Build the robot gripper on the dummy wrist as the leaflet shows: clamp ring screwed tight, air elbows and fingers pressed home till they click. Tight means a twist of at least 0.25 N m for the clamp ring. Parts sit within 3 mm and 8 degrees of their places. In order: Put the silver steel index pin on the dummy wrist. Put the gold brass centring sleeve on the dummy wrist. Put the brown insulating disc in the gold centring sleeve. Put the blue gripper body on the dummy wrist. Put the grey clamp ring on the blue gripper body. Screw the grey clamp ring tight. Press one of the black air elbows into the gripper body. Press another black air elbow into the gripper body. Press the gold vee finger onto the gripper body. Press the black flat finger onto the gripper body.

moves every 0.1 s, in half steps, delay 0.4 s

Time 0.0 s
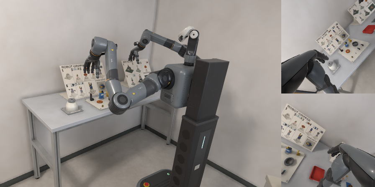C520 R493578652500600500443500582096t517487622i529606624m506607625r482607621e594546646 L435582539500600500557500418096t517513622i529394623m506393625r482393621e483595463

hold
R500496500 L500496500
R500486500e500486500 L500486500e500486500
R500472500e500472500 L500472500e502472500
R502460500e500460500 L502460500e502460500
R502452500e500454500 L502452500e498454500
R502446500e500452498 L502446500e496450502
R500448500e500454498 L500448500e496454502
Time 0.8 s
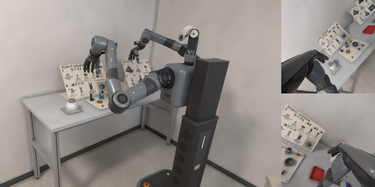C520 R493576652500600500443500582096t517487622i529606624m506607625r482607621e594545646 L435580539500600500557500418096t517513622i529394623m506393625r482393621e483594463

R500454500e500456498 L500454500e498456500
R500462500e500462500 L500462500e500462500
R500464500e500464500 L500464500e500462500
R500466500e500464500 L500464500e502464500
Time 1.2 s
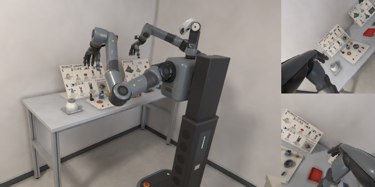C520 R493565652500600500443500582096t517487622i529606624m506607625r482607621e594535645 L435569539500600500557500418096t517513622i529394623m506393625r482393621e482584463

R500460500e500460500 L500460500e500462500
R500460500e500460500 L500460500e502462500
R500460500e500460500 L500460500e502460500
R502458500e500458500 L502458500e500458500
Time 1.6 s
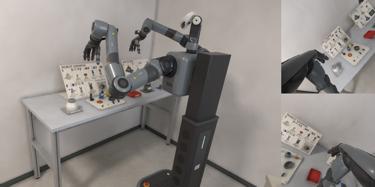C520 R493556652500600500443500582096t517487622i529606624m506607625r482607621e594526645 L435561539500600500557500418096t517513622i529394623m506393625r482393621e482575463

R502462500e500460500 L502462500e502460500
R500472500e502464502 L500472500e506466497
R500486500e500478502 L500486500e506480497
R500496500 L500496500
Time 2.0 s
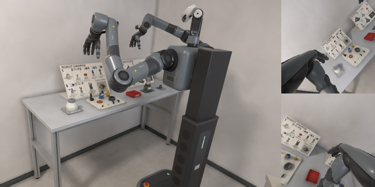C520 R493548652500600500443500582096t517487622i529606624m506607625r482607621e594518645 L435552539500600500557500418096t517513622i529394623m506393625r482393621e482567463

hold
hold
hold
hold
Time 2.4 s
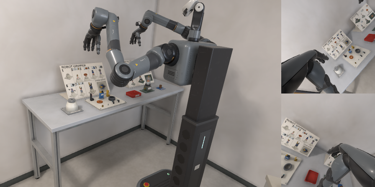C520 R493543652500600500443500582096t517487622i529606624m506607625r482607621e594510646 L435547539500600500557500418096t517513622i529394623m506393625r482393621e483560463

hold
R497502492494500505500
R492506483487500509500
R489510473479500514500e511510507
R484512464470500521500e517514510
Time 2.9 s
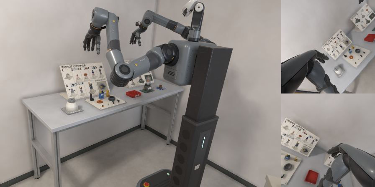C520 R493543652500600500443500582096t517487622i529606624m506607625r482607621e594510646 L435547539500600500557500418096t517513622i529394623m506393625r482393621e483560463

R481508452459502529500e522522514
R479504438449506532500e524528516
R481492432437510535500e530534517
R482476426426514538500e532536517
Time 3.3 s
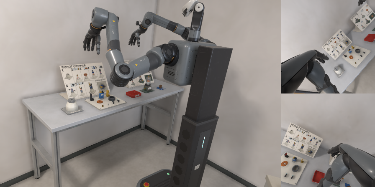C520 R491544647491599488443505582096t517487622i529606623m506607625r482607621e595512647 L435547539500600500557500418096t517513622i529394623m506393625r482393621e483560463

R486456427414518539500e536540516
R491434433400522539500e540546516
R499412450387528536500e544546513
R505396475377530531500e545546511
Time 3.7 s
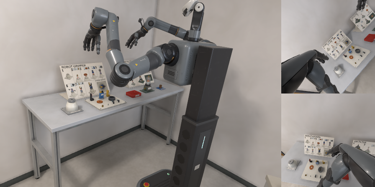C520 R485543632466581452444524580096t517487622i529606623m506607625r482607621e600518650 L435547539500600500557500418096t517513622i529394623m506393625r482393621e483560463

R515384506366532529500e547552509
R523384542356534524500e547556505
R533396579347532519500e545554503
R542418614339530515500e548556499
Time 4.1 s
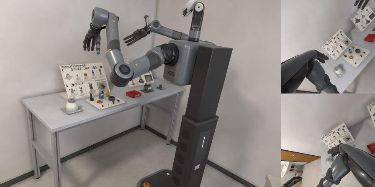C520 R482525618438515423445562556096t517487622i529606623m506607625r482607621e609526653 L435547539500600500557500418096t517513622i529394623m506393625r482393621e483560463

R549456640336530512500
R555498653336528510500
R558540651338528509500
R561580638342530509500
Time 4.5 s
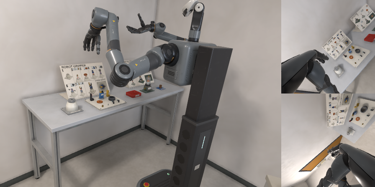C520 R487499631427438472438578488096t517487622i529606623m506607625r482607621e619536654 L435547539500600500557500418096t517513622i529394623m506393625r482393621e483560463

R567614619346532507500
R570638591354534504500
R571650559363538501500
R573654528373540498500
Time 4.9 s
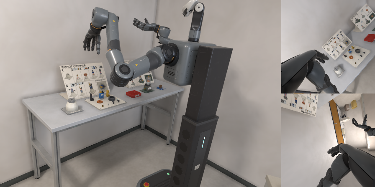C520 R500502666437456563424519437096t517487622i529606623m506607625r482607621e630546652 L435547539500600500557500418096t517513622i529394623m506393625r482393621e483560463

R575650502385542494500
R574642482394542491500
R571624468408542490500
R570608458420540486500
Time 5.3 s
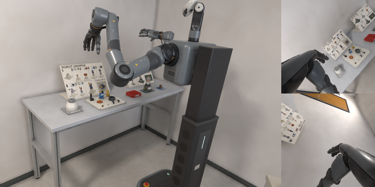C520 R517535684458539582412462473096t517487622i529606623m506607625r482607621e640554648 L435547539500600500557500418096t517513622i529394623m506393625r482393621e483560463

R563588453434534485500
R555572454446530484500e521498490
R546556459456524485500e517496492
R537540468468518487500e511500493
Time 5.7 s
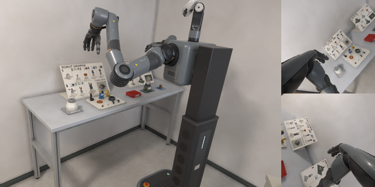C520 R533566678481589541411467531096t517487622i529606623m506607625r482607621e648560644 L435547539500600500557500418096t517513622i529394623m506393625r482393621e483560463

R526526477479514490500
R515514486487508493500
R506506495
hold
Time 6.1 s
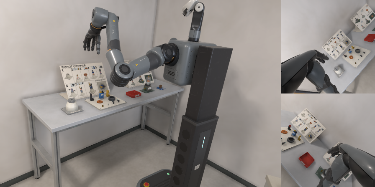C520 R545581667496600508418492557096t517487622i529606623m506607625r482607621e653561641 L435547539500600500557500418096t517513622i529394623m506393625r482393621e483560463

R500500500
hold
hold
B500500504
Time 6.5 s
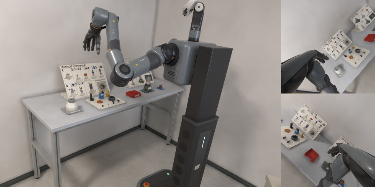C520 R548584664500600500421500561096t517487622i529606623m506607625r482607621e654561640 L435547539500600500557500418096t517513622i529394623m506393625r482393621e483560463

B499500510
B498500518
B497500526
R500498496 L500500496 B497500533
L500500496 B496500540
R498500498 B495500545
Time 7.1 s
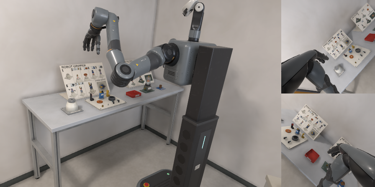C520 R546584663500600500420500560096t517487622i529606623m506607625r482607621e653561640 L435547536500600500558500419096t517513622i529394623m506393625r482393621e484559461

L502500498 B495500551
B494500557
B493500562
L500500498 B493500567
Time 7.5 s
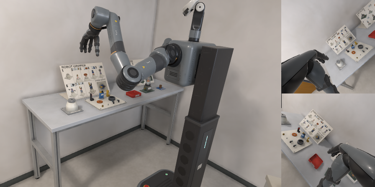C520 R533584657500600500414500551096t517487622i529606623m506607625r482607621e643561645 L436547519500600500566500425096t517513622i529394623m506393625r482393621e492560451

R500498498 B493499571
B492499574
B492499578
B492499581
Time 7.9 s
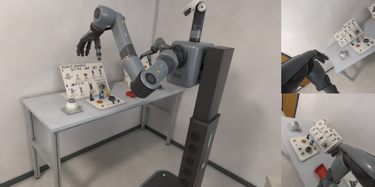C520 R514584643500600500406500535096t517487622i529606623m506607625r482607621e625561651 L443547490500600500578500438096t517513622i529394623m506393625r482393621e508560434

L502498498 B491499583
B491499584
B491499585
B491499585
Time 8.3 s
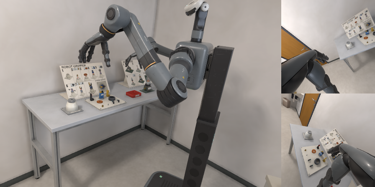C520 R492584621500600500401500513096t517487622i529606623m506607625r482607621e600561654 L458547456500600500590500457096t517513622i529394623m506393625r482393621e534560417

L502500502 B491499583
B492499583
B492499580
B492499578
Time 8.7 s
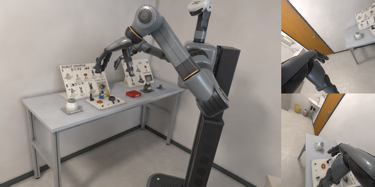C520 R475584592500600500401500488096t517487622i529606623m506607625r482607621e571561651 L484547423500600500598500481096t517513622i529394623m506393625r482393621e567560405

B492499575
B492499571
B493499567
B494499562
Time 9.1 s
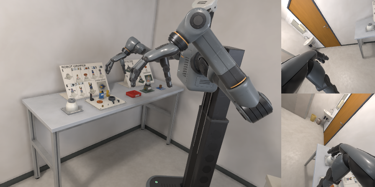C520 R466584560500600500407500464096t517487622i529606623m506607625r482607621e544561641 L516547399500600500600500506096t517513622i529394623m506393625r482393621e602560401

B494499556
L496500500 B495499551
R500500502 B496499545
B496499539
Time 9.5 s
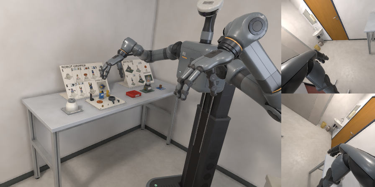C520 R465583531500600500417500445096t517487622i529606623m506607625r482607621e523561626 L549547384500600500596500527096t517513622i529394623m506393625r482393621e632560405

R498500502 L498500502 B496500533
B497500526
B498500519
L498498500 B499500511
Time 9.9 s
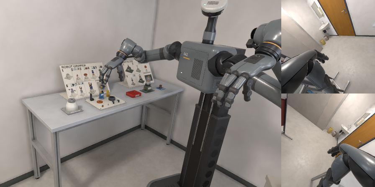C520 R468584511500600500426500433096t517487622i529606623m506607625r482607621e511561613 L572547379500600500591500541096t517513622i529394623m506393625r482393621e653560412

R498502502 L496500500 B501500505
L496500500 B506500502
B515500503
B525500505
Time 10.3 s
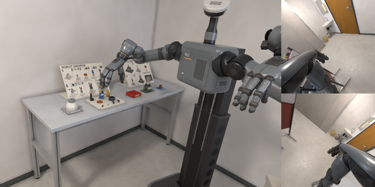C520 R471583502500600500431500428096t517487622i529606623m506607625r482607621e505561606 L584547377500600500588500548096t517513622i529394623m506393625r482393621e663560417

B535500508
B545500511
B553501512
B559501513
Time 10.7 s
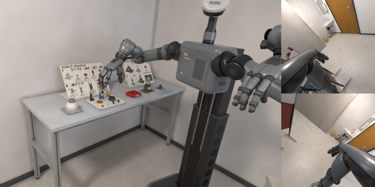C520 R468583500499600500431499427096t517487622i529606623m506607625r482607621e502561604 L581546376500600500588501548096t517513622i529394623m506393625r482393621e662560416

B563501512
B566501512
B566501512
B567501512
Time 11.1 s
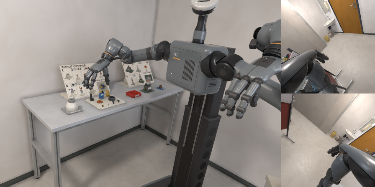C520 R450584486500600500433500426096t517487622i529606623m506607625r482607621e484561592 L567547365500600500586500551096t517513622i529394623m506393625r482393621e648560408

B564501511
B560501510
R502498502 B554501509
B547501507
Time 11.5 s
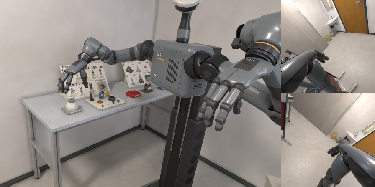C520 R426584466500600500436500423096t517487622i529606623m506607625r482607621e457561574 L547547349500600500584500554096t517513622i529394623m506393625r482393621e628560396

B539500506
B529500503
B519500502
hold
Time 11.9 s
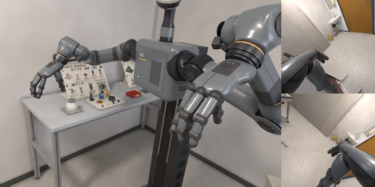C520 R406584447500600500439500421096t517487622i529606623m506607625r482607621e433561556 L531547334500600500583500556096t517513622i529394623m506393625r482393621e609560383

hold
hold
hold
hold
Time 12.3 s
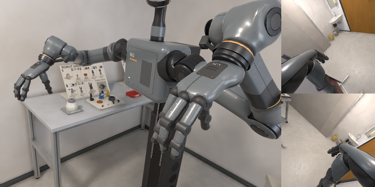C520 R397584439500600500439500420096t517487622i529606623m506607625r482607621e421561547 L523547327500600500582500557096t517513622i529394623m506393625r482393621e599560377

hold
hold
hold
hold
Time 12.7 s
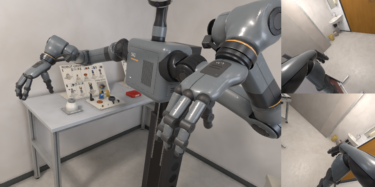C520 R398583440500600500439500420096t517487622i529606623m506607625r482607621e421561546 L525546329500600500582500557096t517513622i529394623m506393625r482393621e600560377

hold
hold
Rm500495500r500499500
Rm500471496r502482501
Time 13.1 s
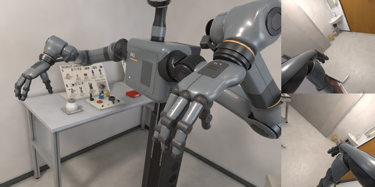C520 R398584440500600500439500421096t517487622i529606623m506607625r482607621e421561547 L524547328500600500582500557096t517513622i529394623m506393625r482393621e599560377

Rm500447478r504452490
Ri500499500m500447461r505438462
Rm500468456r503456451
Rr501482462
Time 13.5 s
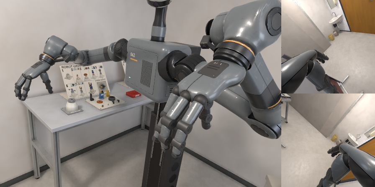C520 R398584440500600500439500421096t517487622i529606623m506604625r482606621e421561547 L524547328500600500582500557096t517513622i529394623m506393625r482393621e599560377

Rm500497488r500497480
Rm500499497r500499491
Rt500502501i499494502
R495504507t500507502i499487502
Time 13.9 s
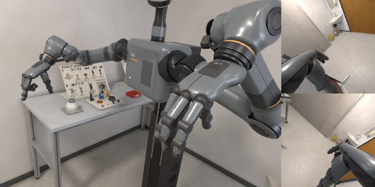C520 R398584440500600500439500421071t517487622i529605624m506545582r487541580e421561547 L524547328500600500582500557096t517513622i529394623m506393625r482393621e599560377

R488510515t500511502i499484499
R475520531t500510501i499489497
R465528544500502500500t500511498i500491490
R454536561500504500500t500510493i499489485
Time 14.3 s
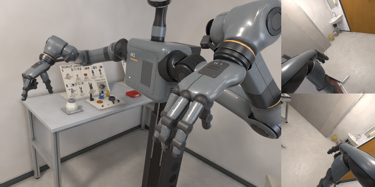C520 R398584440500600500439500420068t517488622i529602625m506544575r487540567e421561547 L524547328500600500582500557096t517513622i529394623m506393625r482393621e599560377

R448540576500506500500t500511488i499489488
R449542586500508500500t500512486i499490494
R451540590500510500500t500511490i499490499
R456536593500510500500t500511495i500494500
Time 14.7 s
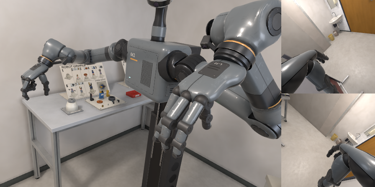C520 R392589448500600500439500421045t517502623i527584619m506544575r487540567e424560553 L524547328500600500582500557096t517513622i529394623m506393625r482393621e599560377

R458534595500510502500t500509498i500495499
R466532598500512500500t500504499
R471532602500512500500
R475530603502512500500t500501500
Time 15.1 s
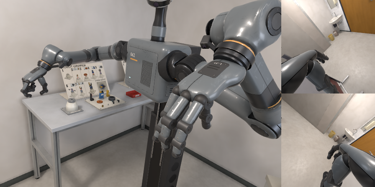C520 R381598467500600500434500425023t517517609i526570610m506544575r487540567e434556566 L524547328500600500582500557096t517513622i529394623m506393625r482393621e599560377

R479528605502512500500t500502500
R487528604502512500500t500501500i500498500m500500499
R493526605502512500500t500501500i500500501
R499524605502512500500t500501500
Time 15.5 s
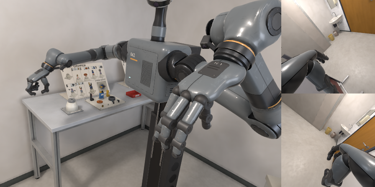C520 R374605489500600499428499431016t517523607i526567609m506544575r487540567e446554576 L524547328500600500582500557096t517513622i529394623m506393625r482393621e599560377

R503526606500512500500i500501500
R508526608500512500500
R515524605502512500500
R521524604502512500500
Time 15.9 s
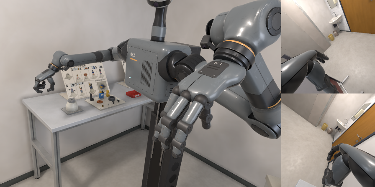C520 R372610512500600500422500437014t517525607i526566609m506544575r487540567e460556582 L524547328500600500582500557096t517513622i529394623m506393625r482393621e599560377

R527524604500512500500
R533524601500512500500e564524497
R537524601502512500500e569550485
R543526598502512500500e570556476
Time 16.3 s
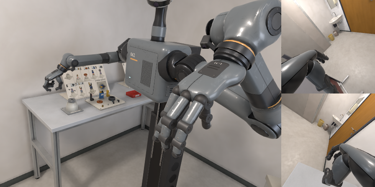C520 R375616536500600500417500445013t518526607i526567609m506544574r487540567e474558585 L524547328500600500582500557096t517513622i529394623m506393625r482393621e599560377

R549526595502512500500e566544475
R556526591502510498500e561534473
R560528588500510498500e559534469
R563528584500512500500e554540462
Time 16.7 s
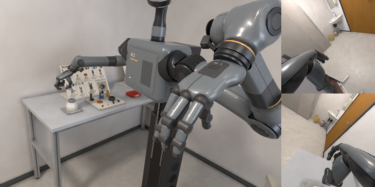C520 R383621558499600500412499452013t518526607i526567609m506544574r487540567e489564584 L524547328500600500582500557096t517513622i529394623m506393625r482393621e599560377

R569528579502512500500e554532464
R574530574502512498500e550530460
R578532570500512498500e546526461
R579534562500510500500e541528455
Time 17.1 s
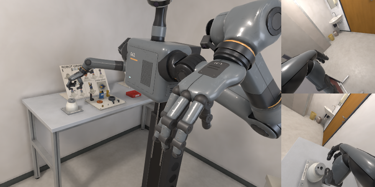C520 R396626577500600500408499460013t518526607i526567609m506544574r487540567e503573578 L524547328500600500582500557096t517513622i529394623m506393625r482393621e599559377

R585538559500510500500e542520459
R588542551500508498500e543506467
R592544546502506498500
R591548538
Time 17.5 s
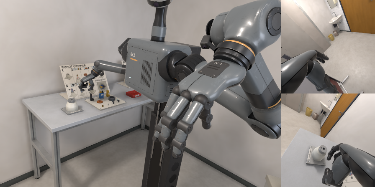C520 R413633593500600500405500468013t518526607i526567609m506544574r487540567e514580569 L524547328500600500582500557096t517513622i529394623m506393625r482393621e599560377

R588550531500502500500
R577550520
R562544511
R541536506
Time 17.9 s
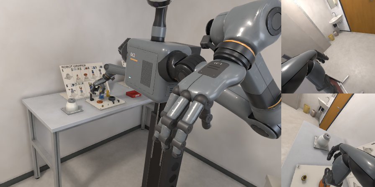C520 R432642603500600500404500473013t518526607i526567609m506544574r487540567e524582561 L524547328500600500582500557096t517513622i529394623m506393625r482393621e599560376

R522524502
R508514499
hold
hold
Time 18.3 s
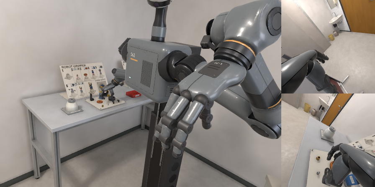C520 R448652607499600500404499474013t518526607i526567609m506544574r487540567e529582555 L524547328500600500582500557096t517513622i529394623m506393625r482393621e599560376

hold
hold
R500508502500500498500t500502500i500498500
R500520502502498498500t500505500i500495500
R500526502502498498500
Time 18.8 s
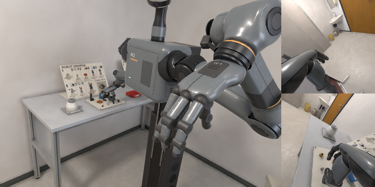C520 R450655607500600500404500474013t518526607i526567609m506544574r487540567e530582554 L524547328500600500582500557096t517513622i529394623m506393625r482393621e599560376

R500528504502498498500i500495500
R500528502i500495500
R500526500t500501500i500495500
R500518500t500502500i500495500
R500510500t500503500i500495500
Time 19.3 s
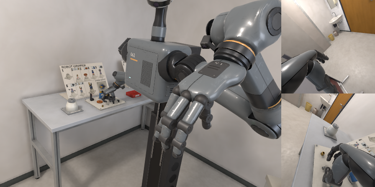C520 R450658607501600500404501473007t518529608i525563609m506544574r487540567e528583555 L524547328500600500582500557096t517513622i529394623m506393625r482393621e599560376

R500506500t500504500i500495500
Rt500504500i500495500
Rt500499500i500499500
Rt500501499i500498498r500500499
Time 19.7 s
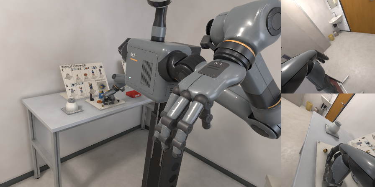C520 R450663607501600501404502472002t518531608i525557609m506544574r487540567e526585555 L524547328500600500582500557096t517513622i529394623m506393625r482393621e599560376

Rt501504498i500496497m500500497r500500497
hold
Rt501505498i500496498m500500497r500500497
Rm500500497r500500497
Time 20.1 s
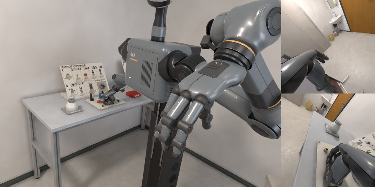C520 R450664607501600501404502472000t517534608i524553610m506544574r487540567e526585555 L524547328500600500582500557096t517513622i529394623m506393625r482393621e599560376

R500498500m500500497r500500497
R500490502m500500497r500500497
R502482502
R500472500m500500497r500501497
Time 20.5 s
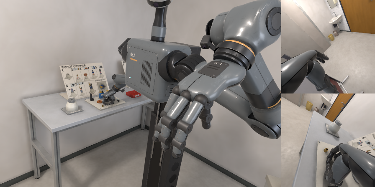C520 R450664607501600501404502472000t518534607i524553609m506544572r487540564e526585555 L524547328500600500582500557096t517513622i529394623m506393625r482393621e599560376

R498462498
R483458490498502500500
R465456478498506500500i500495498m500500497r500501499
R444456464500514500500
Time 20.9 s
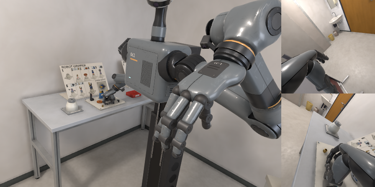C520 R450662608501600501404502472000t517535607i524553609m506544568r487540560e527585555 L524547328500600500582500557096t517513622i529394623m506393625r482393621e599560376

R429458453500522500500
R420462448500526500500m500501499r500501499
R416466447500526500500e474532485
R414468447500526500500
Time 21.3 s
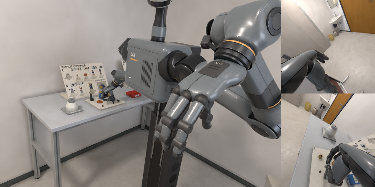C520 R446653605501600501403502474000t517535607i524552609m506544565r487541558e529583555 L524547328500600500582500557096t517513622i529394623m506393625r482393621e599560376

R414470447500526500500
R412472445500526500500
R412474445500526500500e450526505
R414478447500524502500e452508525
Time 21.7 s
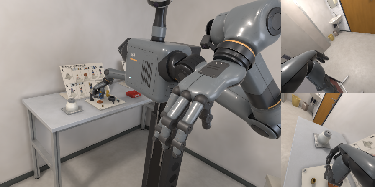C520 R429645595502600501400502492000t517534607i524552609m506545563r486542557e526587553 L524547328500600500582500557096t517513622i529394623m506393625r482393621e599560376

R418480449500520502500e444514518
R431486455500514500500e442524502
R442492462
R461502476500502500500
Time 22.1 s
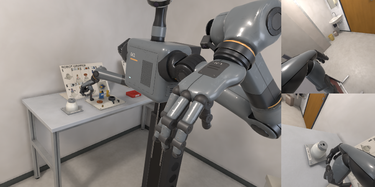C520 R410639584503600500401503512000t517534607i524552609m506545563r486543557e516594551 L524547328500600500582500557096t517513622i529394623m506393625r482393621e599560377

R480508486
R493506495500500502500
hold
hold
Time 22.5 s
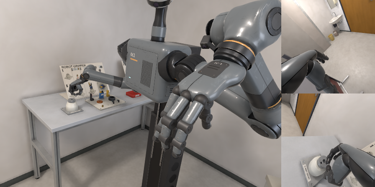C520 R394636574502600501403502523000t517535607i524552609m506545563r486543557e504598554 L524547328500600500582500557096t517513622i529394623m506393625r482393621e599560377

hold
R500502500
R498504502500500502500
R498508502500500504500
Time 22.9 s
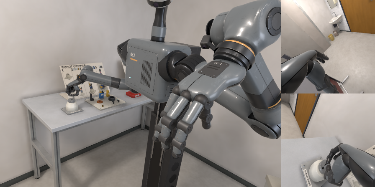C520 R391637572502600501403501523000t517534607i524552609m506545563r486543557e502599553 L524547328500600500582500557096t517513622i529394623m506393625r482393621e599560376

R498508502501500506500
R498510504501500506500
R498510504501500506500
R500510502501500506500
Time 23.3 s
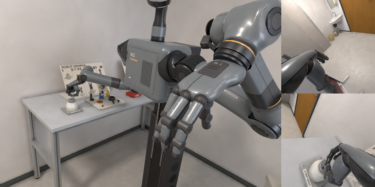C520 R391638573501600501403500523000t517535607i524552609m506545563r486543557e502599553 L524547328500600500582500557096t517513622i529394623m506393625r482393621e599560376

R500510502
R500510502
R498510500
R500510500
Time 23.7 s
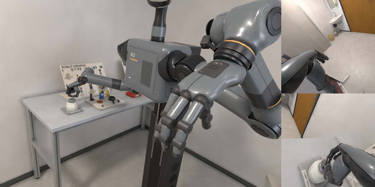C520 R391640573496600501403496523000t517535607i524552609m506545563r486543557e503600551 L524547328500600500582500557096t517513622i529394623m506393625r482393621e599560376

R500508500
R500508500
R500510500
R500510500
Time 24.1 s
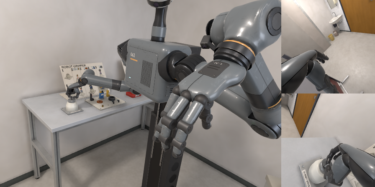C520 R391642573495600501403495523000t517535607i524552609m506545563r486543557e504600550 L524547328500600500582500557096t517513622i529394623m506393625r482393621e599560376

R500510500
R500508500
R500506500
hold
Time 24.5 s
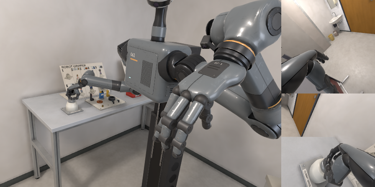C520 R391644573495600501403495523000t517534607i524552609m506545563r486543557e504600550 L524547328500600500582500557096t517513622i529394623m506393625r482393621e599560376

R500500500
hold
hold
hold
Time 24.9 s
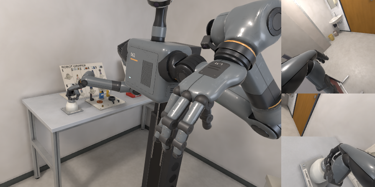C520 R391645573495600502403495523000t517534607i524552609m506545563r486543557e503601549 L524547328500600500582500557096t517513622i529394623m506393625r482393621e599560376

hold
hold
Rt501503499
R500498502t500501500i500499499
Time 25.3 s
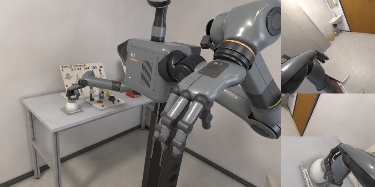C520 R391645573495600501403495523000t517534607i524552609m506545563r486543557e504601550 L524547328500600500582500557096t517513622i529394623m506393625r482393621e599560376

R500496502t500499500i500501500
R500494500t500499500
R502486500t500498500i500502500
R502478500t500498500i500502500
R504470502t500495500i500506500m500500501r500500501
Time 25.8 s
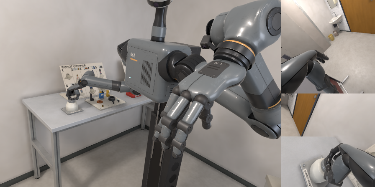C520 R391645574495600501403495523000t517534607i524552609m506545563r486543557e504600550 L524547328500600500582500557096t517513622i529394623m506393625r482393621e599560376

R511464505t500490501i501513500m500499505r500499505
R525474511500496500500t500489500i501515500m500498507r500497506
R543490522500492500500t500493500m500499508r500498507
R562506532500486498500t500499500m500500506r500499505
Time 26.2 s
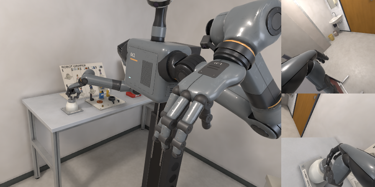C520 R391641573495600501403495523002t517532607i525555609m506545563r486543557e504600550 L524547328500600500582500557096t517513622i529394623m506393625r482393621e599560376

R577518540500478496500m500501505r500500504
R583528543500474496500
R583532543500474496500
R585536543500476496500
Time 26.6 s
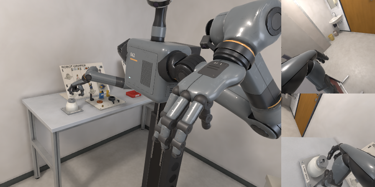C520 R398637577495600501402495519019t517521607i526570609m506543571r487540564e509597553 L524547328500600500582500557096t517513622i529394623m506393625r482393621e599560376

R585538543500476496500
R583540543500474496500e530456515
R577540542500476496500
R566538535500484496500
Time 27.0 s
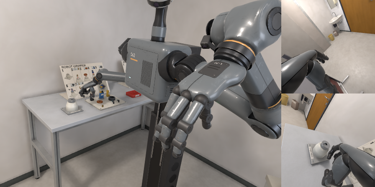C520 R417643586498600501400498500018t517522608i526571609m506544575r487540567e523585558 L524547328500600500582500557096t517513622i529394623m506393625r482393621e599560376

R551534529500492498500
R532528517
R515520508
R504510504
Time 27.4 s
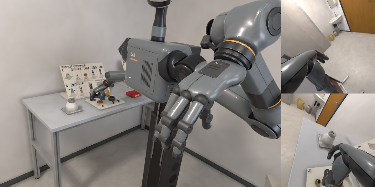C520 R434651594501600501402501482018t517522608i526571609m506544575r487540567e530576561 L524547328500600500582500557096t517513622i529394623m506393625r482393621e599560376

R500504500
hold
R500500500
Rt501503500i500497500
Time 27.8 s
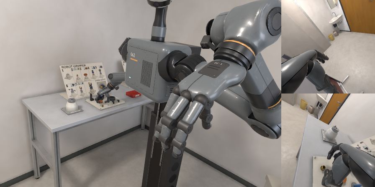C520 R441657598501600500402501480018t517522608i526571609m506544575r487540567e531575560 L524547328500600500582500557096t517513622i529394623m506393625r482393621e599560376

R500506502t500505500i499495500
R500514502i499495500
R500520500i500495500
R500522500i499495500
R500520500t500501500i499495500
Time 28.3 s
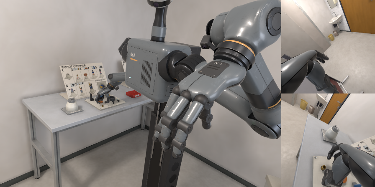C520 R441657598501600500402501480016t517524608i526569609m506544575r487540567e531575560 L524547328500600500582500557096t517513622i529394623m506393625r482393621e599560377

R500518500502500500500t500502500i499495500
R500514500t500503500i499495500
R500510500t500504500i499495500
Ri499494500
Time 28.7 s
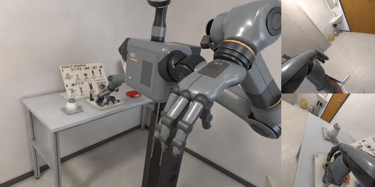C520 R441661598501600500402501480009t517528608i525562609m506544575r487540567e530577560 L524547328500600500582500557096t517513622i529394623m506393625r482393621e599560377

Rt500499499i500499499
Rt501501499i500498498
Rt501504498i500496497m500500497r500500497
Rt501506498i500495497
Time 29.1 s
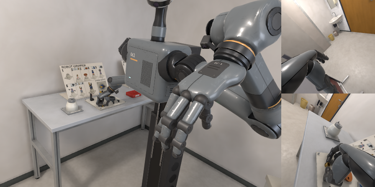C520 R441664598501600501402502480003t517530608i525557610m506544575r487540567e529578560 L524547328500600500582500557096t517513622i529394623m506393625r482393621e599560376

Rm500500497r500500497
Rt501506498i500493497m500500497r500500497
Rm500500497r500500497
R500498500m500500497r500500497
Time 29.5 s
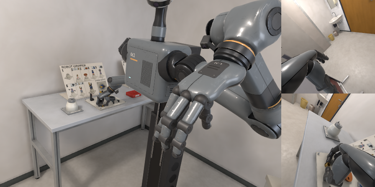C520 R441664598501600501402502480003t517531607i525556609m506544573r487540565e529578560 L524547328500600500582500557096t517513622i529394623m506393625r482393621e599560377

R500490500m500500497r500500497
R502482502
R502470502m500500497r500501498
R498462498
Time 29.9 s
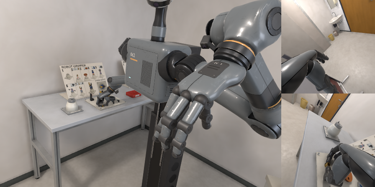C520 R441664598501600501402501480002t517531607i525556609m506544569r487540561e529578560 L524547328500600500582500557096t517513622i529394623m506393625r482393621e599560377

R481456490m500500497r500501498
R460452482e494506501
R437454475e478526498
R422458466m500501499r500502499e463542496
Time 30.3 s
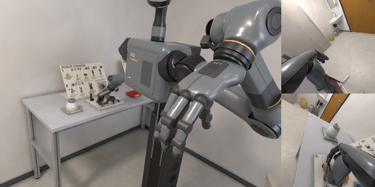C520 R441659598501600501402502480002t517531607i525555609m506544566r487541558e530576560 L524547328500600500582500557096t517513622i529394623m506393625r482393621e599560376

R411460461e451546497
R409466462e445536508
R407468462e439526517
R407470460
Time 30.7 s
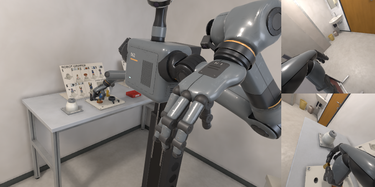C520 R430649594501600501402502480002t517531607i525555609m506544564r487541557e529577560 L524547328500600500582500557096t517513622i529394623m506393625r482393621e599560376

R407474462
R409478462
R422482466
R439490472
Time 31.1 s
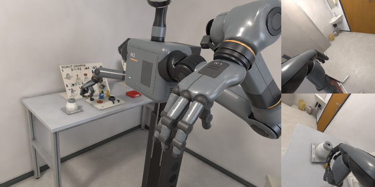C520 R410642586502600501402502480002t517531607i525555609m506545563r486543556e517585562 L524547328500600500582500557096t517513622i529394623m506393625r482393621e599560376

R460498482
R481506490
R494506497
R498502498
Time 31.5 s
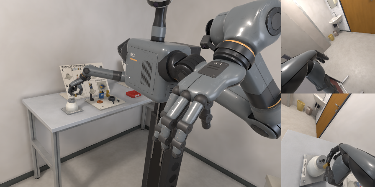C520 R392638578502600501402502480002t517531607i525555609m506545563r486543556e502589565 L524547328500600500582500557096t517513622i529394623m506393625r482393621e599560377

hold
hold
hold
R502504500498500502500
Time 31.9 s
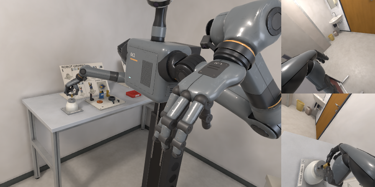C520 R388639576502600502402502480002t517531607i525555609m506545563r486543556e497591566 L524547328500600500582500557096t517513622i529394623m506393625r482393621e599560377

R502508500499502506500
R502510500499502508500
R500510498499500508500
R500510498
R500510500500500502500
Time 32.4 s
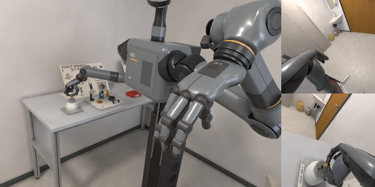C520 R388639576500600501402500480002t517531607i525555609m506545563r486543556e497591565 L524547328500600500582500557096t517513622i529394623m506393625r482393621e599560376

R500510500
R500510500
R500510500
R500510500
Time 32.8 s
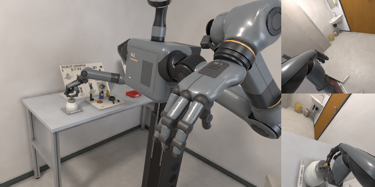C520 R387641576496600501402496481002t517531607i525555609m506545563r486543556e499592563 L524547328500600500582500557096t517513622i529394623m506393625r482393621e599560376

R500510500
R500510500
hold
hold
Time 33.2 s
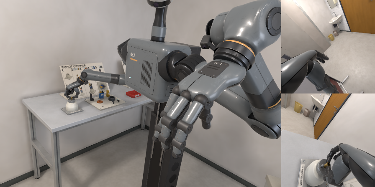C520 R387644576495600501402496481002t517531607i525555609m506545563r486543556e499593563 L524547328500600500582500557096t517513622i529394623m506393625r482393621e599560376

R500500500
hold
hold
hold
hold
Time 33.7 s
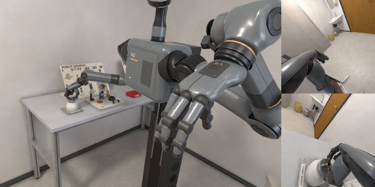C520 R387645576495600501402495481002t517531607i525555609m506545563r486543556e499593562 L524547328500600500582500557096t517513622i529394623m506393625r482393621e599560376

hold
Rt501503499i500496498
R500498500t500501500i500499500
R502496500t500499500i500501500
R502492502t500498500i500502500
R500486502t500498499i500502499
R500480500t500497500i500503500
R504470500t500493502i501510500m500499504r500499503
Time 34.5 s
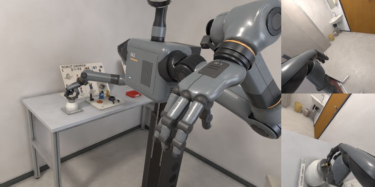C520 R387644576495600501402496481003t517531608i525556610m506545563r486543556e499593562 L524547328500600500582500557096t517513622i529394623m506393625r482393621e599560376

R510464503t501489501i502515500m500500506r500497506
R527472509500504500500t501485504i502518500m500500506r500497507
R546486519500510498500t500488504i501514502m500500506r500498506
R564500531498520498500t500494502m500499505r500500505
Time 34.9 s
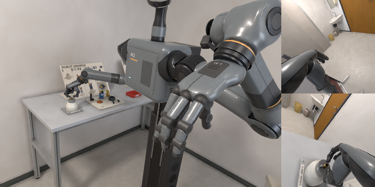C520 R388641576495600501402496481008t516528607i525559609m506545563r486543556e499592563 L524547328500600500582500557096t517513622i529394623m506393625r482393621e599560376

R575512540498528498500t500499499m500499504
R577522546500534498500m500500503
R578528552500536496500
R574530556498534496500m500500501
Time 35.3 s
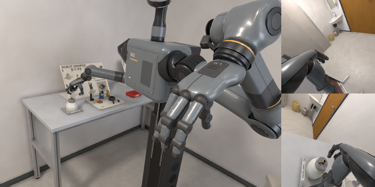C520 R395636579496600501401496486033t517512612i527579611m506544571r487540564e505590563 L524547328500600500582500557096t517513622i529394623m506393625r482393621e599560376

R569532561500534496500
R565536565500536496500
R560536570500536496500
R550538573500532496500
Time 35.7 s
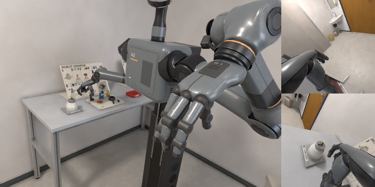C520 R413641589498600501401498512033t517512610i527580611m506544575r487540566e519590555 L524547328500600500582500557096t517513622i529394623m506393625r482393621e599560376

R540538576502528498500
R526536570502520498500
R514532557502510500500
R504524538
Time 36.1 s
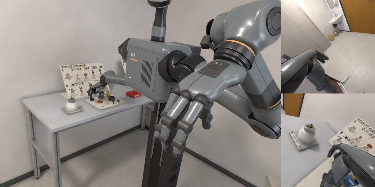C520 R427648604501600500407500538033t517512610i527580611m506544575r487540566e524591549 L524547328500600500582500557096t517513622i529394623m506393625r482393621e599560376

R500516520
R499508506
hold
hold
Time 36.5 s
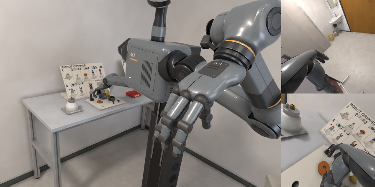C520 R432656617501600500413501549033t517512610i527580611m506544575r487540566e521592550 L524547328500600500582500557096t517513622i529394623m506393625r482393621e599560376

hold
R500510500498504498500
R502520500498506498500
R500522500500506500500
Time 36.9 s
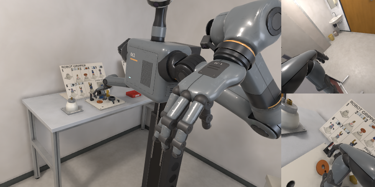C520 R432657619501600501413500549033t517512610i527580611m506544575r487540566e520592552 L524547328500600500582500557096t517513622i529394623m506393625r482393621e599560376

R500520498500504500500
R502516500
R500512500
hold
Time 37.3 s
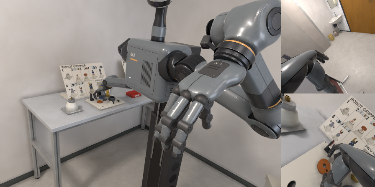C520 R432660619502600500414501551033t517512610i527580611m506544575r487540566e519593551 L524547328500600500582500557096t517513622i529394623m506393625r482393621e599560376

hold
hold
R500500500500502500500t500505498i499495498
R500502500
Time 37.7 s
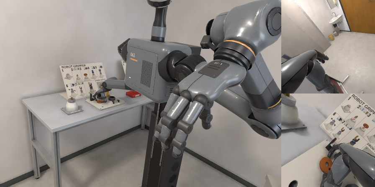C520 R432663619502600500415502552033t517512610i527580611m506544575r487540566e518594550 L524547328500600500582500557096t517513622i529394623m506393625r482393621e599560376

R500504500t500505498
R500504502t500499500i500501500
Rt501502501i500498500m500500498r500500499
R500502500t501505500i500495499m500500497r500500497
Rt501507500i500494499m500500497
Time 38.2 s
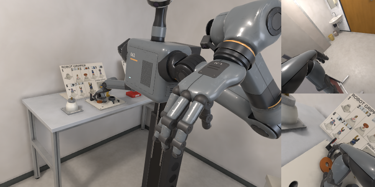C520 R432663619502600500415502553029t517515609i527577610m506544575r487540566e517595550 L524547328500600500582500557096t517513622i529394623m506393625r482393621e599560376

Ri500494498m500500497r500500497
Rt501507498i500493498m500500497r500500497
Rm500500497
R500500500m500500497r500500497
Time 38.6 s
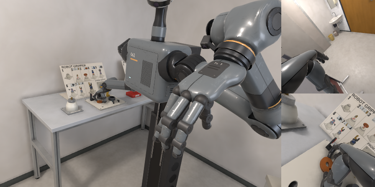C520 R432664619502600500415502553028t517516609i527577610m506544573r487541565e517595550 L524547328500600500582500557096t517513622i529394623m506393625r482393621e599560376

R500492500m500500497
R500478498m500500497r500501497
R497460490502506500500t500507498i499492497m500500497
R494446481502512500500e508510477
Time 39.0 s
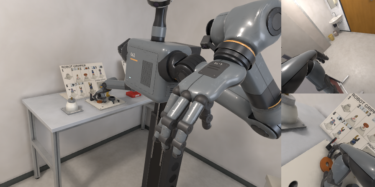C520 R432664619502600500415502553027t517517608i527576609m506544569r487541561e517595550 L524547328500600500582500557096t517513622i529394623m506393625r482393621e599560376

R489444469500522500500t501508498m500501498r500501498e500520464
R484450460500532500500
R481458456500536500500e487526457
R479464454500538500500e491514475
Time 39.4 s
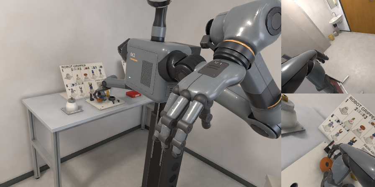C520 R432657617502600501417501556027t516517608i527575609m506544565r487541558e519594549 L524547328500600500582500557096t517513622i529394623m506393625r482393621e599560376

R475468452500538500500e493506491
R473470453500538500500e483510492
R471474451500538500500e476512499
R466480449500538500500e473510511
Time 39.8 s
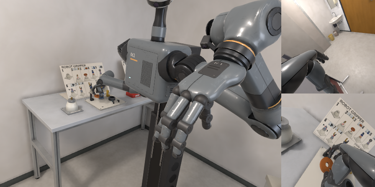C520 R428647609501600501432501574027t516516608i527575608m506545564r486542556e518599540 L524547328500600500582500557096t517513622i529394623m506393625r482393621e599560376

R462482450500538500500e466506522
R463484452498538498500e451512513
R461488454498538498500e437522493
R457492454500538500500e425528480
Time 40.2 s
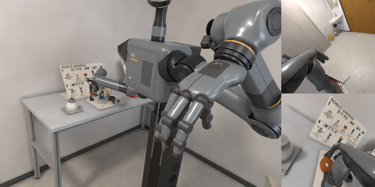C520 R422641598501600501457499590027t516517608i527575608m506545564r486542556e515601538 L524547328500600500582500557096t517513622i529394623m506393625r482393621e599560377

R453494455500538500500e419526477
R451494459500538500500e415522477
R446496462500538500500e411514475
R442498464500536500500e407508476
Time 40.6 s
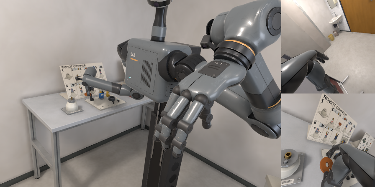C520 R414638588501600501484500599027t516517608i527575608m506545564r486542556e505604540 L524546328500600500582500557096t517513622i529394623m506393625r482393621e599560377

R436502469500526500500e413502481
R435506475500514498500e424496488
R452508487
R472510497
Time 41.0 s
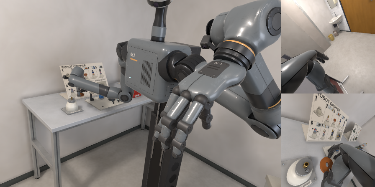C520 R402636579500600501514499599027t516516608i527575608m506545564r486542556e487609535 L524547328500600500582500557096t517513622i529394623m506393625r482393621e599560376

R488508501498500502500
R498502500
hold
Rt502508498i499493499r500501500
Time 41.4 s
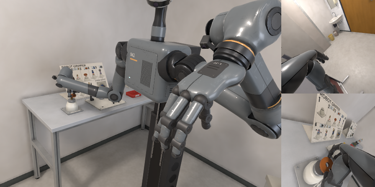C520 R390638575502600501523498597027t516516608i527575608m506545564r486542556e471609532 L524547328500600500582500557096t517513622i529394623m506393625r482393621e599560377

hold
R502504500494498501500
R502508500486498503500
R502510500
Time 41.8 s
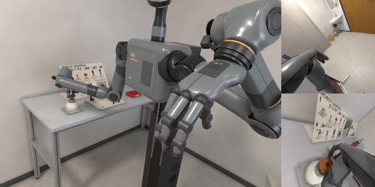C520 R389639575501600501523499597027t516516608i527575608m506545564r486542556e469609532 L524547328500600500582500557096t517513622i529394623m506393625r482393621e599560376

R500510500496500500500
R500510500
R498510500
R500510500
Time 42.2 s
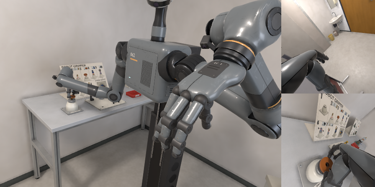C520 R390640575499600495523505597027t517517608i527576609m506545564r486543556e470609531 L524547328500600500582500557096t517513622i529394623m506393625r482393621e599560376

R500510500
R500510500
R500510500
hold
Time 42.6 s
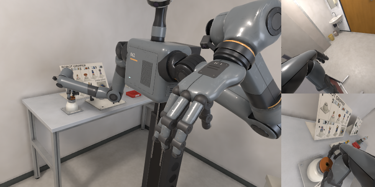C520 R390642575500600494523506597027t517517608i527576609m506545564r486543556e470609531 L524547328500600500582500557096t517513622i529394623m506393625r482393621e599560376

R500500500
hold
hold
hold
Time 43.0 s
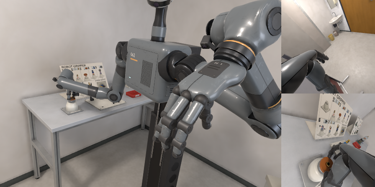C520 R390644575499600494523506597027t517517608i527576609m506545564r486543556e470609531 L524547328500600500582500557096t517513622i529394623m506393625r482393621e599560376

hold
hold
hold
R500498500t501504499i500497499
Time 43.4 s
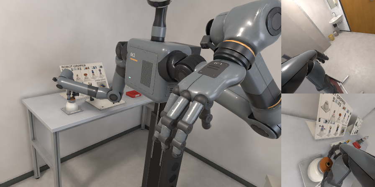C520 R390644575499600494523506597027t517517608i527576609m506545564r486543556e470609531 L524547328500600500582500557096t517513622i529394623m506393625r482393621e599560376

R500496500t500499500i500500501
R500490502500496500500i500501500
R502482502500488500500t500498500i500502500
R502474502500474502500t500497501i500502500
R502470502500460504500t500495504i500504504m500499502r500499502
R502468502502452504500t500495505i500505506m500499505r500498506
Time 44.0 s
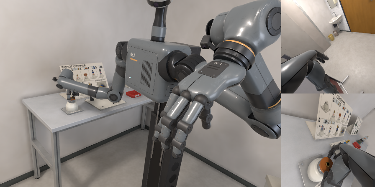C520 R390643575500600494522506597028t517516608i527576610m506545564r486543556e470609531 L524547328500600500582500557096t517513622i529394623m506393625r482393621e599560376

R500470502502452504500m500500506r500497506
R500476502500466502500t500499502m500500506r500498506
R500482502498482500500m500500506r500499505
R500490500500492500500
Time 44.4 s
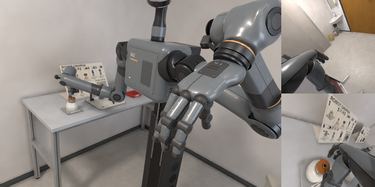C520 R390637575499600494499506600034t517512611i527580612m506544565r486543557e475609534 L524547328500600500582500557096t517513622i529394623m506393625r482393621e599560376

Rm500500503
hold
hold
Rt501499501i500501501m500500501
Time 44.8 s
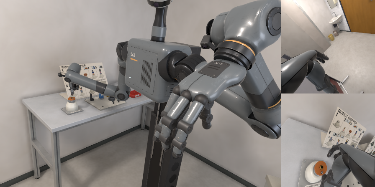C520 R390632575500600494477506597037t517510613i527583615m506544573r487540565e481608538 L524547328500600500582500557096t517513622i529394623m506393625r482393621e599560376

Rt500495505i500506506m500501512
Rt500487509i501515509m500513533
Rt500482508i501516507m500544546
Rt500483503i501512503m500557536
Rm500543516
Ri500505499m500524501
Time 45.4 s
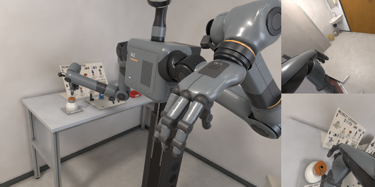C520 R390632575500600495477505597039t517509615i527585618m506544578r487540566e481608538 L524547328500600500582500557096t517513622i529394623m506393625r482393621e599560376

Rm500511499
hold
hold
R505498510t500509502i500497501m500496500
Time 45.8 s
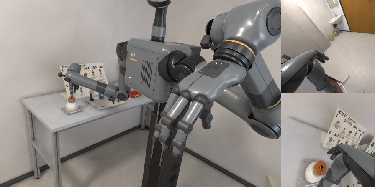C520 R390632575500600495477505597094t517489622i529603624m506596625r487540566e481608538 L524547328500600500582500557096t517513622i529394623m506393625r482393621e599560376

R512496519500498500500t500515502i499491501m500489500
R522490536500494500500t500516501i499489501m500488500e522492522
R532486551500490502500t500511500i499489500m500488500e533490531
R542482570502484502500t500510500i499489500m500488500e548486533
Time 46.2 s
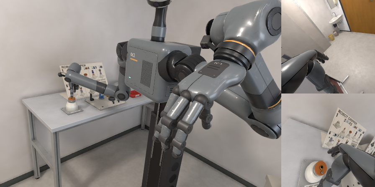C520 R390632575500600495477505597096t516488622i529606623m506607624r487540566e481608538 L524547328500600500582500557096t517513622i529394623m506393625r482393621e599560376

R551484581502476500500t500507500i499488500m500488500e558480536
R556492587502472500500t500509500i499488500m500488500e564474537
R556498591504472502500t500505500i500496500m500495500e566472533
R556504591504472502500i500495500m500495500e562470532
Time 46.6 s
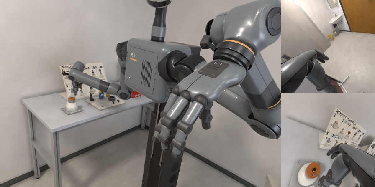C520 R394631583500600495473505596073t517504624i528594625m506594624r487540566e486607542 L524547328500600500582500557096t517513622i529394623m506393625r482393621e599560376

R556510589504472502500t500498500i500499500m500499500e556468530
R556516589504472500500t500502500i500497500m500497500
R556518587502474500500t500501500m500499500
R556522589502474502500t500503500i500498500m500498500
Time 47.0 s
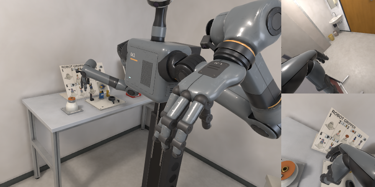C520 R406629601501600496454503589050t517514624i527581625m506580625r487540566e499602550 L524547328500600500582500557096t517513622i529394623m506393625r482393621e599560376

R551524585504478502500t500507499i500496499m500497499r500500499
R544526572502486500500t500501500i500499500m500501500r500500501
R534526557i500501500m500501500
R522522536502498500500r500500501
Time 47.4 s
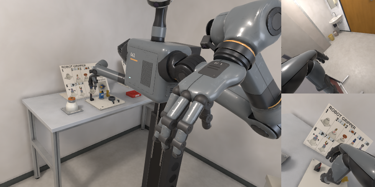C520 R419632620502600498436502577047t517514624i526579625m506578625r487540566e510594556 L524547328500600500582500557096t517513622i529394623m506393625r482393621e599560376

R512518517i500501500
R505510506
hold
hold
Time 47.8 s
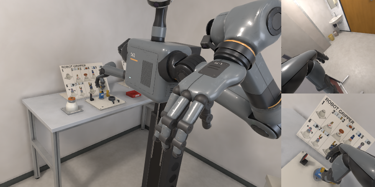C520 R429637636502600499428502569043t517517624i526577625m506577624r487540567e513588561 L524547328500600500582500557096t517513622i529394623m506393625r482393621e599560376

R500508500t500504500i500497500m500498500
R500516500t500506500i500495500m500495500
R500522500
R500526500t500505500i500495500m500495500
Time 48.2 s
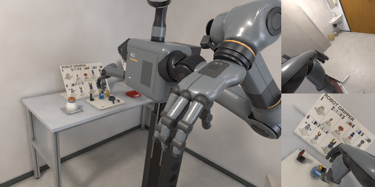C520 R431639638502600500427501569045t517516624i526578625m506577624r487540567e513588562 L524547328500600500582500557096t517513622i529394623m506393625r482393621e599560376

R500528498500502500500t500505500i500495500m500495500
R500528500t500505500i500495500
R502526500t500505500i500495500m500495500
R500522500t500505500i500495500m500495500
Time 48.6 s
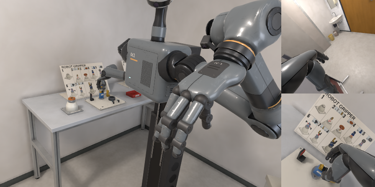C520 R431642638502600500427501569036t517521624i526574625m506573624r487540567e513589561 L524547328500600500582500557096t517513622i529394623m506393625r482393621e599560376

R500516500t500505500i500495500
R500510500t500500499i500495500m500495500
Ri500497500m500495500
Rt500505499m500499500
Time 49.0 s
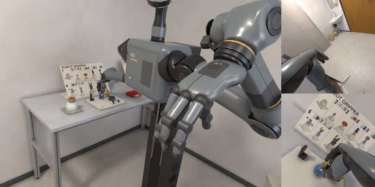C520 R431648638502600500428501569025t517526624i525568625m506568624r487540567e511591560 L524547328500600500582500557096t517513622i529394623m506393625r482393621e599560376

Rt501515497i500496498m500498498r500500498
Rt502522494i499492497m500494497r500500497
Rt503523493i499490497m500491496r500500497
Rt503521493i499489497r500500497
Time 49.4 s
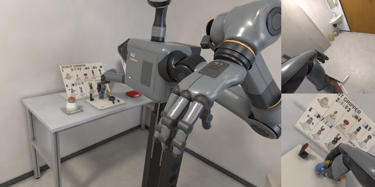C520 R431651638502600500428501569020t517527624i525563625m506563625r487540567e510591560 L524547328500600500582500557096t517513622i529394623m506393625r482393621e599560376

Rr500500497
Rr500500497
Rr500500497
R500490500
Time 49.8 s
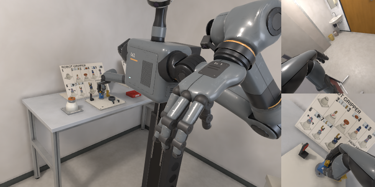C520 R431651638502600500428501569016t516531623i525564625m506564624r487540564e511591560 L524547328500600500582500557096t517513622i529394623m506393625r482393621e599560376

R498478498r500501497
R495460494
R490442485
R480426466r500501499
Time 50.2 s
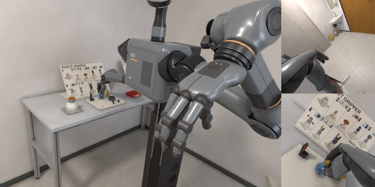C520 R431651638502600500428501569016t516531623i525564625m506564624r487540560e511591560 L524547328500600500582500557096t517513622i529394623m506393625r482393621e599560376

R468420449500498500500
R459426434
R452436425i499489496r500501499
R447450417498498500500
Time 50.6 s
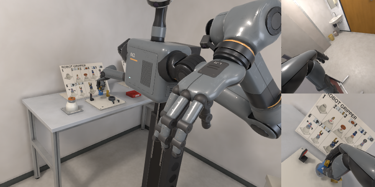C520 R429641636502600500428501570016t516531623i525564625m506564624r487541558e513590560 L524546328500600500582500557096t517513622i529394623m506393625r482393621e599560376

R444460413
R442472412
R440480410
R440488406
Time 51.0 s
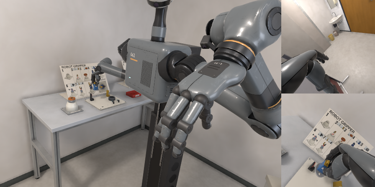C520 R420626621502600501428501569016t516531623i525564625m506564624r486542557e514590559 L524547328500600500582500557096t517513622i529394623m506393625r482393621e599560376

R440496406500498500500
R440502408
R444506411e455518489
R451510423e461514488
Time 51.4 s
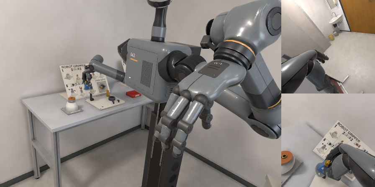C520 R407620602501600500427501569016t516531623i525564624m506564624r486543556e508594558 L524547328500600500582500557096t517513622i529394623m506393625r482393621e599560376

R461512438e466514486
R473514459498498500500e479510488
R485512477
R495506490
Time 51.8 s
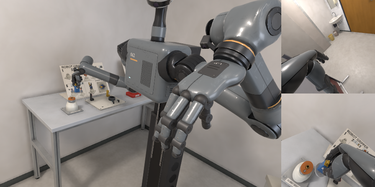C520 R394621582501600501427500568016t516531623i525564624m506564624r486543556e498599555 L524547328500600500582500557096t517513622i529394623m506393625r482393621e599560376

hold
hold
hold
R500502500
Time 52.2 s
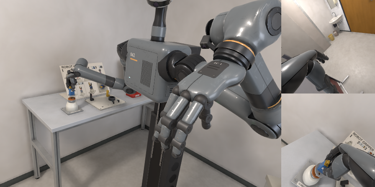C520 R388624575501600500426501568016t516531623i525564624m506564624r486543556e492601553 L524547328500600500582500557096t517513622i529394623m506393625r482393621e599560377

R500506502500502500500
R500510502
R498510502
R498510502502500500500
R500510500
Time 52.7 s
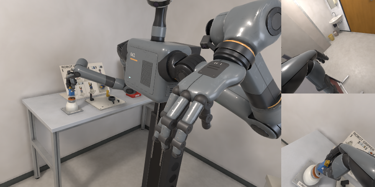C520 R388625575501600500426501568016t516531623i525564624m506564624r486543556e493601552 L524547328500600500582500557096t517513622i529394623m506393625r482393621e599560377

R502510500
R500510500
R500508500
R500508500
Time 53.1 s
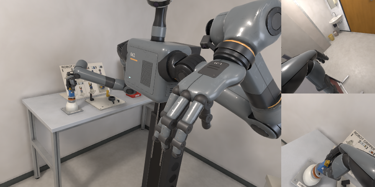C520 R388627575501600501427501568016t516531623i525564624m506564624r486543556e493601552 L524547328500600500582500557096t517513622i529394623m506393625r482393621e599560377

R500508500
R500498500
Rt504520494m500490496
hold
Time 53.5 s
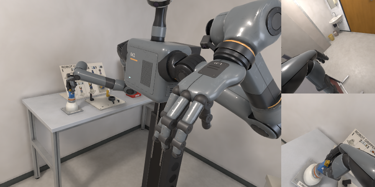C520 R388629575502600501427501568016t516531623i525564624m506564624r486543556e493602551 L524547328500600500582500557096t517513622i529394623m506393625r482393621e599560377

R500500500
hold
hold
R500498500t502518494i499490497m500492496
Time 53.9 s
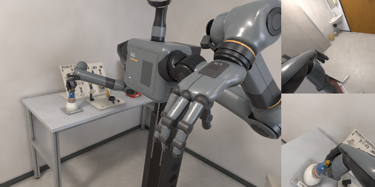C520 R388629575502600501427501568016t517531623i525564624m506564624r486543556e493602551 L524547328500600500582500557096t517513622i529394623m506393625r482393621e599560377

Rt501508498i500495499m500496499
R500496500t500499500i500501500m500501500
R500492500
R500484500t500499500i500502500m500502500
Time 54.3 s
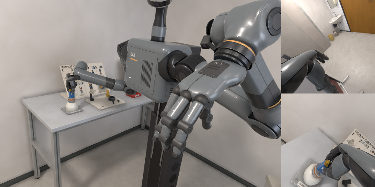C520 R388629575502600501427501568016t517531624i525564624m506563624r486543556e493602551 L524547328500600500582500557096t517513622i529394623m506393625r482393621e599560377

R500476500t500499500i500502500m500502500
R500460500t500497500i500504500m500504500
R500446500t500490500i501509500m500509500r500498504
R502448504t500486500i501514500m500514500r500499505
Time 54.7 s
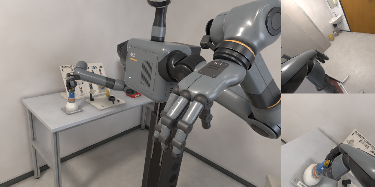C520 R388628575502600501427501568020t517528624i525565625m506565624r486543556e493602551 L524547328500600500582500557096t517513622i529394623m506393625r482393621e599560377

R509458509t500483500i502517500m500517500r500500506
R522478520500498498500t500482500i502517500m500518500r500499506
R536494536498494498500t500485500i501513500m500514500
R554510553498484500500r500499503
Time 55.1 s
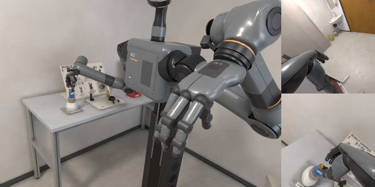C520 R388619575501600501427500568033t517522624i526572625m506572624r487541558e491601553 L524547328500600500582500557096t517513622i529394623m506393625r482393621e599560377

R565522563496476500500r500500502
R572530571496470500500e586468511
R572534571494468501500
R572536573494468501500
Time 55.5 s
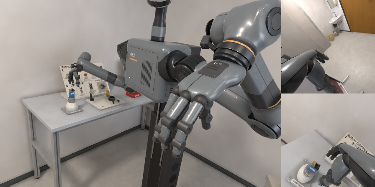C520 R394615581502600500424502565073t517502624i528592625m506592625r487540565e494599555 L524547328500600500582500557096t517513622i529394623m506393625r482393621e599560377

R572538571494468501500
R572540573496468502500
R572540571496468502500
R572542571494468503500e513480513
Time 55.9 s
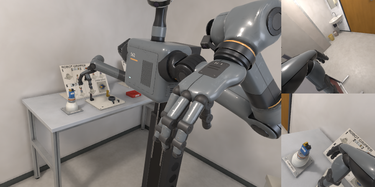C520 R410622595503600497411504546077t517500624i528593625m506594625r487540567e511593557 L524547328500600500582500557096t517513622i529394623m506393625r482393621e599560377

R570542569494466503500e493496509
R568544569494466501500e484492520
R568546569496468500500
R568546567496472502500
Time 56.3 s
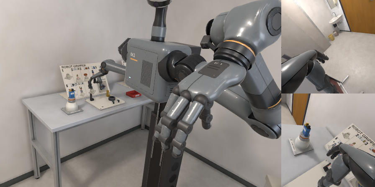C520 R426630610503600494403504523077t517500624i528593625m506594625r487540567e522584560 L524547328500600500582500557096t517513622i529394623m506393625r482393621e599560376

R567544565496476502500
R556542556498486500500
R543538544
R527530529
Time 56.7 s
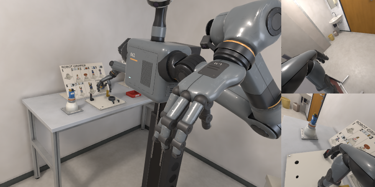C520 R442640625503599489400503498077t517500624i528593625m506594625r487540567e519582564 L524547328500600500582500557096t517513622i529394623m506393625r482393621e599560376

R516520514
R507510505
hold
hold
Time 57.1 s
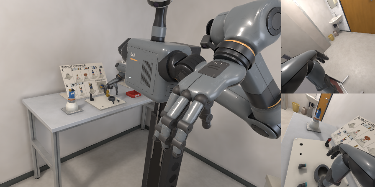C520 R453648636503599487401502490077t517500624i528593625m506594625r487540567e512580570 L524547328500600500582500557096t517513622i529394623m506393625r482393621e599560376

hold
R500508500500498500500t500501500i500498500m500497500
R498516500t500503500i500496500m500495500
R498520498500498502500i500496500m500495500
R498522500t500503500i500496500m500495500
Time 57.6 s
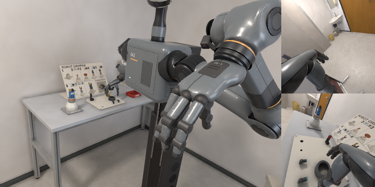C520 R454650637503599488401502490077t517500624i528593625m506594625r487540567e510580571 L524547328500600500582500557096t517513622i529394623m506393625r482393621e599560376

R500522500t500503500i500496500m500495500
R498518500t500503500i500496500m500495500
R500514500t500503500i500496500m500495500
R500510500t500503500i500495500m500495500
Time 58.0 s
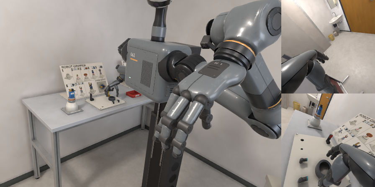C520 R454653637503599488401502488071t517502624i527590625m506590625r487540567e508581571 L524547328500600500582500557096t517513622i529394623m506393625r482393621e599560376

Rt500503500i500495500m500495500
Rt500503500i500495500m500495500
Rt500503500i500495500m500495500
Rt500499500i500495500m500500499
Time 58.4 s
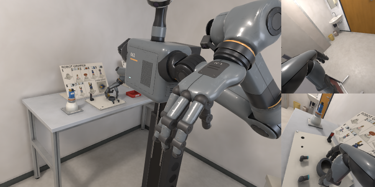C520 R454657637503599488401501488062t517505624i527585625m506584625r487540567e506581571 L524547328500600500582500557096t517513622i529394623m506393625r482393621e599560376

Rt499500500i500499500m500499500
Rt500508499i500498499m500497499r500500499
Rt501516499i500495499m500493499r500500497
Rt501520498i499492499m500491498
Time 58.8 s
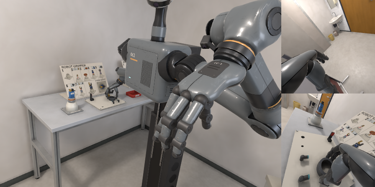C520 R454658637503599488401501488055t517507624i526579625m506578625r487540567e506582571 L524547328500600500582500557096t517513622i529394623m506393625r482393621e599560376

R500498500t501518499r500500497
R500490500t501519498i499489499m500488498r500500497
R500478498r500500497
R493462491500498500500r500500497
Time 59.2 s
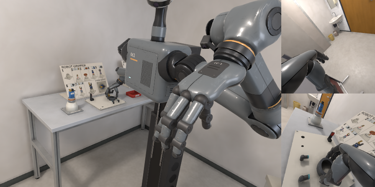C520 R454658637503599488401501488053t517509624i526579624m506578624r487541565e506582571 L524547328500600500582500557096t517513622i529394623m506393625r482393621e599560376

R482448482500494500500t502520498m500489497r500500497
R466438465500484500500
R453436453500472502500m500490497r500501497
R444436446500466502500
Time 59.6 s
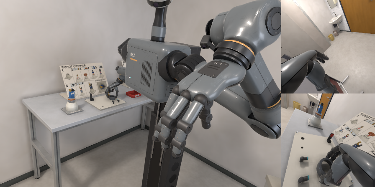C520 R454655637503599488401501488052t517509624i526578625m506577625r487541561e507581571 L524547328500600500582500557096t517513622i529394623m506393625r482393621e599560376

R442440444500464500500
R439444440500462500500r500501499
R439448438500460500500
R437450438500460500500
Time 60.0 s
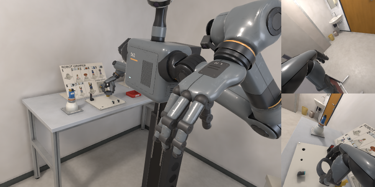C520 R445641629504599490404501473052t517509624i526577625m506577625r487541558e512579570 L524547328500600500582500557096t517513622i529394623m506393625r482393621e599560376

R437454438498462500500
R437456438498462500500
R435458439500462500500
R433460435498462500500
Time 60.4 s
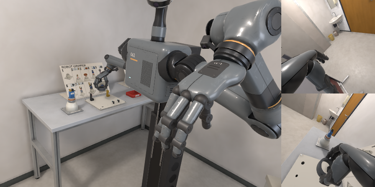C520 R432630616507599492415502447052t517509624i526577625m506577625r486542556e510577573 L524547328500600500582500557096t517513622i529394623m506393625r482393621e599560376

R432464433498462500500
R435468435498464500500
R432472433498464498500
R428478429498466498500e424484506
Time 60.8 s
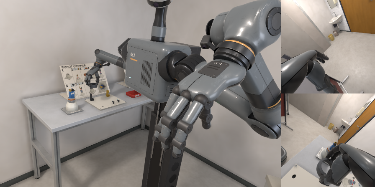C520 R418620603509599494434502425052t517509624i526577625m506577625r486542556e501575577 L524547328500600500582500557096t517513622i529394623m506393625r482393621e599560376

R426486428498472500500
R435498435500482500500
R448508447
R466514465
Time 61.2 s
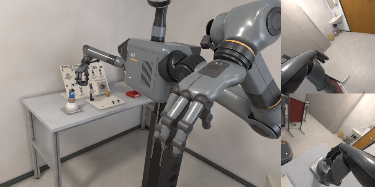C520 R403614588512599495458501409052t517509624i526577625m506577625r486542556e487573580 L524547328500600500582500557096t517513622i529394623m506393625r482393621e599560376

R484516484
R495510494
hold
hold
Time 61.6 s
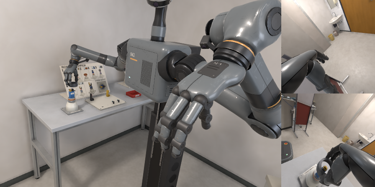C520 R390614576513599497468501405052t517509624i526577625m506577625r486542556e473571579 L524547328500600500582500557096t517513622i529394623m506393625r482393621e599560377

hold
R500506500
R498512502498500502500
R498518502
R500522502500500502500
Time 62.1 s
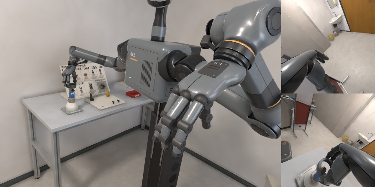C520 R388616574513599496468501405052t517509624i526577625m506577625r486542556e471572579 L524547328500600500582500557096t517513622i529394623m506393625r482393621e599560377

R500524500
R500528500
R500530500
R500532500
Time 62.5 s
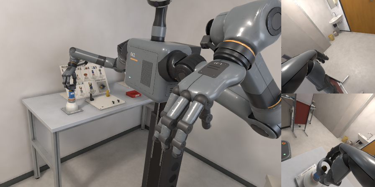C520 R388619575512599496468500405052t517509624i526577625m506577625r486542556e471573578 L524547328500600500582500557096t517513622i529394623m506393625r482393621e599560377

R498534498
R498534500
R500532500
R500532500
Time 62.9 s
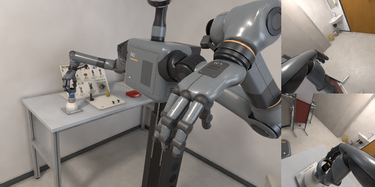C520 R388626575511599496468500405052t517509624i526577625m506577625r486542556e471575577 L524547328500600500582500557096t517513622i529394623m506393625r482393621e599560377

R500528500
R500524500
R500520500
R500518500
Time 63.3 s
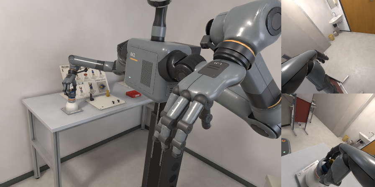C520 R388633575511599496468500405052t517509624i526577625m506577625r486542556e470577575 L524547328500600500582500557096t517513622i529394623m506393625r482393621e599560377

R500512500
R500506500
R500504500500500502500
hold
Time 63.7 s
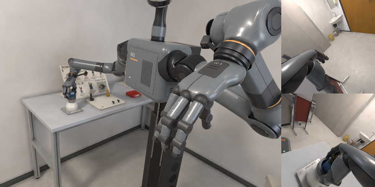C520 R388638575511599496468500405052t517509624i526577625m506577625r486542556e469579574 L524547328500600500582500557096t517513622i529394623m506393625r482393621e599560377

hold
R498502502500522500500
R498500502500548500500
R498502504500576500500
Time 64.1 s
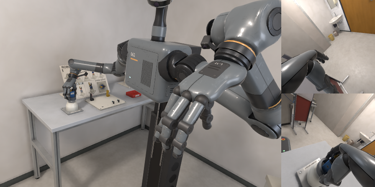C520 R388639575510599496468500405052t517509624i526577625m506577624r486542556e469580574 L524547328500600500582500557096t517513622i529394623m506393625r482393621e599560377

R500502504500600500500
R501502506500610500500
R501502506500610500500
R502502504500610502500
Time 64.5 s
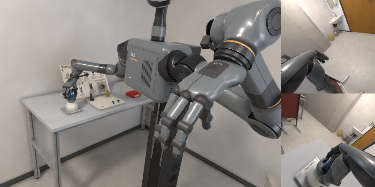C520 R388639575509599494446500416052t518509624i526577625m506576624r486542556e474581574 L524547328500600500582500557096t517513622i529394623m506393625r482393621e599560377

R502502502500610502500e546564419
R502502502500610500500
R502502502500610500500e491566402
R502502500502610500500e477542434
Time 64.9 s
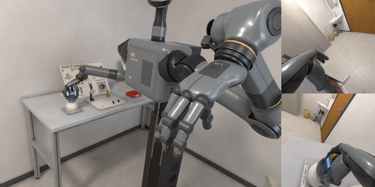C520 R388639575503600491402501481052t517509624i526578625m506577624r486542556e494588569 L524547328500600500582500557096t517513622i529394623m506393625r482393621e599560377

R502504500502612498500e460524464
R502504500502610498500e438522466
R502504500502610500500
R502504500502612500500e400524434
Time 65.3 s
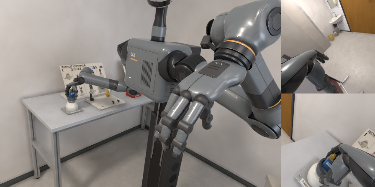C520 R388639576494600492419500559052t517509624i526577625m506577624r486542556e498602550 L524547328500600500582500557096t517513622i529394623m506393625r482393621e599560377

R500504500502612498500
R500504500500612498500
R500504500500610498500e375484425
R500504500500612498500e364466414
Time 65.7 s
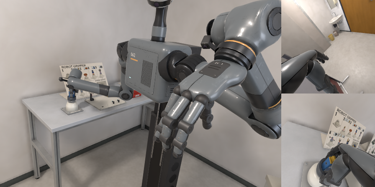C520 R389639576490600500489499599052t517509624i526577625m506576624r486542556e486607540 L524547328500600500582500557096t517513622i529394623m506393625r482393621e599560377

R498504500502610498500t505521499i500492499r500501500e360444415
R498504498502592498500e376434435
R498506498500570498500t507522498e405436460
R498506498500548498500e436450483
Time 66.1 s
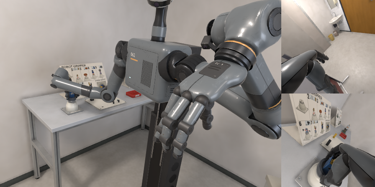C520 R389639576494599508566498575052t515508623i526576625m506576624r486542556e462608525 L524547328500600500582500557096t517513622i529394623m506393625r482393621e599560377

R498506500500530498500
R498506502500516498500t503520498m500489497
hold
hold
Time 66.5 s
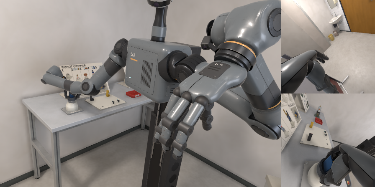C520 R389639575500599511597498522052t517509624i526577625m506577624r486543556e436595511 L524547328500600500582500557096t517513622i529394623m506393625r482393621e599560377

R500504502500496500500t502515499i499493499m500492498e497498490
R500502502500492502500t501505500i500497500m500497500e500500484
R498500502500488502500t500499500i500501500m500501500e504502483
R498500502500482502500i500501500m500501500
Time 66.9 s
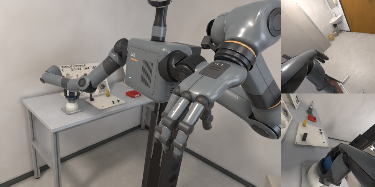C520 R389639575502599511599497512052t518509624i526578625m506577624r486543556e432591511 L524547328500600500582500557096t517513622i529394623m506393625r482393621e599560377

R498500502500464502500t500498500i500502500m500502500e518512466
R500500502502442502500t500498500i500502500m500502500
R502500500502416500500t500495500i501507500m500507500r500499502
R502498502502398500500i501508500m500510500r500499505
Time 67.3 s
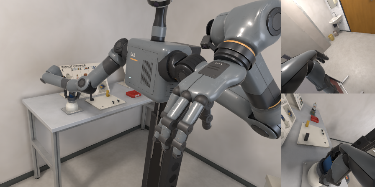C520 R389639575500599511598498519055t518508624i526579625m506578625r486543556e432592508 L524547328500600500582500557096t517513622i529394623m506393625r482393621e599560377

R502498504500394500500t499499500m500507500r500499505e605554489
R503498506500392500500r500499505e622556531
R501498506500390502500t499502500r500499505e639554578
R500500504498390502500r500499504e640538608
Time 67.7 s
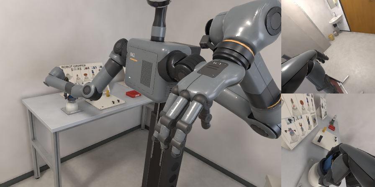C520 R389639575494599509576499565063t518504624i527584625m506583625r486543557e441598501 L523547328500600500582500557096t517513622i529394623m506393625r482393621e599560376

R500502500498388500500t500501500r500499503e621516600
R500500500498390500500
R496498502498392502500e589480617
R494496505498390502500e594448677
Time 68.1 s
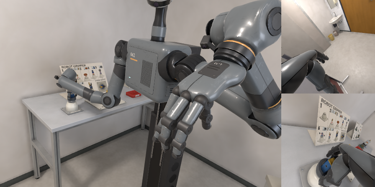C520 R389639576489599501505499600067t517504624i527588625m506589625r487541564e467610507 L524547328500600500582500557096t517513622i529394623m506393625r482393621e599560376

R498500502498390500500e574422683
R500502502496392500500
R498500500496390500500
R496498498496390500500e466424596
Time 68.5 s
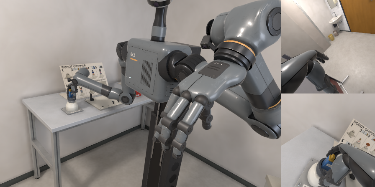C520 R388639576493600493429500570067t517505624i527588625m506589625r487540566e490610529 L524547328500600500582500557096t517513622i529394623m506393625r482393621e599560377

R494498501498390500500
R494496501498390500500
R496494500496392500500
R496494498496396500500
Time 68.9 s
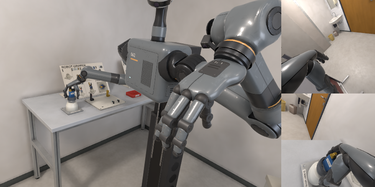C520 R389640576503599490400502495067t517505624i527588625m506589625r487540566e499593562 L524546329500600500582500557096t517513622i529394623m506393625r482393621e599560376

R496494498498420500500
R496494498500448498500
R500496500500470498500
R500498502500486498500
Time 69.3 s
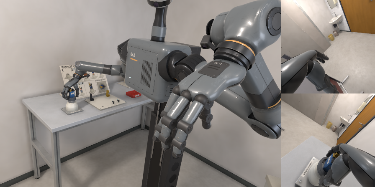C520 R389640575510599493436501423067t517505624i527588625m506589625r487540566e483581575 L524547328500600500582500557096t517513622i529394623m506393625r482393621e599560377

hold
hold
R500498500500500500500
hold
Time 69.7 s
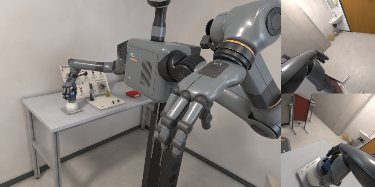C520 R388639575512599497467501406067t517505624i527588625m506589625r487540566e470577575 L524547328500600500582500557096t517513622i529394623m506393625r482393621e599560377

Rt500503500i500498500m500497500
Rt500505500i500496500m500495500
Ri500496500m500495500
Rt500504500i500496500m500495500
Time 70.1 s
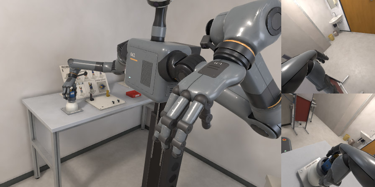C520 R388639575513599497468501405067t517505624i527588625m506589625r487540566e469577575 L524547328500600500582500557096t517513622i529394623m506393625r482393621e599560377

Rt500504500i500496500m500495500
Rt500504500i500495500m500495500
Rt500499500i500495500m500495500
Rt500504500i500499500m500498500
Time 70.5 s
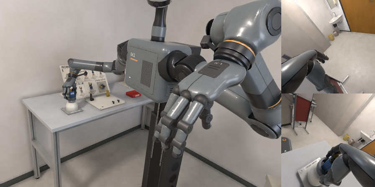C520 R388639575513599497468501405059t517509624i527585625m506584625r487540566e469577575 L524547328500600500582500557096t517513622i529394623m506393625r482393621e599560377

Rt501511500i500496500m500496499r500500498
Rt501519498i500493499m500493498r500500497
R500500500500504500500t501520498i499492499m500492498
R500500500500522500500t501520497i499490499m500490498r500500497
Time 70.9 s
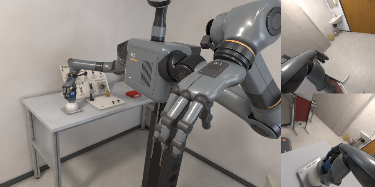C520 R388639575513599497468501405055t517509624i527581625m506580625r487540566e469577575 L524547328500600500582500557096t517513622i529394623m506393625r482393621e599560377

R502500502500546500500r500500497
R502500502500574500500
R504500504500598500500t503519498r500500497
R504502504500608500500e604534477
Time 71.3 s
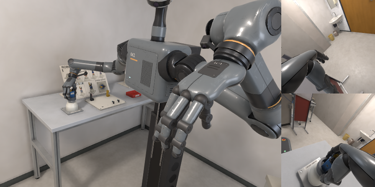C520 R388639575513599496464501407052t516512624i527581625m506580625r487540564e469577575 L524547328500600500582500557096t517513622i529394623m506393625r482393621e599560377

R506502503500610502500
R506500501500610502500r500501498e578552441
R506500499500610500500
R506502497500610500500
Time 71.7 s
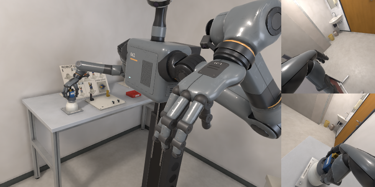C520 R388639576509599491418502443052t516512624i527581625m506580625r487540560e484581575 L524547328500600500582500557096t517513622i529394623m506393625r482393621e599560377

R506502495500610500500r500501499
R506502495500608500500e480550426
R503502494502610498500e463530456
R504502496502610498500e442524466
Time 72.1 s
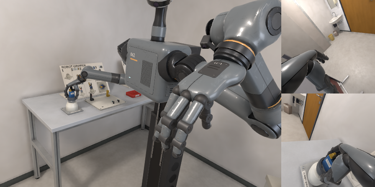C520 R389639576499599488403502523052t517513624i527582625m506580625r487541558e500592563 L524547328500600500582500557096t517513622i529394623m506393625r482393621e599560377

R502502496502610498500e418528452
R500504496502610498500
R500502496500612498500
R500504496500612498500t500520497r500501499
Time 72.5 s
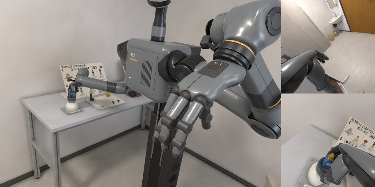C520 R389639575490599494451500587052t517513624i527582625m506580625r487542557e497604546 L524547328500600500582500557096t517513622i529394623m506393625r482393621e599560376

R498502498500612498500e373490423
R498502500500610498500e364472410
R498502498500608498500e357448403
R498504496500590498500t505521497i500493499e375434423
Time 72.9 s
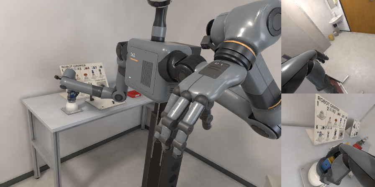C520 R389639575488599504532500595052t517512624i527581625m506579625r487542557e477609534 L524547328500600500582500557096t517513622i529394623m506393625r482393621e599560377

R498504496500568498500e407438456
R500504496498546498500e438454481
R500504498498528498500
R500504500500512498500
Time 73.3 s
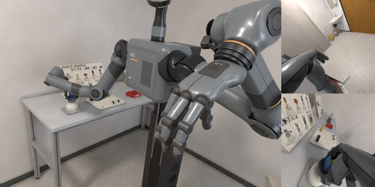C520 R389639575495599512590500543052t514511623i527580625m506579625r486543556e448603515 L524547328500600500582500557096t517513622i529394623m506393625r482393621e599560377

R500504500500504500500
hold
hold
R500502502498496500500t501515499i500493500m500494499e497498492
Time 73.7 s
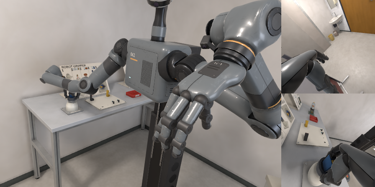C520 R389639574499599513599499514052t517511623i527580625m506579624r486543556e434593510 L524547328500600500582500557096t517513622i529394623m506393625r482393621e599560377

R500502502498492498500t500505500i500498500m500498500e497498488
R500502502500488498500t500499500i500501500m500501500
R500502502498480500500t500499500i500501500m500501500e508504485
R500504504498462500500t500499500i500502500m500502500e519510468
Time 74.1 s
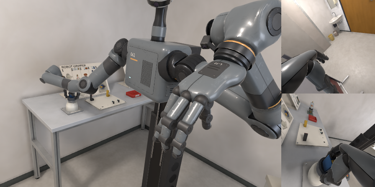C520 R389639574499599513599499513052t517511623i527580625m506579624r486543556e433593510 L524547328500600500582500557096t517513622i529394623m506393625r482393621e599560377

R502502504500440500500t500498500i500503500m500502500
R502500504500416500500t500495500i501506500m500507500r500499502
R502498502500398500500t500494500m500508500r500499505
R502498502500392500500t500497500m500506500r500499505
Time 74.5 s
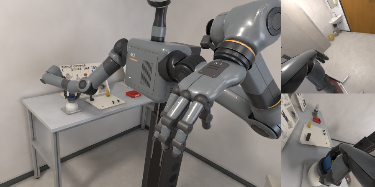C520 R389639575498599512597499525056t517509624i527582625m506580625r486543556e434593508 L524546328500600500582500557096t517513622i529394623m506393625r482393621e599560376

R502498504502392502500m500502500r500499505e619552521
R501498506502390502500t500501500r500499505e637550574
R498500504500390500500t500501500r500499505e643536615
R498500502498388500500e628514625
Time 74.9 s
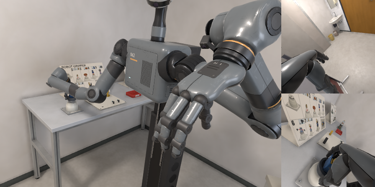C520 R389639575492599507561499579067t517504624i527587625m506588625r487542559e447602501 L524547328500600500582500557096t517513622i529394623m506393625r482393621e599560376

R498500500496390500500e618488642
R496496500496390502500e612454677
R498500498496390500500e589428671
R500502498496390500500
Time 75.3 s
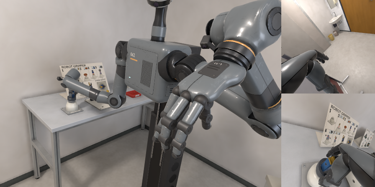C520 R389639576490600499483499599067t517504624i527588625m506588625r487541565e475611514 L524547328500600500582500557096t517513622i529394623m506393625r482393621e599559376

R498500500496388500500
R496498500496390500500
R496500500496390500500e462418595
R496500500496392500500
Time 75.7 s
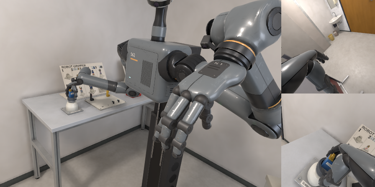C520 R389639575496600491416501554067t517505624i527588625m506588625r487541566e497603547 L524547328500600500582500557096t517513622i529394623m506393625r482393621e599560376

R496496500496392500500e414458541
R494494499498390500500
R494494497498394500500
R496494496498418500500
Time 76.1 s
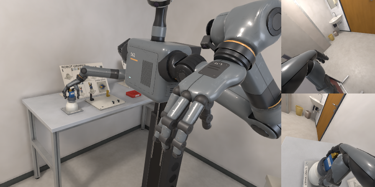C520 R389640575506599490404503474067t517505624i527588625m506588625r487541566e497585570 L524547328500600500582500557096t517513622i529394623m506393625r482393621e599560377

R498496498498448498500
R500498500498472498500
R502498500500488498500
R502498500500496500500
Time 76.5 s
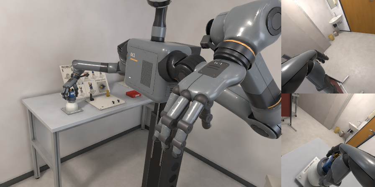C520 R388640575511599495450501413067t517505624i527588625m506588625r487541566e477578577 L524547328500600500582500557096t517513622i529394623m506393625r482393621e599560376

R500498500500498500500
hold
hold
Rt500503500i500497500m500497500
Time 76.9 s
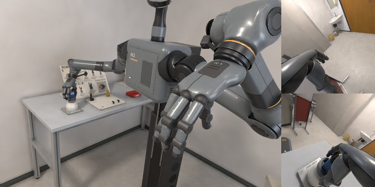C520 R388639575513599497468501405067t517505624i527588625m506588625r487541566e469576576 L524547328500600500582500557096t517513622i529394623m506393625r482393621e599560376

Rt500505500i500495500m500495500
Rt500505500m500495500
Rt500505500i500495500m500495500
Rt500505500i500495500m500495500
Rt500499500i500495500m500495500
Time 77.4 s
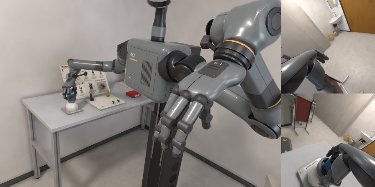C520 R388639575513599497468501405066t517505624i527587625m506588625r487541566e469576576 L524547328500600500582500557096t517513622i529394623m506393625r482393621e599560376

Rt500499500i500499500m500495500
Rt500504500i500499500m500499500
Rt500513500i500496500m500497499r500500498
Rt501520498i499492499m500494498r500500497
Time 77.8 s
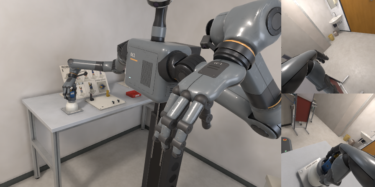C520 R388639575513599497468501405055t517510624i527581625m506581625r487541566e469576576 L524547328500600500582500557096t517513622i529394623m506393625r482393621e599560376

R500500500500504500500t501520498i499491499m500492498
R500500500500522500500t501520498i499490499m500490498r500500497
R500500500500546500500r500500497
R500500502500576500500t502520497i499490499
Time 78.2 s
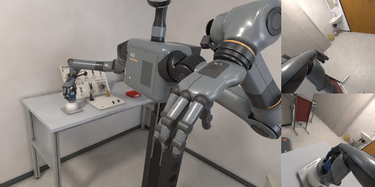C520 R388639575513599497468501405054t517510624i527580625m506580625r487541566e469576576 L524547328500600500582500557096t517513622i529394623m506393625r482393621e599560376

R502500504500598500500r500500497
R502502504502608502500
R504502502502610502500
R504500502500606502500r500501498e575544454
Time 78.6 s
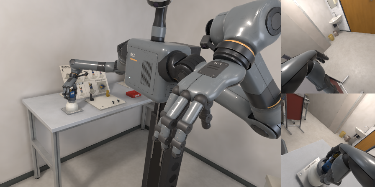C520 R388639575512599495452501412052t516511624i527580625m506579624r487541562e474577577 L524547328500600500582500557096t517513622i529394623m506393625r482393621e599560376

R504500500500604502500
R502500498500606502500
R502502498502610500500r500501499
R502502498502610500500
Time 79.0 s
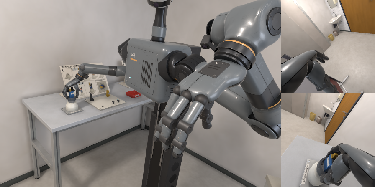C520 R388639575505599490404502471052t516511624i527580625m506579625r487541559e495582574 L524547328500600500582500557096t517513622i529394623m506393625r482393621e599560376

R502502496502610498500e455554416
R502502496502612498500e439530454
R502502498502612498500e421526460
R500502498502610498500
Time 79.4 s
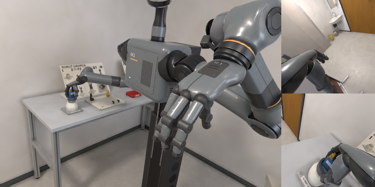C520 R389639575495599490413501549052t516512624i527580625m506580625r487542557e501598555 L524547328500600500582500557096t517513622i529394623m506393625r482393621e599560376

R500502498502610498500
R500504498502612498500
R498502498502610498500e373488425
R498502500500610498500t504520498r500500499e364472412
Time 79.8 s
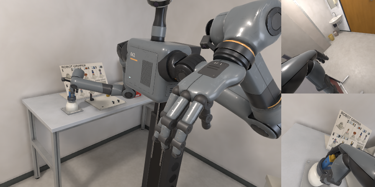C520 R389639575489599498478499598052t516511623i527580625m506579625r486543557e488607542 L524547328500600500582500557096t517513622i529394623m506393625r482393621e599560377

R498502500500610498500e355450405
R498504498500594498500e371436425
R498504498500574498500e399434455
R498504496500550496500e431448479
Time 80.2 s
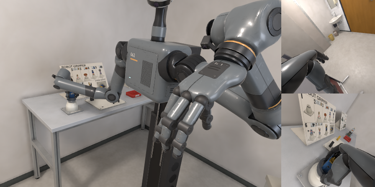C520 R389639575490599509556498583052t515511623i526579625m506579625r486543557e464608527 L524547328500600500582500557096t517513622i529394623m506393625r482393621e599560377

R498504498498530498500
R498504500498516498500e480482500
hold
hold
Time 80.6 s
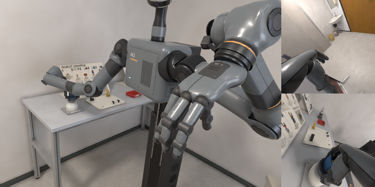C520 R389639575498599513596499526052t516510623i526579625m506579624r486543556e437596511 L524547328500600500582500557096t517513622i529394623m506393625r482393621e599560377

hold
R500502500498496500500t503517498i499493499m500493498
R500502500498492500500t501506500i500497500m500497500e501498490
R500502500498488498500t500499500i500501500m500501500e500498486
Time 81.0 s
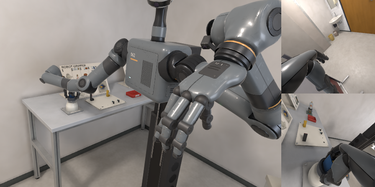C520 R389639575500599513599498512052t517511624i526579625m506579624r486543556e432592510 L524547328500600500582500557096t517513622i529394623m506393625r482393621e599560376

R500502500498482498500i500501500
R500504500498462500500t500499500i500502500m500502500e519512470
R500502502498440500500t500498500i500502500m500502500
R502500500500416500500t499495500i501506500m500506500r500500501
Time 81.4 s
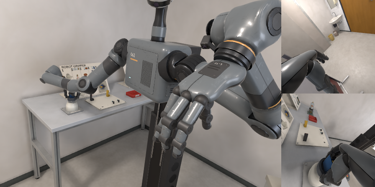C520 R389639575500599513599499514052t517510624i527579625m506579624r486543556e432592509 L524547328500600500582500557096t517513622i529394623m506393625r482393621e599560376

R502498502500398500500t499495500i501507500m500508500r500499505
R502498500500390500500t500497500r500499506
R502498502500392500500t501500500m500503500r500499505e617554518
R500498504500390500500t500501500r500499505e634554570
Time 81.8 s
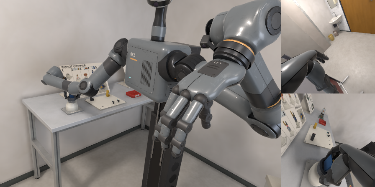C520 R389639575496599511591499541057t517508624i527582625m506581625r486543556e437595504 L524546328500600500582500557096t517513622i529394623m506393625r482393621e599559377

R498500504500390500500r500499505e639540610
R498502502498390500500e625516611
R500500500496390500500e607496613
R496496500498388502500e605470650
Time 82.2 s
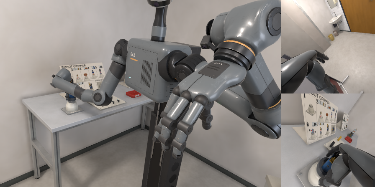C520 R389639575490599504535499594068t517504624i527588625m506589625r487541562e459607501 L524547328500600500582500557096t517513622i529394623m506393625r482393621e599560377

R496498500498388502500e591440675
R500502500496390498500
R500502500496390498500
R496500500496390500500
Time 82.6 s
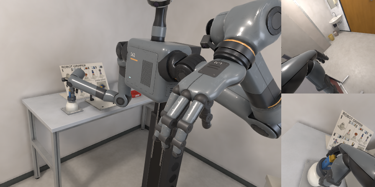C520 R389639576492600495455500589067t517505624i527589625m506589625r487540566e486611524 L524546328500600500582500557096t517513622i529394623m506393625r482393621e599559376

R494498501496390500500
R494498501496392500500e439436573
R496496500496390500500
R496496496496390500500
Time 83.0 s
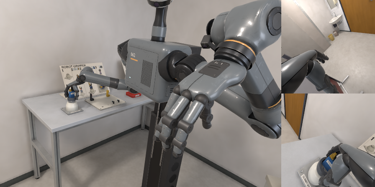C520 R389640575500600490404502527067t517505624i527589625m506589625r487540567e499597556 L524546328500600500582500557096t517513622i529394623m506393625r482393621e599560376

R494496497498394500500
R496496498498418500500
R498494498498448500500
R500496500498470498500
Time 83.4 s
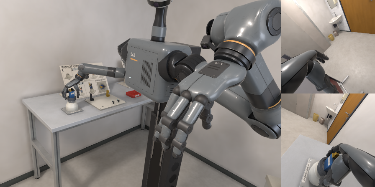C520 R389640575509599491415503447067t517505624i527589625m506589625r487540567e488583573 L524547328500600500582500557096t517513622i529394623m506393625r482393621e599560376

R500496502500484498500
R500498500
R500500500500498500500
R500500500
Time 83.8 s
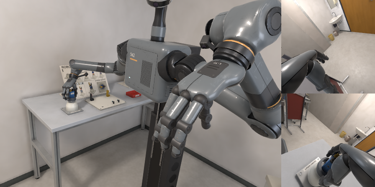C520 R388640575512599496461501408067t517505624i527589625m506589625r487540567e471578575 L524547328500600500582500557096t517513622i529394623m506393625r482393621e599560377

hold
Rt500503500i500498500m500497500
Rt500505500i500495500m500495500
Rm500495500
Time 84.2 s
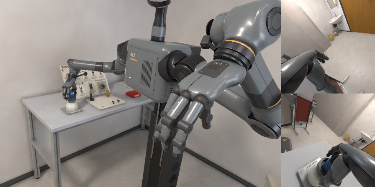C520 R388639575513599497469501405067t517505624i527589625m506589625r487540567e468577575 L524547328500600500582500557096t517513622i529394623m506393625r482393621e599560377

Rt500504500i500495500m500495500
Rt500499500i500495500m500495500
Rt500499500i500495500m500495500
Ri500495500m500495500
Ri500501500m500498500
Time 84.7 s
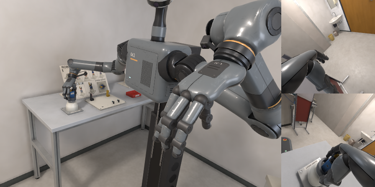C520 R388639575513599497468501405059t517508624i527584625m506584625r487540567e468577575 L524547328500600500582500557096t517513622i529394623m506393625r482393621e599560376

Rt500507500i500497500m500497499r500500499
Rt501515499i500494499m500495498r500500497
R500500500500504500500t501520498i499491499m500492498
R500500500500522500500r500500497
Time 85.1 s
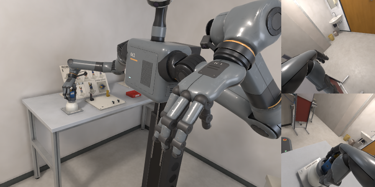C520 R388639575513599497468501405056t517507624i527580625m506579625r487540567e468577575 L524547328500600500582500557096t517513622i529394623m506393625r482393621e599560376

R500498502500546500500t501520498i499490499m500489498r500500497
R502500502500574500500r500500497
R502500504500598500500t502519498r500500497
R504500504502608500500i499490499m500490498r500500497
R504500504502610500500e595536466
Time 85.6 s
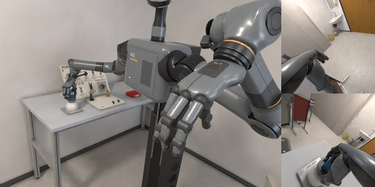C520 R388639575513599496462501408052t516510623i527579625m506578624r487540564e470578575 L524547328500600500582500557096t517513622i529394623m506393625r482393621e599560376

R506500501500610502500r500501498
R506500501500610502500e554566422
R506500499502610502500
R506500497502610500500r500501499
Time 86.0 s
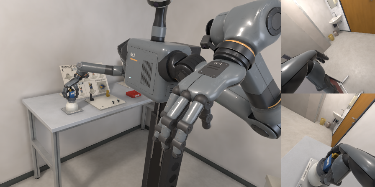C520 R388640575508599490413503451052t516510624i526579625m506578624r487541560e489582574 L524547328500600500582500557096t517513622i529394623m506393625r482393621e599560376

R506502495502610498500e474558412
R504502496502610498500e460534448
R504502496502610498500e441528460
R504502496502610498500e420528452
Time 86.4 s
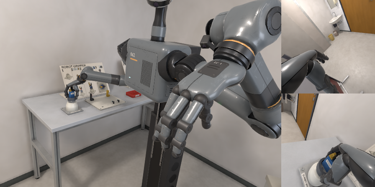C520 R388639576497599489405501532052t516511624i527580625m506579625r487541558e501596558 L524546328500600500582500557096t517513622i529394623m506393625r482393621e599560377

R502502496502610498500
R500502496502610498500
R500502496500610498500e385502440
R500502496500612498500e376488435
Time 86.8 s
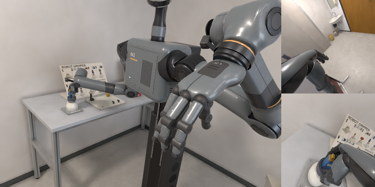C520 R389639576490599495459500591052t516511624i527580625m506578625r487542557e493605544 L524547328500600500582500557096t517513622i529394623m506393625r482393621e599560377

R498502498500612498500e364472412
R498502498500608498500t504521498m500491498r500501499e357450401
R498502496500592498500e373436421
R497504494500570496500e403436454
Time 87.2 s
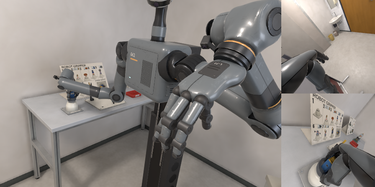C520 R389639575489599506540499592052t516510623i526579625m506578625r487542557e470609531 L524547328500600500582500557096t517513622i529394623m506393625r482393621e599560377

R498504496500548498500e435452479
R498504498498528498500
R498504498498512498500e482484498
hold
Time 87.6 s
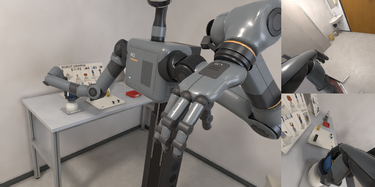C520 R389639575496599513593499537052t515509623i526578625m506577624r486543556e442600513 L524547328500600500582500557096t517513622i529394623m506393625r482393621e599560377

hold
hold
R498502500498496498500t502516499i499493499m500493499
R498502500498492498500t501505500i500498500m500498500e499498492
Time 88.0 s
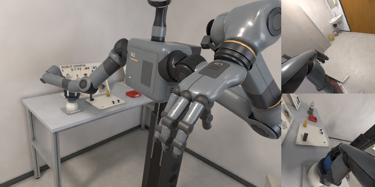C520 R389639575500599513599499513052t516509624i526578625m506577624r486543556e433593510 L524547328500600500582500557096t517513622i529394623m506393625r482393621e599560377

R498502500498488500500t500499500i500501500m500501500
R498502500498482500500t500499500i500501500m500501500e506504483
R498502500500462498500t500498500i500501500m500502500e515510468
R498502500500440498500t500498500i500502500m500502500
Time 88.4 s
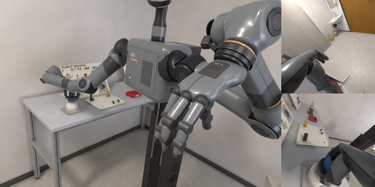C520 R389639575500599513599498515052t517509624i526578625m506578625r486543556e433592510 L524547328500600500582500557096t517513622i529394623m506393625r482393621e599560377

R500500500498416500500t500495500i501507500m500507500r500499502
R502500502498400500500t500496500i501509500m500510500r500499505
R502498502500392500500t500499500i501506500m500508500r500499505e605552487
R502498504500390500500m500503500r500499505e621552521
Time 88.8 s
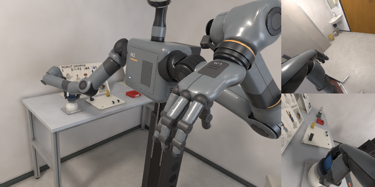C520 R389640575497599512593498536057t517507624i527581625m506580625r486543556e434594506 L524547328500600500582500557096t517513622i529394623m506393625r482393621e599560376

R500498504500392502500r500499505e634550568
R498500504500390502500t500501500r500499504e639538610
R498502502498390500500r500499503e628516621
R498500502498390500500r500499502e618488642
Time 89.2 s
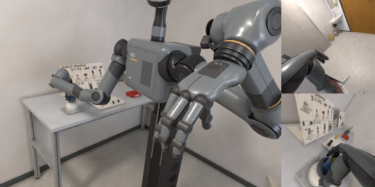C520 R389639575491599505544499590069t517504624i527589625m506589625r487542561e453604500 L524547328500600500582500557096t517513622i529394623m506393625r482393621e599560376

R496496500498390502500e612454677
R500500498496390500500e587430674
R502502498494390499500
R498500500496390498500
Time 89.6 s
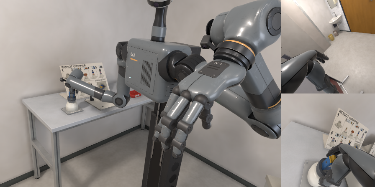C520 R388639576491600497464500593068t517505624i527589625m506589625r487541566e481612519 L524547328500600500582500557096t517513622i529394623m506393625r482393621e599560376

R496500502496392500500
R496500502496390500500e462418595
R496498502496392500500
R494496501496394500500
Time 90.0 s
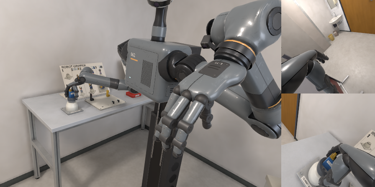C520 R389640575498600490407502536068t517505624i527589625m506589625r487540567e500599553 L524546328500600500582500557096t517513622i529394623m506393625r482393621e599560376

R494494499496414500500
R494494499498438500500
R498496500498460500500
R500496500500476498500
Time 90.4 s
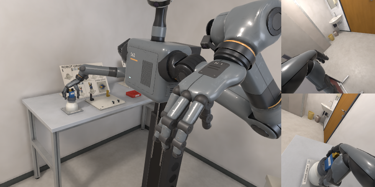C520 R389640575508599491410503456068t517505624i527589625m506589625r487540567e493583573 L524547328500600500582500557096t517513622i529394623m506393625r482393621e599560376

hold
R500500502500498500500
hold
hold
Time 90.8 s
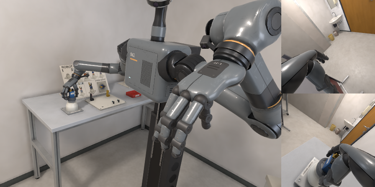C520 R388640575511599493437501422068t517505624i527589625m506589625r487540567e480578577 L524547328500600500582500557096t517513622i529394623m506393625r482393621e599560377

Rt500503500i500498500m500497500
Rt500505500i500496500m500495500
Rt500505500m500495500
Rt500505500i500496500m500495500
Rt500499500i500496500m500495500
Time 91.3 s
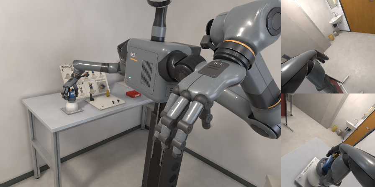C520 R388640575511599493439502421067t517505624i527589625m506589625r487540567e478578577 L524547328500600500582500557096t517513622i529394623m506393625r482393621e599560377

Rt500499500i500496500m500495500
Ri500495500m500495500
Ri500495500m500498500
Ri500495500m500500499
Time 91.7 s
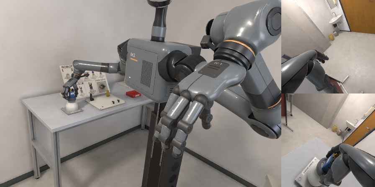C520 R388640575511599493439502421058t517509624i527584625m506583625r487540567e478578577 L524547328500600500582500557096t517513622i529394623m506393625r482393621e599560376

Rt500507500i500498500m500497499r500500499
Rt501515499i500495499m500493498r500500497
Rt501521498i499492499m500490498
R500500500500504500500t501519498i499491499r500500497
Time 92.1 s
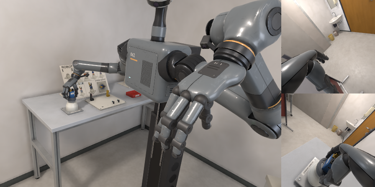C520 R388640575511599493439502421055t517507624i526579625m506579625r487540567e478578577 L524547328500600500582500557096t517513622i529394623m506393625r482393621e599560376

R500500500500522500500t501520498i499489499m500489498r500500497
R500500500500546500500r500500497
R502500502500574500500r500500497
R504502504502598498500e586526479
R506502503502608500500r500501497
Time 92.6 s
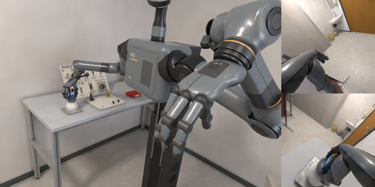C520 R388640575511599493438502421052t516510623i526579625m506578624r487540564e479578577 L524547328500600500582500557096t517513622i529394623m506393625r482393621e599560377

R506500501500610502500e566560437
R506502499500608502500
R504502500500610500500t503519498r500501499
R504502498502610500500
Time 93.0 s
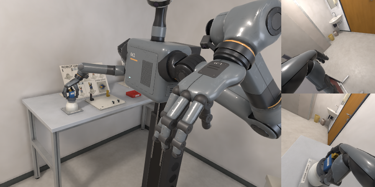C520 R388640575507599490407503463052t516510624i526579625m506578625r487540560e492582574 L524547328500600500582500557096t517513622i529394623m506393625r482393621e599560376

R504502496502606498500e465556419
R504502496502580498500r500501499e465528457
R502502498502554498500
R502502498500542498500
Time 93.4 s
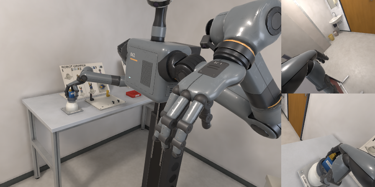C520 R388640576496599489410502543052t516510624i526579625m506578625r487541558e501596557 L524546328500600500582500557096t517513622i529394623m506393625r482393621e599560376

R502502498500540498500e472508487
R502502498502540498500e474502503
R502502498502538498500
R502502498500538498500
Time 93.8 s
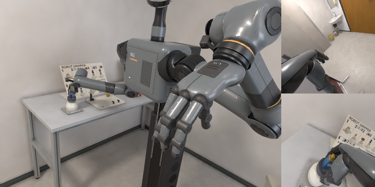C520 R389639576491599495452500587052t517510624i526579625m506578625r486543557e494605545 L524547328500600500582500557096t517513622i529394623m506393625r482393621e599560376

R502502498500540500500
R500502498500540500500
R500502498500540498500
R500502498500540498500
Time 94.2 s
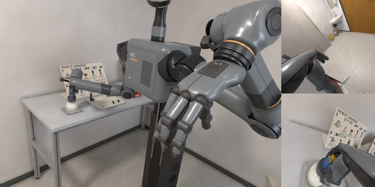C520 R389639576490599499479499598052t517510624i526579625m506578625r486543556e488607542 L524547328500600500582500557096t517513622i529394623m506393625r482393621e599560376

R500502498500540500500
R502502498500540500500
R502502498500540498500
R500502498500540498500
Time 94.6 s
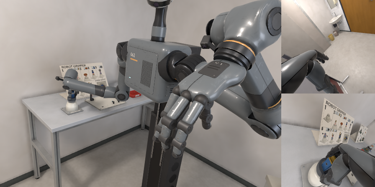C520 R389639575489599502509499600052t516511624i526579625m506578625r486543556e479609536 L524547328500600500582500557096t517513622i529394623m506393625r482393621e599560376

R500502498500538500500
R500502498500530500500t506519498
R500500500500500500500
hold
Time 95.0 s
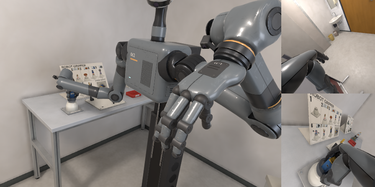C520 R389639575490599505538499592051t515511623i526579625m506578625r486543556e470609531 L524547328500600500582500557096t517513622i529394623m506393625r482393621e599560376

hold
hold
hold
R500500500500502500500
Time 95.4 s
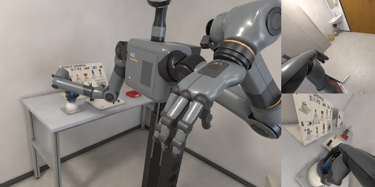C520 R389639575491599507552498585051t515511623i526579625m506578625r486543556e465608529 L524547328500600500582500557096t517513622i529394623m506393625r482393621e599560376

R500500500500510500500
R498500500500518500500
R500500500500522500500
R500500500500524500500e474496481
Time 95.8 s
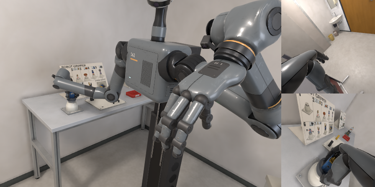C520 R389639575491599507550499586052t516510624i526579625m506578625r486543556e466608529 L524547328500600500582500557096t517513622i529394623m506393625r482393621e599560376

R500500498500524500500e469496469
R500500498500522500500t508520498e470494467
R500500498500514500500
hold
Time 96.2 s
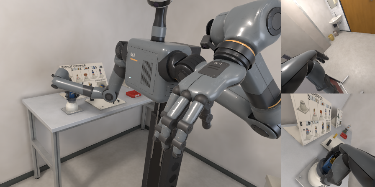C520 R389639575491599508558499581051t514510623i526579625m506578625r486543556e463608527 L524547328500600500582500557096t517513622i529394623m506393625r482393621e599560376

hold
R502498500t507515499i499493499m500491498
R502496500t502505500i500497500m500497500
R502488498t500499500i500501500m500501500
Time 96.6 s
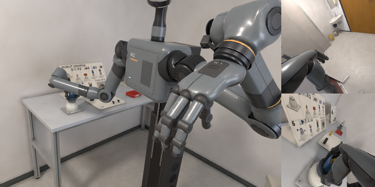C520 R389639575492599509568499573052t514510623i526578625m506578625r486543556e458607522 L524546328500600500582500557096t517513622i529394623m506393625r482393621e599560376

R502478498500500500500i500501500m500501500
R502470498502484498500t500499500i500502500m500502500
R504470498504464496500t500498500i500502500m500502500
R504470500506446495500t501494500i501508500m500509500r500499504
R504466498506432495500t502496500r500498506
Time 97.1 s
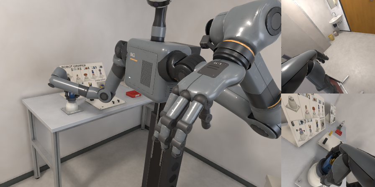C520 R389638575493599509568499573055t514509623i527580625m506579625r486543556e458607522 L524547328500600500582500557096t517513622i529394623m506393625r482393621e599560376

R506462497505422493500t502498500r500498508
R506460497507418493500
R504462498507420493500t501501500r500500504e574494554
R504466498505426493500r500500502e566488555
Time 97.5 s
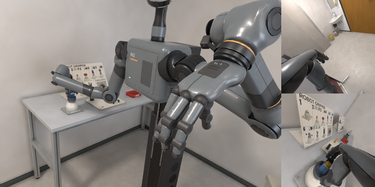C520 R390631574493599509542495590063t515505623i527585625m506585625r487542558e464609525 L524547328500600500582500557096t517513622i529394623m506393625r482393621e599560376

R502470498506440495500
R502474498504454498500
R502480500502470498500
R502484500500484498500
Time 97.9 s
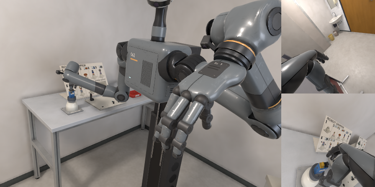C520 R391623574493599510483489598067t516505623i527588625m506588625r487540566e480609535 L524547328500600500582500557096t517513622i529394623m506393625r482393621e599560376

R500490500500492500500
hold
hold
hold
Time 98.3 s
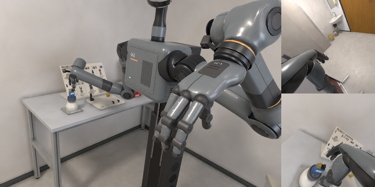C520 R391618573493599510454488588066t517505623i527588625m506588625r487540566e489607542 L524547328500600500582500557096t517513622i529394623m506393625r482393621e599560376

Rt500498500i500503500m500495498
Rt500493500i501508500m500478490
Rt500486500i501514500m500463473
Rt500485499i501513499m500464461
Rt501489498i501509498m500478462
hold
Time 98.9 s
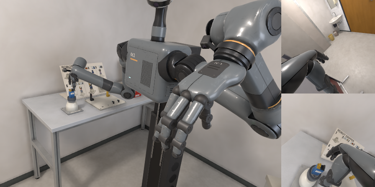C520 R391617573493599509452488587066t517505623i527589625m506587625r487540566e490606543 L524547328500600500582500557096t517513622i529394623m506393625r482393621e599560376

hold
Rt500499500m500500497
hold
Rt500504501i500502500
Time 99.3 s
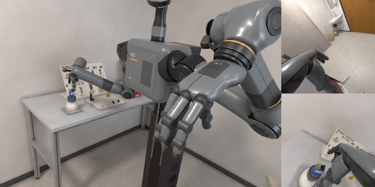C520 R391617573493599509452488587069t517490623i529604624m506546585r487540566e490606543 L524547328500600500582500557096t517513622i529394623m506393625r482393621e599560376

R506502503t500512502i500496500
R513504509t500514502i499490500
R528510521502492502500t500512501i499488499e547484523
R548516533506482501500i499489494e588462551
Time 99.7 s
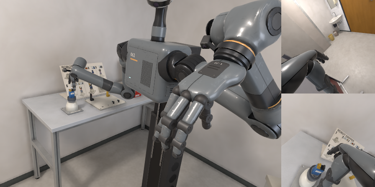C520 R391617573493599509452488587069t517487622i529602625m506544575r487540566e490606543 L524547328500600500582500557096t517513622i529394623m506393625r482393621e599560376

R565522543510468503500i499488487e628428571
R576528548515452504500i499488486e651402558
R582534551519440504500t499500496i499490490e650396526
R584536551521436504500t500506492i499490496e631394506
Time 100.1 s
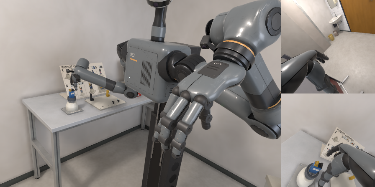C520 R395619576492599511448487584050t517501624i528590624m506544575r487540566e494605544 L524547328500600500582500557096t517513622i529394623m506393625r482393621e599560376

R577534546521442504500t500512484i500498499
R565530539518452502500t500511486i499495500e565438485
R558530538518456500500t500509491e543478465
R554528538518460500500t500509497i500497500e530502457
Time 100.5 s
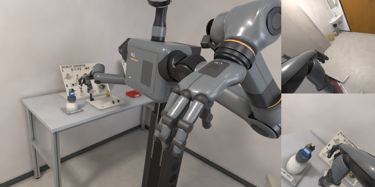C520 R412625587485597519421477557039t517504623i527575610m506544575r487540566e524587555 L524546328500600500582500557096t517513622i529394623m506393625r482393621e599560376

R548526533518464500500t500502499i500496499m500500499e520506464
R546526531518466498500t500501500i500500499m500499500e512502477
R548526531518468496500t500502500i500501500e508500485
R550530531519464494500t501500500i500501500e505498491
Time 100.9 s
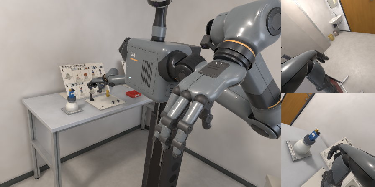C520 R426632596477594525407472521022t517518608i526569609m506544575r487540566e540573551 L524547328500600500582500557096t517513622i529394623m506393625r482393621e599560377

R550532531521462494500t501503499i500496499m500500498r500500499e500498502
R552532535522460496500t500501500i500499500m500501500r500500501e497496510
R563540541525456493500t500504499i500497499m500501499r500500499e491504513
R569548547527454493500t499501501i500503501m500500501r500500501e483512512
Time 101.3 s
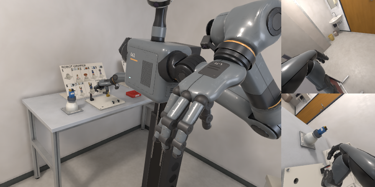C520 R436637602471591531404472493018t517522608i526569609m506543575r487540566e543574545 L524547328500600500582500557096t517513622i529394623m506393625r482393621e599560376

R563548543520468496500
R552544537510486497500
R535536522t500499500
R517524510
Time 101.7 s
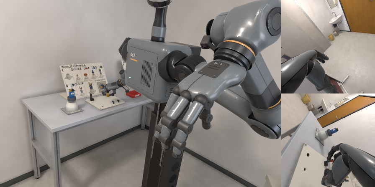C520 R449645611465586537411481459015t518524607i526566608m506544574r487540566e543574546 L524547328500600500582500557096t517513622i529394623m506393625r482393621e599560376

R506512503
hold
hold
R498508502t500505500i500495500
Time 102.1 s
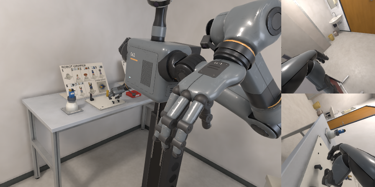C520 R459653617462584538416485449016t517524608i526569609m506544575r487540567e539578547 L524547328500600500582500557096t517513622i529394623m506393625r482393621e599560377

R496516502500498500500
R496520500i500495500
R496522500i500495500
R498522500502500500500t500501500i500495500
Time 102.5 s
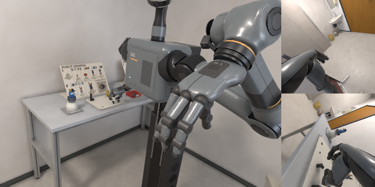C520 R459654618462584538415485449016t517523608i526569609m506544575r487540567e539578547 L524547328500600500582500557096t517513622i529394623m506393625r482393621e599560377

R500520500t500502500i500495500
R500514500t500503500i500495500
R500510500t500503500i500495500
Rt500503500i500495500
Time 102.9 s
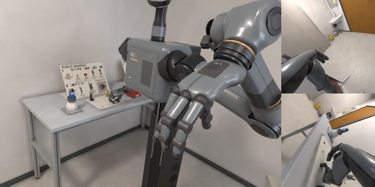C520 R458659618462584538416485448008t517528608i525562609m506544575r487540567e536580548 L524547328500600500582500557096t517513622i529394623m506393625r482393621e599560377

Rt500504500i500495500
Rt501503498i500497498m500500499r500500499
Rt502511494i500491493m500500497r500500497
Rt503517490i499485488
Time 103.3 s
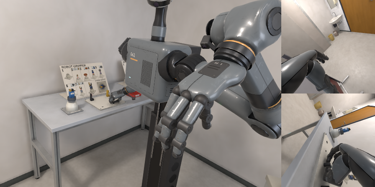C520 R458662618462584538416486448002t517531608i525556609m506544575r487540567e535582548 L524547328500600500582500557096t517513622i529394623m506393625r482393621e599560377

Rt503518490i499484488m500500497r500500497
Rt504518491i499483489m500500497r500500497
Rm500500497r500500497
R502498502t505517492m500500497r500500497
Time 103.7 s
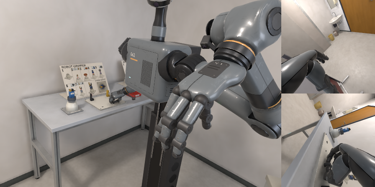C520 R458662618462584538416486448000t517533607i525554608m506544573r487540565e535582548 L524547328500600500582500557096t517513622i529394623m506393625r482393621e599560377

R502490502m500500497r500500497
R500480502
R500470500i499483488m500500497r500501497
R496464496496502500500
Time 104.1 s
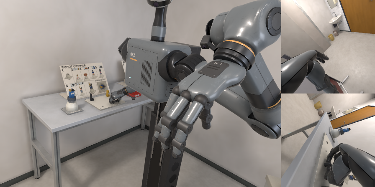C520 R458662618462584538416486448000t516535606i525554608m506544569r487540561e535582548 L524547328500600500582500557096t517513622i529394623m506393625r482393621e599560377

R483460490488506503500e515482504
R466460482477512509500m500501498r500501499e509486505
R457464478463522514500e502496504
R455472479456528517500
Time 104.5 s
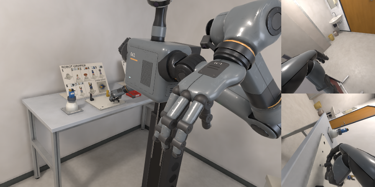C520 R458657618462584538416486448000t515535606i525554608m506544566r487541558e536581548 L524547328500600500582500557096t517513622i529394623m506393625r482393621e599560377

R455478479451530515500
R453480477447532514500
R453482477445532510500
R453482477445532508500
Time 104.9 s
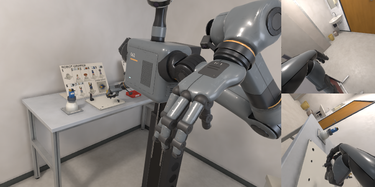C520 R451649614460588526412470464000t515535606i525554608m506545564r487542557e538578548 L524547328500600500582500557096t517513622i529394623m506393625r482393621e599560376

R453484477446532506500
R453486477446532502500e497476528
R451486477446532500500e496464541
R451488477445530498500e491458547
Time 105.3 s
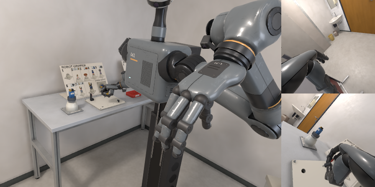C520 R440645608455589500411455502000t515535606i525554608m506545564r486542557e537579549 L524547328500600500582500557096t517513622i529394623m506393625r482393621e599560376

R451488477445530494500e485466544
R451488475443528492500e482478536
R451490475443528490500t507517491i499483488r500501500e479488530
R451490475442526486500e473490531
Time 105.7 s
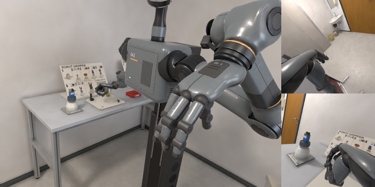C520 R430642602450584476417462541000t515535606i525554608m506545564r487542557e536574556 L524547328500600500582500557096t517513622i529394623m506393625r482393621e599560376

R449490475442524486500e470504521
R449492475442522484500e468534503
R447494474444520482500e466556488
R442492470450518481500e458568480
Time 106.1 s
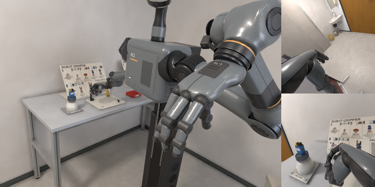C520 R419639596448572453427491568000t515535606i525554608m506545564r486543556e532569564 L524547328500600500582500557096t517513622i529394623m506393625r482393621e599560376

R442494468466512486500e457566474
R446494470483506492500e462550480
R461496474494502497500
R478498482498500500500
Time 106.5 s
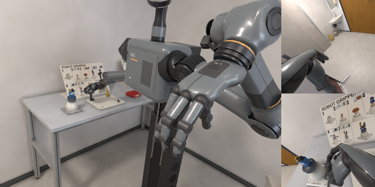C520 R407637590447554435440531574000t515535606i525554608m506545564r486543557e525575566 L524547328500600500582500557096t517513622i529394623m506393625r482393621e599560376

R491498491
hold
R500500500
hold
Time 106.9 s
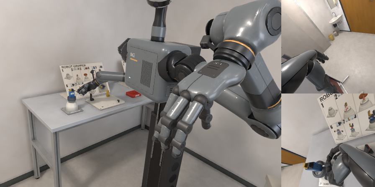C520 R397636584447549431445543572000t515535606i525554608m506545564r486543557e517585562 L524547328500600500582500557096t517513622i529394623m506393625r482393621e599560376

R500500500500502500500
R498500496502512498500t508517492
R497500490504520496500
R499500488504524496500
R497498488504524498500
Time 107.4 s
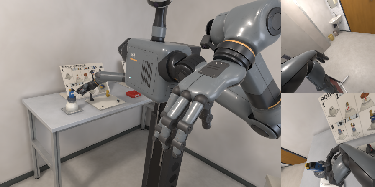C520 R396636583447548431445542572000t515535606i525554608m506545564r486543557e517586562 L524547328500600500582500557096t517513622i529394623m506393625r482393621e599560376

R495498488502516498500t506515492i499484489
R491500491t507517491i499482487
R491502495
R493502495
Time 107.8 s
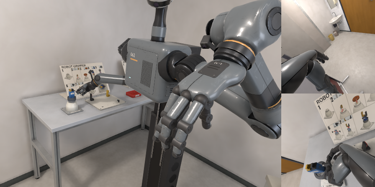C520 R396636582438552440458542580000t517535607i525554608m506545564r486543557e518589557 L524547328500600500582500557096t517513622i529394623m506393625r482393621e599560376

R493500493
R491498489
R489498487e496498504
R486498485e497494510
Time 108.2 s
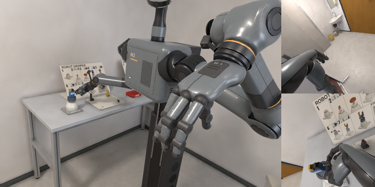C520 R394636581436552444462542582000t517534607i525554608m506545564r486543557e518593552 L524547328500600500582500557096t517513622i529394623m506393625r482393621e599560376

R482498482e493496511 L500502498
R480498480e491498509
R479498476
R477496474t504516493i499484490 L495502494
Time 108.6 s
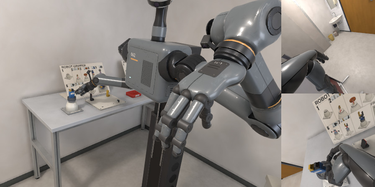C520 R394636580436552444462542583000t517535606i525554608m506545564r486543557e517593552 L524546329500600500582500557096t517513622i529394623m506393625r482393621e599560376

R477496476
hold
hold
hold
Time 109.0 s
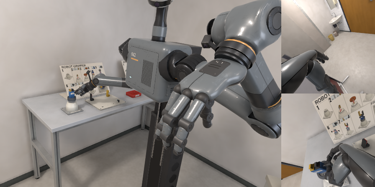C520 R393636579436552444463542583000t515535605i525553607m506545564r486543557e517592554 L524546329500600500582500557096t517513622i529394623m506393625r482393621e599560376

R495496490496498496500
R500496496491498489500 L495502494
R502498500489498487500 L495502494
R506498501489498487500 L498502496
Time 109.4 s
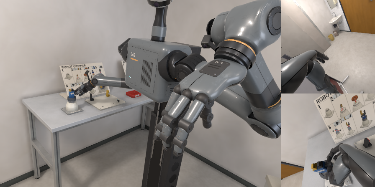C520 R392636579436552444462542583000t513536605i525553607m506545564r486543557e516593553 L524546329500600500582500557096t517513622i529394623m506393625r482393621e599560377

R506496501t508516492i499484490
R504498502498500496500 L498500500
R504498502
hold
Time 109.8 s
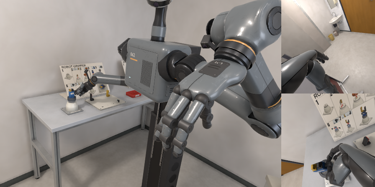C520 R392636579440552440465550579000t513536606i525553607m506545564r486543557e515590557 L524546328500600500582500557096t517513622i529394623m506393625r482393621e600560377

Rt505513494i499487492
R502498502t502505498i500495497
R502498500t500499500i500500499
R504498502i500501500
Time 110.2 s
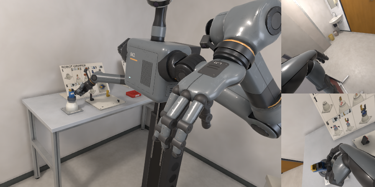C520 R392636579441553439466553578000t514535606i525553608m506545564r486543557e515589559 L524546328500600500582500557096t517513622i529394623m506393625r482393621e600559377

R506498503t500499499i500501499 L502500500
R509500509t500498499i500502499
R511500511t501495500i501506500m500500502r500499502 L504500500
R511500513t502490502i501512500m500499505r500499505
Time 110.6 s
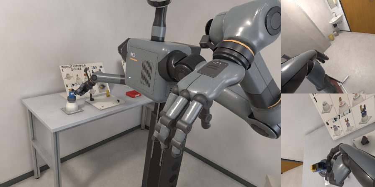C520 R393636579441553439467553578000t514534607i525555608m506545564r486543557e515589559 L523546328500600500582500557096t517513622i529394623m506393625r482393621e599559376

R511498513t503492502i501510501m500500506r500499505
R509498511t502497500m500500506r500499505
R507500507i500501500m500500506r500499505
Rt501501499r500499504
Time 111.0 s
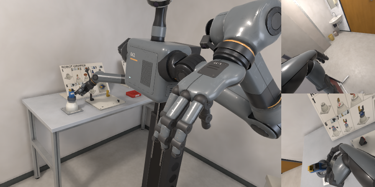C520 R395636581441553439467553578006t514530607i525560608m506545565r486543558e516588559 L524547328500600500582500557096t517513622i529394623m506393625r482393621e599560376

Rt501501500m500500503r500499503
hold
Rm500500501
R500498500t500498500i500502500
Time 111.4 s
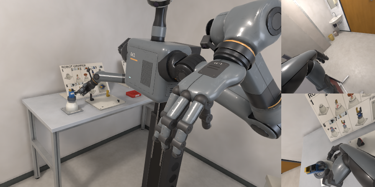C520 R397636583441553439467553578014t516525607i526567609m506544573r487541564e517587560 L524547328500600500582500557096t517513622i529394623m506393625r482393621e599560376

R507494505
R514490515
R531488525502502496500
R548488535503508490500
R567496545506520477500e533488488
R582506548510530465500e530500477
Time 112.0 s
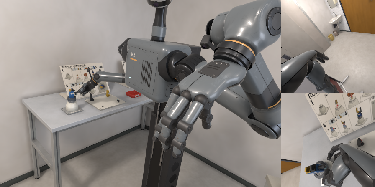C520 R397635583441553439467553578015t517524607i526569609m506544575r487540566e518587560 L524547328500600500582500557096t517513622i529394623m506393625r482393621e599560377

R588512549514540460500e525504473
R588518549516546460500
R590524549516550462500
R590526549518554466500
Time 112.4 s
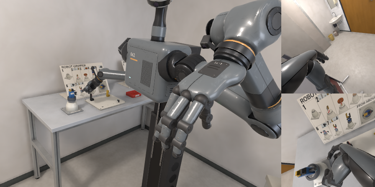C520 R407634590442560444477554581016t517524607i526569609m506544575r487540566e524583559 L524547328500600500582500557096t517513622i529394623m506393625r482393621e599560377

R588528549519556470500
R588532547519558474500e502516478
R588534547522560480500e499518476
R588536547525560485500e495522472
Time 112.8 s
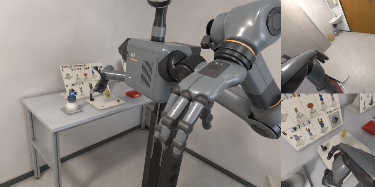C520 R427638602448580471520545587016t517524607i526569609m506544575r487540566e529584554 L524547328500600500582500557096t517513622i529394623m506393625r482393621e599560376

R586538547523554489500e495520472
R581540546521546494500e495516476
R571538543516530496500
R554532532506512499500e512492499
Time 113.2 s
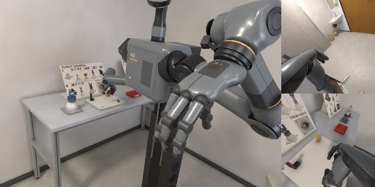C520 R447644613459591504563525574016t517523607i526569609m506544575r487540566e529587548 L524547328500600500582500557096t517513622i529394623m506393625r482393621e599560376

R534526520e513486507
R519518512
R507510505
hold
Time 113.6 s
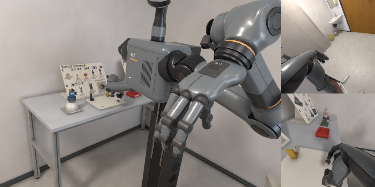C520 R465652624469590530584512552017t517523607i526569609m506544575r487540566e529590543 L524547328500600500582500557096t517513622i529394623m506393625r482393621e599560376

hold
hold
R500506500t500503500i500498500
R502514500500502500500t500505500i499495500
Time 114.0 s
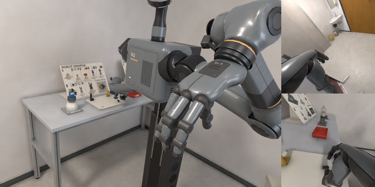C520 R470656627469590530585512551017t517523607i526569609m506544575r487540566e531589544 L524547328500600500582500557096t517513622i529394623m506393625r482393621e599560376

R502520500
R500520500i499495500
R500520500i499495500
R500518500t500501500i499495500
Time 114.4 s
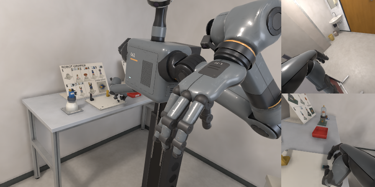C520 R470657627469590530585512551015t517525607i526568609m506544575r487540566e530589544 L524547328500600500582500557096t517513622i529394623m506393625r482393621e599560376

R500514500t500502500i500495500
R500508500t500503500i500495500
R500504500t500503500i500495500
Rt500504500i500495500
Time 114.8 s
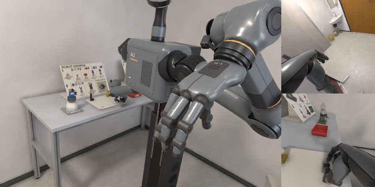C520 R470661627469590531586512550008t517529608i525562609m506544575r487540566e529590544 L524547328500600500582500557096t517513622i529394623m506393625r482393621e599560376

Rt500499500i500499500
Rt501506497i500494496m500500498r500500499
Rt502514493i499488491m500500497r500500497
Rt503519490i499484488
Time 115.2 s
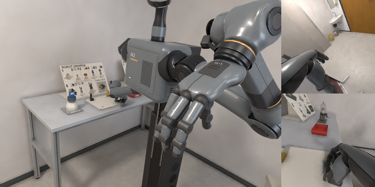C520 R470663627469590531585512551002t517531608i525556609m506544575r487540566e528591543 L524547328500600500582500557096t517513622i529394623m506393625r482393621e599560376

Rm500500497r500500497
Rt504518492i499482488m500500497r500500497
R500498498m500500497
R500490498m500500497r500500497
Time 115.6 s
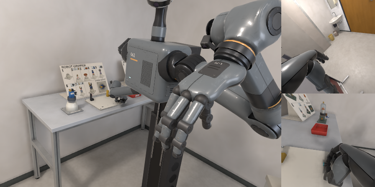C520 R471663627470590531586512550000t517533606i525555609m506544573r487540565e528591543 L524547328500600500582500557096t517513622i529394623m506393625r482393621e599560376

R500482498i499481486m500500497r500500497
R500472498
R497464492502500498500m500500497r500501498e511488505
R486456479504498496500
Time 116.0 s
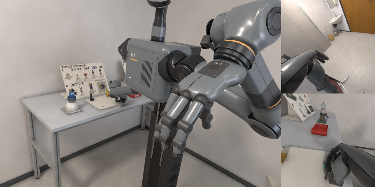C520 R470662627469590531586512550000t515535607i525555610m506544569r487540561e528591543 L524547328500600500582500557096t517513622i529394623m506393625r482393621e599560376

R474454465505494491500
R456452446512486479500m500501498r500501499
R443448434518476466500e485504514
R434446427522470457500e475506529
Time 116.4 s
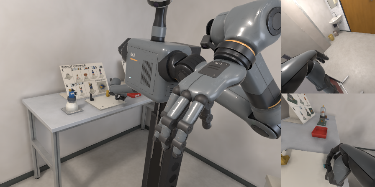C520 R470656626470590532586510551000t514535606i525555610m506544566r487541558e530589544 L524547328500600500582500557096t517513622i529394623m506393625r482393621e599560376

R432448427523468451500e460508539
R428452425520466447500t508516492r500501499e444512544
R424454426518466446500e432516544
R422456428516466444500e423534514
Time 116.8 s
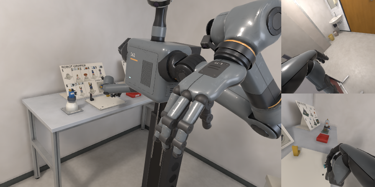C520 R460644613483591537578489562000t513535606i525554609m506545563r487542557e529589544 L524547328500600500582500557096t517513622i529394623m506393625r482393621e599560376

R418458430516468444500e421560462
R418462430512470442500e420568432
R416464429510470441500e418556434
R412468431507472439500e414540449
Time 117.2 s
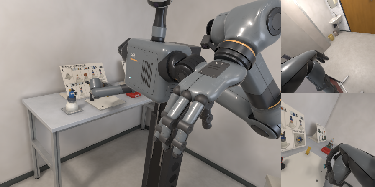C520 R445634598508587549549454574000t514535606i525554609m506545563r486543556e519592553 L524547328500600500582500557096t517513622i529394623m506393625r482393621e599560376

R408474433505474439500e409528462
R405480438502476439500e406520468
R401488444499478438500t509516492i499482485e407516458
R396500449497480438500e402510448
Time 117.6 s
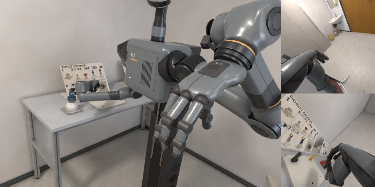C520 R427625583531574559508436576000t514535606i525554609m506545563r486543556e502604543 L524547328500600500582500557096t517513622i529394623m506393625r482393621e599560376

R395510455496482440500e403502438
R396528467497486452500e406492432
R403546480496492466500e408482446
R425552498496496484500e426480470
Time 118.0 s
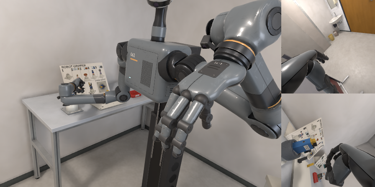C520 R407621571551555566466443574000t514535606i525554609m506545563r486543556e481609535 L524546328500600500582500557096t517513622i529394623m506393625r482393621e599560376

R449550512498496496500e448482487
R476538517
R492524515
R499512508
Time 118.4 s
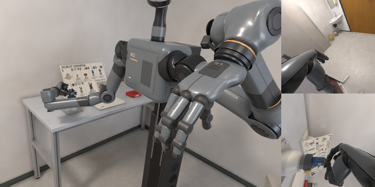C520 R386627565562538569444459572000t515535606i525554609m506545563r486543556e459607522 L524547328500600500582500557096t517513622i529394623m506393625r482393621e599560376

hold
hold
R500502500498500500500
hold
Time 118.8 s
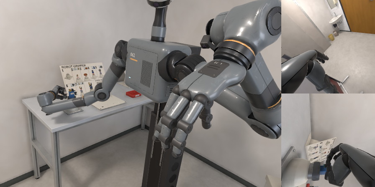C520 R381634568561538570443460572000t515535606i525554609m506545563r486543556e451605520 L524546328500600500582500557096t517513622i529394623m506393625r482393621e599560376

R500500502500500502500
R502498504501498512500
R507496505500498522500
R509496507501498526500
R507496507501496526500t509517492i499481484
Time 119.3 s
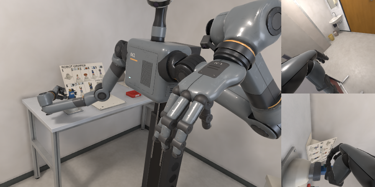C520 R381634568561538569443461572000t515535606i525554609m506545563r486543556e451605520 L524547328500600500582500557096t517513622i529394623m506393625r482393621e599560376

R507496507503496524500
R509496507502498522500
R509500507
R507500507500500504500
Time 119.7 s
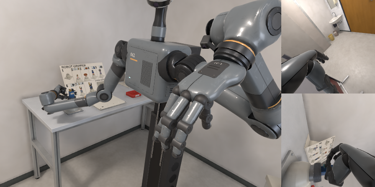C520 R381634569554546570448453571000t515535606i525554609m506545563r486543556e455606522 L524547328500600500582500557096t517513622i529394623m506393625r482393621e599560376

R509500509500500500500
R511500509
R513502511
R513502513
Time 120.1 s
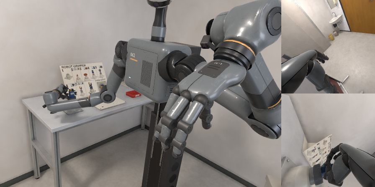C520 R382633570545552572454444569000t517534607i525554609m506545563r486543556e460608523 L524547328500600500582500557096t517513622i529394623m506393625r482393621e599560376

R516500514 L502500502
R518498516
R520500518
R520500520 L504498504
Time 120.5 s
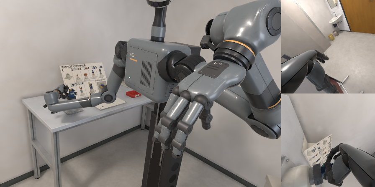C520 R383634571544553573454444569000t518534607i525554609m506545563r486543556e461608524 L524547328500600500582500557096t517513622i529394623m506393625r482393621e599560377

hold
R515498512t505517493i499482486
hold
hold
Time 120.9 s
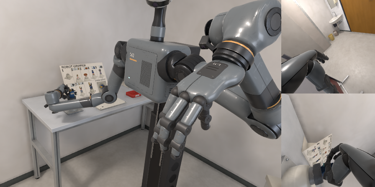C520 R384634572544553573454444569000t518534607i525554608m506545563r486543556e463608524 L523547328500600500582500557096t517513622i529394623m506393625r482393621e600560377

R509498507493502493500
R504498504484502486500
R500500498482502482500
R495500494484502482500 L506498501
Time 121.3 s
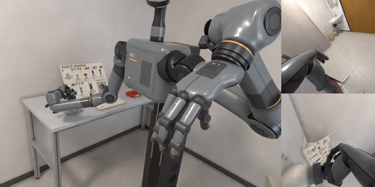C520 R384634572544553573453444569000t519533607i525553608m506545563r486543556e463608525 L523547328500600500582500557096t517513622i529394623m506393625r482393621e599560376

R497500494489500489500 L504500500
R497500494t504516493i499484487 L504500500
Rt504517493i499483486
Rt504518492i499482485
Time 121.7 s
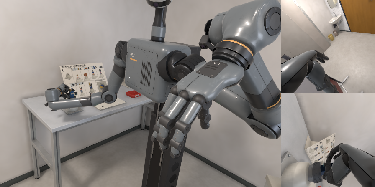C520 R384634572549555567450454574000t519533607i525553608m506545563r486543556e461608524 L523547328500600500582500557096t517513622i529394623m506393625r482393621e599560376

R497500494500500498500 L502502498
R498500496495500494500
R498498496491500489500 L500500498
R498498498489500487500 L498500498
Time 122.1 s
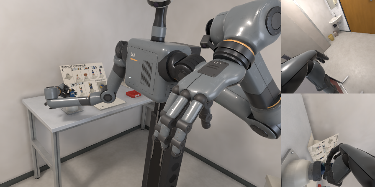C520 R384634572552556564448461576000t519534607i525553608m506545563r486543556e460608523 L524546328500600500582500557096t517513622i529394623m506393625r482393621e599560376

R498498498489500489500
R498498498491500493500 L498500500
R500498500 L496500500
R500498498500500500500
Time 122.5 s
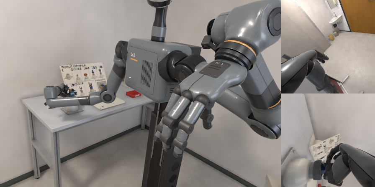C520 R384634572554556562447465577000t518534607i525553608m506545563r486543556e460608523 L524547328500600500582500557096t517513622i529394623m506393625r482393621e599560377

hold
Rt504512495i499487491
R500500500t501504498i499495497
Rt500499500i500501500
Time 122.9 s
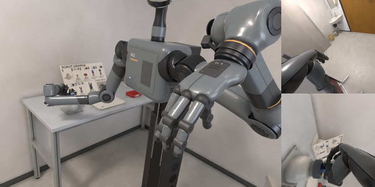C520 R384634572557557559445473579000t518534607i525553608m506545563r486543556e459607522 L524547328500600500582500557096t517513622i529394623m506393625r482393621e599560377

R500498498t500499500
R498498496t500499500i500501500 L500500500
R493492493t500498499i500501499
R487486487t501495500i501507499m500500502r500499502
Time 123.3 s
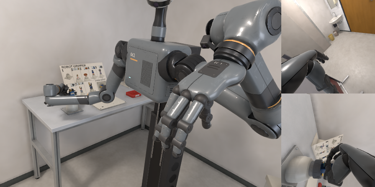C520 R384634572557557559445473579000t518533607i525554608m506545563r486543556e459607522 L524547328500600500582500557096t517513622i529394623m506393625r482393621e599560376

R482480482t500489499i501513499m500499505r500499505
R482474480t500492500i501511500m500500506r500499505
R495464488500502502500t500497500m500500506r500499505
R511454505500504504500t500502501i500501501m500500506r500499505
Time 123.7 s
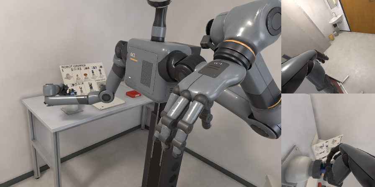C520 R384633571557557559445473579003t517531608i525556609m506545563r486543556e458607522 L524547328500600500582500557096t517513622i529394623m506393625r482393621e599560376

R531444525499506512500m500499505r500499505
R546438539500510520500
R553444547501516526500
R554452549501520528500m500500501
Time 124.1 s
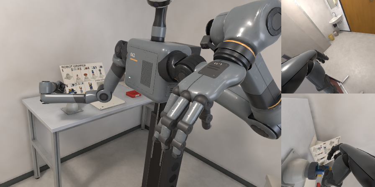C520 R381627567557557559446472579017t517522607i526568608m506545569r487542562e455606521 L524547328500600500582500557096t517513622i529394623m506393625r482393621e599560376

R556462552499522530500
R556470556499522528500
R559478560499522528500
R557484560497522528500
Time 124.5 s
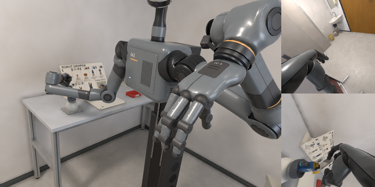C520 R389615574553565555456466583015t517524608i526568609m506544574r487541566e462608524 L524547328500600500582500557096t517513622i529394623m506393625r482393621e599560376

R557490562497524526500
R555496562497526526500
R555502564495526527500
R553508565495526525500
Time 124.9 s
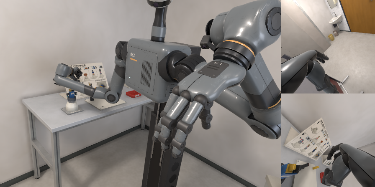C520 R402609586545577546479459589014t517525608i526568609m506544575r487541566e468609527 L524547328500600500582500557096t517513622i529394623m506393625r482393621e599560376

R551514567494526523500
R549518565492526523500e506498515
R547522565492528523500
R545526566492528523500
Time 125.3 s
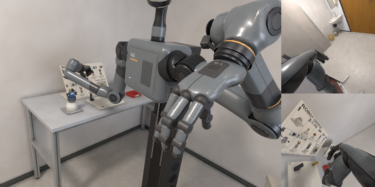C520 R414608599535586536505460592015t517525608i526568609m506544575r487541566e472610528 L524547328500600500582500557096t517513622i529394623m506393625r482393621e599560376

R543532566490528521500
R541536564490528519500
R537538564490528519500
R535542565488528519500
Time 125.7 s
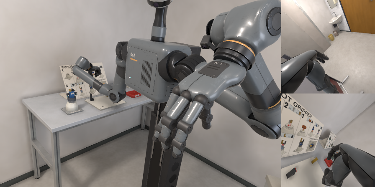C520 R425612613525593525530468590015t517525608i526568609m506544575r487541566e473609531 L524547328500600500582500557096t517513622i529394623m506393625r482393621e599560376

R533546563488528517500
R531550565488528515500
R527560567489524513500
R524566570493518509500
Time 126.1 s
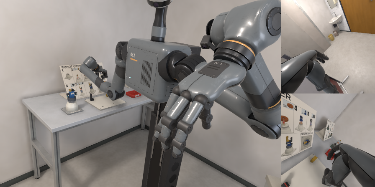C520 R434620627514598513553481583015t517525608i526568609m506544575r487541566e469607536 L524547328500600500582500557096t517513622i529394623m506393625r482393621e599560376

R519562560496510504500
R511554545
R505538528
R502524514
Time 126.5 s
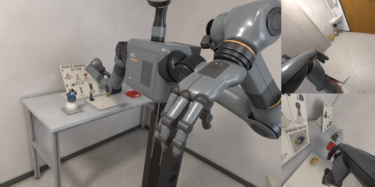C520 R440631641503600502570496571015t517525608i526568609m506544575r487541566e465603545 L524547328500600500582500557096t517513622i529394623m506393625r482393621e599560376

R501510506
hold
hold
R498508502t500503500i500497500
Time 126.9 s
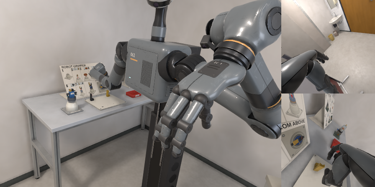C520 R443643651501600499574499567015t517525608i526568609m506544575r487541566e464598553 L524547328500600500582500557096t517513622i529394623m506393625r482393621e599560376

R498518502t500505500i500495500
R498522502i500495500
R498522502500500502500i500495500
R500520500i500495500
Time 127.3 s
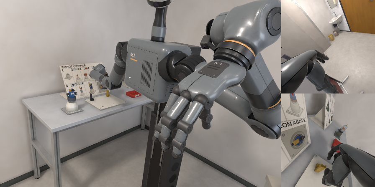C520 R443645652502600500574499568015t517525608i526568609m506544575r487541566e464598553 L524547328500600500582500557096t517513622i529394623m506393625r482393621e599560376

R500520500t500501500i500495500
R500516500t500502500i500495500
R500508500t500503500i500495500
R500504500t500504500i500495500
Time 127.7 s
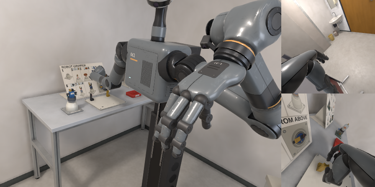C520 R443649652501600500573499568007t517529608i525562609m506544575r487541566e463597554 L524547328500600500582500557096t517513622i529394623m506393625r482393621e599560376

Rt500504500i500495500
Rt500504500i500496500
Rt500502498i500497498
Rt501507495i499493494m500500497r500500498
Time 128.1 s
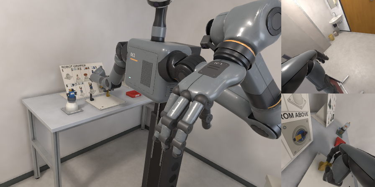C520 R443652652501600500573499568002t518531608i525556609m506544575r487541566e464597554 L524547328500600500582500557096t517513622i529394623m506393625r482393621e599560376

Rt502512493i499489491r500500497
Rt502513494i499488492m500500497
Rt502514494i499487492m500500497r500500497
R500498500m500500497r500500497
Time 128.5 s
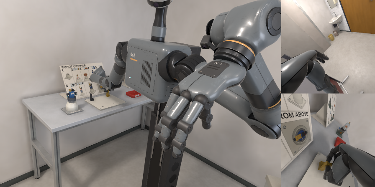C520 R443652652501600500573499568000t517534609i524553610m506544575r487541566e464597554 L524547328500600500582500557096t517513622i529394623m506393625r482393621e599560376

R500490500m500500497
R500480498i499487491m500500497r500500497
R493466489
R485454477t504513493m500500497r500501497
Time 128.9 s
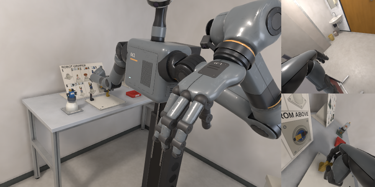C520 R443652652501600500573499568000t517534607i524553609m506544571r487541563e464597554 L524547328500600500582500557096t517513622i529394623m506393625r482393621e599560376

R471446457500504498500
R457442438500506498500m500500497r500501498
R450444427500508498500
R447444421502510498500
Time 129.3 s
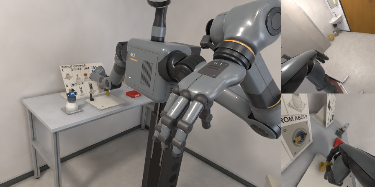C520 R442648652501600500573499568000t516535608i524552609m506544568r487541560e464598553 L524547328500600500582500557096t517513622i529394623m506393625r482393621e599560376

R445446419502510498500
R443448420502510498500
R443450418500510498500e448494451
R443452418500510498500e431484437
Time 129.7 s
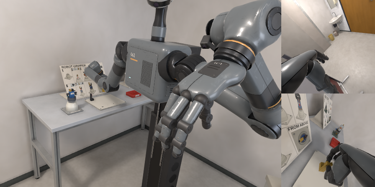C520 R434636639501600501576498565000t516535608i524552609m506544564r487542557e460601546 L524547328500600500582500557096t517513622i529394623m506393625r482393621e599560376

R441452416502510496500e424474426
R440456414502510496500e425466420
R440458414502510498500e429458417
R443460416502510498500e435452419
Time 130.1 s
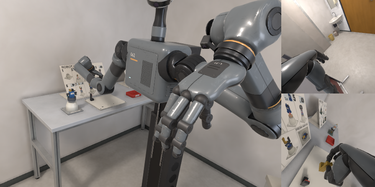C520 R422625622502600503581496559000t516535608i524552609m506544564r487542557e451601536 L524547328500600500582500557096t517513622i529394623m506393625r482393621e599560376

R440464414502510498500e441446420
R440470412502510498500e449440421
R438476412502508498500e455434422
R440484414502506498500e464434429
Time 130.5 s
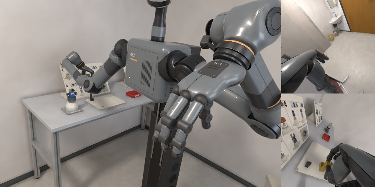C520 R409615604504600504585494553000t516535608i524552609m506544564r487542557e435594519 L524547328500600500582500557096t517513622i529394623m506393625r482393621e599560376

R447494421e475442438
R457506436500502500500e485452453
R471514459e491468471
R486516479e495484487
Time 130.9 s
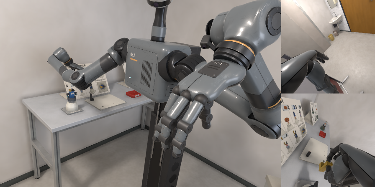C520 R395608585506600506588492547000t516535608i524552609m506544564r487542557e424582501 L524547328500600500582500557096t517513622i529394623m506393625r482393621e599560376

hold
hold
R500500500
hold
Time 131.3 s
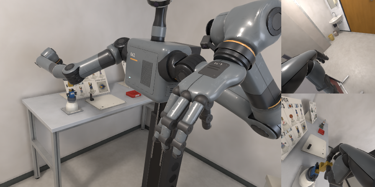C520 R386609571506600507589491545000t516535607i524552609m506544564r487542557e420571491 L524547328500600500582500557096t517513622i529394623m506393625r482393621e599560377

hold
R500504500500502502500
R500508498502506504500
R500510498502506504500
R500510498502506502500t505513494i499487490m500501499r500501499
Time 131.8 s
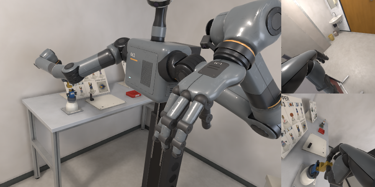C520 R385610570506600506589492545000t516535607i524552609m506544564r487542557e420571490 L524547328500600500582500557096t517513622i529394623m506393625r482393621e599560376

R500510498502504502500
R500510500
R500510500
R500510500
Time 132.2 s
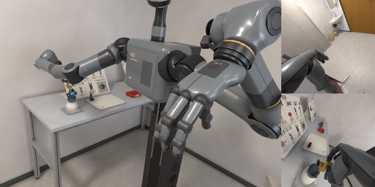C520 R385612570504600507590493542000t516535607i524552609m506544564r487542557e420571490 L524547328500600500582500557096t517513622i529394623m506393625r482393621e599560376

R500510500
R500510500
R500510500
R502510500
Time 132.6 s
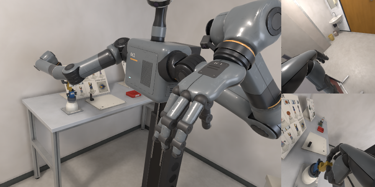C520 R385614570504600508591493540000t516535608i524552609m506545563r486543556e420572490 L524547328500600500582500557096t517513622i529394623m506393625r482393621e599560376

R502510502
R504514504
R505516506
R505520506
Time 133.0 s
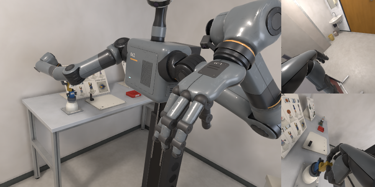C520 R385616570504600508591493540000t516534608i524552609m506545563r486543556e421573490 L524547328500600500582500557096t517513622i529394623m506393625r482393621e599560376

R505524506
R507526505
R507526505t503515494i499488493 L496498504
hold
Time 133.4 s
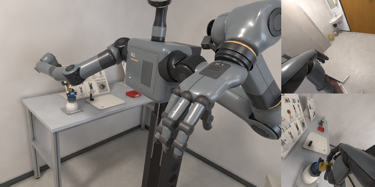C520 R385617570503600509591493541000t516534607i524552608m506545563r486543556e421573490 L524547328500600500582500557096t517513622i529394623m506393625r482393621e599560377

hold
hold
R502516504
R500512500 L498496504
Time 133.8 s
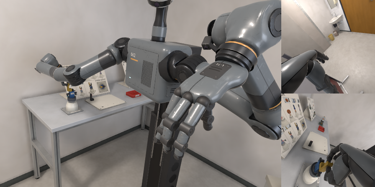C520 R385617570503600509591494541000t516532607i524551606m506545563r486543556e421574490 L524547328500600500582500557096t517513622i529394623m506393625r482393621e599560377

R500506500 L498496504
R498502498
R498498498
R498494498
R498494496
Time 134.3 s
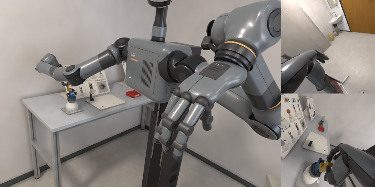C520 R385617571503600509591494540000t515532607i524550607m506545563r486543556e421573491 L524547328500600500582500557096t517513622i529394623m506393625r482393621e599560376

L502500500
hold
hold
R498498498t503511495i499491494
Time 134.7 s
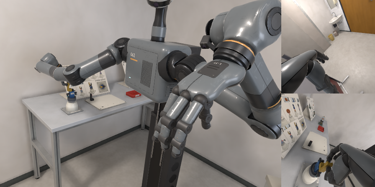C520 R385617570504600508591493540000t515533608i524551608m506545563r486543556e421573491 L524547328500600500582500557096t517513622i529394623m506393625r482393621e599560376

Rt501504498i500497498
Rt500499500i500501500
R498494498t500498500i500501500
R500484498500500500500t500497500i500501500 L498500498
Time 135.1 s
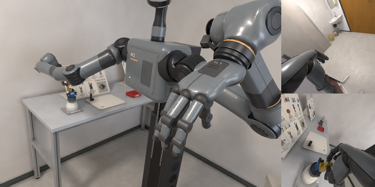C520 R385617570504600508591493540000t515534608i524551609m506545563r486543556e421573491 L524546328500600500582500557096t517513622i529394623m506393625r482393621e599560376

R500476498t500497500i500501499
R502462500t500495500i500506499m500500502r500499502e493482493
R504454504t501491500i501514499m500499506r500499505
R510458519t501491501i501515500m500498507r500499505
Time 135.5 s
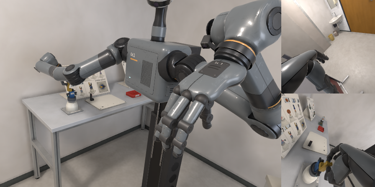C520 R385616570504600508591493540000t515533608i525554610m506545563r486543556e421573491 L524547328500600500582500557096t517513622i529394623m506393625r482393621e599560377

R520474540500498500500t502496499i501509500m500499507r500499505
R533498561498496500500m500500506r500499505 L500500502
R542520576496496500500t501501499r500499505
R545540584496496500500 L498500502
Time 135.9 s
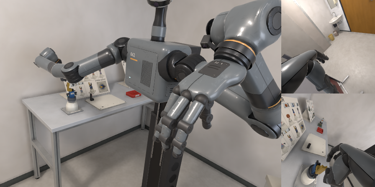C520 R385607570504600508591493540011t516526608i525563609m506544567r487542559e419570489 L524547328500600500582500557096t517513622i529394623m506393625r482393621e599559376

R545552584496496500500m500500501e501522548 L500500502
R543560578496496500500
R542564574496494502500
R542568574496494502500
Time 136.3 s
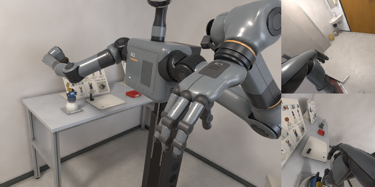C520 R393608584503600506590494543016t517523608i526569609m506543574r487540566e419572495 L524547328500600500582500557096t517513622i529394623m506393625r482393621e599560377

R540570572496496502500
R538570570496496502500
R535570565498496500500
R530566555500496500500
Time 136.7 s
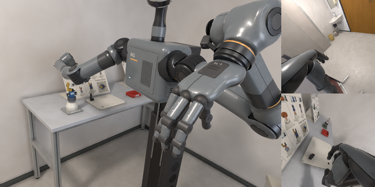C520 R403621601502600503589497546016t517524608i526569609m506543574r487540566e420577507 L524547328500600500582500557096t517513622i529394623m506393625r482393621e599560376

R525556542500498502500
R515538527
R507524513e503500514
R502512504
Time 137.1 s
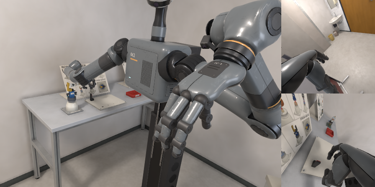C520 R411637616502600500587498549016t517524608i526569609m506543574r487540566e424583520 L524547328500600500582500557096t517513622i529394623m506393625r482393621e599560376

hold
hold
hold
R500508500t500503500i500498500
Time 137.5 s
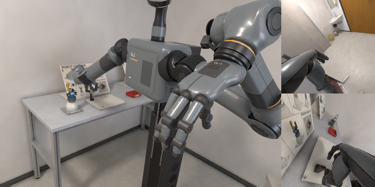C520 R414644621501600500587499549016t517524608i526569609m506543574r487540566e427585527 L524547328500600500582500557096t517513622i529394623m506393625r482393621e599560376

R500516500t500505500i500495500
R500522500
R498524500i500495500
R500522500i500495500
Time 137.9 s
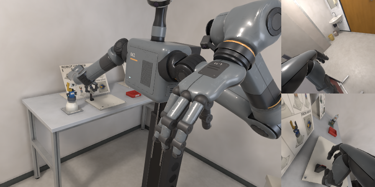C520 R414645621501600500587499549016t517524608i526569609m506543574r487540566e427585527 L524547328500600500582500557096t517513622i529394623m506393625r482393621e599560377

R500518500t500501500i500495500
R500514500t500502500i500495500
R500510502t500503500i500495500
Rt500503500i500495500
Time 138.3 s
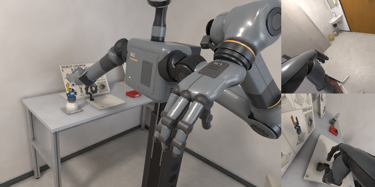C520 R414650621501600500587499549008t517529608i525563609m506543574r487540566e428586528 L524547328500600500582500557096t517513622i529394623m506393625r482393621e599560377

Rt500504500i500495500
Rt500504500i500495500
Rt500500499i500499500
Rt501505497i500496497m500500499r500500499
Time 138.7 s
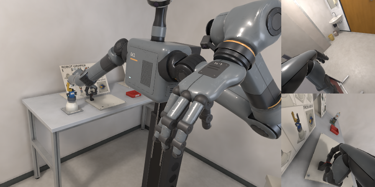C520 R414652621501600500587499549003t517531608i525557609m506543574r487540566e429586529 L524547328500600500582500557096t517513622i529394623m506393625r482393621e599560377

Rt502510494i500491493m500500497r500500497
Rt502513494i499489492
Rm500500497r500500497
Rt502514494i499487492m500500497r500500497
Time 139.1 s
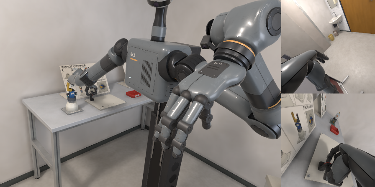C520 R414652621501600500587499549000t517532608i525554609m506543574r487540566e429586529 L524547328500600500582500557096t517513622i529394623m506393625r482393621e599560377

R500490500m500500497
R500480498m500500497r500500497
R497466494500490500500
R495456488500478500500m500500497r500501497
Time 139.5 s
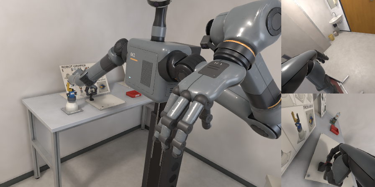C520 R414652621501600500587499549000t517533607i525554609m506544571r487540563e429586529 L524547328500600500582500557096t517513622i529394623m506393625r482393621e599560377

R490458483500462500500
R490464479500448500500m500500497r500501498e497506434
R489468477500440500500
R489472477500438502500
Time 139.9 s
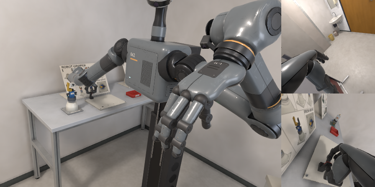C520 R413647620501600500584499554000t517534607i525554609m506544568r487541560e428586526 L524547328500600500582500557096t517513622i529394623m506393625r482393621e599560377

R489474477500436502500i499487491m500501499r500501499
R489474477500434500500
R487474477500434500500
R487474475500434502500
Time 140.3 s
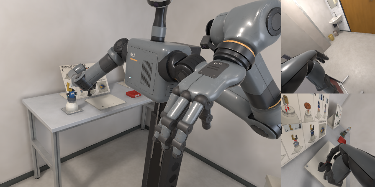C520 R411639616501600499557500582000t517534607i525554609m506544564r487542557e427587513 L524547328500600500582500557096t517513622i529394623m506393625r482393621e599560377

R487476475500434502500
R487476477500436502500
R487476477500434502500
R489476475500434502500
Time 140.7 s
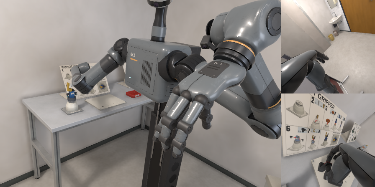C520 R408634610500600499510501599000t517534607i525554609m506545564r486543556e429588502 L524547328500600500582500557096t517513622i529394623m506393625r482393621e599560376

R489478475500434502500
R487478475498434502500
R487478473498434502500e507512527
R487478475500434502500e503510532
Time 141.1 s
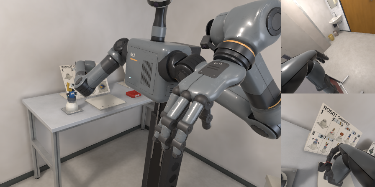C520 R405629605499600499462500592000t517534607i525554609m506545564r486543556e432590498 L524547328500600500582500557096t517513622i529394623m506393625r482393621e599560377

R487478475500434502500
R487478475498436502500
R487478473498434502500
R489480473500434502500
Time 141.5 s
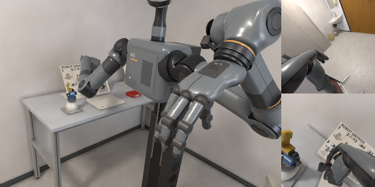C520 R402623599498600499422499563000t517534607i525554609m506545564r486543556e435594502 L524547328500600500582500557096t517513622i529394623m506393625r482393621e599560376

R487480475500434502500e497498545
R487480475498436502500
R487480475498442502500
R487478477500450502500e548528557
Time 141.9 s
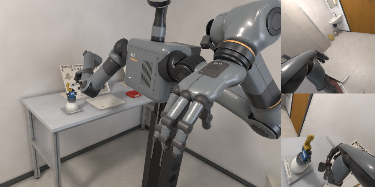C520 R399619593497600499402497518000t517534607i525554609m506545564r486543556e437596510 L524547328500600500582500557096t517513622i529394623m506393625r482393621e599560376

R487478471500458500500e588548571
R486478461498470498500e579538558
R486484463496482500500e548520533
R489496473e528510513
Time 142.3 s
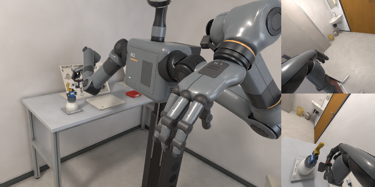C520 R395614588495600498404495473000t517534607i525554609m506545564r486543556e437596518 L524547328500600500582500557096t517513622i529394623m506393625r482393621e599560376

R492504485e516506502
hold
hold
hold
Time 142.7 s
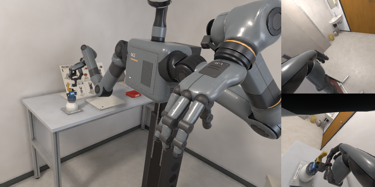C520 R392610581496600498411495454000t517534607i525554609m506545564r486543556e452603529 L524547328500600500582500557096t517513622i529394623m506393625r482393621e599560376

hold
hold
R500504500500498500500
R500508502498496500500e513504511
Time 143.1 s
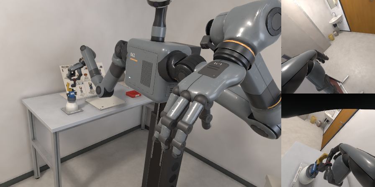C520 R391610579496600497411495454000t517534607i525554609m506545564r486543556e454604530 L524547328500600500582500557096t517513622i529394623m506393625r482393621e599560376

R502510502498494502500e520504516
R502510502498494502500t502513495i499486490e520504514
R500510502e517504512
R500510500e517504510
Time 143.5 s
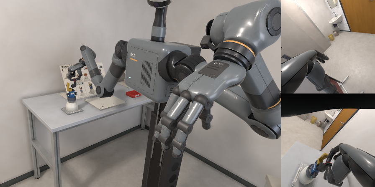C520 R391611579496600496412495454000t517534607i525554609m506545564r486543556e454604530 L524547328500600500582500557096t517513622i529394623m506393625r482393621e599560376

R500510498e519504508
R500510498e519504508
R500510502e519504510
R500512500e519504510
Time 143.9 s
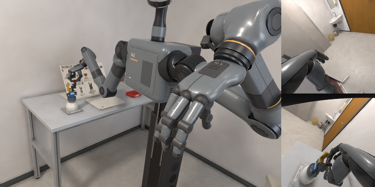C520 R391613580495600495413494451000t517534608i525554609m506545564r486543556e458605533 L524547328500600500582500557096t517513622i529394623m506393625r482393621e599560376

R500510500e517502508
R498510498e517502508
R498510498e517502508
R498512496e517502508
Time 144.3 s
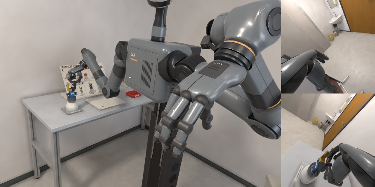C520 R391615580495600495413494451000t517534608i525554609m506545564r486543556e462606535 L524547328500600500582500557096t517513622i529394623m506393625r482393621e599560376

R496518496e519502506
R496520496e517502506
R495524494
R493526495
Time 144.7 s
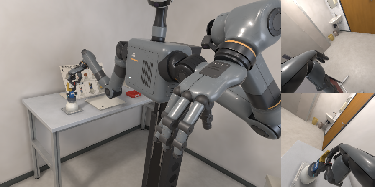C520 R391616580495600496413494451000t517534607i525554609m506545564r486543556e466606537 L524547328500600500582500557096t517513622i529394623m506393625r482393621e599560376

R493524495t503515494i499488494
R493522495
hold
hold
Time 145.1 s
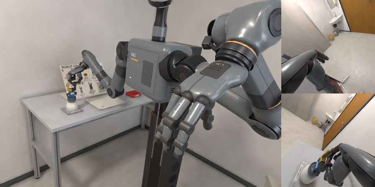C520 R391617579495600496413493451000t516533607i525553607m506545564r486543556e469606539 L525547328500600500582500557096t517513622i529394623m506393625r482393621e599560376

R496512498e508500503 L494498501
R496504500e513498511
R498498502e514498515
R500492502e512498515
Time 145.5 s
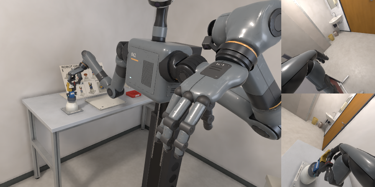C520 R391618579495600496413493451000t515533607i524553608m506545564r486543556e469606539 L525547328500600500582500557096t517513622i529394623m506393625r482393621e599560376

R500492502e507496511
Rt504514493i499488491 L498500500
hold
hold
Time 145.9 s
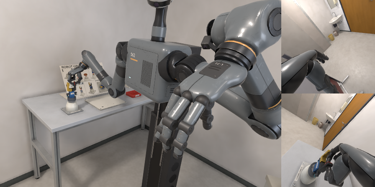C520 R391617579496600495413494451000t515533608i524552609m506545564r486543556e471606541 L524547328500600500582500557096t517513622i529394623m506393625r482393621e599560377

R498496502t503511495i499490493 L500500500
Rt501504499i500497498
Rt500499500i500501500
R500492502t500498500e509496513
R500484500i500502500e512494521
R502476502t500498499i500502499e511492523
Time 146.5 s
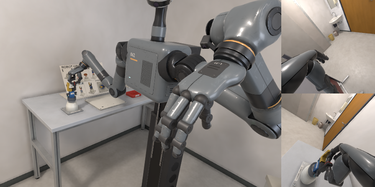C520 R391617579495600495413494451000t515533608i524553610m506545564r486543556e472606542 L524547328500600500582500557096t517513622i529394623m506393625r482393621e599560376

R504466502t501495499i501507499m500500502r500499502e513488531 L502500500
R511458505t501490501i501513499m500499506r500499505e520482540
R526456517t501492500i501512500m500500506r500498506e535478548
R543460530t501496500m500500506r500498506e554472555
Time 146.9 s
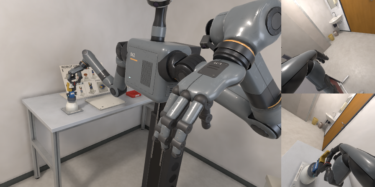C520 R391615580495600495413494451002t515532608i525555610m506545564r486543556e473605544 L524547328500600500582500557096t517513622i529394623m506393625r482393621e599560376

R565462541t501500499m500500506r500499505e577462560
R578464550r500500504e580462550
R584470555e574462536
R582474553e569464529
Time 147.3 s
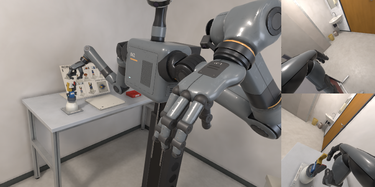C520 R394607581495600496413494451015t516523608i526566609m506544569r487541561e478601553 L524547328500600500582500557096t517513622i529394623m506393625r482393621e599560376

R571482547e558468520
R558490538e554466516
R539498526e539474512
R522504514
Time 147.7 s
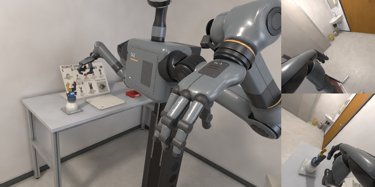C520 R410599591495600496413494451016t517523607i526569609m506544574r487540566e495593563 L524546328500600500582500557096t517513622i529394623m506393625r482393621e599560376

R509506505
hold
hold
hold
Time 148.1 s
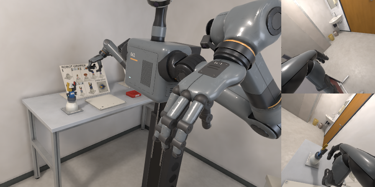C520 R423596599495600495413493451016t517523607i526569609m506544574r487540567e507587566 L524547328500600500582500557096t517513622i529394623m506393625r482393621e599560376

hold
hold
hold
hold
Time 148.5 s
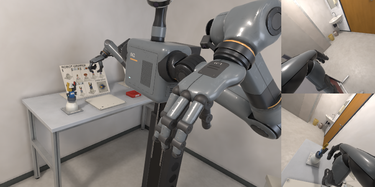C520 R424597600495600495413494451016t517523607i526569609m506544574r487540567e508587566 L524547328500600500582500557096t517513622i529394623m506393625r482393621e599560376

hold
hold
hold
hold
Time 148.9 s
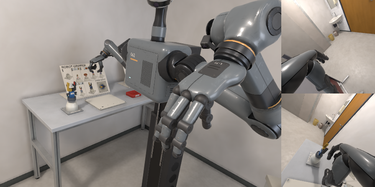C520 R424597600495600495413494451016t517523607i526569609m506544574r487540567e507587566 L524547328500600500582500557096t517513622i529394623m506393625r482393621e599560376

hold
hold
hold
hold
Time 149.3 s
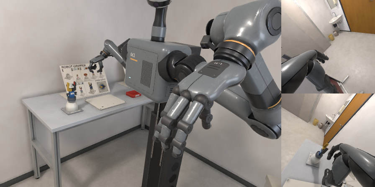C520 R424597600495600495413494451016t517523607i526569609m506544574r487540567e507587566 L524547328500600500582500557096t517513622i529394623m506393625r482393621e599560376

done
